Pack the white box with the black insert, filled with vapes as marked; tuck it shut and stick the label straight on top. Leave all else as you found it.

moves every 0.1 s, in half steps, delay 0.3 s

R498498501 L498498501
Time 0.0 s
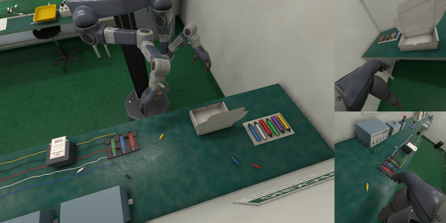C561 R479674353526596491412519456096t515488623i521606624m504606625r487607622l472604602e465637443 L549691441494598483418505557096t515512623i521394624m504394625r487393622l472396602e494705485

hold
Li501500500r500511501l500502501
Li502500500m501500500r500542494l502524507
Lm502500500r502564467l506554496
Lr503552448l507561468
Li501500500r502524456l505539455
Ll501511465
Lr500500495l500499483
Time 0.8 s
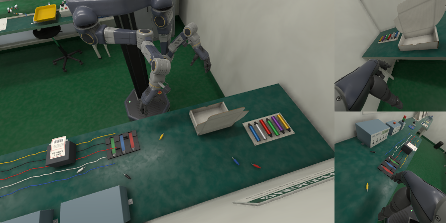C561 R479674353526596491412519456096t515488623i521606624m504606625r487607622l472604602e465637443 L549691441494598483418505557096t515512623i523395624m505394625r488437614l474422609e494705485

Lr500500498
Lr500499496l501500497
Ri501500500r500489501l500498501
Ri502500500m501500500r500458494l502476507 Lr500500498
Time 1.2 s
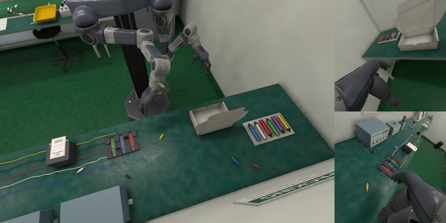C561 R479674353526596491412519456096t515488623i521606624m504606625r487607622l472604602e465637443 L549690441494598483418505557096t515512623i524395624m506394625r490461570l478461563e494705485

Rm502500500r502437467l506446496 Lr500500499
Rm502500500r503449447l507439468
Ri501500500r502476456l505461455
Rr501496479l501489465
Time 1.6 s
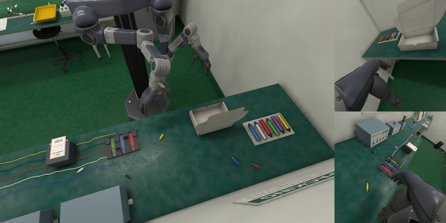C561 R479674353526596491412519456096t515488623i522605624m504606625r487591622l472598605e465637443 L549691441494598483418505557096t515512623i524395624m506394625r490460567l479461560e494705485

Rl500501483
Rr500500498
Rr500501496l501500497 L498498500
L502492492497504497500
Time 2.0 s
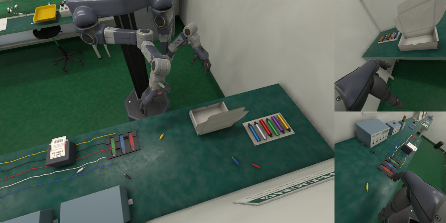C561 R479674353526596491412519456096t515488623i524605624m506606625r490540571l478538566e465637443 L549691441494598483418505557096t515512623i524395624m506394625r490460566l479461560e494705485

Rr500500498 L505482481494508492500
Rr500500499 L510470468491512487500
L514456454486518482500e539494493
L515444442483524477500e549492494
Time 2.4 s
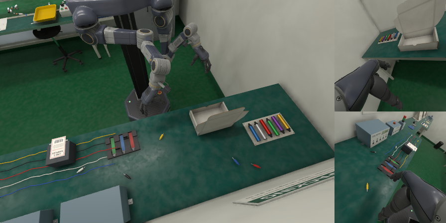C561 R479674353526596491412519456096t515488623i524605624m506606625r490540567l479539560e465637443 L549690440495598483419506558096t515512623i524395624m506394625r490460566l479461560e495705485

L513434435482528475500e558488492
L506424427480532472500e566482492
L501416424479536468500e571478496
L491412423480538466500e577472499
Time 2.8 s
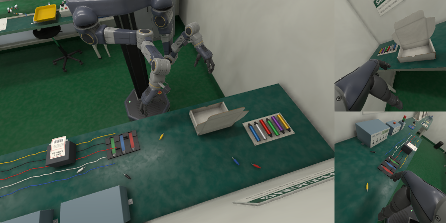C561 R479674353526596491412519456096t515488623i524605624m506606625r490540566l479539560e465637443 L553681430504596474429521567096t515512623i524395624m506394625r490460566l479461560e503704483

L480410425482540466500e580464502
L471414428484542467500e583456507
L463424435485542469500e581450515
L457434441489542472500e579442520
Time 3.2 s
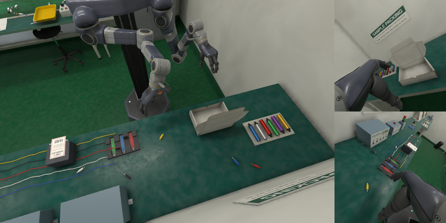C561 R479674353526596491412519456096t515488623i524605624m506606625r490540566l479539560e465637443 L554663413517589458456545578096t515512623i524395624m506394625r490460566l479461560e519699482

L453446449494540476500e576434524
L454462455497536479500e571428529
L458476462501532482500e564426533
L466488471503528486500e555422535
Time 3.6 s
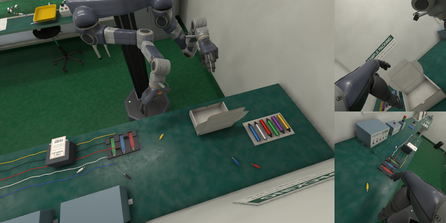C561 R479674353526596491412519456096t515488623i524605624m506606625r490540566l479539560e465637443 L547646397521580444494558581096t515512623i524395624m506394625r490460566l479461560e538687485

L474498479506524491500e546422537
L483506485508518494500e538424537
L492510490507514496500e528426534
L500512494509510498500e522430528
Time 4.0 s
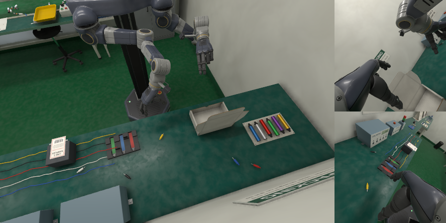C561 R479674353526596491412519456096t515488623i524605624m506606625r490540566l479539560e465637443 L539641388518578440522556580096t515512623i524395624m506394625r490460566l479461560e553670491

L505514495508504500500e516434525
L509514498506502500500e511444523
L510510501506500500500e507454520
L510506502e503464511
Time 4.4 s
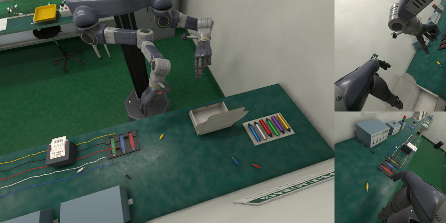C561 R479674353526596491412519456096t515488623i524605624m506606625r490540566l479539560e465637443 L537643386514581443532550580096t515512623i524395624m506394625r490460566l479461560e560653498

L506504501502500500500e502476509
L503504503502500500500e500488506
L500500502
hold
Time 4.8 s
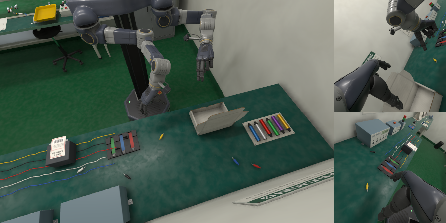C561 R479674353526596491412519456096t515488623i524605624m506606625r490540566l479539560e465637443 L540646385514584448533546583096t515512623i524395624m506394625r490460566l479461560e561642503

hold
hold
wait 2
L493496502
hold
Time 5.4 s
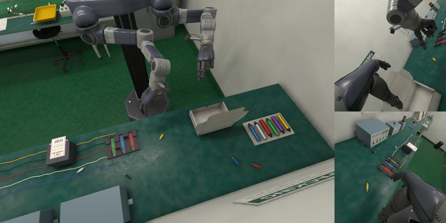C561 R479674353526596491412519456096t515488623i524605624m506606625r490540566l479539560e465637443 L541647385513585449533545583096t515512623i524395624m506394625r490460566l479461560e561641504

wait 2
R496500501
R493498496
R486498488498500500500
R478496480496498501500e496520484
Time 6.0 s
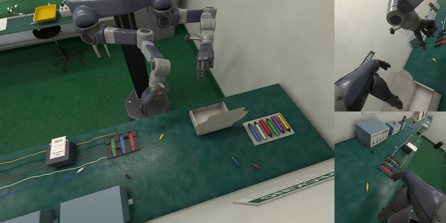C561 R479674353526596491412519456096t515488623i524605624m506606625r490540566l479539560e465637443 L540646386514585449533545583096t515512623i524395624m506394625r490460566l479461560e561640504

R468494471494498500500e494530476
R461490465493496502500e492528473
R455488459491494504500e490532468
R450486454491494504500e485536463
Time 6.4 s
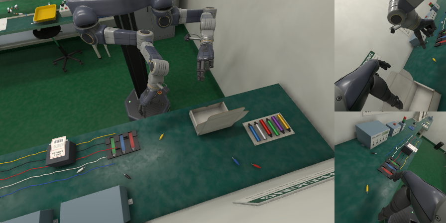C561 R477674350526596489412518456096t515488623i524605624m506606625r490540566l479539560e464638441 L540646386513585449533545583096t515512623i524395624m506394625r490460566l479461560e561641504

R445484451488492505500e482540458
R441482450485488509500e476550457
R441478450485484511500e470552455
R440476452484482513500e464552454
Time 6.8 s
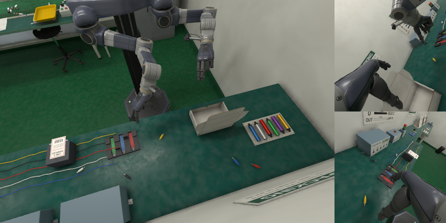C561 R468672341524596484414513451096t515488623i524605624m506606625r490540566l479539560e462646435 L540646386513585449533545583096t515512623i524395624m506394625r490460566l479461560e561640504

R442476454483478516500e457558452
R448476460484474521500e450560454
R455478468485470525500e445560457
R463484474485466527500e438562461
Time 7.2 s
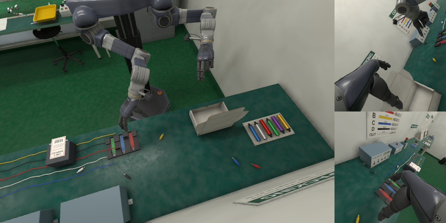C561 R455667329518595476419501441096t515488623i524605624m506606625r490540566l479539560e456657425 L540646385513585449533545583096t515512623i524395624m506394625r490460566l479461560e561641504

R472490480486462529500e432560466
R482498489490460532500e427556471
R492508500493460533500e424552476
R499518506496460532500e423548480
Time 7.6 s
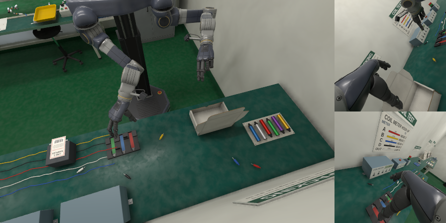C561 R445663321507595468436480426096t515488623i524605624m506606625r490540566l479539560e444670416 L540647386513585449533545583096t515512623i524395624m506394625r490460566l479461560e561641504

R505526512498458531500e423542484
R507530514501460527500e423536484
R505526514501464519500e424526483
R499520512501466511500e423518480
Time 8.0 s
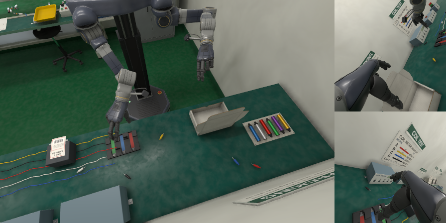C561 R443664320493593463469463413096t515488623i524605624m506606625r490540566l479539560e427682411 L540646386513585449533545583096t515512623i524395624m506394625r490460566l479461560e561641504

R492508508499472504500e423508478
R485500502499478498500e425500477
R481496501501482494500e428494475
R477494502501484494500e431492478
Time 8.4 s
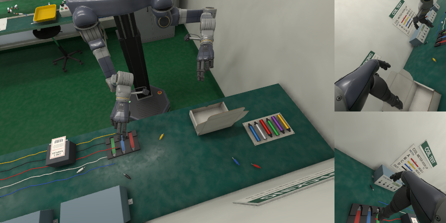C561 R444670322489591461501461408096t515488623i524605624m506606625r490540566l479539560e410688407 L540646386513585449533545583096t515512623i524395624m506394625r490460566l479461560e561641504

R476496504501486494500e432490484
R475502508503486495500e433490489
R476510512505488495500e436490494
R478514515507490496500e441490497
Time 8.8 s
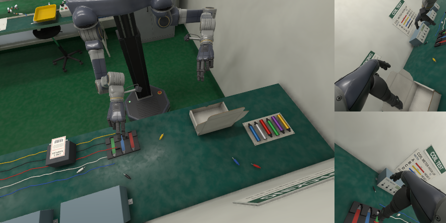C561 R441670323496591459514460409096t515488623i524605624m506606625r490540566l479539560e394688402 L540646386513585449533545583096t515512623i524395624m506394625r490460566l479461560e561641504

R477516517509490496500e446490501
R479518519509492498500e451492504
R480520520509492498500e457492506
R483518518509494498500e464492505
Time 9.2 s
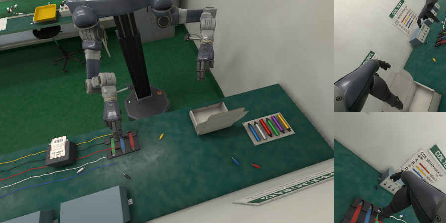C561 R437672325503593463521463410096t515488623i524605624m506606625r490540566l479539560e380685401 L540646386513585449533545583096t515512623i524395624m506394625r490460566l479461560e561641504

R485516517509496498500e470494505
R488514515506496500500e474494506
R489512512504496499500e480496505
R492508508504498499500e487496503
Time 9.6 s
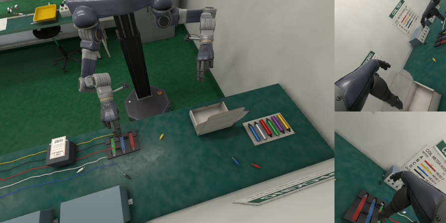C561 R433677329506595469526469409096t515488623i524605624m506606625r490540566l479539560e370684403 L540646386513585449533545583096t515512623i524395624m506394625r490460566l479461560e561641504

hold
R497500503
hold
hold
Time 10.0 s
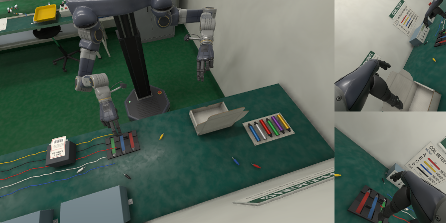C561 R431680332507596473528472408096t515488623i524605624m506606625r490540566l479539560e366683404 L540646386514585449533545583096t515512623i524395624m506394625r490460566l479461560e561641504

hold
hold
R498498501
R497496503
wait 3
Le499524487
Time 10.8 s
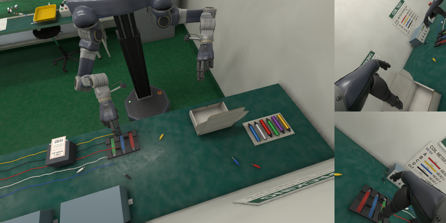C561 R431679332507596473528473408096t515488623i524605624m506606625r490540566l479539560e365683404 L540646385514585449533545583096t515512623i524395624m506394625r490460566l479461560e561641504

Le495560472
Le488582458
Le481584452
Le477578446
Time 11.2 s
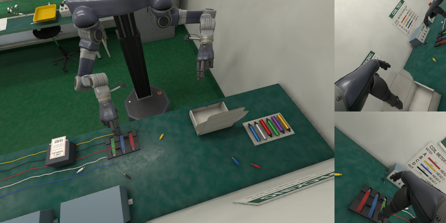C561 R431679332507596473528472408096t515488623i524605624m506606625r490540566l479539560e365683404 L540646386514585449533545583096t515512623i524395624m506394625r490460566l479461560e561643503

Le473572444
Le469566443
Le466558440
Le464552439
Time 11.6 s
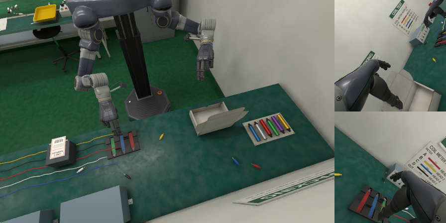C561 R431679332507596473528472408096t515488623i524605624m506606625r490540566l479539560e365683404 L540646385513585449533545583096t515512623i524395624m506394625r490460566l479461560e557661493

Le462546439
Le460538440
Le457532441
Le457526443
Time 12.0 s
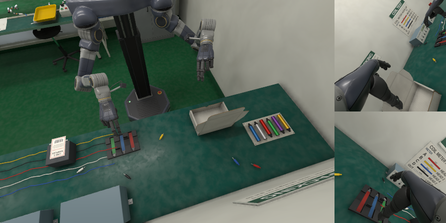C561 R431679332507596473528472408096t515488623i524605624m506606625r490540566l479539560e365683404 L540646386513585449533545583096t515512623i524395624m506394625r490460566l479461560e550674481

Le473516462
hold
hold
R500500502t500501500i500499500m500499500
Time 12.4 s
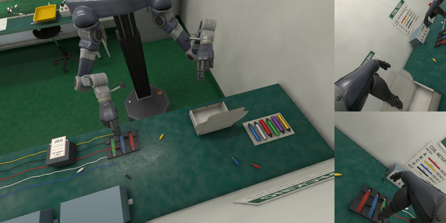C561 R431679332507596473528472408096t515488623i524605624m506606625r490540566l479539560e365683404 L540646386513585449533545583096t515512623i524395624m506394625r490460566l479461560e541682468

R500512500504500501500t500509501i500488501m500491500
R500524498508500502500t500512501i500485501m500488500
R500530498510500502500t500514501i500487500m500488500
R500530498512498503500t500512500i500488500m500488500
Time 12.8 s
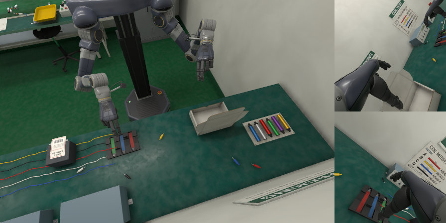C561 R431680332507596474528473408096t515488623i524604625m506606625r490540566l479539560e365683404 L540646386513585449533545583096t515512623i524395624m506394625r490460566l479461560e540682467

R500530498512498503500t500512500i500488500m500488500
R501528496510500502500t500513500i500487500m500488500
R500528498510500502500t500513500i500488500m500488500
R499528498510500502500t500511500i500488500m500488500
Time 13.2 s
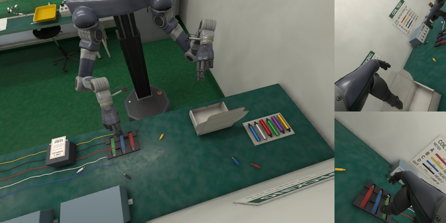C561 R431687331505598482529481406068t515505624i524586625m506590625r490540566l479539560e366684404 L540646385514585449533545583096t515512623i524395624m506394625r490460566l479461560e540682467

R499530498510500502500t500509500i500495500m500488500
R501530496510500502500t500508500i500495500m500495500
R501528496510500502500t500503500m500495500e502494492
R500528498510500502500t500504500m500497500e502494492
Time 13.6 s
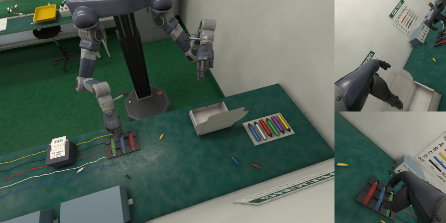C561 R431693331503599489530489405038t515520624i524570625m506574625r490540566l479539560e367684403 L540646385514585449533545583096t515512623i524395624m506394625r490460566l479461560e540682467

R500528498510500502500t500507498i500496499m500495498r500500499l500500499e503496495
R500526498508500502500t500502500i500499500m500499500
R500516498
R500506502502500500500
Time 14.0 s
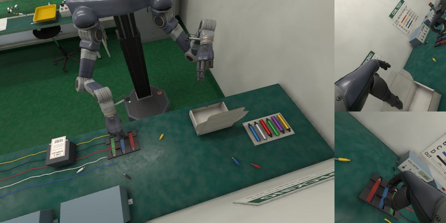C561 R431700330501600497530497405027t515525624i524567625m506568625r490540566l479539560e368683402 L540646385514585449533545583096t515512623i524395624m506394625r490460566l479461560e540682467

Ri500501500
hold
R498500501r500500501
R498514500
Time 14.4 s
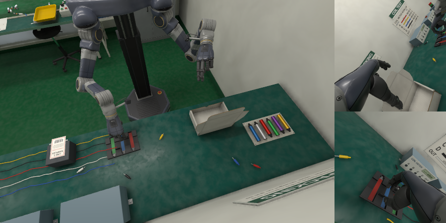C561 R432703329500600500530500405025t515527624i524566625m506567625r490540566l479539559e369683402 L540646385514585449533545583096t515512623i524395624m506394625r490460566l479461560e540682467

R498532500
R498536500
R498530500498502501500
R498526501
R500524502500500500500
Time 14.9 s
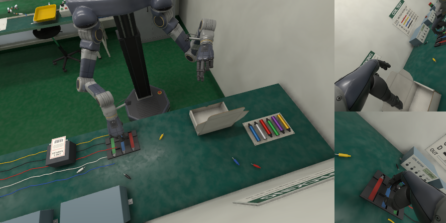C561 R432707329500600500530500405025t515527625i524567625m506567625r490540566l479539559e369684403 L540646385514585449533545583096t515512623i524395624m506394625r490460566l479461560e540682467

R500522502
R500522502
R498514501
hold
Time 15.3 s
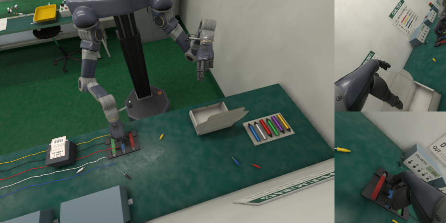C561 R431713329500600500529500404025t515527625i524567625m506567625r490540566l479539559e370687406 L540646385514585449533545583096t515512623i524395624m506394625r490460566l479461560e540682467

hold
hold
Rt500505500i500495500m500495500
hold
Rt500505500i500495500m500495500
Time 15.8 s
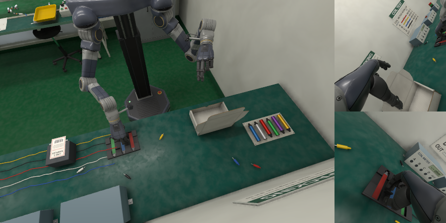C561 R431716329500600500529500404025t515527625i524567625m506567625r490540566l479539559e370688407 L540646385514585449533545583096t515512623i524395624m506394625r490460566l479461560e540682467

Rt500505500i500495500m500495500
Rt500505500i500495500m500495500
Rt500505500i500495500m500495500
Rt500505500i500495500m500494500
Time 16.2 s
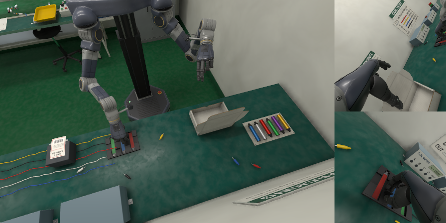C561 R431716329500600500529500404015t515532625i524562625m506562626r490540566l479539559e370688407 L540646385514585449533545583096t515512623i524395624m506394625r490460566l479461560e540682467

Rt500505500i500495500m500494500
Rt500505500i500494500m500494500
Rt500507498i499496499m500496498r500500499
Rt503524489i497489495m499489493r500500497l500500498
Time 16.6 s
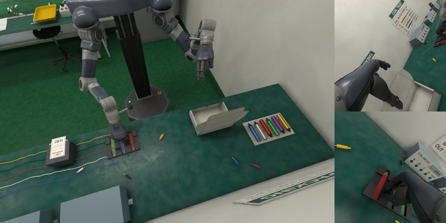C561 R431716329500600500529500404003t515538625i524556626m506556626r490540566l479539559e370688407 L540646385514585449533545583096t515512623i524395624m506394625r490460566l479461560e540682467

Rt505538478i495482490m498482488
Rt506541474i495480489m498480487r500500497l501500497
Rt506541475i495479489m498479487r500500497
Rr500500497l501501498
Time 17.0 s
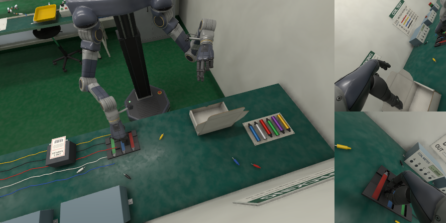C561 R431716329500600500529500404000t515540624i524553625m506553625r490540565l479539558e370688407 L540646385514585449533545583096t515512623i524395624m506394625r490460566l479461560e540682467

Rr500500497l500501498
Rr500500497l500500498
R498486501498500500500l500500498
R498460501494500499500r500501497l500501498e492490490
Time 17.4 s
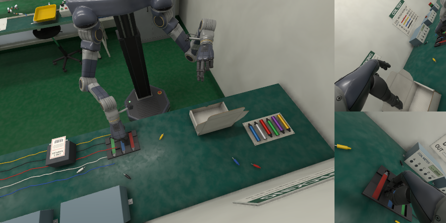C561 R431716329500600500529500404000t515541624i523553625m507553625r490540562l479540556e370688407 L540646386514585449533545583096t515512623i524395624m506394625r490460566l479461560e540682467

R499442504492500498500e491484485
R499436506492500498500
R495438513494496499500r500501499l500501499
R487444526494492499500
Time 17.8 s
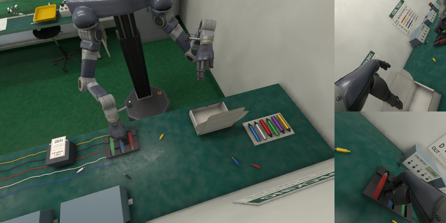C561 R431711329500600497529497404000t515541624i523553625m507553625r490540558l479541553e369687407 L540647385514585449533545583096t515512623i524395624m506394625r490460566l479461560e540682467

R479456540495486497500
R474470553499482498500r499501499l500500499
R470482562500480500500e472516538
R467492566500478500500e472518546
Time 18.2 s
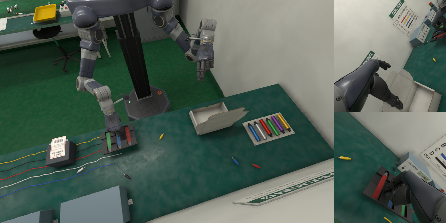C561 R430698333502600492533492406000t515541624i523553625m507553625r490541557l478542551e367685406 L540647385514585449533545583096t515512623i524395624m506394625r490460566l479461560e540682467

R467496566500476500500e476520552
R467496566500476500500e482520553
R474496551501482502500
R489498526502490500500
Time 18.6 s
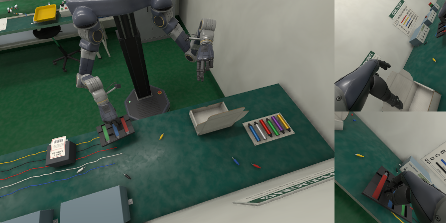C561 R423695346504600492547491412000t515541624i523553625m507553625r490542556l478542551e361689415 L540646386514585449533545583096t515512623i524395624m506394625r490460566l479461560e540682467

hold
hold
hold
R498498501 B500502499
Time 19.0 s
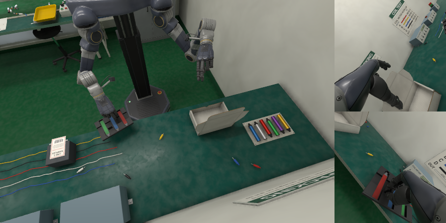C561 R419694354505600492557491418000t515541624i523553625m507553625r490542556l478542551e358693423 L540646386514585449533545583096t515512623i524395624m506394625r490460566l479461560e540682467

B502507497
B504515495
B506523492
B508530489
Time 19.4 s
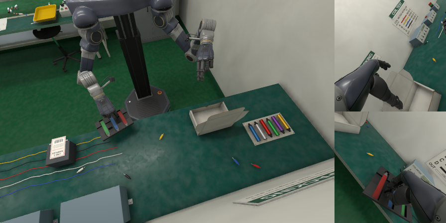C561 R419694354505600493557491418000t515541624i523553625m507553625r490542556l478542551e358693423 L540646385514585449533545583096t515512623i524395624m506394625r490460566l479461560e540682467

B510537486
B511543483
B513549481
B515554480
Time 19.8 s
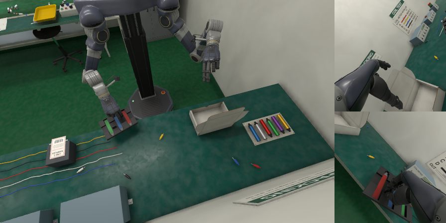C561 R425694355505600493555491417000t515541624i523553625m507553625r490542556l478542551e366693426 L547646384512585448535545582096t515512623i524395624m506394625r490460566l479461560e549682465

B516559478
B517562476
B518565475
B518566475
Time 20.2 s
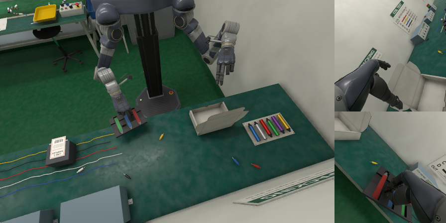C561 R442694358504600492549491414000t515541624i523553625m507553625r490542556l478542551e385693431 L565646378509585448540545580096t515512623i524395624m506394625r490460566l479461560e569682460

B518567475
B518568475
B518567475
B518565475
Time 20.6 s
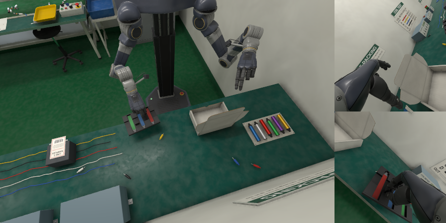C561 R462694359503600492543491410000t515541624i523553625m507553625r490542556l478542551e410693437 L587647370505585447546545577096t515512623i524395624m506394625r490460566l479461560e596682451

B517563476
B516560477
B515555479
B514549481
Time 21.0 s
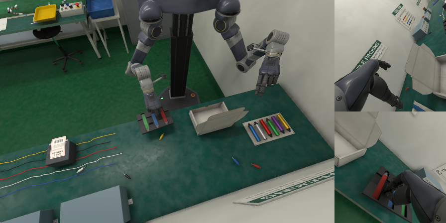C561 R480694359503600492537491407000t515541624i523553625m507553625r490542556l478542551e436693441 L605647362501585447551545573096t515512623i524395624m506394625r490460566l479461560e623682441

B512544483
B510538486
B508531489
B506524491
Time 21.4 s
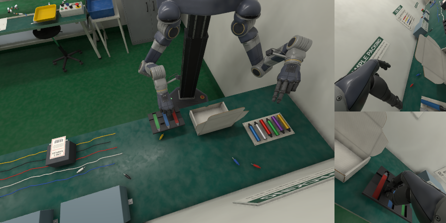C561 R497694358502600492530491405000t515541624i523553625m507553625r490542556l478542551e459693442 L622647353498585447556545570096t515512623i524395624m506394625r490460566l479461560e645682430

B504517493
B502509497
hold
hold
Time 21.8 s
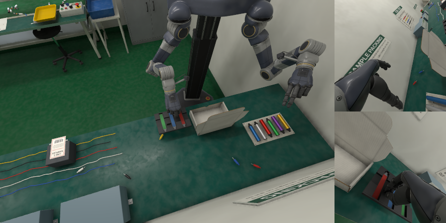C561 R507694357502600491527491404000t515541624i523553625m507553625r490542556l478542551e472693443 L632647346496585447558545568096t515512623i524395624m506394625r490460566l479461560e657682424

hold
hold
hold
R541500510
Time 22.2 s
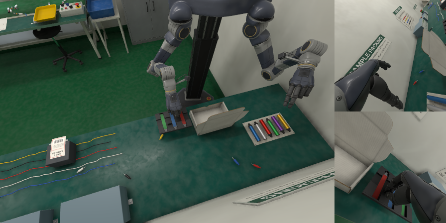C561 R508694357502600491526491404000t515541624i523553625m507553625r490542556l478542551e474693443 L632646346496585447559545567096t515512623i524395624m506394625r490460566l479461560e659682423

R576504519
R591504523
R592504521
R592504521502498500500e519498466
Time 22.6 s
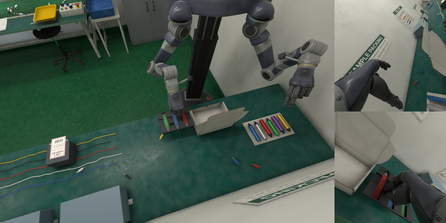C561 R514695358502600492526491404000t515541624i523553625m507553625r490542556l478542551e475693442 L633646346496585447559545567096t515512623i524395624m506394625r490460566l479461560e659682423

R590504521e517494459
R590504521e524496457
R589504523t506539476i496480490r500501500e530496456
R589504523e533494453
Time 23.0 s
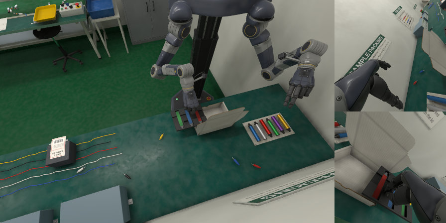C561 R534696363502600492527492404000t515541624i523553625m507553625r490542556l478542551e480694436 L633646346496585447559545567096t515512623i524395624m506394625r490460566l479461560e659682423

R589504523e538490450
R590504521500498500500
R582504519
R550502513
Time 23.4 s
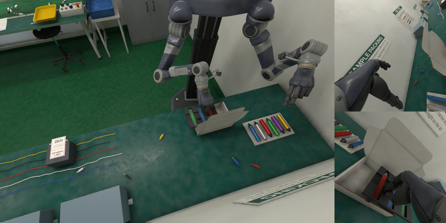C561 R553697367502600492527492404000t515541624i523554625m507553625r490543556l478542551e487693427 L633647346496585447559545567096t515512623i524395624m506394625r490460566l479461560e659682423

hold
hold
hold
hold
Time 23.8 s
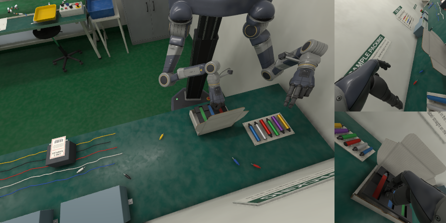C561 R568698370501600493528492404000t515541624i523554625m507553625r490543556l478542551e495691417 L633647346496585447559545567096t515512623i524395624m506394625r490460566l479461560e659682423

hold
R501514490499498498500
R503530482497496497500
R500544485
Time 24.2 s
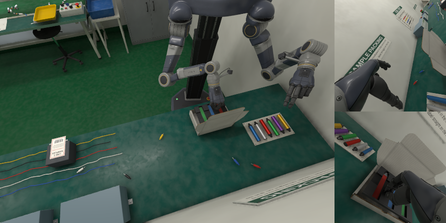C561 R567698370502600493528492404000t515541624i523554625m507553625r490543556l478542551e495691418 L633646346496585447559545567096t515512623i524395624m506394625r490460566l479461560e659682423

R499552496e492516533
R500552502
R499546504
R498536501
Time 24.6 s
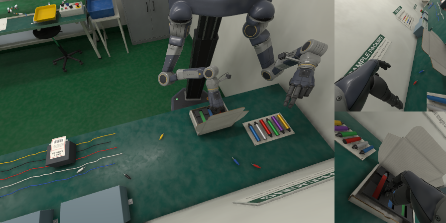C561 R568706367503600492529491405000t515541624i523554625m507553625r490543556l478542551e494693422 L633647346496585447559545567096t515512623i524395624m506394625r490460566l479461560e659682423

R498524501
R500512502
hold
hold
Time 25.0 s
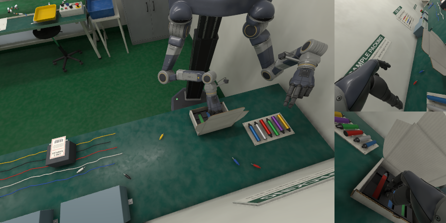C561 R568715367503600491529491405000t515541624i523554625m507553625r490543556l478542551e493697429 L633646346496585447559545567096t515512623i524395624m506394625r490460566l479461560e659682423

Rt502521491i498489496m499488494
Rt500499500i500499500m500499500
Rt500499500i500501500m500501500
Rt500498500i500503500m500503500
Rt500498499i500504499m500504499
Rt500492500i500508499m500509499r500499502l500499501
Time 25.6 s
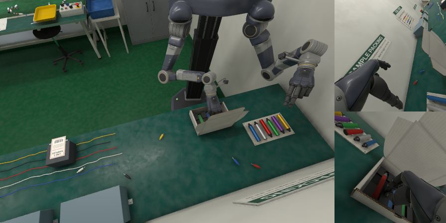C561 R568716367503600491529491405000t515540624i524554626m508554626r490543556l478542551e494697430 L633646346496585447559545567096t515512623i524395624m506394625r490460566l479461560e659682423

Rt500488500i500509500m499509500r500499504l501497503
R498500501t500487501l501498505
Rt500488501r500499506
Rt500490501l500500502
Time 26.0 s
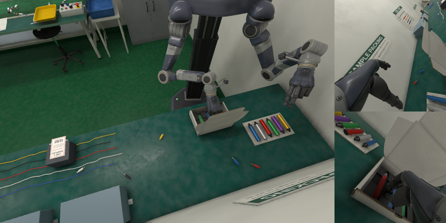C561 R568716367503600491529491405006t515537623i523559625m507559625r490542556l478542551e494697430 L633647346496585447559545567096t515512623i524395624m506394625r490460566l479461560e659682423

Rr500499505l500501503
hold
Rt499495501
Rl500500501
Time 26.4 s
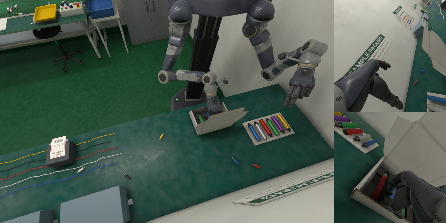C561 R568716367503600491529491405023t515527623i524565625m506565625r490541563l478539556e494697430 L633646346496585447559545567096t515512623i524395624m506394625r490460566l479461560e659682423

Rt499497502
R498474501 L495522497508508500500t500492501i500511501m500508500
R498424501t499498501l501499501e502472443 L491564487521524499500t500488501i500515501m500512500
R483394494499498498500t500504500e492462434 L487594478530534497500t500488501i500513500m500512500
R456398480497494497500t500505499 L488604476534536496500t500488500i500511500m500512500
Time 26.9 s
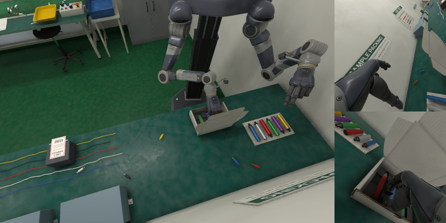C561 R568716367503600491529491405025t515525624i524565625m506565625r490540566l478540558e494697430 L633646346496585447559545567096t515512623i524395624m506394625r490460566l479461560e659682423

R426424467493490494500t501505499 L485604478533538498500t500487500i500512500m500512500
R400456456492486490500 L483602479533538498500t500487500i500513500m500512500
R387478450491482487500 L485602480534536496500t500488500i500512500m500512500
R383484449491482487500e446502558 L485604478532536496500t500489500i500512500m500512500
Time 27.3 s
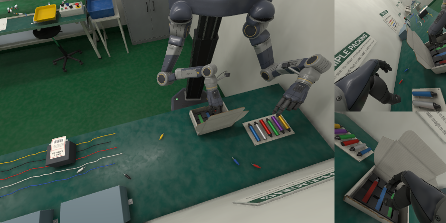C561 R564697365504599490531489406025t515525625i524565625m506565625r490540566l479539559e491691419 L631665342487594468573531561074t515498624i524411625m506408625r490460566l479461560e658683422

R389486451490484489500e452494541 L485600478532534498500t500490500i500507500m500512500
R400488454490486491500e462490527 L487592478530530497500t500491500i500505500m500507500
R406488457492486492500 L490580481525526498500t500497500i500503500m500505500
R400486456492484490500 L494546492515516500500t500497500m500504500
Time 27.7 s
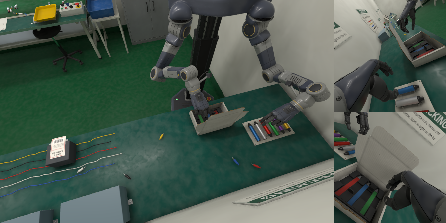C561 R544690355513598486540482410022t515528624i524565625m506565625r490540566l479539559e480691430 L628686339484598493587518546047t515485624i524425625m506421625r490460566l479461560e656678415

R398486455490484489500 L498514501t500498499m500502499
R435490473 Lt501487497i499507498m500506498r500500498l500500498
R479496493497498497500 Lt500497500i500502500m500502500r500500499l500500499
Lt501491498i500505499m500505499r500500498l500500498
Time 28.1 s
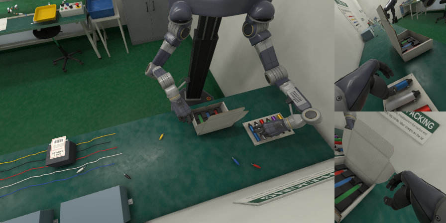C561 R519687343523595481549472418022t515528624i524565625m506565625r490540566l479539559e472688434 L625705335486597518596509527029t515476624i524433625m506432625r490460566l479461560e652670404

Lt499505502i501497501m500497501r500500501l500500501
hold
Li500496501
L500498502t500502500
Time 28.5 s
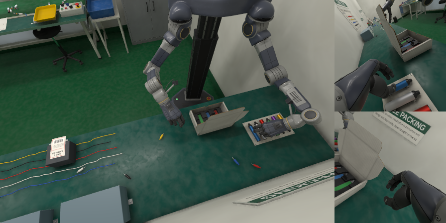C561 R511686339527594479551467421022t515528624i524565625m506565625r490540566l479539559e470687434 L625705335486597518596509527018t515469623i523436625m506436625r490460565l479461559e652670405

R503500503 L501498502
hold
hold
hold
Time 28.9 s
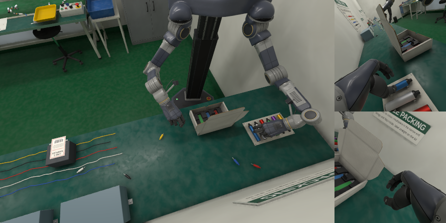C561 R511686339527594479551467420022t515528624i524565625m506565625r490540566l479539559e470687434 L625705335486597518596509527024t515473625i524434626m506433625r490460566l478461560e652670405

L500528502
L500556502498502500500
L500560502
L500546502
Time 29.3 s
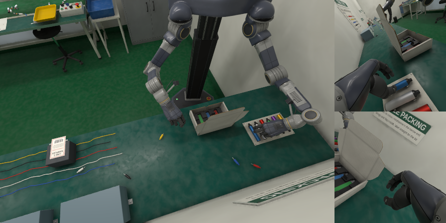C561 R512686339527594479551468420022t515528624i524565625m506565625r490540566l479539559e470687434 L625705335486597518596509527024t515473624i524433626m506433625r490460566l478461560e652670405

L501524504
L501506504
hold
L500498502
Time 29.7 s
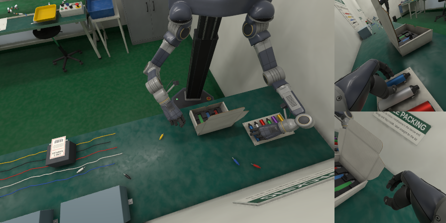C561 R511686339527594479551468420022t515528624i524565625m506565625r490540566l479539559e470687434 L625717335486597517596509526024t515473624i524433626m506433625r490460566l478461560e650673405

Lt500496500i500505500m500504500
Lt500495500i500506500
Li500506500m500505500
Lt500501500i500501499m500505500
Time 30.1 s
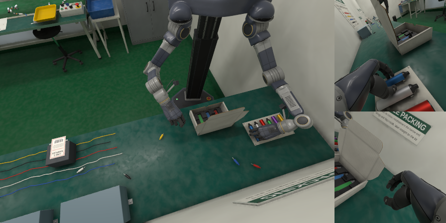C561 R511686339527594479551468420022t515528624i524565625m506565625r490540566l479539559e470687434 L625718335486598517596509527024t515473624i524433626m506433625r490460566l478461560e650673405

Lt500496499i500504499m500501500
Lt501489497i499506498m500503498r500499498l501500498
Lt502481495i499509498m500505497r500500497
Lt502481494i498509497m500507497l501500497
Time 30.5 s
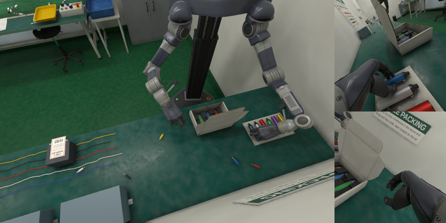C561 R511686339527594479551468420022t515528624i524565625m506565625r490540566l479539559e470687434 L625718335486598517596509527019t515471625i524437626m506437626r490460566l478461560e650673405

Li498510497r500500497
Lm500507497r500500497l501500497
Lr500500497
Lr500500497l500500498
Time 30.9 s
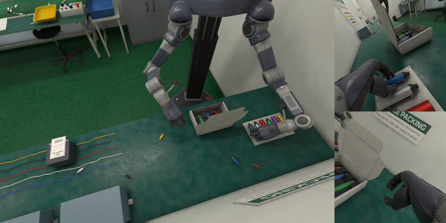C561 R511686339527594479551468420022t515528624i524565625m506565625r490540566l479539559e470687434 L625718335486598517596509527017t515470624i524438626m506438625r490460564l479461557e650673405

Lr500500497l500500498
L500492502
L500460502r500499498l500499498
L499426504500496498500
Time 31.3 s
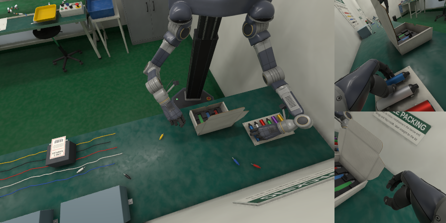C561 R511686339527594479551468420022t515528624i524565625m506565625r490540566l479539559e470687434 L625718335486598517596509527017t515469624i524438626m506438625r490460560l479461555e650673405

L502418509499478496500e524504519
L504428516497458495500r500499499l500499499
R501498504 L507450522495444495500
L508470525496434493500
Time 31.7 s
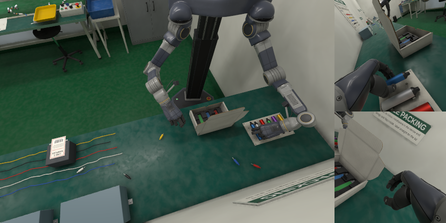C561 R511686339527594479551468420022t515528624i524565625m506565625r490540566l479539559e470687434 L625710335487598517596508528017t515469624i524438626m506437625r490460558l479460552e651672405

L507480522496428493500r499499499l500499499
L505484522494428490500
L504488524494428490500
L504488524496428493500
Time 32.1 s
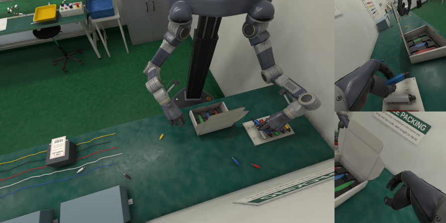C561 R512686339527594479551467420022t515528624i524565625m506565625r490540566l479539559e470687434 L627699339487599509578505563017t515469624i524438626m506437625r490459557l478459551e655682417

L504488526496428493500
L501490527496428493500
L499492529495428495500
L495494534497428497500e473514508
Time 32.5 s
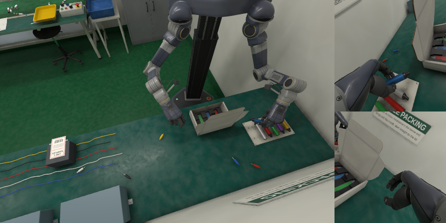C561 R511686339527594479551468420022t515528624i524565625m506565625r490540566l479539559e470687434 L628696343491600498533505594017t515469624i524438626m506437625r490458556l478458551e650692429

L487496542500428502500e475510502
L481498551500430506500
L472500561503430513500
L467504566502434517500
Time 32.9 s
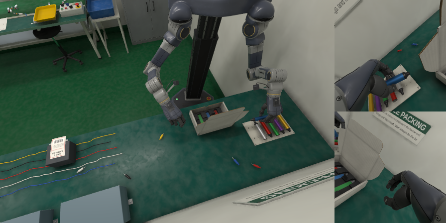C561 R511686339527594479551468420022t515528624i524565625m506565625r490540566l479539559e470687434 L628694349497600491479508598017t515469624i524438626m506437625r490458556l478458551e643697434

L472504551501452513500
L484502531502470509500
L487500519502480507500e466504495
L487500517503482505500e439512503
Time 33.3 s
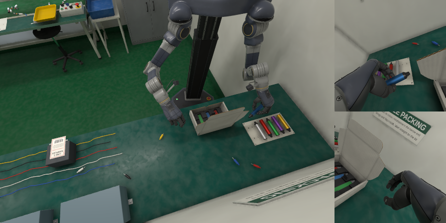C561 R511686339527594479551468420022t515528624i524565625m506565625r490540566l479539559e470687434 L623694361493599488433504574017t515469624i524438626m506437625r490458556l478458551e636700435

L487500519503482505500e423514511
L488502522501482504500e421510517
L490502522500482506500e429506519
L487502519500480506500e430502515
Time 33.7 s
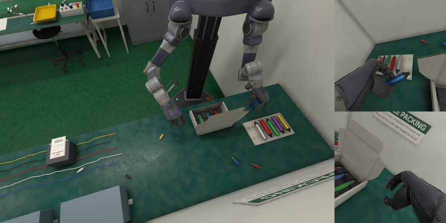C561 R512686339527594479551468420022t515528624i524565625m506565625r490540566l479539559e470687434 L619694366490599487420500559017t515469624i524438626m506437625r490458556l478458551e627701435

L480502515500478506500e426496514
L474502514500478506500e426492514
L472502513500478506500e432488514
L471502515500478506500e439486513
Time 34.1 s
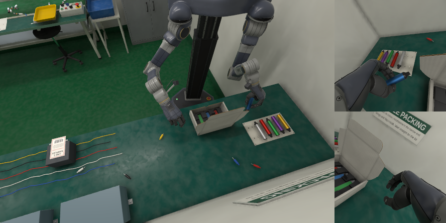C561 R511686339527594479551468420022t515528624i524565625m506565625r490540566l479539559e470687434 L616694370487598486412496547017t515469624i524438626m506437625r490458556l478458551e611703439

L471500515500476506500e441484512
L448502503500470508500e426474506
L406504482499462512500e403456498
L378504469501456513500e386434495
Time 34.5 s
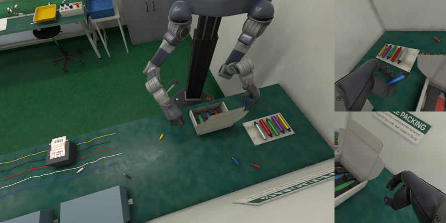C561 R511686339527594479551468420022t515528624i524565625m506565625r490540566l479539559e470687434 L610695373485597483406491532017t515469624i524438626m506437625r490458556l478458551e597700442

L371504463501456513500e379412498
L374504461499460512500e384396501
L378506462499460512500e400384497
L405522469499470510500e433406495
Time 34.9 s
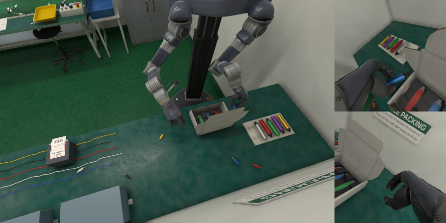C561 R511686339527594479551468420022t515528624i524565625m506565625r490540566l479539559e470687434 L592696369483596479401483504017t515469624i524438626m506437625r490458556l478458551e577691442

L447548480499484506500e474460495
L482546489497492503500
L500522498
L504504501500500502500
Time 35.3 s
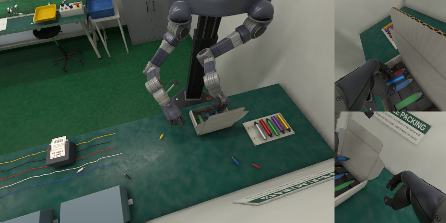C561 R511686339527594479551467420022t515528624i524565625m506565625r490540566l479539559e470687434 L566699361482595474406476477017t515469624i524438626m506437625r490458556l478458551e556669442

Lt503483495i499510497m499508497r500499500
hold
hold
hold
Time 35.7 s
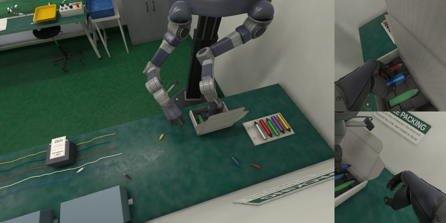C561 R511686339527594479551468420022t515528624i524565625m506565625r490540566l479539559e470687434 L563705359482594473407474474017t515469624i524438626m506437625r490458556l478458551e556669442

L506498501
hold
hold
L502502500500500498500
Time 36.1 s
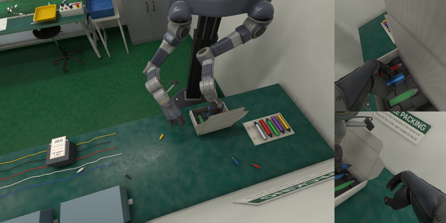C561 R511686339527594479551467420022t515528624i524565625m506565625r490540566l479539559e470687434 L563705359481594473407474474017t515469624i524438626m506438625r490457556l478458551e556669442

L500520498503500486500
L499538496508498475500
L497546495509498473500
L498542500505500479500
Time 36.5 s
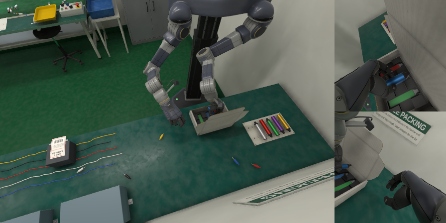C561 R511686339527594479551467420022t515528624i524565625m506565625r490540566l479539559e470687434 L564705359482594473407474474017t515469624i524438626m506438625r490457556l478458551e556669442

L499528506503500488500
L500514508
L500508506
L501508504
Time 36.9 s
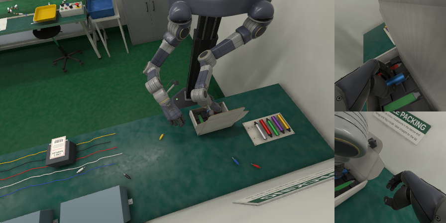C561 R511687339527594479551468420022t515528624i524565625m506565625r490540566l479539559e470687434 L564715358500598478404494472017t516469624i524438626m506438625r490457556l478458551e558670437

L501506502
hold
hold
hold
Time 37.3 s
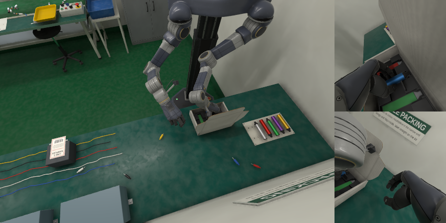C561 R511686339527594479551467420022t515528624i524565625m506565625r490540566l479539559e470687434 L563717359501598479404495472017t516469624i524438626m506438625r490457556l478458551e559671437

Lt501491498i499505499m500504499
Lt499500500i500501500m500501500
Lt500501500i500499500m500499500
Lt500502500i500497500m500497500
Lt500502500i500496500m500496500
hold
Lm500498500
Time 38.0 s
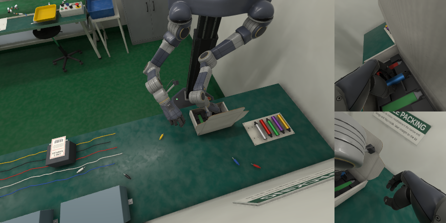C561 R511686339527594479551467420022t515528624i524565625m506565625r490540566l479539559e470687434 L563718359501598479404495472019t515471625i524437626m506437625r490457556l478458551e559671437

hold
Lm500499500
hold
L501494502
L502482500
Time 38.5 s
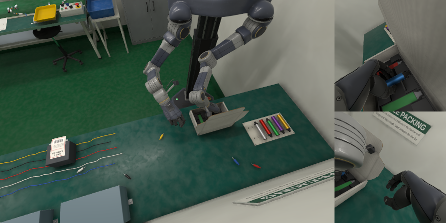C561 R511686339527594479551467420022t515528624i524565625m506565625r490540566l479539559e470687434 L563718359501598479404495472025t515473625i524433626m506433625r490457556l478458551e559671437

L504462501497500512500i500499499m500501500r500502502l500501501
L508438502490500530500i499500499r500501504l501502505e483484525
L514418508489500534500l500502504e477474525
L523408516497500518500r500501506l501502504e469454515
L550426523504502501500m500499500l501501504e468448512
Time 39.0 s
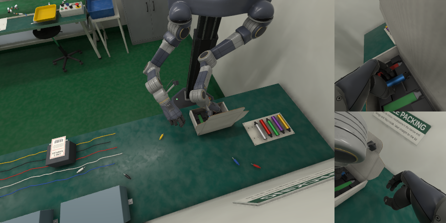C561 R511687339527594479551467420022t515528624i524565625m506565625r490540566l479539559e470687434 L563714359498598478404492472025t515473625i524433626m506433625r490458557l478458551e558671438

L587462531509502490500r500501505l501501504e478462515
L614490538512500485500r500500502l500500503e496492509
L623498542515500483500r500500502e508516500
L626498541515502483500e515528491
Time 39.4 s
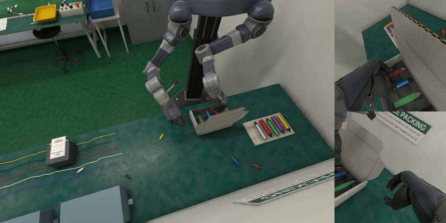C561 R511686339527594479551467420022t515528624i524565625m506565625r490540566l479539559e470687434 L566698361483595474407476473025t515473625i523433625m506434625r490459562l478461556e552662443

L624498538515502483500e518530486
L623498521514500485500e524526465
L623496496514500487500e528516439
L620496467511502490500e532500415
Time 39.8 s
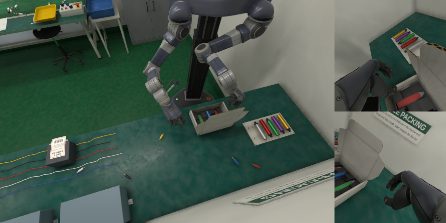C561 R511687339527594479551468420022t515528624i524565625m506565625r490540566l479539559e470687434 L594695370493599485404489473025t515473625i523433625m506433625r490460566l478461559e552664444

L612496440509502496500e541486397
L606496426509500498500e554476388
L603494419509500498500
L601496419509502498500
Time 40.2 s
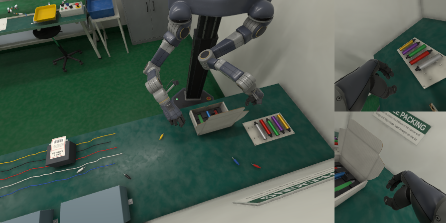C561 R511686339527594479551467420022t515528624i524565625m506565625r490540566l479539559e470687434 L621694370502600495404501473025t515473625i523433625m506433625r490460566l478461559e558666431

L601500421507502498500
L582526437504500499500
L547566462502500499500
L518572486
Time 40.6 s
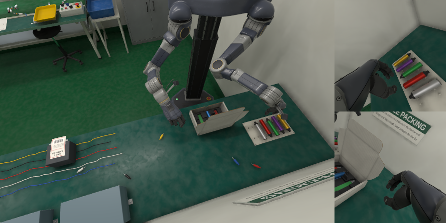C561 R511687339527594479551467420022t515528624i524565625m506565625r490540566l479539559e470687434 L644693353503600504404504474025t515473625i523433625m506433625r490460566l478461559e572661408

L503538497
L498508501
hold
hold
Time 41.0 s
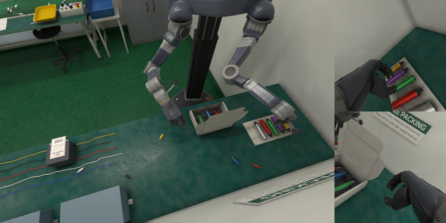C561 R512686339527594479551468420022t515528624i524565625m506565625r490540566l479539559e470687434 L656704344504600508404506474025t515473625i523433625m506433625r490460566l478461559e585663400

hold
hold
L500500502
hold
hold
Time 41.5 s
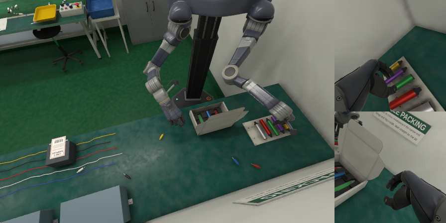C561 R511686339527594479551468420022t515528624i524565625m506565625r490540566l479539559e470687434 L656705344504600507404506474025t515473625i523433625m506433625r490460566l478461559e585663400

hold
L501528504
L500556506500498502500
L502560507
L503546503
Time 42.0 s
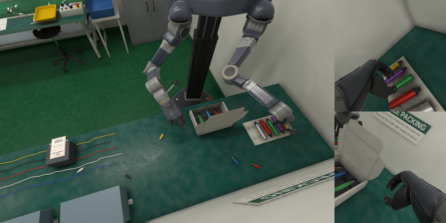C561 R511686339527594479551467420022t515528624i524565625m506565625r490540566l479539559e470687434 L656705344504600507404506474025t515473625i523433625m506433625r490460566l478461559e585663400

L501526502498500500500
hold
hold
hold
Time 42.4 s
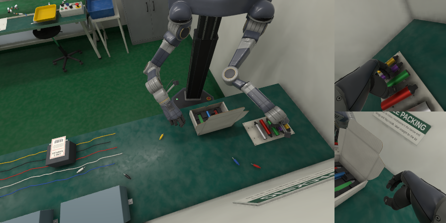C561 R511686339527594479551468420022t515528624i524565625m506565625r490540566l479539559e470687434 L656717344503600507404505473025t515473625i523433625m506433625r490460566l478461559e587668402

Lm501499501
Lt500494500i500504500m500503501
hold
Lt500494500i500504500m500504501
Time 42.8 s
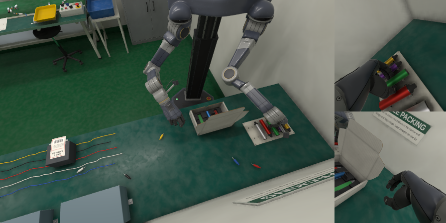C561 R511686339527594479551467420022t515528624i524565625m506565625r490540566l479539559e470687434 L655717344504600506404506473025t515473625i523433625m506435624r490460566l478461559e587669402

Lt500498499i501500500m500501500
Lt501491497i500502499m500503498r500500499
Lt501485495i499505498m500505497r500500497l501500497
Lt502481494i498508498m500508497
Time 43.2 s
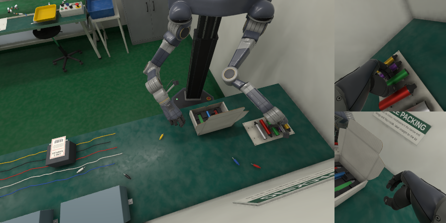C561 R511686339527594479551467420022t515528624i524565625m506565625r490540566l479539559e470687434 L656718344504600506404506473019t515471625i524436625m506437626r490460566l478461559e587669402

Lr500500497
Li499508498r500500497l501499497
hold
Lr500500497
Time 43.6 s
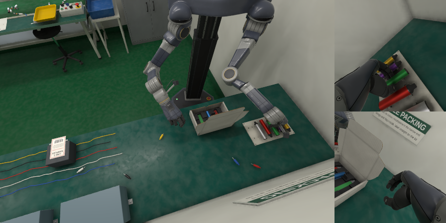C561 R511686339527594479551467420022t515528624i524565625m506565625r490540566l479539559e470687434 L655718344504600506404505473017t515469624i523436625m506437625r490460564l479461557e587669402

Lr500499497l500500498
hold
L501484502e496488493
L501448502r500499498l500499498e491474487
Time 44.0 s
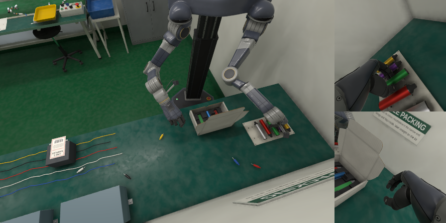C561 R511686339527594479551467420022t515528624i524565625m506565625r490540566l479539559e470687434 L655718344504600506404505473017t515469624i524437625m507437625r490460561l479460554e587669402

L502420500e489466485
L501410502e489464485
L497420505500514500500r499499499l500499499e480474497
L490438508498540500500
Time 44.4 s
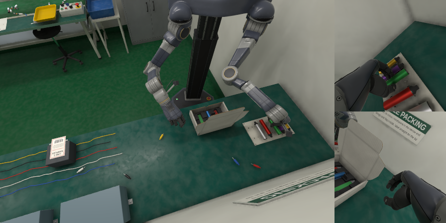C561 R511686339527594479551468420022t515528624i524565625m506565625r490540566l479539559e470687434 L656711344503600506404505473017t515469624i524437625m507437625r490459558l479460552e585666401

L484460513498560500500
L482478514498568500500
L484490514496570499500
L484496514496570499500e469514540
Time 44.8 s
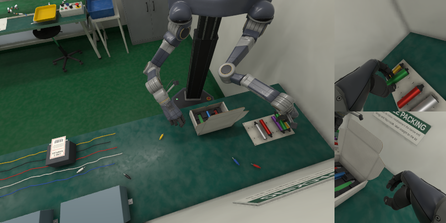C561 R511686339527594479551468420022t515528624i524565625m506565625r490540566l479539559e470687434 L654695345504600504400505493017t515469624i524437625m507437625r490458556l478458551e580662402

L484498514498570500500
L484500514498570500500
L483502516496570499500
L481500518496570501500
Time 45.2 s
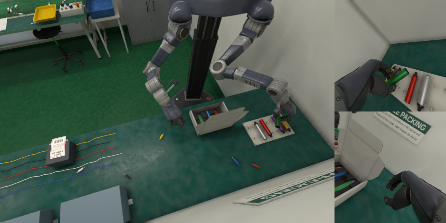C561 R511686339527594479551467420022t515528624i524565625m506565625r490540566l479539559e470687434 L650693347506600499410505544017t515469624i524437625m507437625r490458556l478458551e571666412

L479500519496570501500
L476500521496572499500
L468502529496572499500e524520496
L455502540496570501500t502483495m499509496r500499499e518520501
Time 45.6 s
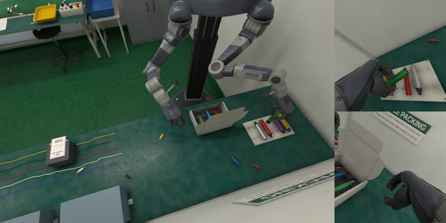C561 R511686339527594479551467420022t515528624i524565625m506565625r490540566l479539559e470687434 L645693351504600494445507583017t515469624i524437625m507437625r490458556l478458551e570670416

L443502552496570501500e514524508
L435504560498572501500e513524514
L428504562498572501500e512524518
L426504564498570501500e509524521
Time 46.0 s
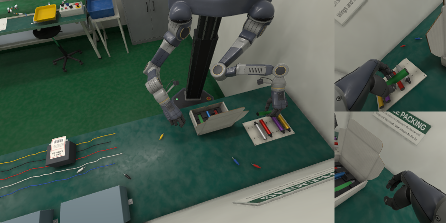C561 R511687339527594479551468420022t515528624i524565625m506565625r490540566l479539559e470687434 L637694357501599489495511599017t515469624i524437625m506437625r490457556l478458551e575675417

L424504553498566501500e503520521
L423504534500554502500e483498516
L425504520500546502500e441440495
L416504507500542502500e418402491
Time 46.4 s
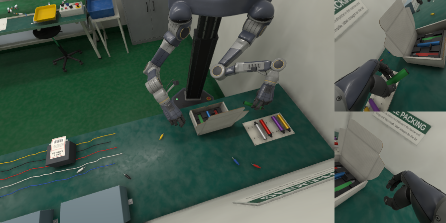C561 R511686339527594479551468420022t515528624i524565625m506565625r490540566l479539559e470687434 L621694370496599486545514588017t515469624i524437625m506437625r490457556l478458551e577681422

L394502487500538502500e429424519
L381502472500534500500e449466545
L379502465500532500500e463484546
L377502464498532500500e474486537
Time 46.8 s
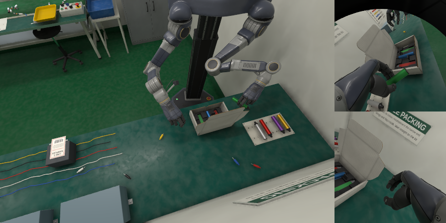C561 R511686339527594479551468420022t515528624i524565625m506565625r490540566l479539559e470687434 L603695372491599487572516567017t515469624i524437625m506437625r490457556l478458551e566671423

L378502462498530500500e481486526
L378500462498530501500e488488515
L379502463498530501500e493488504
L399514468496526501500e497492495
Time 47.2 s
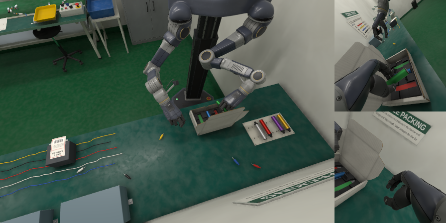C561 R511686339527594479551468420022t515528624i524565625m506565625r490540566l479539559e470687434 L575696364489599489587515547017t515469624i524437625m506437625r490457556l478458551e557665432

L442540477498516501500e509516496
L479550486e517528496
L499532496t501484495
L504508501
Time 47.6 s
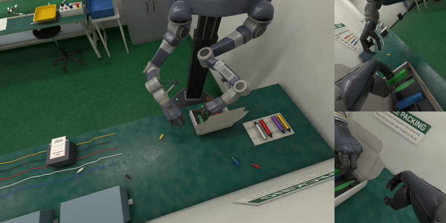C561 R511687339527594479551468420022t515528624i524565625m506565625r490540566l479539559e470687434 L551699357487599491595515528017t516469624i524437625m506437625r490457556l478458551e555662434

hold
hold
L506512493500506500500
L510528484502510500500
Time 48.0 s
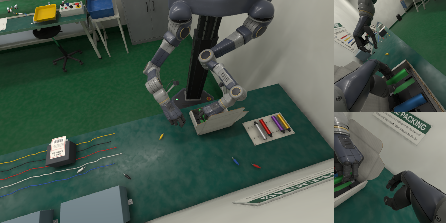C561 R511686339527594479551467420022t515528624i524565625m506565625r490540566l479539559e470687434 L550704355486599491595516527017t515469624i524437625m506437625r490457556l478458551e557666434

L509538488
L505542497
L503538505
L501528504
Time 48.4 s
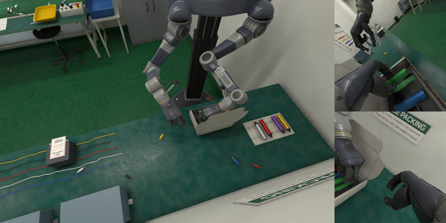C561 R511686339527594479551467420022t515528624i524565625m506565625r490540566l479539559e470687434 L551709353486599492596516523017t515469624i524437625m506437625r490457556l478458551e559667431

L500514506
L500506508
L500504506e498498500
L501506502e499496498
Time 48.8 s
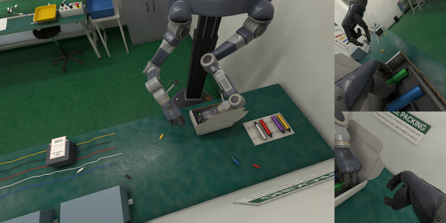C561 R511686339527594479551467420022t515528624i524565625m506565625r490540566l479539559e470687434 L551716353486599492596516523017t515469624i524437625m506437625r490457556l478458551e561671431

L501504502
hold
hold
hold
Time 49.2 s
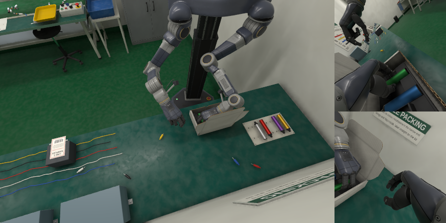C561 R511686339527594479551467420022t515528624i524565625m506565625r490540566l479539559e470687434 L550717354486599492596516523017t515469624i524437625m506437625r490457556l478458551e561671432

hold
Lt500488496i499506498m500506497
Lt500496499i500502499m500502499
Lt500501500i500499500m500499500
Lt500502500i500498500m500498500
Lt500503500i500497500m500497500
hold
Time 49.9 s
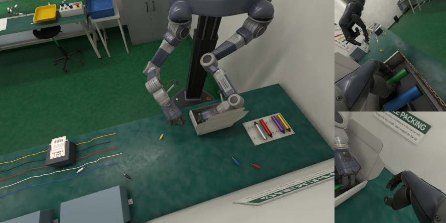C561 R511686339527594479551467420022t515528624i524565625m506565625r490540566l479539559e470687434 L550718354486599492596516523017t515469624i523437625m506437625r490457556l478458551e561671432

hold
Li500501500
L502498500i500501500
L502488500
L502472500t500501500r500501501l500500501
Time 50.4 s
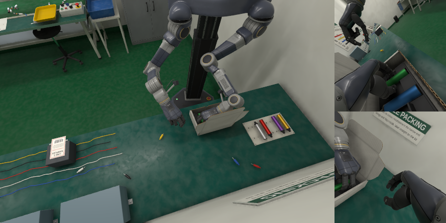C561 R511686339527594479551467420022t515528624i524565625m506565625r490540566l479539559e470687434 L550718354486599492596516523024t515472624i524433625m506434625r490457556l478458551e561671432

L502446500r500502504l500501504
L505422503l501503504e485470488
L517412513r500501507l500501504e485466488
L538416522498500500500r500501505l500500502e490474491
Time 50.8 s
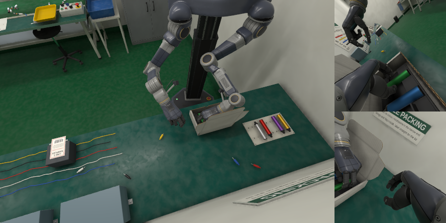C561 R511686339527594479551467420022t515528624i524565625m506565625r490540566l479539559e470687434 L551714354486599492596516523024t515473624i524434625m506434625r490458556l478458551e560670432

L578446534495500497500r500501504l500500502e502496490
L611480541493498496500r500500502l501500502e516520487
L620498541491498496500r500500502e525528482
L614502538491500496500l500500502e520508472
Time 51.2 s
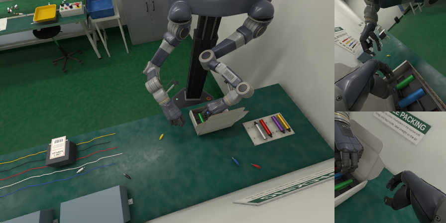C561 R511686339527594479551467420022t515528624i524565625m506565625r490540566l479539559e470687434 L556696357486599490596516523025t515473624i524434625m506434625r490460563l478460556e557664430

L614502538493498494500l500500502e493432447
L618500541493498494500e488370418
L619500543493500496500e517364401
L624504538493500494500l501501501e556394397
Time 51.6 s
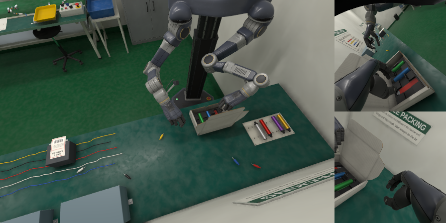C561 R511686339527594479551467420022t515528624i524565625m506565625r490540566l479539559e470687434 L582695365490598483596514523025t515473624i524434625m506434625r490460566l478460558e561667427

L624508517491498494500e579416401
L614514484491498494500e595428411
L599520451493500494500e592464431
L586522431493500494500e583502451
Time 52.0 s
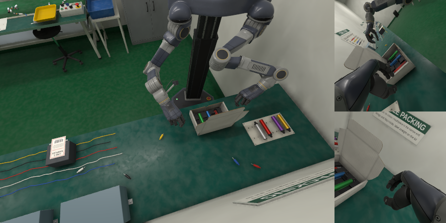C561 R511686339527594479551467420022t515528624i524565625m506565625r490540566l479539559e470687434 L607695373493597477596513524025t515473624i524434625m506434625r490460566l479461560e564642407

L577524425493498494500e573514463
L573524424491498494500e570514470
L573524424491498496500e572522475
L574524422491498496500e573520480
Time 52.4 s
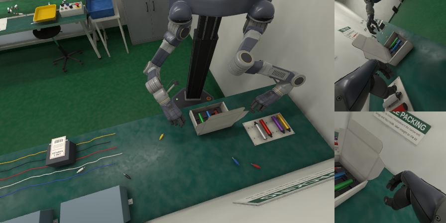C561 R511686339527594479551467420022t515528624i524565625m506565625r490540566l479539559e470687434 L626699363496596472596511524025t515473624i524434625m506434625r490460566l479461560e584634392

L557520440493498496500e559514486
L526508472
L505500495496498499500
hold
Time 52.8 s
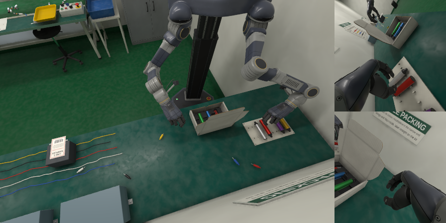C561 R511687339527594479551467420022t515528624i524565625m506565625r490540566l479539559e470687434 L644705344500594466597509524025t515473624i524434625m506434625r490460566l479461560e601638386

hold
hold
L500522502500498500500
L498542501500496500500
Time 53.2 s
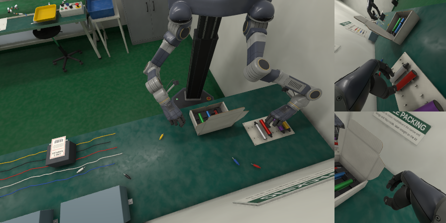C561 R511686339527594479551467420022t515528624i524565625m506565625r490540566l479539559e470687434 L645705342500593464596509525025t515473624i524434625m506434625r490460566l479461560e604638385

L498542501
L498534501500498500500
L499530504e508512500
L501528504
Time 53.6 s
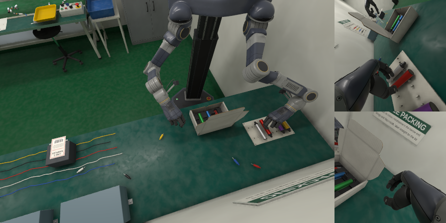C561 R511686339527594479551468420022t515528624i524565625m506565625r490540566l479539559e470687434 L645711342501594465596509527025t515473624i524434625m506434625r490460566l479461560e604641386

L501516502
hold
hold
Lt500495500i500503500m500503501
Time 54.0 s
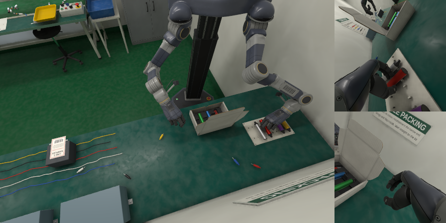C561 R511686339527594479551468420022t515528624i524565625m506565625r490540566l479539559e470687434 L645718342501594465596509527024t515473624i524434625m506434625r490460566l479461560e605644386

Li500504500m500504500
Lt500495500i500504500m500504500
Lt500501500i500504500m500505500
Lt500495499i500501500m500501500
Lt501488497i499503499m500504498r500500498l500500498
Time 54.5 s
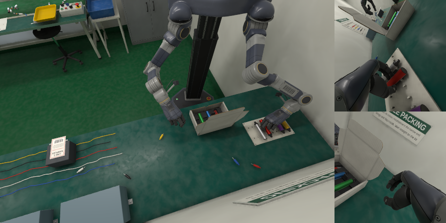C561 R511686339527594479551468420022t515528624i524565625m506565625r490540566l479539559e470687434 L645718342501594465596509528020t515471625i524436625m506437625r490460566l479461560e605645386

Lt502481494i499506498m500505497r500500497
Lt502481494m500507497l501500497
Lt501487496i499505498m500505498r500500497l501499497
Lt501488497r500500497
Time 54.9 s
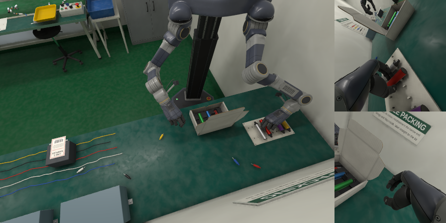C561 R511686339527594479551468420022t515528624i524565625m506565625r490540566l479539559e470687434 L645718342502594465596509527018t515471625i524438625m506438625r490460566l479461559e605645386

Ll500500498
Lr500500497l500500498
hold
L500494502r500499497l500499498
L500460502
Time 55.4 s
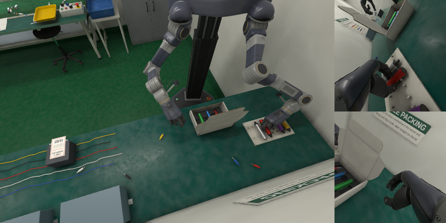C561 R511686339527594479551468420022t515528624i524565625m506565625r490540566l479539559e470687434 L645718342501594465596509527017t515470624i523438625m506438625r490460561l479460555e605645386

L497424505e482460497
L482412520r500499498l500499498e469450500
L464420542e448456509
L438446571t501486496m499506498r500499499e424472522
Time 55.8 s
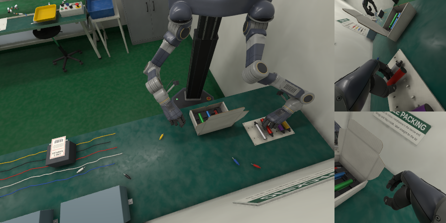C561 R512686339527594479551468420022t515528624i524565625m506565625r490540566l479539559e470687434 L645715342501594465596509527017t515470624i523438625m506438625r490459558l478460553e604643386

L420472593t501484495i499507498m499507497r499498499e407480534
L410484601502500499500t501483495e404484545
L407488598e401490557
L395492578i499508498e399482573
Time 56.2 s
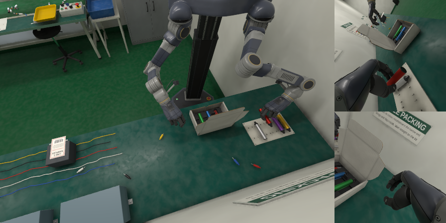C561 R511687339527594479551468420022t515528624i524565625m506565625r490540566l479539559e470687434 L635698353502593464596509528017t515469624i523437625m506438625r490458556l478459551e593634388

L383496553m500508497e396472591
L375500511500502500500e403464603
L374506478t501486496i499507498m500506497e419468605
L374506461502500500500t501484495m500507497e437472599
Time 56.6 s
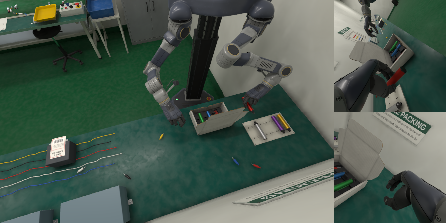C561 R511686339527594479551468420022t515528624i524565625m506565625r490540566l479539559e470687434 L613695371503594465596508528016t515469624i523437625m506438625r490457556l478459551e570630401

L382510459502500500500i499508498m500508497e456482582
L421534469e479506540
L463554482i499508497e494530507
L492540492e502526492
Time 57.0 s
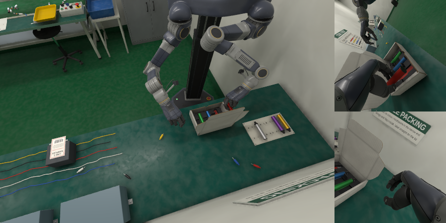C561 R511687339527594479551468420022t515528624i524565625m506565625r490540566l479539559e470687434 L585697366503594466596507527016t515469624i523437625m506438625r490457556l478459551e552623423

Le501506494
L504500501t501486496i499506498m500507497
Lt500489497i499505499m500505498
L504502501498500500500
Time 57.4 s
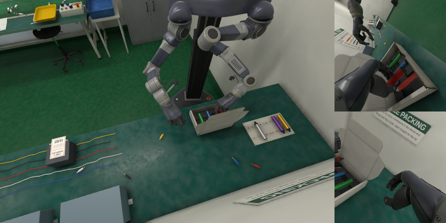C561 R511686339527594479551468420022t515528624i524565625m506565625r490540566l479539559e470687434 L576705363503594466596507527016t515469624i524438625m506438625r490457556l478459551e550626428

L507520498494500499500
L507540496490500498500
L507548498492500498500
L502544500
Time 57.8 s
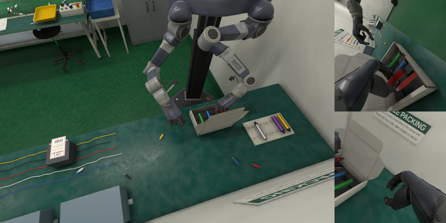C561 R511686339527594479551467420022t515528624i524565625m506565625r490540566l479539559e470687434 L577706362503593465596507527017t515469624i523437625m507438625r490457556l478459551e550627428

L501530504e500540506
L500516508e497532514
L500510508
L501508504
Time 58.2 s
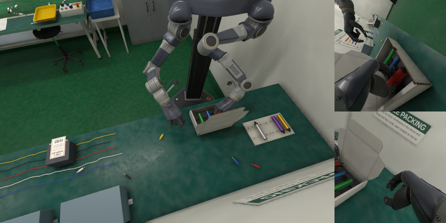C561 R511686339527594479551468420022t515528624i524565625m506565625r490540566l479539559e470687434 L577715361504592461596507527017t515469624i523437625m507438625r490457556l478459551e550635428

L501506502
hold
hold
Lt501492498i500504499m499505498
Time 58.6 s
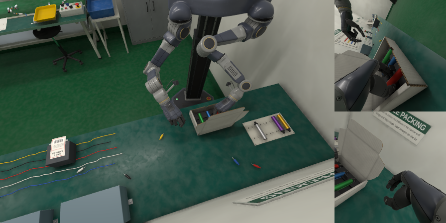C561 R511686339527594479551467420022t515528624i524565625m506565625r490540566l479539559e470687434 L577718362504592461596507527017t515469624i523437625m507438625r490457556l478459551e550639429

Lt500497499i500501499m500502499
Lt500501500i500499500m500499500
Lt500502500i500498500m500498500
Lt500503500i500497500m500497500
hold
Li500498500
Li500498500
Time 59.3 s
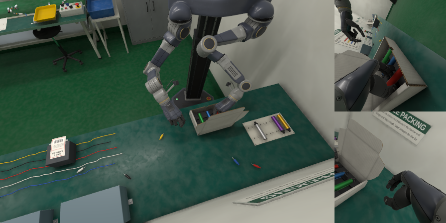C561 R511686339527594479551467420022t515528624i524565625m506565625r490540566l479539559e470687434 L577718362504592461596507527021t515471624i523436625m506436625r490457556l478459551e550640429

hold
hold
L502498500
L502488500
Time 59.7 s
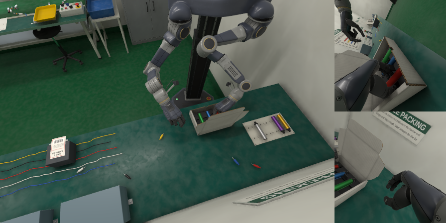C561 R511686339527594479551467420022t515528624i524565625m506565625r490540566l479539559e470687434 L577718362504592461596507527024t515473624i523433625m506434625r490457556l478459551e550640429

L502474500
L501452502i500501500r500501502l501502503
L501430502r500502506l501502505e491456510
Re502500500 L499412506r500501505l500501504e493442513
L500408508r501503504l500500502e494442517
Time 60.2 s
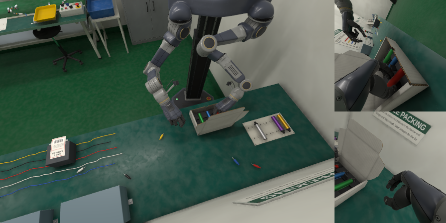C561 R511686339527594479551467420022t515528624i524565625m506565625r490540566l479539559e470687434 L577715362504592461596507527025t515473624i523432625m506434625r490457556l478459551e549638430

L502442509r501502504l500500502
L501480504
L502498500r500500502
Lr499499501l500500502
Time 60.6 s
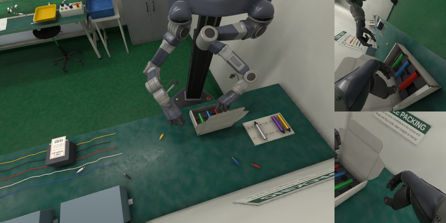C561 R511687339527594479551467420022t515528624i524565625m506565625r490540566l479539559e470687434 L577698363504592461596507527025t515473624i523433625m506434625r490459561l478460555e548627433

Lr499499502l501500503
Ll500500502
Ll501500501 B499496503
B496487514
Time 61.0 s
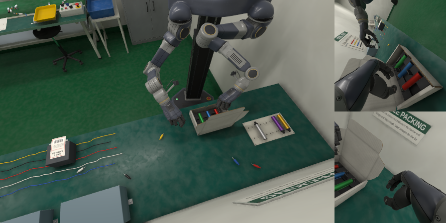C561 R511686339527594479551467420022t515528624i524565625m506565625r490540566l479539559e470687434 L577695363504592461596507527025t515473624i523433625m506434625r490461564l478461557e548626434

B491473528
B488461540
B486452548
R493500502500500500500 B485448552
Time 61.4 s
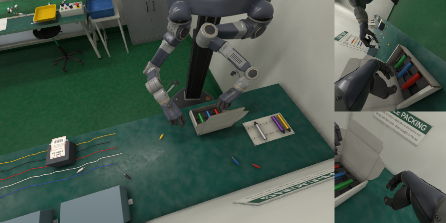C561 R512686339527594480553468421022t515528624i524565625m506565625r490540566l479539559e468687433 L577696364505592461596507529025t515473624i523433625m506434625r490460566l479461559e546626434

B485449551
B487455546
B489465537
R508498502 B493477525
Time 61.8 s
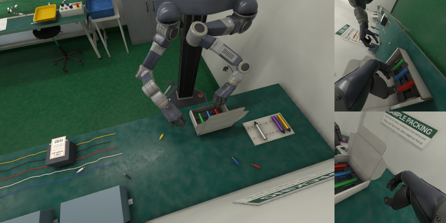C561 R511686338530594483563468429022t515528624i524565625m506565625r490540566l479539559e456687425 L572695372510592462591507541025t515473624i523433625m506434625r490460566l479461559e532626437

hold
hold
hold
hold
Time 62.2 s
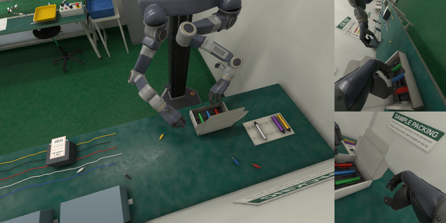C561 R511687337532594487571468437022t515528624i524565625m506565625r490540566l479539559e447687417 L568695378515592463585507552025t515473624i523433625m506434625r490460566l479461559e522626437

hold
hold
hold
hold
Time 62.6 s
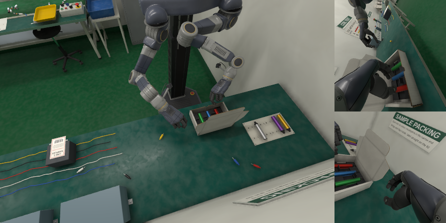C561 R513687337531594487571468437022t515528624i524565625m506565625r490540566l479539559e447687417 L570696378514592464585507552025t515473624i523433625m506434625r490460566l479461559e522626438

hold
R501498502 Le495524505
Le490564514
Le491590520
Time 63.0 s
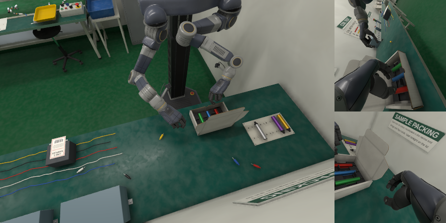C561 R511687337531594487571468437022t515528624i524565625m506565625r490540566l479539559e446687417 L568695378515592463585507552025t515473624i523433625m506434625r490460566l479461559e521626438

Le499594520
Le507598522
Le514598524
Le521594524
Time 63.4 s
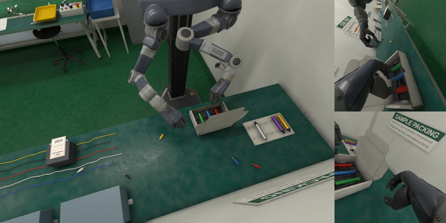C561 R512686337531594487571468437022t515528624i524565625m506565625r490540566l479539559e446687417 L569695378515592464585507552025t515473624i523433625m506434625r490460566l479461559e520638441

Le529590522
Le536586522
Le544582522
Le550578521
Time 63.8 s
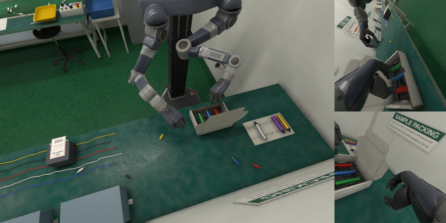C561 R512686337531594487571468437022t515528624i524565625m506565625r490540566l479539559e446687417 L569695378515592464585507552025t515473624i523433625m506434625r490460566l479461559e522659446

Le555572520
Le558566517
Le562560516
Le564554516
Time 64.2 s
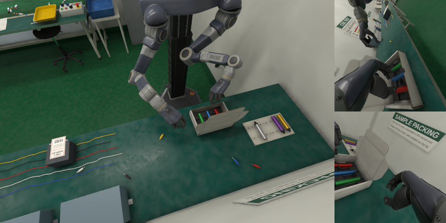C561 R512686337531594487571468437022t515528624i524565625m506565625r490540566l479539559e446687417 L568695378515592464585507552025t515473624i523433625m506434625r490460566l479461559e532677451

Le564546515
Le565540513
Le563534510
Le560528509
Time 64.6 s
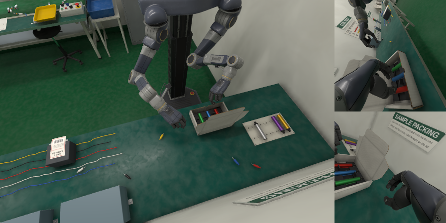C561 R512687337531594487571468437022t515528624i524565625m506565625r490540566l479539559e446687417 L569695378515592464585507552025t515473624i523433625m506434625r490460566l479461559e545690455

Le556524508
Le554518508
Le550514507
Le548512506
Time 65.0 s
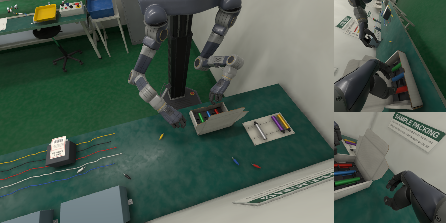C561 R512687337531594487571468437022t515528624i524565625m506565625r490540566l479539559e446687417 L569695378515592464585507552025t515473624i523433625m506434625r490460566l479461559e559698458

Le545510503
Le541508502
Le532504502
L500498502
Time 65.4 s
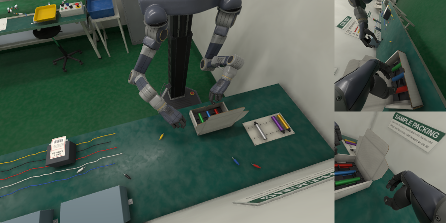C561 R512686337531594487571468437022t515528624i524565625m506565625r490540566l479539559e446687417 L569695378515592464585507552025t515473624i523433625m506434625r490460566l479461559e570702459

hold
hold
hold
R517480498500496494500t500495500i500505500m500506500 L538468487502486525500t500505500i500495500m500494500
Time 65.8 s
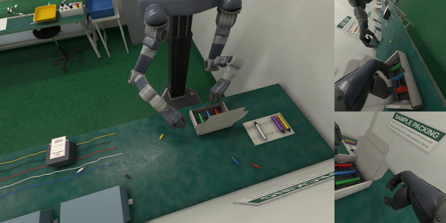C561 R512686337531594487571468437022t515528624i524565625m506565625r490540566l479539559e446687417 L569695378515592464585507552025t515473624i523433625m506434625r490460566l479461559e576703460

R531464491499492487500t500490500i500510500m500510500 L574438469502474548500t500509500i500491500m500491500
R538458489498492485500 L590426461502468556500t500508500
R538458489498492485500 L590428463503468559500
R535456491498492485500 L587428467503468559500
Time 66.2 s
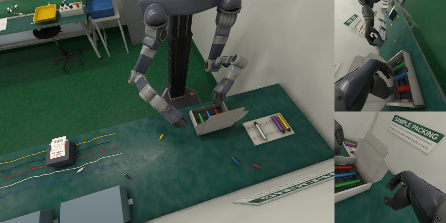C561 R514684336535593488571465439027t515526624i524568625m506568625r490540566l479539559e447686416 L573691376506593465580517558030t515475624i523431625m506431625r490460566l479461559e576702458

R535456491498490485500 L583430466502470556500
R535458491498490485500 L580434461504472550500
R535458491500492484500 L573440451503478544500
R535458491498492483500 L551458439500492525500
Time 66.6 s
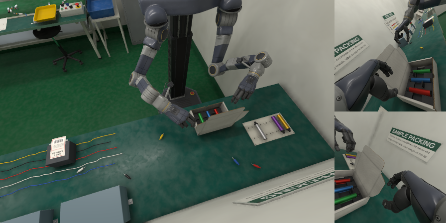C561 R522675333546588489571457444042t515518624i524575625m506575625r490540566l479539559e449683410 L591675367473589465550545574042t515482624i523424625m506425625r490460566l479461559e580695441

R534462490498492485500 L528478433497506505500
R520476495 L509490457497508497500
hold
L497500503
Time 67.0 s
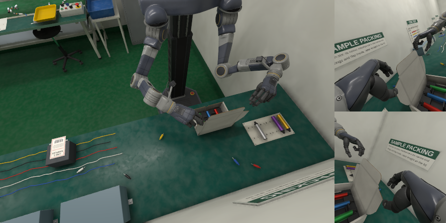C561 R531665331557582492569448449042t515518624i524575625m506575625r490540566l479539559e452680404 L604664355454580462529554579042t515482624i523424625m506425625r490460566l479461559e586684428

hold
R500498502 L500500502
hold
hold
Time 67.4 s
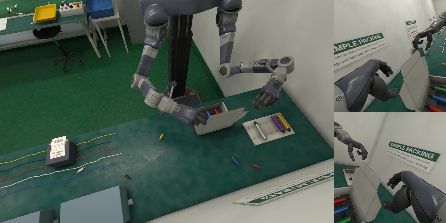C561 R532663330558581492568446450042t515518624i524575625m506575625r490540566l479539559e454679402 L604663351454580463531554578042t515482624i523424625m506425625r490460566l479461559e589681425

R500498500 L500500502
L500500502
hold
hold
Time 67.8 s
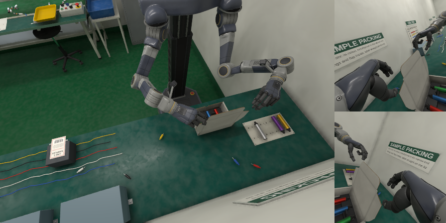C561 R532663330558581492568446450042t515518624i524575625m506575625r490540566l479539559e454679402 L605663351454581463532554578042t515482624i523424625m506425625r490460566l479461559e589681425

R526502511498498500500e505500497 L474502495
R551506519498496500500e514502495 L449506489500502500500
R560510522498496500500e520504493 L439510486499504498500
R559510519498496500500 L442510485497504497500
R551508517492490500500 L450508485495510497500
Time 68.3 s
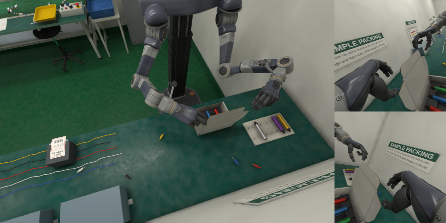C561 R534663331559581492568446451042t515518624i524575625m506575625r490540566l479539559e454679402 L602664350454580463532554578042t515482624i523424625m506425625r490460566l479461559e587681426

R540506512485484500500 L462506488489516493500e486496497
R526504511475480500500 L476504496476520488500
R514502512466478497500 L484504504467522483500
R503502513462482496500 L491502512467516483500
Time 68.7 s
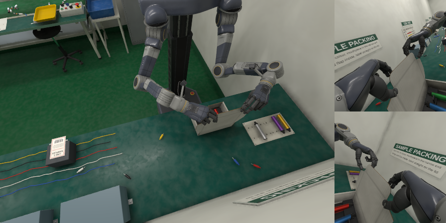C561 R547666334559581493571445456042t515518624i524575625m506575625r490540566l479539559e458680401 L590666346454581463536555575042t515482624i523424625m506425625r490460566l479461559e582684427

R500502515464488495500 L494502515469512486500
R498504516468490496500 L496504515471510486500
R498506516470490496500t499501500 L497504514472510487500
R498506514470492496500t498501500 L497506514474508487500
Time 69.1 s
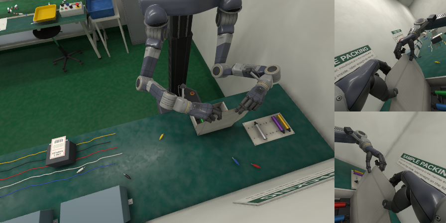C561 R551667336561577483575436480042t515518624i523576625m506575625r490540566l479539559e461682402 L586667346457577453553563557042t515482624i523424625m506425625r490460566l479461559e581685429

R498508514472494497500i501499500 L497508514474508489500i501501501
R497510514472494497500t497501500 L497510514474506489500
R497512514472492497500t496501500i501498500e499514520 L497512514476506488500t497500500i502502500
R498512514473492499500t495500500e498510516 L497514514479508486500t496500500i501503500
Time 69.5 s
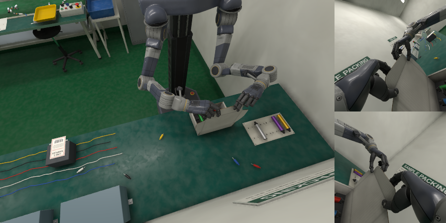C561 R550667338566569470573432501043t517518624i523576625m506575625r490540566l479539559e462687407 L585667348461570440563568539043t517482624i523424625m506425625r490460566l479461559e580689433

R499514512475492502500 L497514512481510487500i501504500
R498516510478488505500t495499500i501497500 L498516510485512486500t496501500
R496518507483486510500t496498500 L499518510490512483500i501505499
R496520507485488511500i501496499 L500520508492512483500t497502500
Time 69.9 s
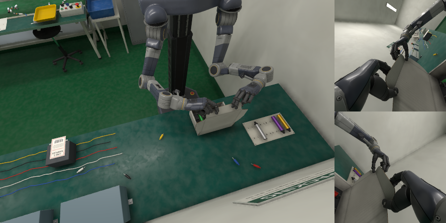C561 R549668341569560460571432518041t517520624i523577626m506575625r490540566l479539559e462691412 L585668351464561430570568523042t516481624i524422626m506425625r490460566l479461559e580692438

R496520507487488509500t497497500 L500520508494512484500i501506499
R497520505492490508500t498497500i501495499 L502520509499510487500t499502500i500506499
R497518503496494509500t499497500i501494500 L502520507502508492500t499502500i500507499
R497518503498496508500t500497500 L502520507501506494500t500502500
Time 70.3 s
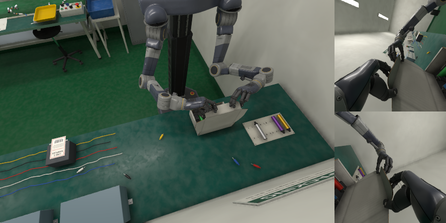C561 R548671343570557457571439534041t513520624i524578626m506575625r490540566l479539559e462691413 L584671353464558427578561510042t514480624i524422626m506425625r490460566l479461559e581693439

R497518503500496506500i500493500 L502518507503504495500t501501500i500508499
L501512504t502500500
R498506500t501500500i499494499 Li499507499
Rt502501500i499494499 L502504500t501499500i499507499
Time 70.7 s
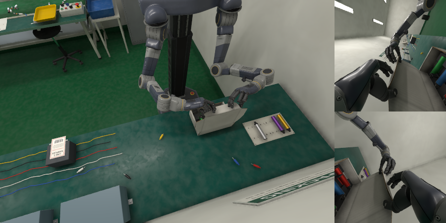C561 R548674344569559458572444541043t513518624i525577626m506575625r490540566l479539559e462691412 L584674355463559428583556504043t513482624i524423625m506425625r490460566l479461559e583693439

L502504500
Ri499495499
R500500500502500500500 L502500500502498500500i500505500
R497486497511506499500 L504488499509494506500
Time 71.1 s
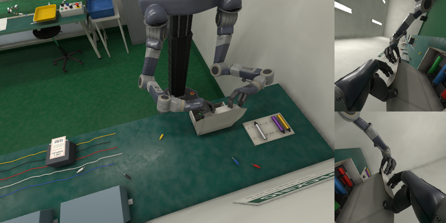C561 R547675344569560459572444541043t514517624i524575626m506575625r490540566l479539559e462691412 L584676355463560429583555504042t515482624i524425625m506425625r490460566l479461559e583693439

R493472494521512497500i499497499 L511474499517490515500
R485468488530516495500i500499500 L521468499524484521500i500503500
R475470483539522493500 L533470500531476524500e499486481
R458478479547528494500i500503501 L551478503538470530500i499501499e503486482
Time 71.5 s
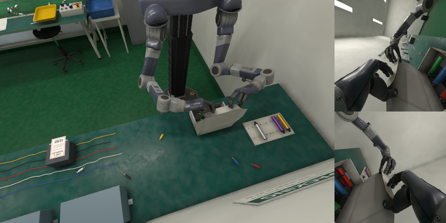C561 R547674344569561460573443538041t515518624i524572625m506575625r490540566l479539559e462691412 L585675355463561430582557507041t515482624i524427625m506425625r490460566l479461559e583693439

R443488473553534493500i500503501 L562488508542466536500i499499499e510490486
R441496472558536492500i500503500 L566496509542464536500i500496500e511492488
R448500476558538492500 L558500507542462536500
R462508480553540493500 L545508503542458536500
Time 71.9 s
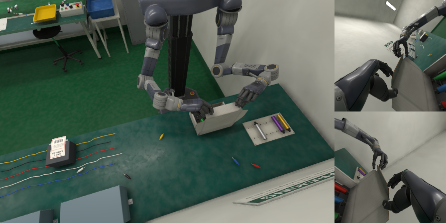C561 R541669340566568468574433508041t515518624i523572625m506575625r490540566l479539559e459689411 L592669355462569438567567533040t515482624i524429625m506425625r490460566l479461559e583690435

R475514485553542493500e487502511 L532516502541456533500i500499500
R484520490551544493500e491502512 L522520502542456531500
R486522492551546495500 L516522500540456531500
R487524493551546495500 L515524500539454533500
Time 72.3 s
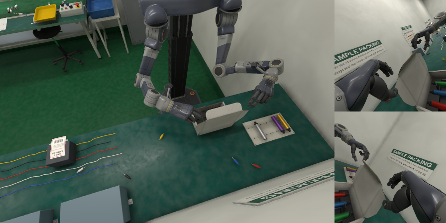C561 R530670335562576481565436459042t515518624i523575625m506575625r490540566l479539559e455689413 L604670356458576451532564570042t515482624i524426625m506425625r490460566l479461559e584689434

R490524491551546495500 L515526500539454533500
R492526492551546495500 L515526500540454531500
R489522493547542495500 L515522500536458528500
R493512496528526497500 L508512500521476516500
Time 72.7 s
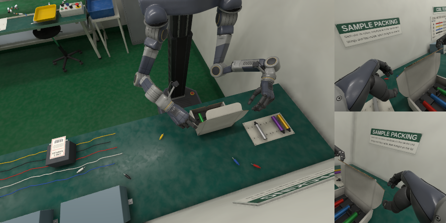C561 R526675333561579490541458419042t515518624i523575625m506575625r490540566l479539559e454690415 L608675356453579460491541591042t515482624i523425625m506425625r490460566l479461559e581690435

L501502502507492504500
hold
L500498502
hold
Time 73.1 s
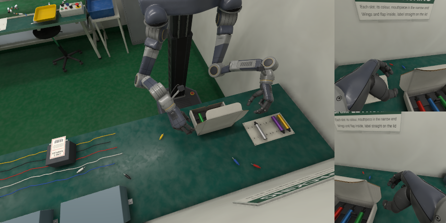C561 R524680331562578498514486402042t515518624i523575625m506575625r490540566l479539559e456689413 L611680356449578465460514591042t515482624i523425625m506425625r490460566l479461559e578690435

hold
R501498504
L499496504
R501498504
hold
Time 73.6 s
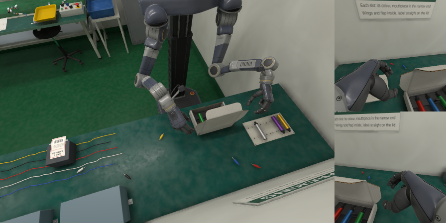C561 R524680331562578498514486402042t515518624i523575625m506575625r490540566l479539559e456689413 L611680356449579465459514590042t515482624i523425625m506425625r490460566l479461559e578690435

L501500502
hold
Re486492497
Re465480493
Re453470492
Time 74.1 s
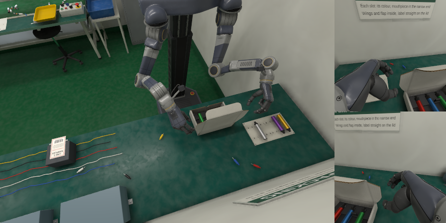C561 R524680331562578498514486402042t515518624i523575625m506575625r490540566l479539559e456689413 L611680356449579465460514590042t515482624i523425625m506425625r490460566l479461559e578690435

Re451464491
Re453460490
Re453456490
Re457454489
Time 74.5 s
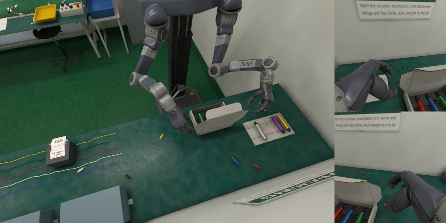C561 R524680331562579498514486402042t515518624i523575625m506575625r490540566l479539559e450686412 L611680356449579465460514590042t515482624i523425625m506425625r490460566l479461559e578690434

Re473470493
hold
hold
R515500504509512498500t500503500i500498500m500496500 L486500497507488506500t500497500i500503500m500504500e483494496
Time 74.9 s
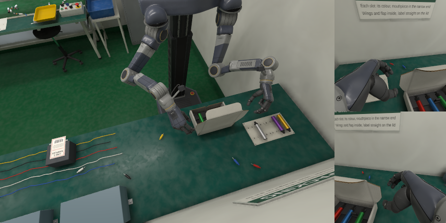C561 R524680331562579498514486402042t515518624i523575625m506575625r490540566l479539559e439677410 L611680356449579465460514590042t515482624i523425625m506425625r490460566l479461559e578690435

R530502506519526499500t500505500i500496500m500495500 L474502489515476512500t500495500i500504500m500505500
R534502505523530500500t500505500m500495500 L471502486519470513500t500495500i500504500m500505500
R532502504523530500500t500504500i500496500m500495500 L472504487519470513500t500496500i500504500m500505500
R534504505523530500500t500504500i500496500m500496500 L472504487517472513500t500496500i500504500m500504500
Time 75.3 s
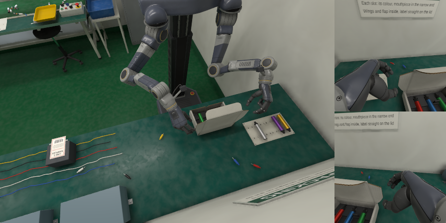C561 R527680332562578498508491401040t515519624i523574625m506573625r490540566l479539559e439675409 L609680355449578465454509588039t515480624i523427625m506427625r490460566l479461559e576689434

R534504505525532500500t500504500i500496500e538480458 L470502488519470513500t500496500i500504500
R530504506529536499500t500499500i500501500m500499500e541474455 L472502489523466514500t501491498i500504499m500504498r500500499
R525504506533542498500t501508498i500497499m500495498r500500499 L478504490527460517500t500498500i500501500m500501500r501500500
R517504504535546499500t500502500i500498500m500499500r500500501 L485506496530454520500t500493498i500503499m500504499r500500499l500500499
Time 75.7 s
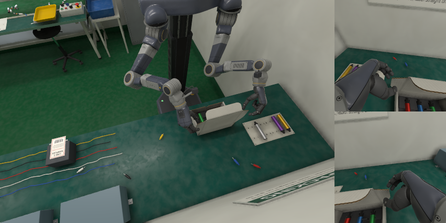C561 R534681332562578497485509402029t515524624i523569625m506567625r490540566l479539559e446674402 L603681352448578465435491576028t515475624i523432625m506433625r490460566l479461559e570688434

R511504505537548501500t501509499i500496500m500496499r500500499 L490504499532452521500t499503501i500500501m500499501r500500501l500501500
R505502505529538501500t501515496i499493499m500493498r500500497l500500498 L497502503527460515500r499500500
R500500506518524501500t500498501i500500501m500502501r500500501l500500501 L499502506518474509500m500498501l500500501
R499502506514518502500t500495501r500500501l500500501 L499502506513482505500
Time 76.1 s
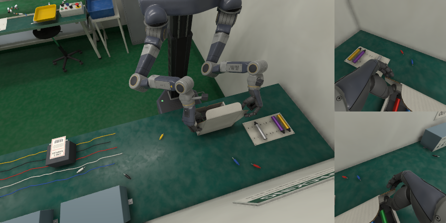C561 R538682332562578497455533417022t516529624i523566625m506565625r490540566l479539559e456669393 L598682350449578465418468547019t515469623i523435625m506435625r490460566l479461559e565683430

R499502504512514503500t501493502i501504501e513486489 L499500506511486505500
R501500504510514502500 L500502506509486504500r501500500
R501500504510514501500 L501502504509486504500t501500500
R500502506512514501500t503499500 L501502504509486504500t502499500m499501499
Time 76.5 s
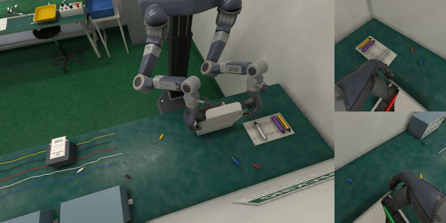C561 R538683333561579497440543433023t514528624i523565626m507567626r490540566l479539560e463666389 L598683350450580466413457525024t514473624i523434626m507433626r489460566l478461560e563678426

R500502506512514501500t503500500 L500502506511486505500
R500502506510516502500t503501499m499500499 L500502506511484505500
R500502506510516502500t504502499 L499502506511484505500t503498500m499501500
R500502506512516501500 L500502506509484504500
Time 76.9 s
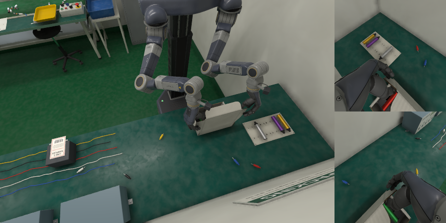C561 R538683334560580497433548443027t513525625i524566625m507567626r490540566l479539560e465664387 L598683351451580466413452513026t513474625i523434626m507433625r490460566l479461560e562675424

R499502506512516501500t504503500m499499500 L500502506509484504500t504497500m499502500
R498502508510516502500t503505499i500498499 L500502508511484505500
R498502508510516502500t502511498i499495499m500496499r500500498l500500498 L500502508511484505500t505496500
R498502508512516503500t503517496i499492498m500493498r500500497l501500497 L500502508511484505500t505495499
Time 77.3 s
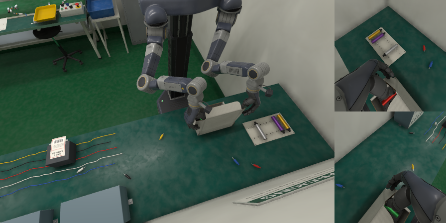C561 R538684334558581497426551455027t513524624i524566625m506567625r490540566l479539560e469663386 L597683351452581466414449499026t513475625i523434626m506433625r490460566l479461560e562673422

R499502506512516503500t503517496m500493497 L500502508509484504500t505494499
R497500503t503513497r500500497l501501497 L500502506508490502500t505494499
R495500503500500498500t504508498i500500501m499495498r500500497 L503502505502500500500t505493499
R494498499485476494500t504504500i500502501m498496499l500500498e469506507 L508500502485524496500m500502499
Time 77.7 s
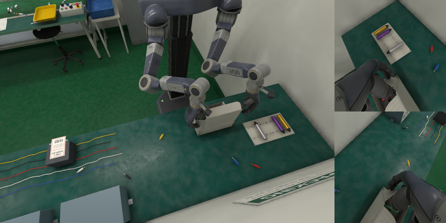C561 R538684335557582496422552466021t513528624i523561624m507566625r490540564l479539558e472662385 L597684352453582467416447487027t514475625i523434626m506433626r490460566l479461560e561670421

R491496494471452493500t504501500i500503501m498497499r500500497l500500498 L511498499471548491500t504492499
R484496492463442492500t503500501i500503501m499498500l500500498 L516498502464558489500
R477496494461440492500t502500500i501503500m500499500r500501498l500501499 L525498506462560486500
R466498497460438494500t501501500i501501500r500502500e423534550 L535500515463562484500t501495499
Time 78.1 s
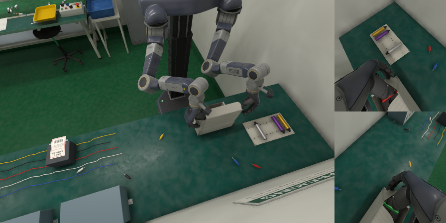C561 R538684335558581497426552457017t514530623i523559624m507565625r490540561l479540555e470662385 L597684352452581466414448498025t517474625i523434626m506434625r490460566l479461560e561672421

R459504498458440495500t500501500i500503500m500501500r500501502l500500502e424538563 L540504521461560484500t500497499
R459510491450454493500t499497501i500504501m500502501r500499505l500499504e436556581 L542510515452546479500t498502500m500499500
R466514481443470489500r500499504e456568590 L541514502445530480500t497505501
R483516471451488489500e486556569 L533516486453512484500t497505501
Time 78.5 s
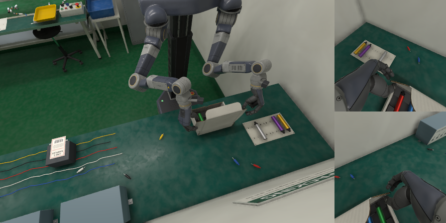C561 R532684334563578502458535417018t516530624i524562625m506564625r490541559l479540553e455669394 L603684354446578469420464549018t519468624i523434626m506435625r490460566l479461560e566681427

R502518468467502493500t500499500r500500502l500500502 L522518472468498490500
R520516478483508496500r500500502 L499518471483492494500e484512523
R528512495494508499500r500500502 L480514480494492499500
R517506513500510500500l501500501 L475504502500490500500
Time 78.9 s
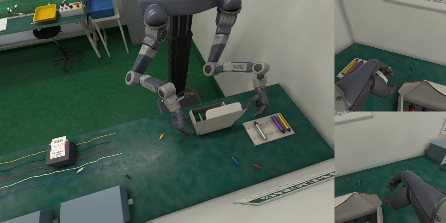C561 R526687328568572486476504403024t515527625i524566626m506566625r490540563l478539557e445681410 L611687352449572453429496570023t516472624i523434626m506434625r490460566l479461560e570691438

R504500526500512500500 L484500521500488500500
R500498531500516500500 L487498528500482500500
R504496532500522500500 L485496525500478500500
R509494531500526500500 L480494522500476500500t501502500
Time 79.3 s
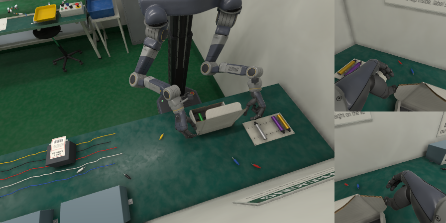C561 R530689327567571478469500405023t515528624i524566626m506566625r490540566l479539559e450686412 L608689349454571446424500565023t515472624i523434626m506434625r490460566l479461560e567694443

R515494531500522500500 L475494518500478502500
R524494529t503496501e514502493 L468492510500490502500t503505501
R531492524500492500500t503494501 L464492503500508500500
R538492514500466500500t504494501 L461494492500534500500t504507502
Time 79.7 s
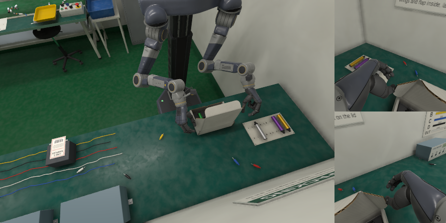C561 R530689332563571467454499411020t513531624i524566626m506566625r490540566l479539559e454690415 L605689354464571439414500551020t513469623i523434626m506434625r490460566l479461560e563697451

R542494507502444500500t504494501 L461494482500556500500t504506501
R543494501502432500500e457452466 L465494476500568500500t504506501
R542494498500428500500t504494501e460442455 L467492477500570500500t504506501
R541494500496432499500t504494501e477444453 L469492477496568499500
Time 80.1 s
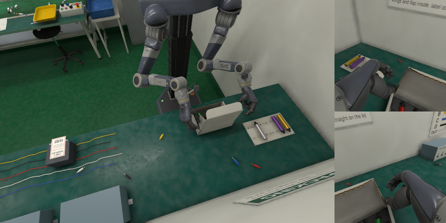C561 R537688336567571477467500405022t513529624i524566626m506566625r490540566l479539559e455690414 L597688354455571445422500563022t514471624i523434626m506434625r490460566l479461560e563697453

R541492500493436496500 L466492479490566498500t503502500
R533490500477442494500t503499501 L471492484477560494500t503500500
R523490500460446488500t502502500 L482494489462554488500t503498500m500500501
R518494503452448486500t501504500 L487494493454550488500t501497499i500502499e520490485
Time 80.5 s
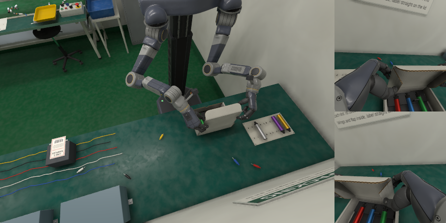C561 R544687337570571508513499401027t515524625i524566626m506567626r490540566l479539559e447678405 L591687350436571470458501591028t515476625i523433626m506433625r490460566l479461560e569692439

R515496504452450486500t499505499i500497499 L489496493452546488500t500491498i500504499m500502499r500500499l500500499
R515496504456454487500t498507499i500495498r499500501 L489498493454544488500t499490498i500504499r500500497l500500497
R514498503460458488500t495508499i500492498m500499499 L491500494459538490500t499490498m500503498
R509498504473474493500t494509499i500490498 L497500497477522494500t499491498i500502499r500500497l501500497
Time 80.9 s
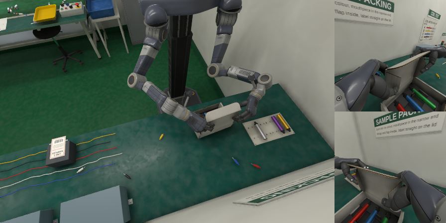C561 R550686336568571519554470422033t520521625i524571626m506567626r490540566l479539559e450678403 L585685347431570481505530595029t516478625i523435625m506433626r490460566l479461560e575688433

Rt492511498i501487498 L500500500492508498500t499491498i500502499m500502499r500500497l501499498
Rt490512497i501485497 Lt499490498i500502500m500502500l501499498
Rt489513497i501484497 Lt499489498i499503500m500502500r500500497l500500498
Rt488514497i500482496m500498499 Lm500502500r500500497l500500498
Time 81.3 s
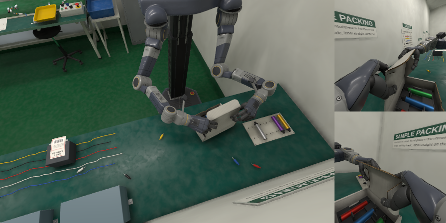C561 R553685335569571518566450444035t522521625i523574626m506567625r490540566l479539559e457680402 L584685346431570481529550582020t517473624i523438624m506436624r491460563l479461556e580686430

R498500508506500501500t487515497i500481496r501500501 L502500500506492501500t498493498i500501499m500500501l500500498
R489500510523518508500t487516496i500480495 L509500506523474506500t498496499i501500500m500498501r499499498l500499498
R481498512536534513500t487517496i500478495m501497499 L515498512539458510500t497498500i501499501m500497501
R471498509542542513500t489518496i499477495e453476505 L521494516545452511500t497502501i500494501m500496501r500499502l500500502
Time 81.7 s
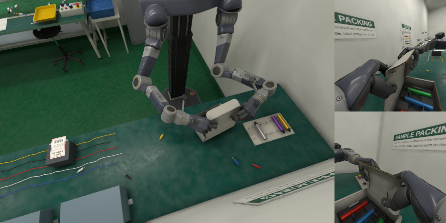C561 R552685335569570518565450443034t521522625i523574626m506567625r490540566l479539559e457681402 L584685346431570481528550582017t518471624i523439625m506439623r491460559l479460554e580686430

R467498506540540512500t493518496i497477494m500495499 L527494517543456511500t497502501r500500508l500502507
R465496499530528510500t495518496i496478494r500499500 L533496515531468508500i500496500
R462494494519516507500t498518496m499496499r499499499 L540496514519478505500
R459494491513512505500t501515497i496486495 L542496513514486503500
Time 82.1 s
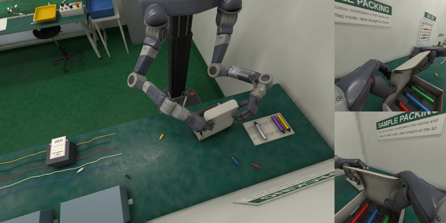C561 R548685337569570518549473417030t511524624i527569626m507568625r491541567l479539559e450679404 L587685348432570481500526597023t516474625i524436625m506435625r490459559l479460554e576689433

R463482491508512508500t503512498i498493497m500501501 L542494513504494499500
R479472495501508511500t504510498i499497498m500502501 L532494510495504495500e514490487
R494480500t505508498i499499499m500502501
R501492502t505506498i500501500r500500499
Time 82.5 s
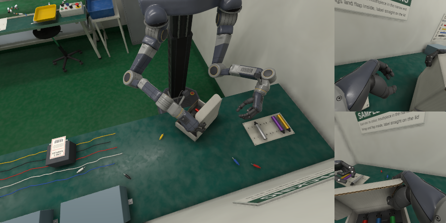C561 R540684335568570519537489408012t508532623i523555623m506564624r490540567l479539559e444675405 L595684351432570480484512598024t515473625i524434625m506434625r490459566l478461559e577688433

Rt505503499i500503501m500501500
R500496502500500502500t504501500i500504501 L501498502498502500500
R498474501496506509500t503499501i500506502 L515496504490510491500
R498446500491512518500t501493502i500505501 L530496506480518482500
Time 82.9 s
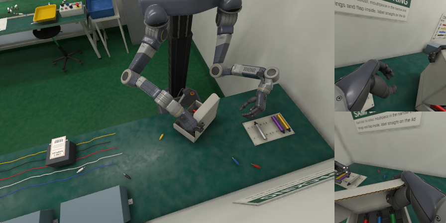C561 R538681334566573517535490407010t512535622i523556623m506566625r490540566l479539559e442672403 L598684351433571480487515598024t515473625i524434625m506434625r490459566l478461559e579687431

R508424502487514528500t500492502i500505501 L536498505471528478500
R522416504483514535500t499493501e512402439 L536504503465536475500
R547424510477510540500 L531510500466540473500
R572442516475504541500t500498500 L523516498468542473500
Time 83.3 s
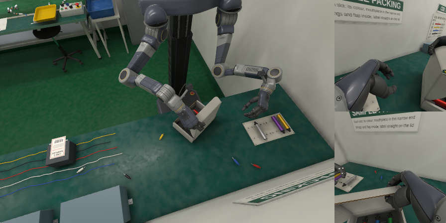C561 R537674333559580511531490405017t516533624i523563625m506567625r490540566l479539559e441667400 L603683352437575479499526597024t515473625i524434625m506434625r490459566l478461559e582686430

R592470521475494539500 L519520497468542473500
R603492524476488535500i501501500e599438451 L519520497468542473500
R607506525479486534500e609446462 L517520496468542471500
R601508524481486532500t501500500e608458474 L515518498470540474500
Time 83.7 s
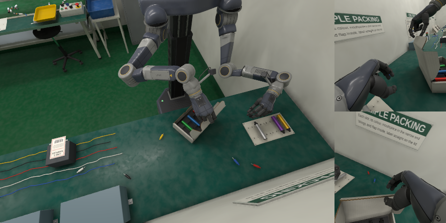C561 R548660335534594493530482406024t514527624i523566625m506567625r490540566l479539559e449646386 L609687351447581477534545582024t515473625i524434625m506434625r490459566l478461559e591683428

R564504516486490521500e571474487 L508512500480526482500
R521502507
R497500503t501501500 L495498503500502498500
hold
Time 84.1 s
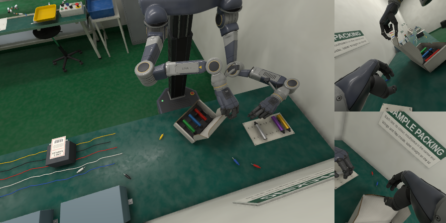C561 R568661339513598482543478412025t514527624i524566625m506567625r490540566l479539559e472634378 L613691350455585474563551559024t515473625i524434625m506434625r490459566l478461559e600678426

Rt501501500 L498498501500500500500
hold
hold
hold
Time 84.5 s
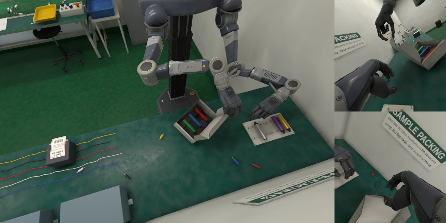C561 R570661339510597480545477414025t515527624i524567625m506567625r490540566l479539559e475632378 L613691350456586473567551554024t515473625i524434625m506434625r490459566l478461559e602678425

R498500500
hold
R498500501
hold
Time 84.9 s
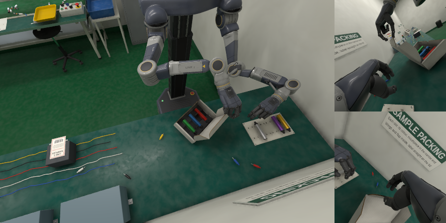C561 R570661339510597480545477414024t515527624i524567625m506567625r490540566l479539559e475632378 L613691350456586473567551554024t515473625i524434625m506434625r490459566l478461559e602678425

hold
R489500512
R478500521
R473500526
R475500527t499501500
R478500523
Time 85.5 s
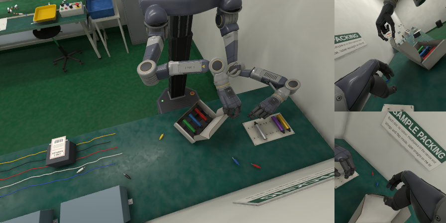C561 R569662340510597480545477414024t516527624i524567625m506567625r490540566l479539559e474633378 L613691350456586473567551554024t515473625i524434625m506434625r490459566l478461559e602678425

R480500520
R480500520
R480502520t500502500e483498504
R480502522
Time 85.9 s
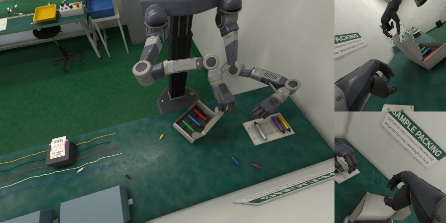C561 R565662344511597480545477414025t515527624i524567625m506567625r490540566l479539559e469634378 L613691350456586473567551554024t515473625i524434625m506434625r490459566l478461559e602678425

R478502523
R475504525t501501500
R473504526t500499500
R472504528
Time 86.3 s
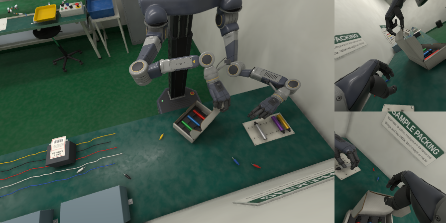C561 R560662348511597480545477414024t514527625i524567625m506567625r490540566l479539559e465634379 L613691350456586473567551554024t515473625i524434625m506434625r490459566l478461559e602677425

R470498527t500499500
R465476524502498499500e464488511
R453460513507496496500 L495500505501496502500
R420476492518494486500 L475508527513476514500
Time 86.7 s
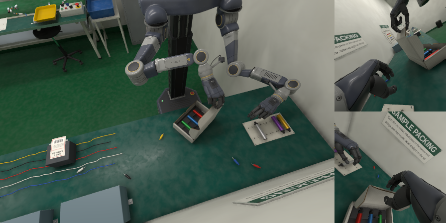C561 R554663354511597480545477414024t515528625i524567625m506567625r490540566l479539559e459636381 L613691350456586473567551554024t515473625i524434625m506434625r490459566l478461559e602678425

R390506472527490476500 L455516548527456525500
R375526455532488471500 L443518560532448529500
R379538448533488469500e426588588 L441518561532446529500e414572579
R400558441533488469500e462582569 L445520560531444531500e423564592
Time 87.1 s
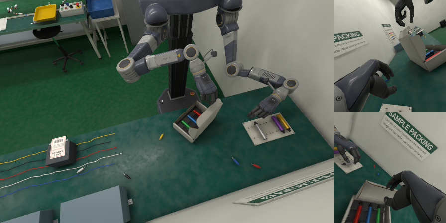C561 R543658356516598487546481414024t515528625i524567625m506566625r490540566l479539559e446637386 L611692352454585473560552561024t515473625i524434625m506434625r490459566l478461559e598681428

R416574435533486469500e495574542 L449522561533444533500
R426584434532486471500e518560517 L451522562533446533500
R432588437530488473500e532544496 L449520561531446531500
R447590449524490477500e537530485 L450518559530448528500
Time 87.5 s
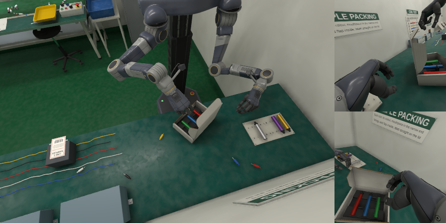C561 R518667346538592513551491414024t515528625i524567625m506566625r490540566l479539559e429656405 L598696364447580473517542589024t515473625i524434625m506434625r490459566l478461559e579697446

R464590464519492482500e538522481 L451520555530450528500
R480588480511496488500e532522488 L449526537522458526500
R496588493505498495500e528526497 L449536514515470520500
R506588501e522528502 L454542492511482513500
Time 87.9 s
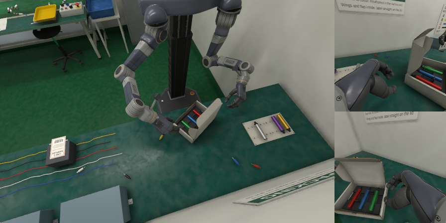C561 R504685333554576536558498418024t515528625i524567625m506566625r490540566l479539559e435667406 L587701377442575468472518594024t515473625i524434625m506434625r490459566l478461559e577706477

R509582506e519526505 L463542476
R505554505 L476528479
R501520502 L491510494
hold
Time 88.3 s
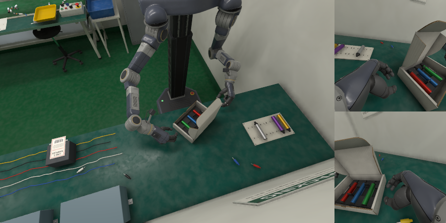C561 R503705331557570542560500420024t515528625i524567625m506566625r490540566l479539559e441672404 L576708381440571463449500586024t515473625i524434625m506434625r490459566l478461559e588705494

hold
L501500502
R501498502
R504502507 L497504497
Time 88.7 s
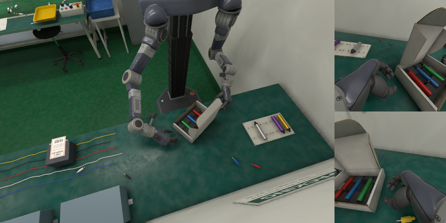C561 R503712331557570542560500420024t515528625i524567625m506566625r490540566l479539559e443675405 L573712378439571463448500586024t515473625i524434625m506434625r490459566l478461559e587705493

R513510520500502500500 L486512488
R522516528 L480516480500502500500
R522512526 L480514482
R517508521 L485508486
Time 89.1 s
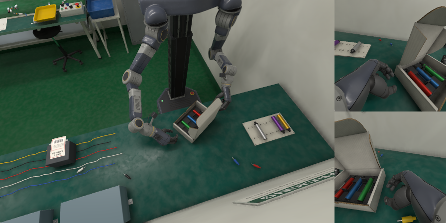C561 R504713332557571542559500420024t515528625i524567625m506566625r490540566l479539559e443675406 L572713377439571463448500585024t515473625i524434625m506434625r490459566l478461559e587705492

R513502516 L490502489
R510498511 L493500494
R508498508
R510500511500502500500i500500501 L502500500
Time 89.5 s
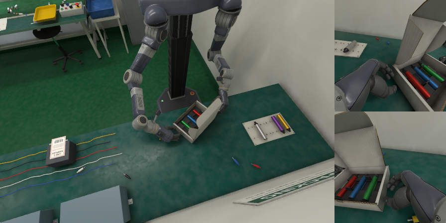C561 R508716337557571542559500419024t515528624i524567625m506566625r490540566l479539559e443679410 L568715373439571464449500586024t515473625i524434625m506434625r490459566l478461559e585705489

R516500519500508500500t502500500 L514500495498502500500
R524500527500514500500t503500500 L523498491i501498501
R527500530500516500500 L527498490500504500500i501497501
R529500530502516499500t503499500i501503501 L528498489
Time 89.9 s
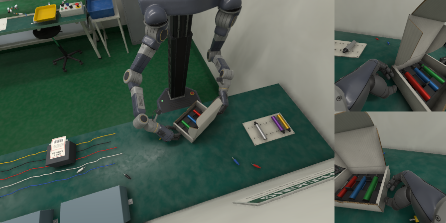C561 R509715338558571540557500418023t513527624i523565625m506566625r490540566l479539559e442680412 L569715372439571464449500586023t515473625i523435625m506434625r490459566l478461559e584706488

R531500531502514499500e497518534 L528500489500504502500i501496501
R529498530500514500500i501504501 L526500488
R531498531500514500500 L526498488500504500500
R531500531500514498500t502500500i501505501 L526498488500504500500
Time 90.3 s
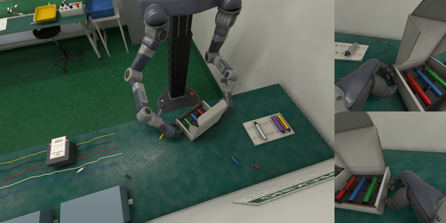C561 R513716342563571532546500411023t515527624i523564625m506566625r490540566l479539559e441685420 L575715369439571465450500587024t515473625i523435625m506434625r490459566l478461559e581706484

R531500531500512498500 L526498488500504500500
R532500529500512500500t501500500i502504500 L524498488500504500500i502499501
R532500529500512500500 L524498488500504500500
R532500529502512500500t499500500 L526500488500504502500i501500500
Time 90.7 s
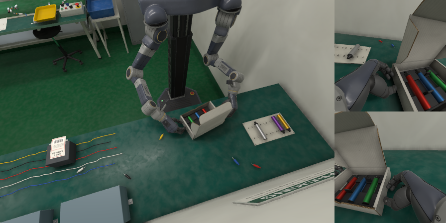C561 R517716347566571524535500406024t516527624i523566625m506566625r490540566l479539559e441689428 L582715366438571466452500588025t515473625i523432626m506434625r490459566l478461559e577706478

R532498529502512499500 L524498488500504502500i501501500
R532498529500512498500i502503501e518518527 L524498488500504500500
R530500526500512500500 L526498488498506500500t501500500i500502500
R530500526500512500500 L524500488
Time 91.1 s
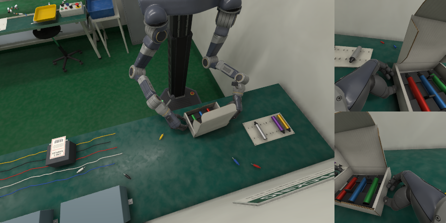C561 R522716351568571517525500403025t516527624i524567625m506566625r490540566l479539559e444694435 L588715364437571467453500588025t515473625i524432626m506434625r490459566l478461559e574705470

R530500526500512500500i501502501 L524500486500504500500
R527498523500510500500 L522498487i500501499
R519498515i501500501 L512498495t504500499
R506498508 L504498501t505500500
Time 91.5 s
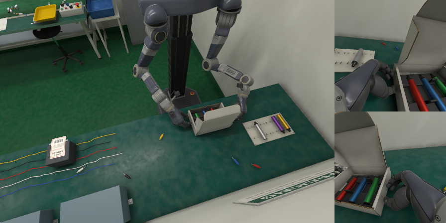C561 R527716355570571511515500401025t516527624i524568625m506566625r490540566l479539559e449698442 L593715361437571468456500590024t513473625i524433626m506434625r490459566l478461559e574703463

R495498503i501499500 L505498503i499499500
R485494500i500499500 L513490505t505502500
R478482496 L520480509t504502500
R475466494i499499499 L526466511t500501500
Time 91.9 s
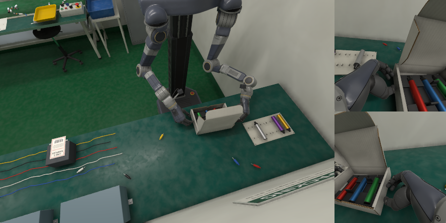C561 R530715357570571507511500401026t516527624i525568626m506566625r490540566l479539559e454700446 L597715359436571470457500590022t513471624i524434625m506434625r490459566l478461559e574702458

R474448495i499499499 L527448509t498500500
R474436495e466478471 L527436509
R474432495e463474468 L525432508
R480442497e470476472 L521442507
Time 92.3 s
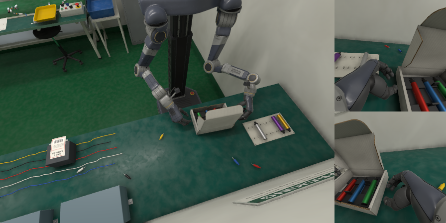C561 R525710356570571508511500401025t516527624i524567626m506566625r490540566l479539559e450699445 L601710361436571469457500590024t517473624i523434625m506434625r490459566l478461559e575701456

R490468499 L511468505
hold
hold
R545488518496496522500 L489500503486520492500
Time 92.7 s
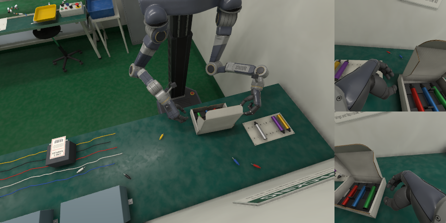C561 R520698355570571508511500401025t516527624i524566625m506566625r490540566l479539559e444694439 L606698362436571469457500590024t516473624i523434625m506434625r490459566l478461559e577698447

R590476534492492546500 L476498504470540482500
R606470538490490553500 L474500506466546479500
R603472535489492551500e552430340 L474500506466546479500
R599482532490494545500e579428355 L474498506466546479500
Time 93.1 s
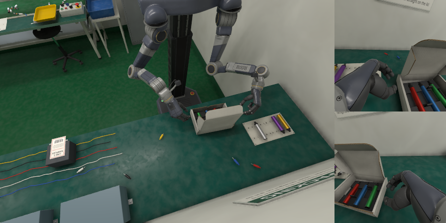C561 R526696357561579508514500401025t515527624i524566625m506566625r490540566l479539559e443692434 L604697362437572471466508594024t515473624i523434625m506434625r490459566l478461559e577698447

R595494531491494541500e603436382 L472498505466548479500
R586506526493492535500e606448416 L470498505466548479500
R579514520494494530500e601458443 L472498505464548478500
R572520516495494528500e596466463 L471496507464548478500
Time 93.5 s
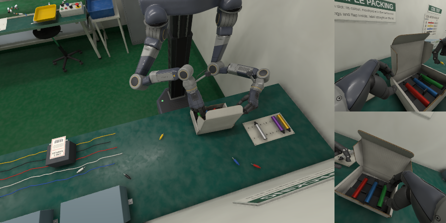C561 R547692364528596505519499402025t515527624i524566625m506566625r490540566l479539559e453679402 L598697363439575474504535593024t515473624i523434625m506434625r490459566l478461559e580698448

R566526515496494524500e588474477 L469498507466548479500
R545538511496496515500e557494494 L470498505466546479500
R519546507e521510505 L472498505466544479500m500499500
R503532503500500502500 L478498505479530486500
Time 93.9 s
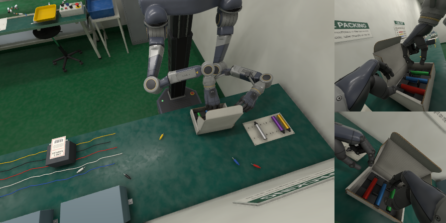C561 R563696368505600501524500403025t515527624i524566625m506566625r490540566l479539559e476669388 L592697364443578476542554573024t515473624i523434625m506434625r490459566l478461559e583696444

hold
hold
hold
R500500502
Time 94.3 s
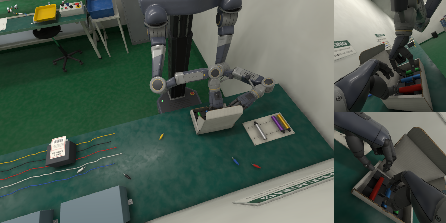C561 R567703368500600500524500403025t515527624i524566625m506566625r490540566l479539559e484669387 L587697364446580475565559547025t515473624i523434625m506433625r490459566l478461559e586694440

hold
R498508501 L500508500
R498526500 L498528500
R499538498 L498538500498502500500
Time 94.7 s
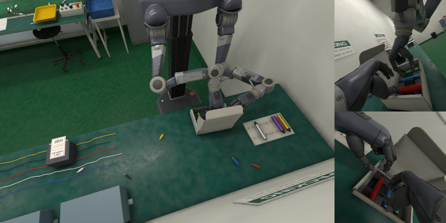C561 R567703368500600500525500403025t515527624i524566625m506566625r490540566l479539559e484669388 L588697364446580475565559548025t515473624i523434625m506433625r490459566l478461559e586694440

R499538498 L500526500
R500532500499500498500 L500512500500500500500
R500530502 L498508501
R498522501 L498506501t499500501
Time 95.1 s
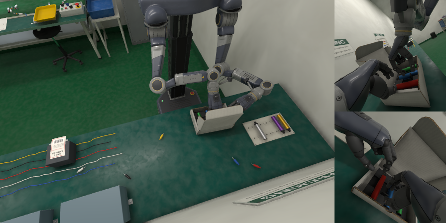C561 R567708368500600500525500403025t515527624i524566625m506566625r490540566l479539559e483671389 L588702364445580475566559547025t515473624i523434625m506433625r490459566l478461559e586694441

R498512501 L498504501
R500502502 Lt499503501
Lt499504501
Rt499499500 Lt499505501
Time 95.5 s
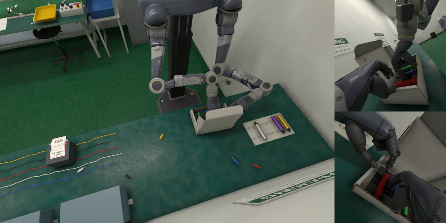C561 R567715368501600500525500403024t515527624i524566625m506566625r490540566l479539559e482674391 L588704364445580475565559547022t516470623i523434625m506433625r490459566l478461559e586695441

R500498502500500500500 Lt499506501
Rt500502500i500497500m500496500
Rt500503500i500495500m500495500 Lt499507501
Rt500504500m500495500
Ri500495500m500495500 Lt498508501
Rt500503500i500495500m500495500
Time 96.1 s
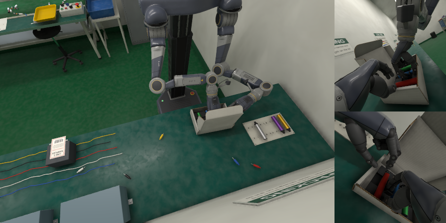C561 R567715368500600500525500403021t515529624i524565625m506565625r490540566l479539559e482674391 L588704364445580475566559547022t516470624i523434625m506433625r490459566l478461559e586695441

Rt500503500i500495500m500495500
Rt500503500i500495500m500495500 Lt498508501
Rt500503500i500495500m500495500 Lt498509502
Rt500503500i500495500m500495500
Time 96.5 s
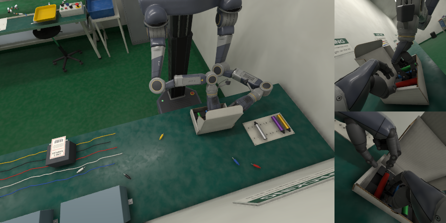C561 R567715368500600500525500403011t515533624i524559625m506558625r490540566l479539559e482674391 L588704364445580475566559547022t515471624i523434625m506433625r490459566l478461559e586695441

R500500502t500504501i500495500m500498500
Rt500504500i500499499m500500499e499494496 Lt498509501
Rt500505498i499496498m500495497 Lt498510501
Rt502521491i496488495m499487494r500501498l500500498
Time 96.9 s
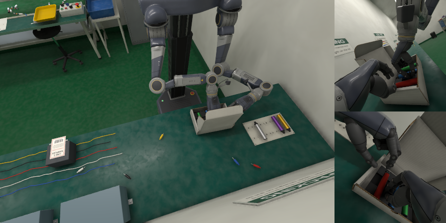C561 R567715368501600500525500403002t515536624i524554626m506553626r490540566l479539559e482674391 L588704364445580475566559547023t515471624i523434625m506433625r490459566l478461559e586694441

Rt505534481i495480491m498480489r500500497
Rt506539476i494479489m497479487l501500497 Lt498510501
Rt506540476i495478489r500500497
Rr500500497l501501498 Lt499511501
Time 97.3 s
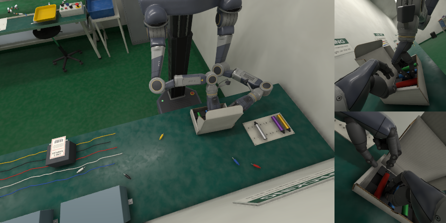C561 R567715368501600500525500403000t515538624i523552625m507552625r490540565l479539558e482674391 L588704364445580475566559547023t515471624i523434625m506433625r490459566l478461559e586694441

R498498501i494479489l500500498
Rr500500497l500500498
Lt498511502
Rr500501497l500501498
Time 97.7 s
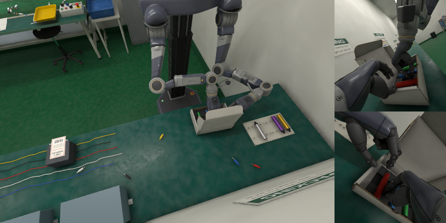C561 R567715368501600500525500403000t515539624i524551625m506551625r490540561l479540555e482674391 L588704364445580475566559547024t515472624i523434625m506433625r490459566l478461559e586694441

Lr500501500
hold
R500498500r500501499l500501498
R502498499 Lt498512502
R505496495500502500500 Lr500499500
R505498495m498480488r500501499
R505498495
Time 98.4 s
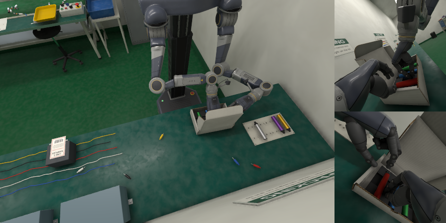C561 R567715368501600500524500403000t515538624i524551625m506551625r490541557l478541552e482674391 L588704364445580475566559547024t515472624i523434625m506433625r490460566l478461559e586694441

R505498495
R504498493500502500500
R503498495 Lt499512501
R505498497
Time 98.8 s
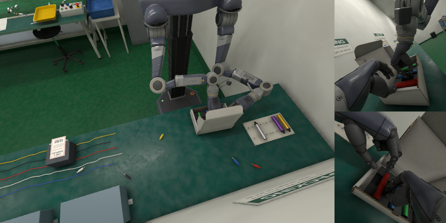C561 R568715367500600500524500403000t515538624i524551625m506551625r490542557l478542551e483673390 L588704364445580475566559547024t515472625i523434625m506433625r490460566l478461559e586694441

Lt498513500
hold
hold
hold
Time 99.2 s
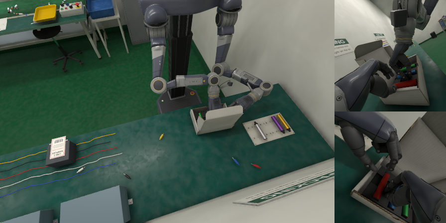C561 R569715365500600500523500403000t515538624i524551625m506551625r490542556l478542551e484673390 L588704364445580475566559547024t515472625i523434625m506433625r490460566l478461559e586694441

Lr500501500
Rt505537480i494481491m498483489r499501499
Rt502518493i497491496m499492495 Lt499512502
Rt500499500i500501500m499500500r500499500
Rt500498500i500502500m500502500r501499500 Lr500499500
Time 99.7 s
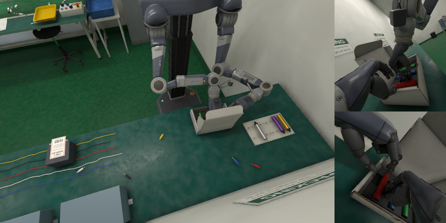C561 R569715365501600500523500403000t515538624i524551625m506551625r490542556l478542551e484673390 L587704364445580475566559547025t515473624i523434625m506433625r490460566l478461559e586694441

Rt500498500i500503500m500503500
Rt500497500i500504500m500504500
Rt500492500i500511500m500511500r500500503l500499501
Rt500490500i500512500m500512500r499499503l501498505
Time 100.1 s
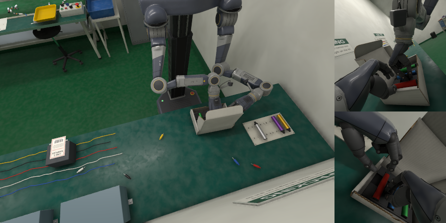C561 R569715365501600500523500403002t515535624i524553626m506553626r490542556l478542551e484673390 L588704364445580475566559547024t515473624i523434625m506433625r490460566l478461559e586694441

Rt500495500r499499507l500499504
Rl501498504
Rr500500503l500499504 Lt499512502r500500501
Rr500500502l501499504
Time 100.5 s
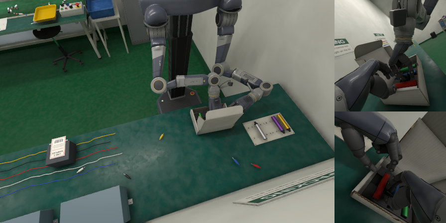C561 R569715365501600500523500403021t515527624i524564625m506564625r490541559l478540553e484673390 L588704364445580475566559547024t515473624i523434625m506433625r490460566l478461559e586694441

Rr500500502
Rr500500502 Lt499512502
Rr500500502
hold
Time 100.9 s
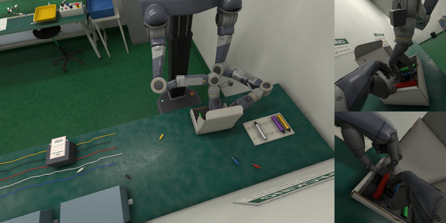C561 R569715365501600500523500403024t515527624i524566626m506566626r490541564l479539559e484673390 L588704364445580475565559547024t515472624i523434625m506433625r490460566l478461559e586694441

L500494502
R500498500 L500474502
R500480500 L504448507502496499500
R498454501 L513428516503488497500t500498499e493492488
R495438503 L521414524506480493500t501491498
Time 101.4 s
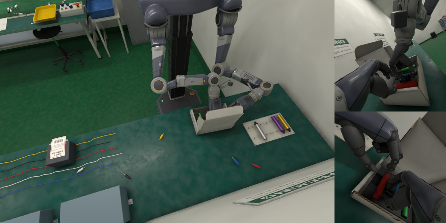C561 R569715365500600500523500403024t515527624i524566626m506566626r490541566l479539559e484673390 L588703364445580475566559547026t515474625i523434625m506433625r490460566l478461559e586694441

R491434504500502498500 L527404530508474492500t501490498e512494493
R467434502499508487500 L522398526511468490500e519492488
R432440501498516475500e423512509 L509394515513464491500e521486483
R400454497499524463500e388536535 L484394498513460489500e516476471
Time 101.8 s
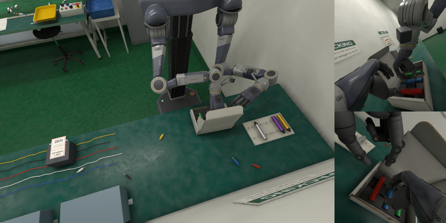C561 R569705365501600500523500403024t515527624i524566626m506566626r490541566l479539559e485670388 L592686367451583472562555556029t515477625i523434625m506433625r490460567l478461559e585693439

R380466494501528457500e369556568 L463398482514458487500
R373476486499528454500e371566601 L447416464514458487500
R378484477499528454500e390566624 L440438445514458487500
R387488465499528456500e418560634 L437464430513460489500
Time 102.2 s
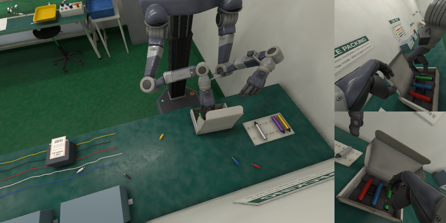C561 R554693364522597497508495400024t515527624i524566626m506566626r490541566l479539559e470672391 L593664368467589469547544577025t515473624i523434625m506433625r490460567l478461559e589690435

R396490448499528456500e449548627 L436488420511464488500
R427492423497526462500e479526573 L436502413511466488500
R470492399499520471500e503500497 L437506409509466490500
R510494405499514479500e516488455 L448520423506472491500
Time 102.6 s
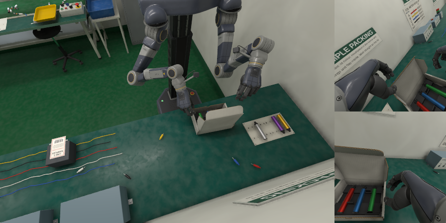C561 R529689358553584489486496401024t515527624i524566626m506566626r490541566l479539559e446687416 L580652355485595472524531592025t515473624i523434625m506433625r490460567l478461559e584681425

R536496431499508487500 L463542445506482493500
R536494464500506494500 L480540472503490497500
R519494490 L493520494
hold
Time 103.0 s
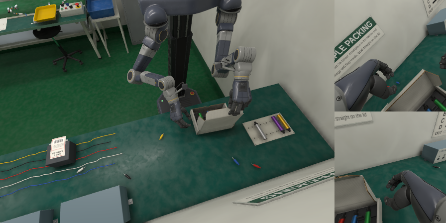C561 R525688338567572481472500404024t515527624i524566626m506566626r490541566l479539559e445688421 L568655337498597477505523597025t515473624i523434625m506433625r490460567l478461559e576674420

hold
L500500502500500500500
hold
R504500501
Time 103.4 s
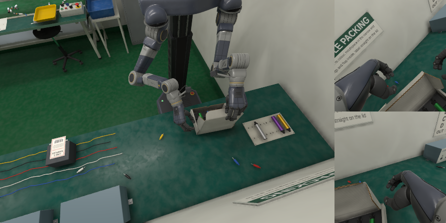C561 R528687335568570479470501404024t515527624i524566626m506566626r490541566l479539559e447687416 L566659335500597477502523597025t515473624i523434625m506433625r490460567l478461559e574675421

hold
R503498503
hold
hold
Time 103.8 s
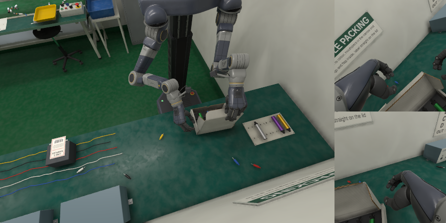C561 R528687334568570479470501404024t515527624i524566626m506566626r490541566l479539559e448687416 L566659335500597477502523597025t515473624i523434625m506433625r490460567l478461559e574675421

R501500502 L501500502t500502500i500498500m500498500
R509500504 L503504503t500509500i500491500m500491500
R517498506 L503508503502500500500
R519498505 L504508501m500494500
R521498505498498501500 L504508501t500502500
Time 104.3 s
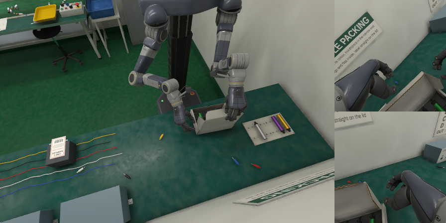C561 R529687334568570479470501404024t515527624i524566626m506566626r490541566l479539559e448687416 L566659335500597477502523597025t515473624i523433625m506433625r490460567l478461559e574675421

R519498505 L501508502502498500500
R521498507 L501508502
R519498505 L501508502
R519498507 L503508505
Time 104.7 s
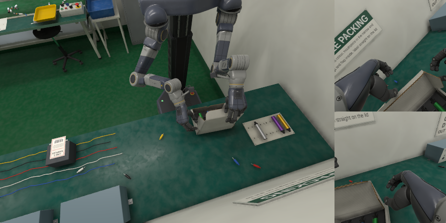C561 R532687335568571479471500404024t515527624i524566626m506566626r490541566l479539559e450688415 L567661335500598478502522598042t515482624i523425625m506425625r490460567l478461559e575676421

R512500509 L500508515
R505502512t502499501 L497508528
R500502516e495500505 L494508538
R499504520 L493510542
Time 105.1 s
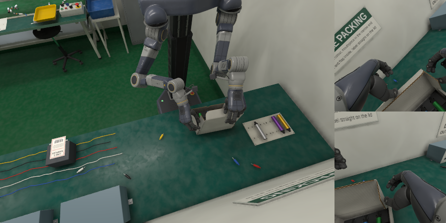C561 R536687336568571479471499404023t514528624i524566626m506566626r490541566l479539559e452688413 L567663335500598479501521598042t515481624i523425625m506425625r490460567l478461559e575677422

R496508522t502499500 L491516549
R497514526t502499500 L490520555498500500500t500502501
R497516528 L491524558496500501500t500503501
R499516529 L492526556496500501500t500504501
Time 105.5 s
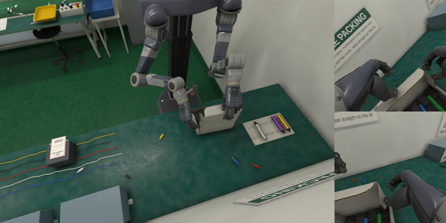C561 R536688339568571479471499404023t514528625i524566626m506566626r490541566l479539559e451688415 L566665342500598479501521598040t515480624i523425625m506425625r490460567l478461559e574681426

R499510518 L495518536
Lt500505500
L501502502500500500500
Rt502498500
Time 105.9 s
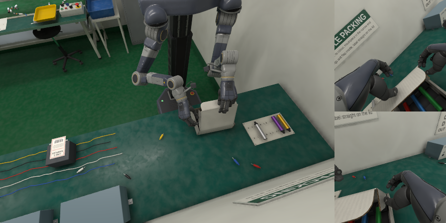C561 R535691344568571479471499404023t515528624i524566626m506566626r490541566l479539559e452693422 L563670353499597476501524597040t515480624i523425625m506425625r490460567l478461559e574689435

L501500502
Lt500503500
R502502507 L499506510498500500500
R500512515 L498520531496500499500
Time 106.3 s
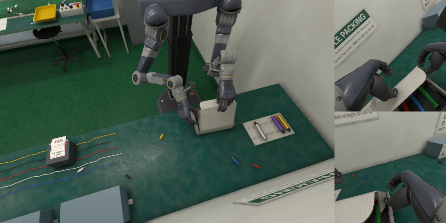C561 R535692345568571479471499404024t515527625i524566626m506566626r490541566l479539559e452693423 L563671355499597476501524597042t515482624i523425625m506425625r490460567l478461559e574690436

R499520520500498500500 L496532548494500500500
R498524522t501500500 L493540552494498500500
R498528522e503512536 L492544547494500500500
R497528518e504512534 L493546542492500500500
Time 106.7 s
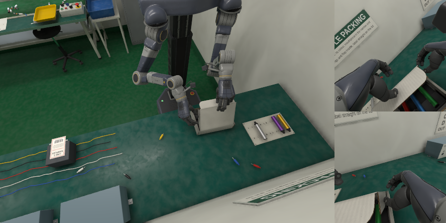C561 R535693346568571479471499404024t515527624i524566626m506566626r490541566l479539559e452694425 L563673357500597475501525597043t515482624i523425625m506425625r490460567l478461559e574693439

R498528516e506512533 L494546538492500500500t500501501
R498528514 L496544532494500500500
R499522510 L496534522494500500500
Rt500498501 L499518512t500499500
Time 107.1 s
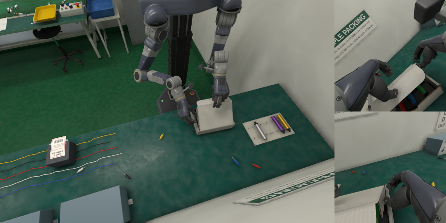C561 R534699350568571480472499404023t516528624i524566626m506566626r490541566l479539559e453697433 L561682367500595470500530595044t515483624i523425625m506425625r490460567l478461559e577701454

R501502502
hold
Rt500498501 Lt500498500
R495498497500496502500t500505500i500495500m500495500
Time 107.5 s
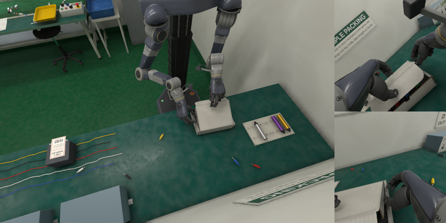C561 R534704352568571480472499404023t516528624i524566626m506566626r490541566l479539559e454699438 L560689372500594466501534594044t515484625i523425625m506425625r490460567l478461559e579704466

R482496481496482507500 Lt500498499
R476494465492464514500t500507500i500494500m500495500 Lt500498499
R487492455488448522500t499506500i500494500m500494500 Lt500498499
R498488450487436526500t499505500i500495500
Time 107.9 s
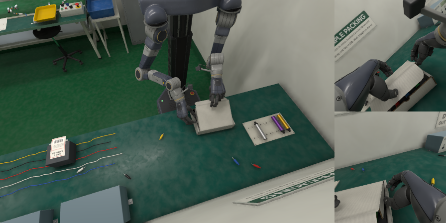C561 R533704351568571481473499404022t515528625i524565626m506565626r490541566l479539559e453699437 L560689372500594466500534594044t515483625i523425625m506425625r490460567l478461559e579704466

R505486450485434525500t500508497i499495498m500495498r500500499 Lt500498500
R509484451481434524500t500502500i500499500m500499500r500499500
R515486456478434521500
R522490462471436517500r500500501
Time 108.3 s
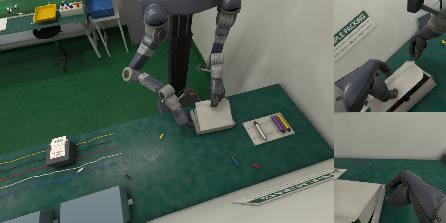C561 R530703343560580499511491401007t515536625i524558626m506558626r490541566l479539559e437681418 L560689371500594466500534594043t515482624i523425625m506425625r490460567l478461559e579704466

R530496471464438511500t500499500 Lt501498500
R536500480459438506500
R543504486456440501500
R555510494456444495500
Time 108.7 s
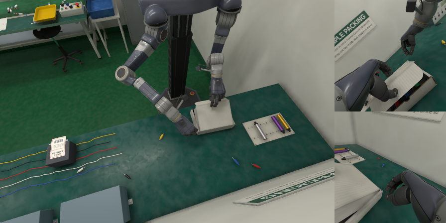C561 R532701333543590511558482421004t515538625i524557626m506557626r490540566l479539559e438664401 L560689371500594466500534594042t515482624i523425625m506425625r490460567l478461559e579704466

R576518501460450488500e571530481
R589526508469462484500e574530486
R588532519484482483500e565532498
R577534528495496486500e548530506 L500500502
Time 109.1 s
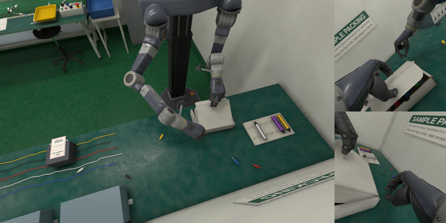C561 R542702329540592500585463462004t515537624i524557626m506557626r490540566l479539559e450669396 L560689371500594466500534594042t515482624i523425625m506425625r490460567l478461559e579704466

R556530531500500494500
R535522525
R515512514
R506504510
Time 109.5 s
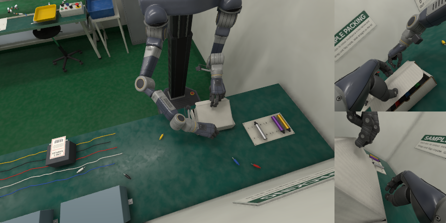C561 R561708332550586496585450483004t515537624i524557626m506557626r490540566l479539559e464676395 L560689371500594466500534594042t515482624i523425625m506425625r490460567l478461559e579704466

Rt503499501
Rt504498501
L502504499t501499501
Rt505498501 L503512495
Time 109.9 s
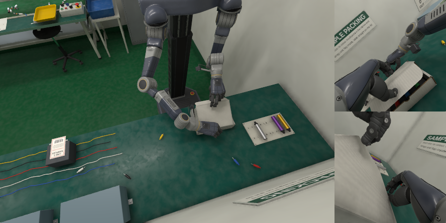C561 R565711334551586496584449483003t512539624i524557626m506557626r490540566l479539559e466678396 L560689371500594466501534594042t515481624i523425625m506425625r490460567l478461559e579704466

Rt506498501 L504518491
L503516488500500500500
Rt507498500 L503514488t500496499
L505516489502500500500
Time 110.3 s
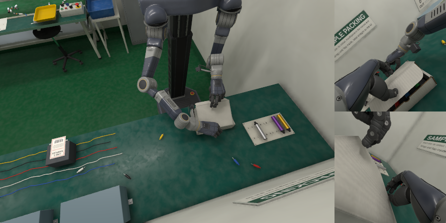C561 R565711334551586496584449483004t512538624i524557626m506557626r490540566l479539559e466678396 L560690371500594466501534594043t515482625i523425625m506425625r490460567l478461559e579704466

L504518493500500500500t500494499
Rt507497501 L503520497492498500500t499493499
L501526502487498501500t499491499
Rt507496501 L502528509484500500500t499490499
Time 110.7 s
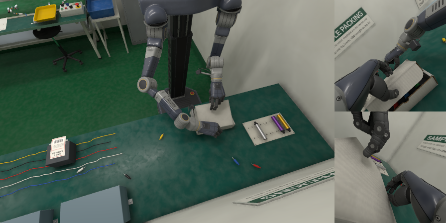C561 R565711334551586496584449483003t513539624i524557626m506557626r490540566l479539559e466677396 L560694369500595468501532595046t516486625i523425625m506425625r490460567l478461559e579704466

L501528511480500499500t499489499
Rt508496501 L501530511480500499500t498488499
L499528510
L499520512508500500500t498488499
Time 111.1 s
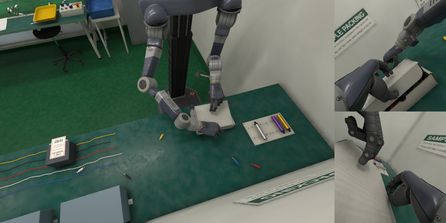C561 R565711334551586496584449483004t514538624i524557626m506557626r490540566l479539559e466677396 L560698369500592461500539592046t516486624i523425625m506425625r490460567l478461559e581706474

L497512512520500501500
hold
L499502504504500499500
Rt507497502 Lt500494499
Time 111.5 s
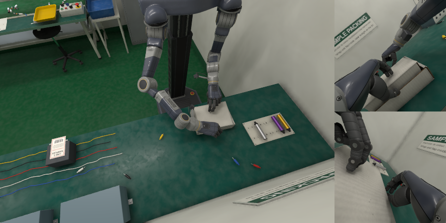C561 R565711334551586496584449483004t515538624i524557626m506557626r490540566l479539559e466677395 L560704372500590457500543590041t515481624i523425625m506425625r490460567l478461559e583706483

Lt500495499i501501500m500502500
L500502502502502500500t500496499
L500506508m500503500
Rt506499500 L500510516504502501500t500497499
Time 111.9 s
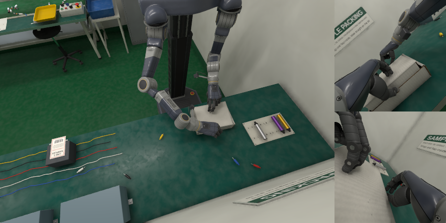C561 R565711334551586496584449483005t516537624i524557626m506557626r490540566l479539559e466677395 L560704372500593462500538593040t514479624i523424625m506423625r490460567l478461559e583706480

Rt505499500 L499516518506502500500i500502500m501504500
Rt503499500 L498518516510500501500t500499500
Rt501499500 L497520514515500500500t500501500
Rt500499500 L497520512515500500500t500504501m500504500
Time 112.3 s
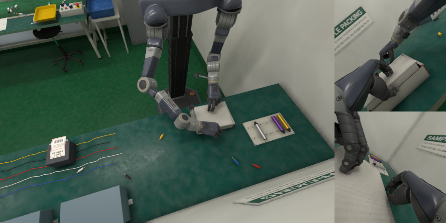C561 R565711334551586496584449483006t518536626i524557626m506557626r490540566l479539559e466677396 L560705374499593463501537593040t515478624i524424625m506422625r490460567l478461559e583706481

Rt499499499 L498516508t500505501i500499500
Rt499499499 L499508504504500501500
hold
Rt499498500 Lm500504500
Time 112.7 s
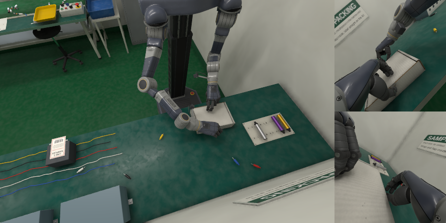C561 R566711335551586496584449483005t519537625i524557626m506557626r490540566l479539559e466678396 L559709376500596471501529596038t515478624i524426625m507424626r490460567l478461559e583706481

Rt499496501i500502500m500502500 L499506504t501497500i500502500m500505500
R495476497t499486501i500510500m500510500 L500484506t501494500i500505500m500506500
R490442489500502500500t499482500i500511500m500511500 L500450506500502500500
R471422501498512500500t499488500 L514426502494508499500t500495500i500505500m500506500
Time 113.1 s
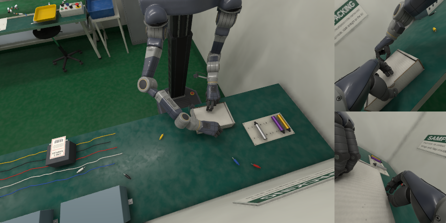C561 R566711335551586496584449483004t516538624i524557626m506557626r490540566l479539559e466678396 L559709376499596471500529596042t514482625i524425625m507424626r490460567l478461559e583706480

R447426530495524497500t499498500e412490529 L532426496494516499500t500496500i500505500m500506500
R445442546493532496500e405494542 L546444489498524500500t500496500i500505500m500506500
R461464548495532497500t500503500 L553470485500528500500t500495500i500505500m500506500
R474476543497530497500 L558488482500530500500t500495500i500505500m500506500
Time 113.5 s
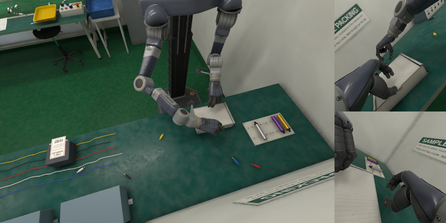C561 R561700335550586492583449478030t515522624i524567626m506568626r490540566l479539559e461675395 L561698377499595470505530595029t515475625i524431625m507431626r490460567l478461559e582706476

R478480544497528497500 L561494481500530500500t500495500i500505500m500506500
R491482543495528497500 L558492482498528500500t500495500i500505500m500506500
R507488537495528497500 L553492485499526498500t499495500i499505500
R517492531495530497500 L552492484500526498500i499503500m500501500r500500499
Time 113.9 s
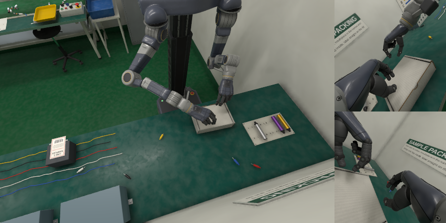C561 R552692344549584476575446462028t515525624i524568626m506568626r490540566l479539559e443673404 L573692373493595471525530592017t515470625i524437625m507439626r490460567l478461559e582705468

R518494527495532497500 L554494483500528500500t500491497i499505499m499504498r500500498l501500499
R522494526495534497500 L556494481500530500500t500497499i500501499m500501499r500500499l501500500
R534496529492538498500e613570583 L563492479499532498500t500499500i500501500m500499500
R539502533492540498500e610552578 L568490478499534498500m500498501r500500501l500500501
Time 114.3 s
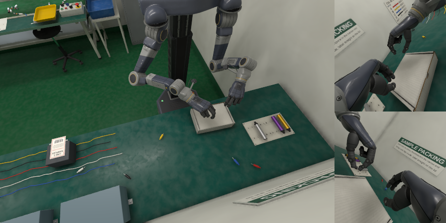C561 R553689351545581463563442448028t515525624i524568626m506568626r490540566l479539559e448688417 L584691369488595473544530585007t515464625i523442625m507444626r490460566l478461559e585702458

R542510536494542499500 L572490477500536498500
R546508537492546498500 L577490474500538498500t500501500
R551504536490548498500e545486437 L577490472500540498500
R544496530491540496500e544474416 L566492478499534498500
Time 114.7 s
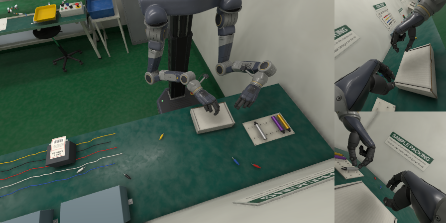C561 R560689357534579449544438435028t515525624i524568626m506568626r490540566l479539559e470703434 L598689364482595476564530571004t515462624i523444625m506444625r490460566l479461559e593696445

R523492514493522496500e528482447 L534494488499518498500
R505496505 L506496500
L495498505500500500500
hold
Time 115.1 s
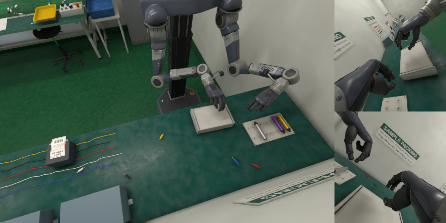C561 R570690363519575436522433429028t515525624i524568626m506568626r490540566l479539559e481701426 L614688359477596481580529552004t515463624i523444625m506444625r490460566l479461560e607683432

hold
hold
hold
R496498501
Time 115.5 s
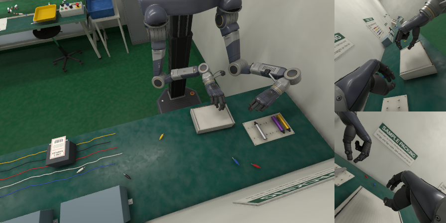C561 R569690363518574435521433429028t515525624i524568626m506568626r490540566l479539559e482701424 L613687359477596481581529551004t515463624i523444625m506444625r490460566l479461560e608682432

hold
hold
hold
hold
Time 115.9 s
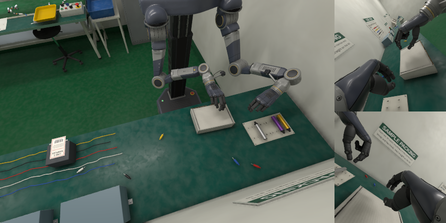C561 R569690363518574436521433429028t515525624i524568626m506568626r490540566l479539559e482701424 L614688359477596481581529551004t515463624i523444625m506444625r490460566l479461560e608682432

B499496500
B499491500
B498486500
B497482500
B496477500
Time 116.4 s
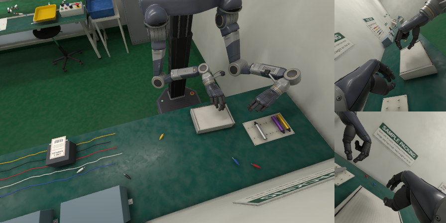C561 R569690363518574436521433429028t515525624i524568626m506568626r490540566l479539559e481701425 L613688359477595481581530551004t515463624i523444625m506444625r490460566l479461560e608682432

B495472499
B495467499
B494463500
B493459500
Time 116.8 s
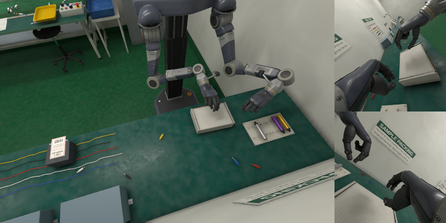C561 R560690362518574436521433429028t515525624i524568626m506568626r490540566l479539559e474701424 L604688358477596481581529551004t515463624i523444625m506444625r490460566l479461560e600682431

B493455499
B492451499
B491447500
B491444500
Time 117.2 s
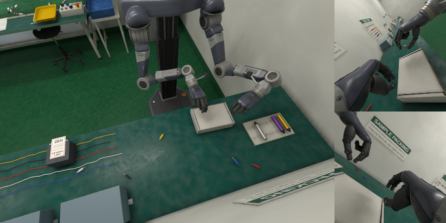C561 R542690360518574435521433429028t515525624i524568626m506568626r490540566l479539559e457701422 L587688356477596481581529551004t515463624i523444625m506444625r490460566l479461560e584682429

B491441500
B490438499
B489435499
B489433499
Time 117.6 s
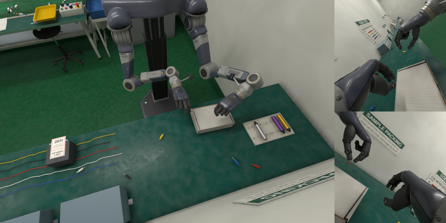C561 R518690357518574435521433429028t515525624i524568626m506568626r490540566l479539559e434701419 L562688353477596481581529551004t515463624i523444625m506444625r490460566l479461560e560682426

B489432500
B489430500
B489429499
B488428499
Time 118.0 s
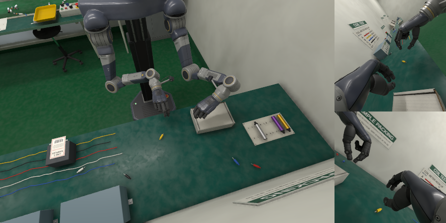C561 R493690354518574435520433429028t515525624i524568626m506568626r490540566l479539559e406701416 L537688350477596481581529551004t515463624i523444625m506444625r490460566l479461560e532682423

B488427499
B488426499
B488427499
B488428500
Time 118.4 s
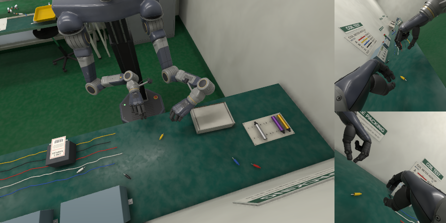C561 R457690350518574435520433429028t515525624i524568626m506568626r490540566l479539559e374701413 L501688346477596482581529551004t515463624i523444625m506444625r490460566l479461560e500682419

L500498502 B489429500
B489429499
B489431499
B489433500
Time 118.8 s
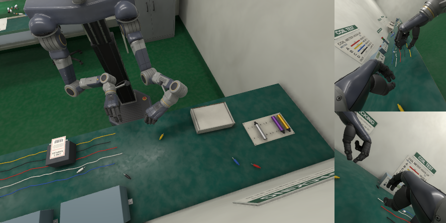C561 R424690346518574435520433429028t515525624i524568626m506568626r490540566l479539559e342701409 L468688342477596482581529550004t515463624i523444625m506444625r490460566l479461560e468682415

B489435500
B490437499
B490440499
B491443499
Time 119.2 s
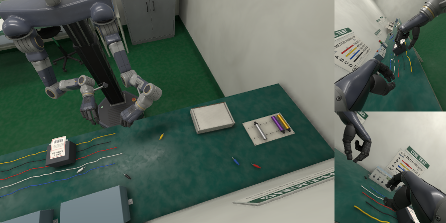C561 R393690343517574435520433428028t515525624i524568626m506568626r490540566l479539559e311701406 L438687339477596482581529550004t515463624i523444625m506444625r490460566l479461560e437682412

B491447500
B492450500
B493454499
B493458499
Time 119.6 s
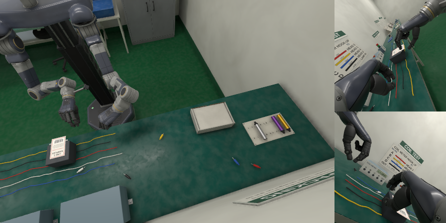C561 R367690340517574435520433428028t515525624i524568626m506568626r490540566l479539559e284701403 L411687336477596482582529550004t515463624i523444625m506444625r490460566l479461560e410682409

B494462500
B495466500
B495470500
B496475500
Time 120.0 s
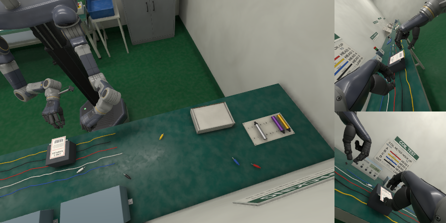C561 R347690338517574435520433428028t515525624i524568626m506568626r490540566l479539559e263701401 L391688333477596482582529550004t515463624i523444625m506444625r490460566l479461560e389682407

B497480500
B498486500
B498490500
hold
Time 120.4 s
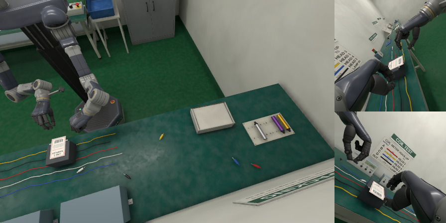C561 R334689337517574435520433428028t515525624i524568626m506568626r490540566l479539559e249701400 L378687332477596482582529550004t515463624i523444625m506444625r490460566l479461560e376682405

hold
hold
hold
hold
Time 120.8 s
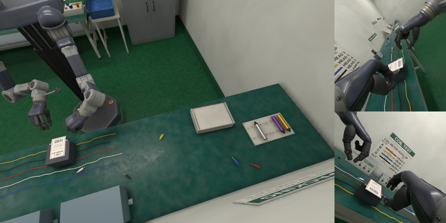C561 R331690336517574435520433428028t515525624i524568626m506568626r490540566l479539559e245701400 L375687332477596482582529550004t515463624i523444625m506444625r490460566l479461560e371682405

hold
R509528496479502493500
R523560491460502488500
R530568489457500489500
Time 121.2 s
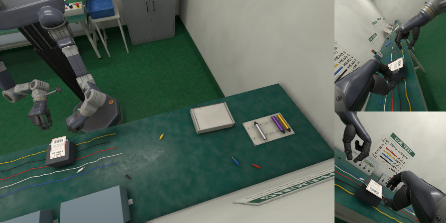C561 R331690336517574435520433428028t515525624i524568626m506568626r490540566l479539559e245701400 L376688332477596482582529550004t515463624i523444625m506444625r490460566l479461560e371682405

R529558483463500491500
R521536474477500492500
R513516466491498496500
R509504465496500499500
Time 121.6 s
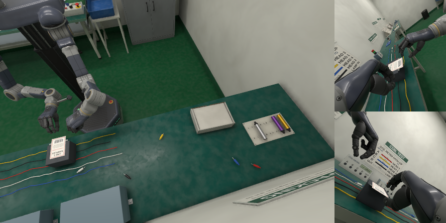C561 R336700333521554418514416448028t515525624i524568626m506568626r490540566l479539559e244702404 L375687332477596482582529550004t515463624i523444625m506444625r490460566l479461560e371682405

R506500469
R503498482
R500498494
hold
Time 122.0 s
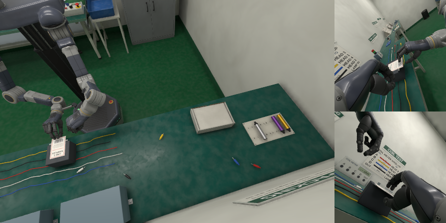C561 R340704326522546414511411455028t515525624i524568626m506568626r490540566l479539559e247700397 L375688332477596482582529550004t515463624i523444625m506444625r490460566l479461560e371682405

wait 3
R499500504
hold
R497498503
hold
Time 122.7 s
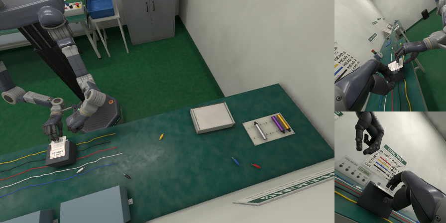C561 R340704324522547414512412455028t515525624i524568626m506568626r490540566l479539559e248699395 L375688332477596482582529550004t515463624i523444625m506444625r490460566l479461560e371682405

hold
hold
Rt500505500i500494500m500494500
hold
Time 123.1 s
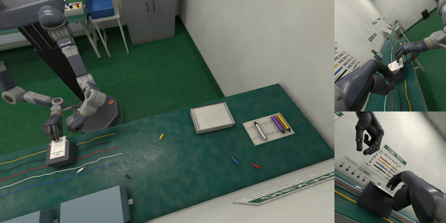C561 R340704324522547414512412455028t515525624i524568626m506568626r490540566l479539559e248699396 L375688332477596482582529550004t515463624i523444625m506444625r490460566l479461560e371682405

Ri500493500m500494500
Rt500504500i500493499m500494499
Rt500504500i500493499m500494499
Rt500504500i500494500m500494500
Rt500504500i500496500m500496500
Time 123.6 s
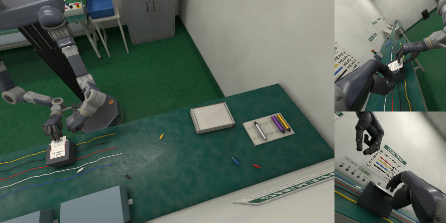C561 R340704324522547414512412455017t515530624i524561626m506562626r490540566l479539559e248699396 L375688332477596482582529550004t515463624i523444625m506444625r490460566l479461560e371682405

Rt500504500i500495500m500495500
Rt500505500i500496500m500495500
Rt500505500
Rt500502500m501500500
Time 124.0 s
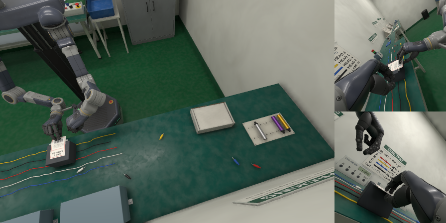C561 R340704324522547414512412455005t515535624i524554625m506555625r490540566l479539559e248699396 L375688332477596482582529550004t515463624i523444625m506444625r490460566l479461560e371682405

Rt501516494i497492497m500493496r500500498l500501499
Rt504531484i495484492m499485490r500500497l500500498
Rt506541475i494478488m498480486l501500497
Rt506538477m498479486r500500497l501500497
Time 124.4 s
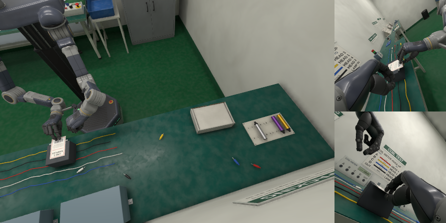C561 R340704324522547414512412455001t515537625i524552626m506553626r490540566l479539559e248699396 L375687332477596482582529550004t515463624i523444625m506444625r490460566l479461560e371682405

R497494503r500500497
R496474509t506536478r500500497l500500498
R494448515i495478488r500500497l500500498e492500498
R493424521m498481487l500501498
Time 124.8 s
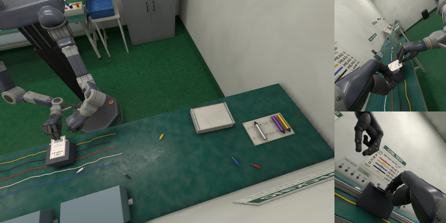C561 R340703324522546414511411456000t515541623i523551625m506552625r490540563l479539556e248699396 L375688332477596482582529550004t515463624i523444625m506444625r490460566l479461560e371682405

R493402519t505534479r500501497l500501498
R493386519
R494406515
R498456508t505534480r500501498l500501499
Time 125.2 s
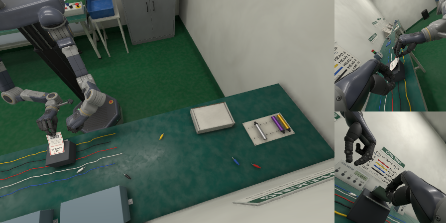C561 R339690327522547414512412455000t515542623i523551625m506551624r490540559l479540553e247699396 L375687332477596482582529550004t515463624i523444625m506444625r490460566l479461560e371682405

R498490501
R498498501
Rr499501499l500501499
B500501500
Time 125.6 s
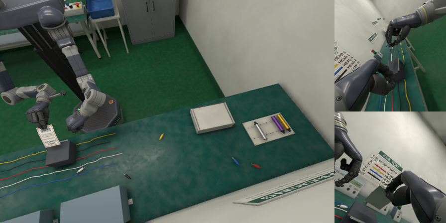C561 R339675329522547415512412454000t515542623i523551625m506551624r490541557l478541552e249698393 L375688332477596482582529550004t515463624i523444625m506444625r490460566l479461560e371682405

B500504500
B501509500
B501514500
B501519500
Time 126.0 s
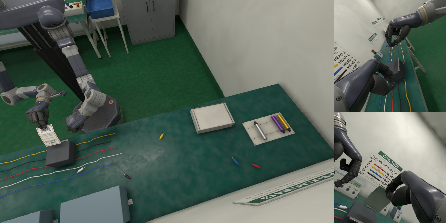C561 R339675329522547414512412455000t515542623i523551625m506551624r490542556l478542551e249698393 L376687332477596482582529550004t515463624i523444625m506444625r490460566l479461560e371682405

B501523500
B501527500
B502532500
B502536500
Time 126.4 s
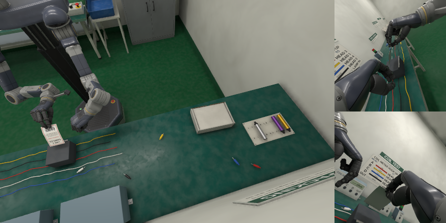C561 R345675330522547414511412455000t515542623i523551625m506551624r490542556l478542551e254698394 L382688333477596482582529550004t515463624i523444625m506444625r490460566l479461560e377682406

B502540500
B502544500
B503547500
B503550500
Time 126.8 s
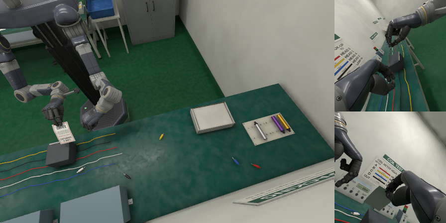C561 R360675333522547414511412455000t515542623i523551625m506551624r490542556l478542551e268698397 L396688336477596482582529550004t515463624i523444625m506444625r490460566l479461560e390682409

B503554499
B503557499
Rt505533481m498480487r500501500 B503559500
B503562500
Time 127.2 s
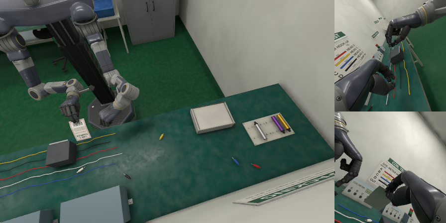C561 R381675338522547414511412455000t515542623i523551625m506551624r490542556l478542551e288698402 L417687341477596482582529550004t515463624i523444625m506444625r490460566l479461560e410682413

B504564500
B504566500
B504567500
B504568499
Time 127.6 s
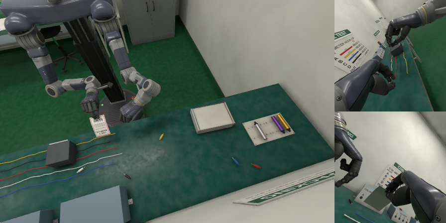C561 R406675343522547414511412455000t515542623i523551625m506551624r490543556l478542551e313698407 L443687346477596482582529550004t515463624i523444625m506444625r490460566l479461560e436682418

B504569499
B504570500
B504570500
B503570500
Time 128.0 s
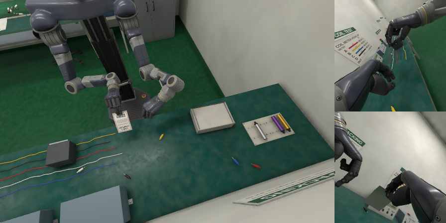C561 R436675349522547414511412455000t515542623i523551625m506551625r490543556l478542551e342698413 L472688352477596482582529550004t515463624i523444625m506444625r490460566l479461560e464682424

B503570500
B504569500
B504568500
Rt504533481 B504567500
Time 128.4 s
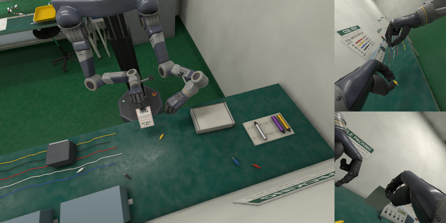C561 R466675355522547414511412455000t515542623i523551625m506551625r490543556l478542551e372698419 L503688358477596482582529550004t515463624i523444625m506444625r490460566l479461560e495682430

B504565499
B504563499
B503561500
B503558500
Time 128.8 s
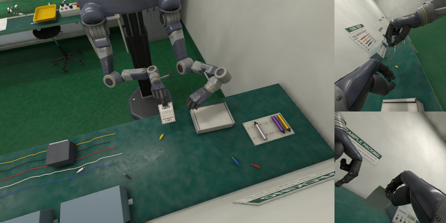C561 R495675361522547414511412455000t515542623i523551625m506551625r490543556l478542551e402698425 L532688364477596482582529550004t515463624i523444625m506444625r490460566l479461560e524682436

B503555500
B503552500
B502549500
B502546499
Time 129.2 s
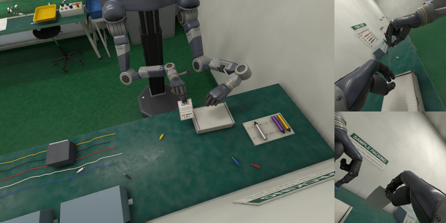C561 R521675367521547414511412455000t515542623i523551625m506551625r490543556l478542551e428698431 L558688369477596482582529549004t515463624i523444625m506444625r490460566l479461560e551682442

Rt504532482 B503542499
B503538500
B502534500
B501530500
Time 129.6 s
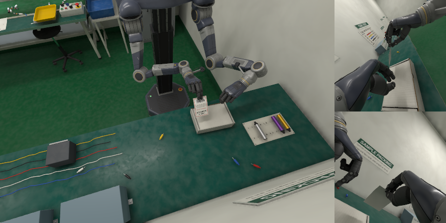C561 R542675371521547414511412455000t515542623i523551625m506551625r490543556l478542551e450698435 L578688373477596482582529549004t515463624i523444625m506444625r490460566l479461560e572682446

B501526500
B501521500
B501516500
B501512500
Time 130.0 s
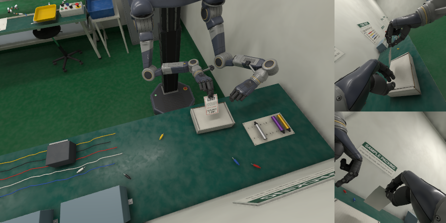C561 R555675373521547414511412455000t515542623i523551625m506551624r490543556l478542551e465698438 L591688376477596482582529549004t515463624i523444625m506444625r490460566l479461560e587682449

B500507500
hold
hold
hold
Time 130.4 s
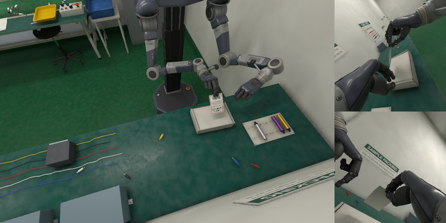C561 R562675375521547414511412455000t515542623i523551625m506551625r490543556l478542551e472698440 L599688378477596482582529549004t515463624i523444625m506444625r490460566l479461560e595682450

hold
hold
hold
hold
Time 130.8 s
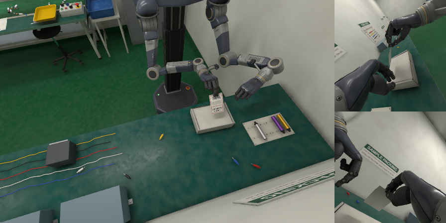C561 R562675375521547414511412455000t515542623i523551625m506551625r490543556l478542551e473698440 L599687378477596482582529549004t515463624i523444625m506444625r490460566l479461560e595682451

Rt503531483i494478488m498480486
hold
hold
R502512469499500506500t503532482i494480489m498480486 L491504479500500502500
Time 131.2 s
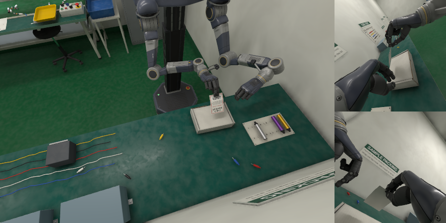C561 R562675375521547414511412455000t515542623i523551625m506551624r490543556l478542551e473698440 L599688378477596482582529549004t515463624i523444625m506444625r490460566l479461560e595682451

R503528441498500510500 L484510459499498504500
R500540442498500510500 L482512450499498506500
R499544465 L480512449499498506500
R499544487500498502500 L479510451497498503500
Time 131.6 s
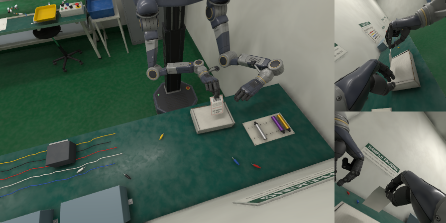C561 R563677371520547414514412455000t515542623i524550625m506551624r490543556l478542551e473697439 L598688375476595482581530549004t515463624i523444625m506444625r490460566l479461560e595681450

R500544502 L481510452497498503500
R497542512 L483512452499498506500
R496542517 L485510455499498506500
R495540519 L489506472
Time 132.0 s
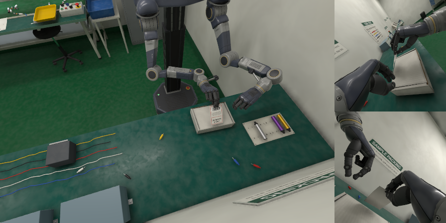C561 R563687364519547414517412456000t515542623i523550625m506551624r490543556l478542551e472697438 L594691363472594481580534550004t515463624i523444625m506444625r490460566l479461560e594676446

R494538523 L494500492498498500500
R494538525
R494536523
R495520513
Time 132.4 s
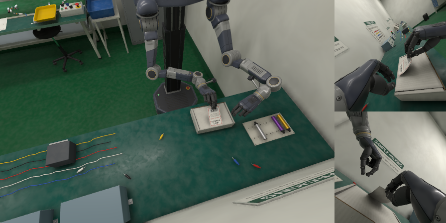C561 R563696367519547414517412456000t515542623i523550625m506551624r490543556l478542551e471698441 L591694355469593480578537551004t515463624i523444625m506444625r490460566l479461560e595670441

R497506505
hold
hold
hold
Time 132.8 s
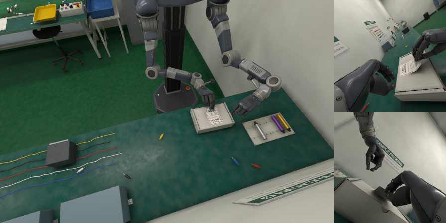C561 R562702371519547414517412456000t515542623i523550625m506551624r490543556l478542551e470700445 L591693355470593479578537551004t515463624i523444625m506444625r490460566l479461560e594671441

hold
L497498503
L497498505
Rt503531483
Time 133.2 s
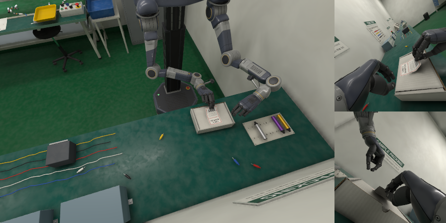C561 R562702371519547414517412456000t515542623i523550625m506551624r490543556l478542551e470700445 L591693355470593480578537551004t515463624i523444625m506444625r490460566l479461560e594671441

hold
hold
R500500500501506496500 L453506492499500506500
R502500500502510492500 L407516482498500510500
L390522480497500512500
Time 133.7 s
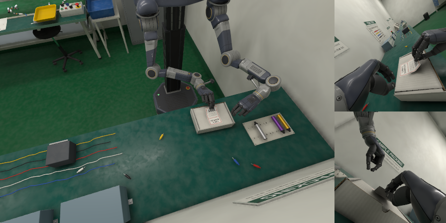C561 R562702371519547414517412456000t515542623i523550625m506551624r490543556l478542551e470700445 L591693355470593480578537551004t515463624i523444625m506444625r490460566l479461560e594671442

R500498502500502498500 L397522482497500512500
L427532487498500508500
L462538494
L486524498
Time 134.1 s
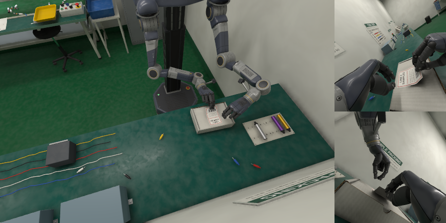C561 R562702371517547413512412455000t514542623i523550625m506551625r490543556l478542551e473699443 L575696352464591478576542550004t515463624i523444625m506444625r490460566l479461560e587675442

L496506501
hold
L499498504500500502500
hold
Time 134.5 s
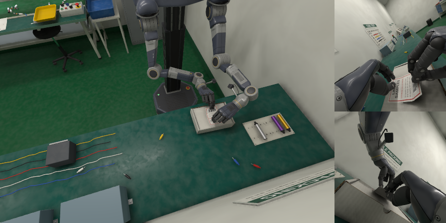C561 R562702371516547413512412455000t514542623i523550625m506551625r490543556l478542551e473699443 L565703350461589478574545550004t515463624i523444625m506444625r490460566l479461560e582678443

hold
hold
L500498502
R500498502500502500500 L500502502
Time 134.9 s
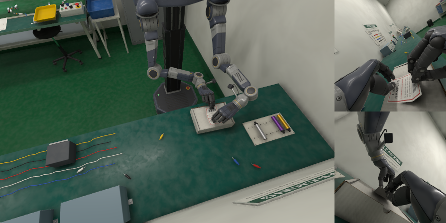C561 R562702371516547413512412454000t514542623i523550625m506551625r490543556l478542551e473699443 L565703350460589478574545550004t515463624i523444625m506444625r490460566l479461560e582678443

L500508502
R501498502500502500500t504531484m498479485 L500512502
L500512502
L500512500
L500514500t500501501
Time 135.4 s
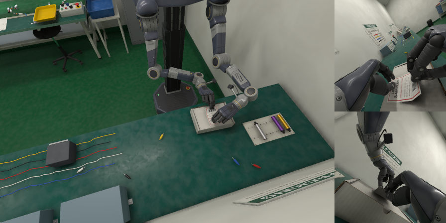C561 R562702371516547413512412454000t514542623i523550625m506551625r490543556l478542551e473699443 L565704350460589478574545550004t515463624i523444625m506444625r490460566l479461560e582678443

L498516501
R498500501
Lt498507502
Lt498509503
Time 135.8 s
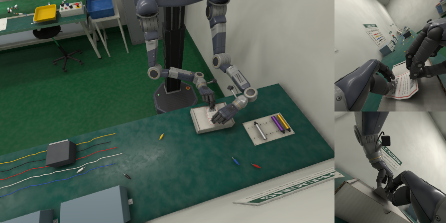C561 R562702371515547413512412454000t515541623i523550625m506550624r490543556l478542551e474699443 L565706349460589477573546550001t516459623i523444625m506444625r490460566l479461560e582678443

Lt497510503
Lt497511503
Rt503525488i496484492m498484489 Lt497512503
Rt501509497i499494498m499494497 L495512503500500498500t496513503
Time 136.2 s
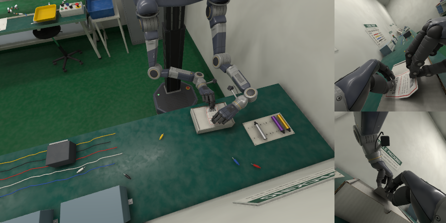C561 R562702371515547413512412454000t515541623i523550625m506550624r490543556l478542551e474699443 L565706349460589477573546550000t517457623i523444625m506444625r490460566l479461560e582678443

Rt500499500i500501500m500501500 Lt496514503
Rt500498500i500502500m500502500 Lt496515503
Rt500497500i500503500m500503500 Lt496516503
Rt499496500i500504500m500504500 Lt496516503
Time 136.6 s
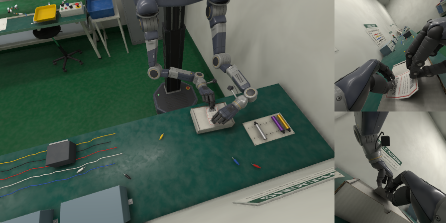C561 R562702371515547413512412454000t515541623i523551625m506550624r490543556l478542551e474699443 L565706349460589477573546550000t516458623i523444625m506444625r490460566l479461560e582678443

Rt499490500i500510500m500510500r500498503l500498504 Lt496517503
Rt499488501i500509500r500497504l500499503
Rt499489501m500507501r500499505l501498506 Lt496517503
Rt499492501r500499503l501500503 Lt496518504
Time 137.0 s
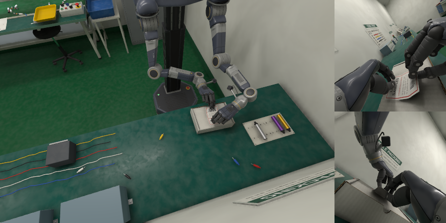C561 R562702371515547413512412454001t515538623i523554625m506554625r490543556l478542551e474699443 L565706349460589477573546550001t516459623i523444625m506444625r490460566l479461560e582678443

Rl500500503
Rt499498500r500500502l500500502 Lt495519504
R500500500t499500500r500500502
Rt499501500r500500502 Lt495520503
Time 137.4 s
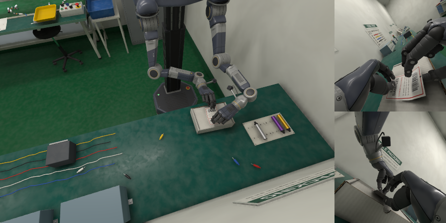C561 R562702371515547413512412454021t516527624i523563625m506562625r490541561l478540556e474699443 L565706349460589477573546550001t516460623i523444625m506444625r490460566l479461560e582678443

Rt499502500r500500502l501500501
Rt499503500r500500502 Lt495521502
Rt499503500r500500502
R500500498t499503500l500499501 Lt495521502
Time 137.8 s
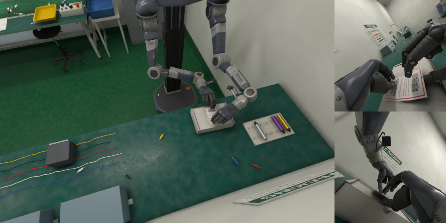C561 R562702371515547413512412454024t515524624i523563625m506563626r490540563l478540558e474699443 L565705349460589477573546550002t515460624i523444625m506444625r490460566l479461560e582678443

Lt495521503
Rt499502500 Lt495521503
hold
hold
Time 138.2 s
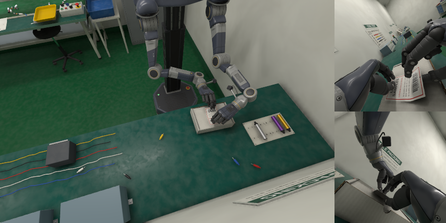C561 R562702371515547413512412454020t515528624i523563625m506563626r490540566l479540559e474699443 L565706349460589477573546550003t515461623i523444625m506444625r490460566l479461560e582678443

R498500508t499499500
R496500515
R497500520 Lt495521503
R497498526
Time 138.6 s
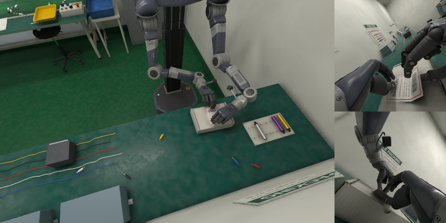C561 R562702371515547413512412454018t515530624i523563625m506563626r490540566l478539560e474699443 L564706349460589477573546550003t515461623i523444625m506444625r490460566l479461560e582678443

R496496530
R496496530t498502499e494504507 Lt494520503
R498496531
R498496531 Lt493517503
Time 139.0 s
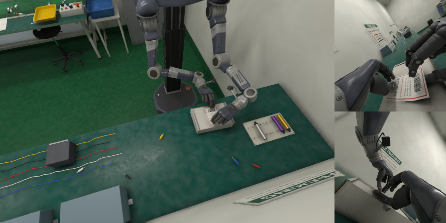C561 R562703373514547413511412454020t515527625i523563625m506563626r490540566l478539560e473700444 L565705349460589477573546550004t516463624i523444625m506444625r490460566l479461560e582678443

R495500521t501502500
R496502515t501501500 Lt494515502
R496502515
R496502515 Lt494515502
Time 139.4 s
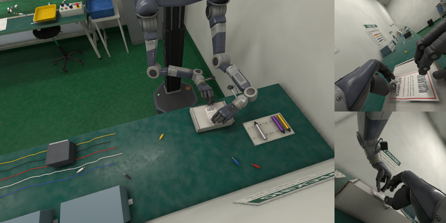C561 R561702378515547413512412455019t514529624i523563625m506563626r490540566l478539560e472701447 L565705350460589477573546550006t516465624i523444625m506444625r490460566l479461560e582678443

R498500510 L498522501t494514502
R499500504
Lt494514502
Lt494513502
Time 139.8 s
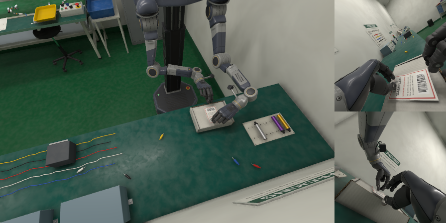C561 R560703382515547413512412454017t514530624i523563625m506563626r490540566l478539560e470702449 L565705350460589477573546550005t515464625i523444625m506444625r490460566l479461560e582678443

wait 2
R473492499506500500500 L496502501t494513502
R449484499512498501500 L495484505t493512502
R439478503514498502500 L492476525t494511501
R438474507514498502500 L487478550t498504500
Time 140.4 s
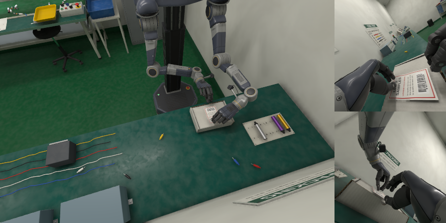C561 R560703383515547413512412454017t514530624i523563625m506563626r490540566l478539560e470702450 L565705350460589477573546550005t516463625i523444625m506444625r490460566l479461560e582678443

R440474507514498502500 L483486568500498500500t504492499
R441474505515498500500 L481496576t505489498
R442478502515498500500 L483504574500498502500t505490498
R440480501512498501500 L484508564
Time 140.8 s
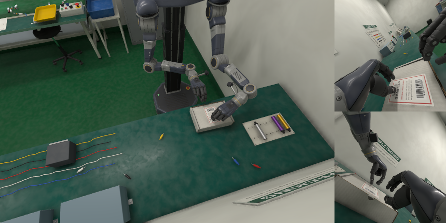C561 R548699383515556419513417445017t514530624i523563625m506563626r490540566l479539560e464706469 L564701354461589477574545550016t509475626i523444625m506444625r490460566l479461560e580683447

R438478501512498501500 L490518541
R444478502512498501500 L497526518
R467486502508500502500 L501528504t500499500
L501524502
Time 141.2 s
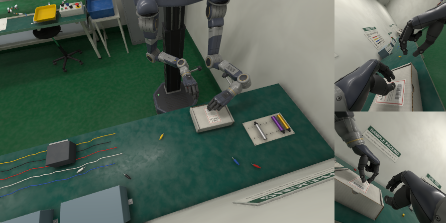C561 R535694384516565426515424437017t514530624i523563625m506563626r490540566l479539560e469704492 L560702370461589476572546552005t514464624i523444625m506444625r490460566l479461560e576694459

R498500501 L501516502
R500502502500500500500 L498512500
L499508487t499505502
L502508476t499507502
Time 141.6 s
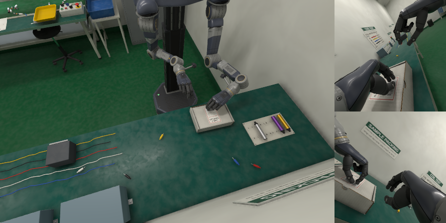C561 R527691384516569430516428432017t514530624i523563625m506563626r490540566l479539560e470703496 L560706372460589476572546551001t515460623i523444625m506444625r490460566l479461560e575696462

L504506470t498508503
L506506470t496510503
L507506471t495511503
L507506471t494512503
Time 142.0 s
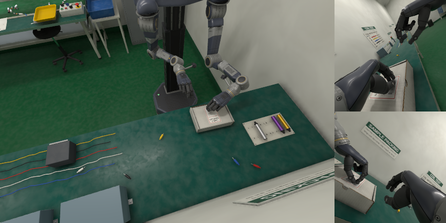C561 R527692384516569430516428432017t514530624i523563625m506563626r490540566l479539560e470703496 L561707370460589477572546551000t518457623i523444625m506444625r490460566l479461560e576694460

L506506470t493513503
L506506470t492513503
L508508469t492513502
L508510469t491513502
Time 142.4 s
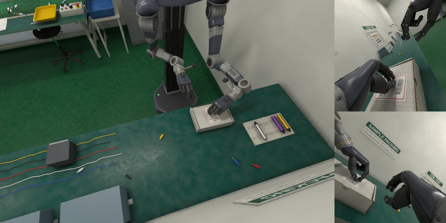C561 R527692384516569430516428432017t514530624i523563625m506563626r490540566l479539560e470703496 L562706363460589477572546551000t519458623i523444625m506444625r490460566l479461560e578690455

L507510471t491513502
L507510471t491513502
L508510469t491514502
L507510473
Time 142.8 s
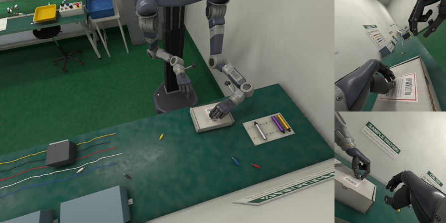C561 R527692384516569430516428432017t514530624i523563625m506563626r490540566l479539560e470703496 L563706357460589477572546551002t517460624i523444625m506444625r490460566l479461560e579685449

L504512483t492514502
hold
hold
hold
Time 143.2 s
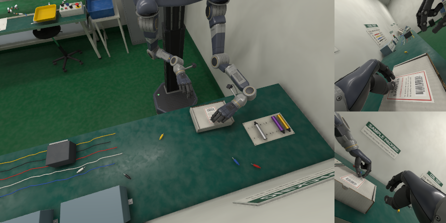C561 R527692384516569430516428432017t514530624i523563625m506563626r490540566l479539560e470703496 L565705351460589477572546551003t515462624i523444625m506444625r490460566l479461560e582679444

R487492495504500501500t501491500i500509500m500509500 L500486502t493523501i500491500m500492500
R474484487508500502500t501489500i500511500m500511500 L499460504t493534499i500483500m500483500
R468480488510500502500 L508444510500500498500t497532497i500483500m500483500
R467478492512500503500t500495500 L520438520499500496500t504505499
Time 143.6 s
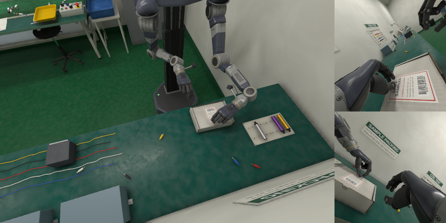C561 R527692384516570430516428432018t514530624i523563625m506563626r490540566l479539560e470703496 L565705350460589477572546552005t514463625i523444625m506443625r490460566l479461560e582679444

R467476492510500502500 L543450532500500494500t506491500m500496500
R470478490510500502500 L564468539502500492500t506486501
R471480486510500502500 L576476542504500493500
R471482486510500502500 L576476542502500490500t501496500
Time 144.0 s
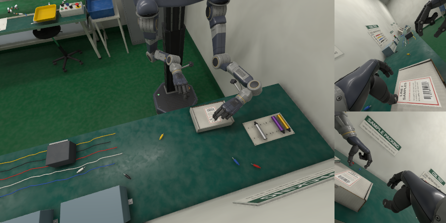C561 R520687381515575436517434427039t515520624i523574625m506574626r490540566l479539560e469704491 L568693352463590476573544552052t511493624i523426625m506426625r490460566l479461560e582679444

R468480488510500502500 L574476542502500490500
R468480490512500503500 L573478544502502490500
R468480490510500502500 L576476542502502490500
R468480488510500502500 L574476542502500490500
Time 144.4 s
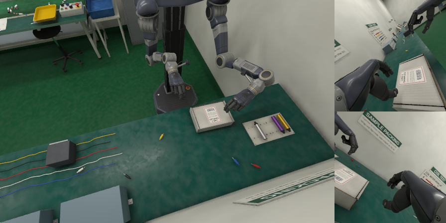C561 R514684378514580442519440422040t515519624i523574625m506574626r490540566l479539560e467706482 L585688361469592478576538553041t515481625i523425625m506425626r490460566l479461560e589679446

R470480488510500502500 L574476542502500490500
R471482491510500502500 L568478540504500493500
R481488495 L543486526
L514494510500500498500
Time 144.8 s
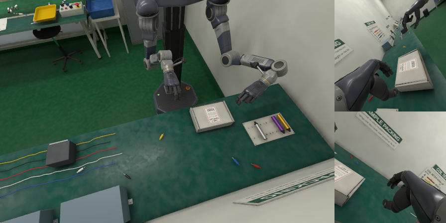C561 R507679375512585448520447418040t515519624i523574625m506574626r490540566l479539560e464706470 L602684370475595479579532553041t515481624i523425625m506425626r490460566l479461560e597677447

hold
hold
hold
hold
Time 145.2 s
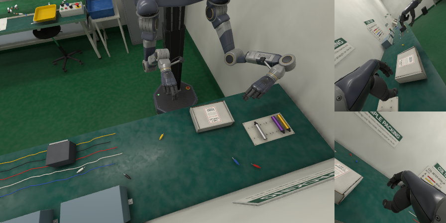C561 R504678374511586451520450416040t515519624i523574625m506574626r490540566l479539560e462705463 L610681375478596480579529554041t515481624i523425625m506425626r490460566l479461560e602674448

L498500501
L498500500
hold
hold
hold
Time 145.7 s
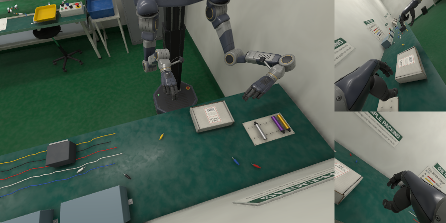C561 R504678374511586451520450416040t515519624i523574625m506574626r490540566l479539560e462705463 L610681374478596481579529554041t515481624i523425625m506425626r490460566l479461560e602674448

hold
hold
hold
hold
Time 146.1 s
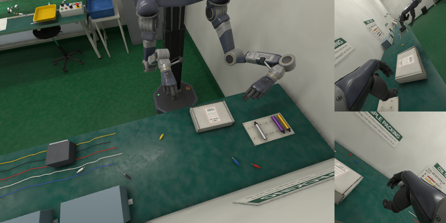C561 R504678374511586451520450416040t515519624i523574625m506574626r490540566l479539560e462705463 L610681374478596481579529553041t515481624i523425625m506425626r490460566l479461560e602674448

hold
hold
hold
hold
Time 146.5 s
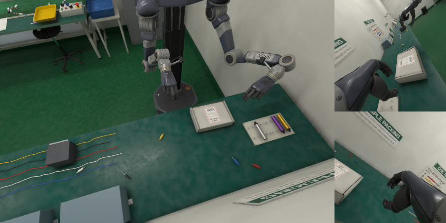C561 R504678374511586451520450416040t515519624i523574625m506574626r490540566l479539560e462705463 L610681374478596481579529554041t515481624i523425625m506425626r490460566l479461560e602674448

done
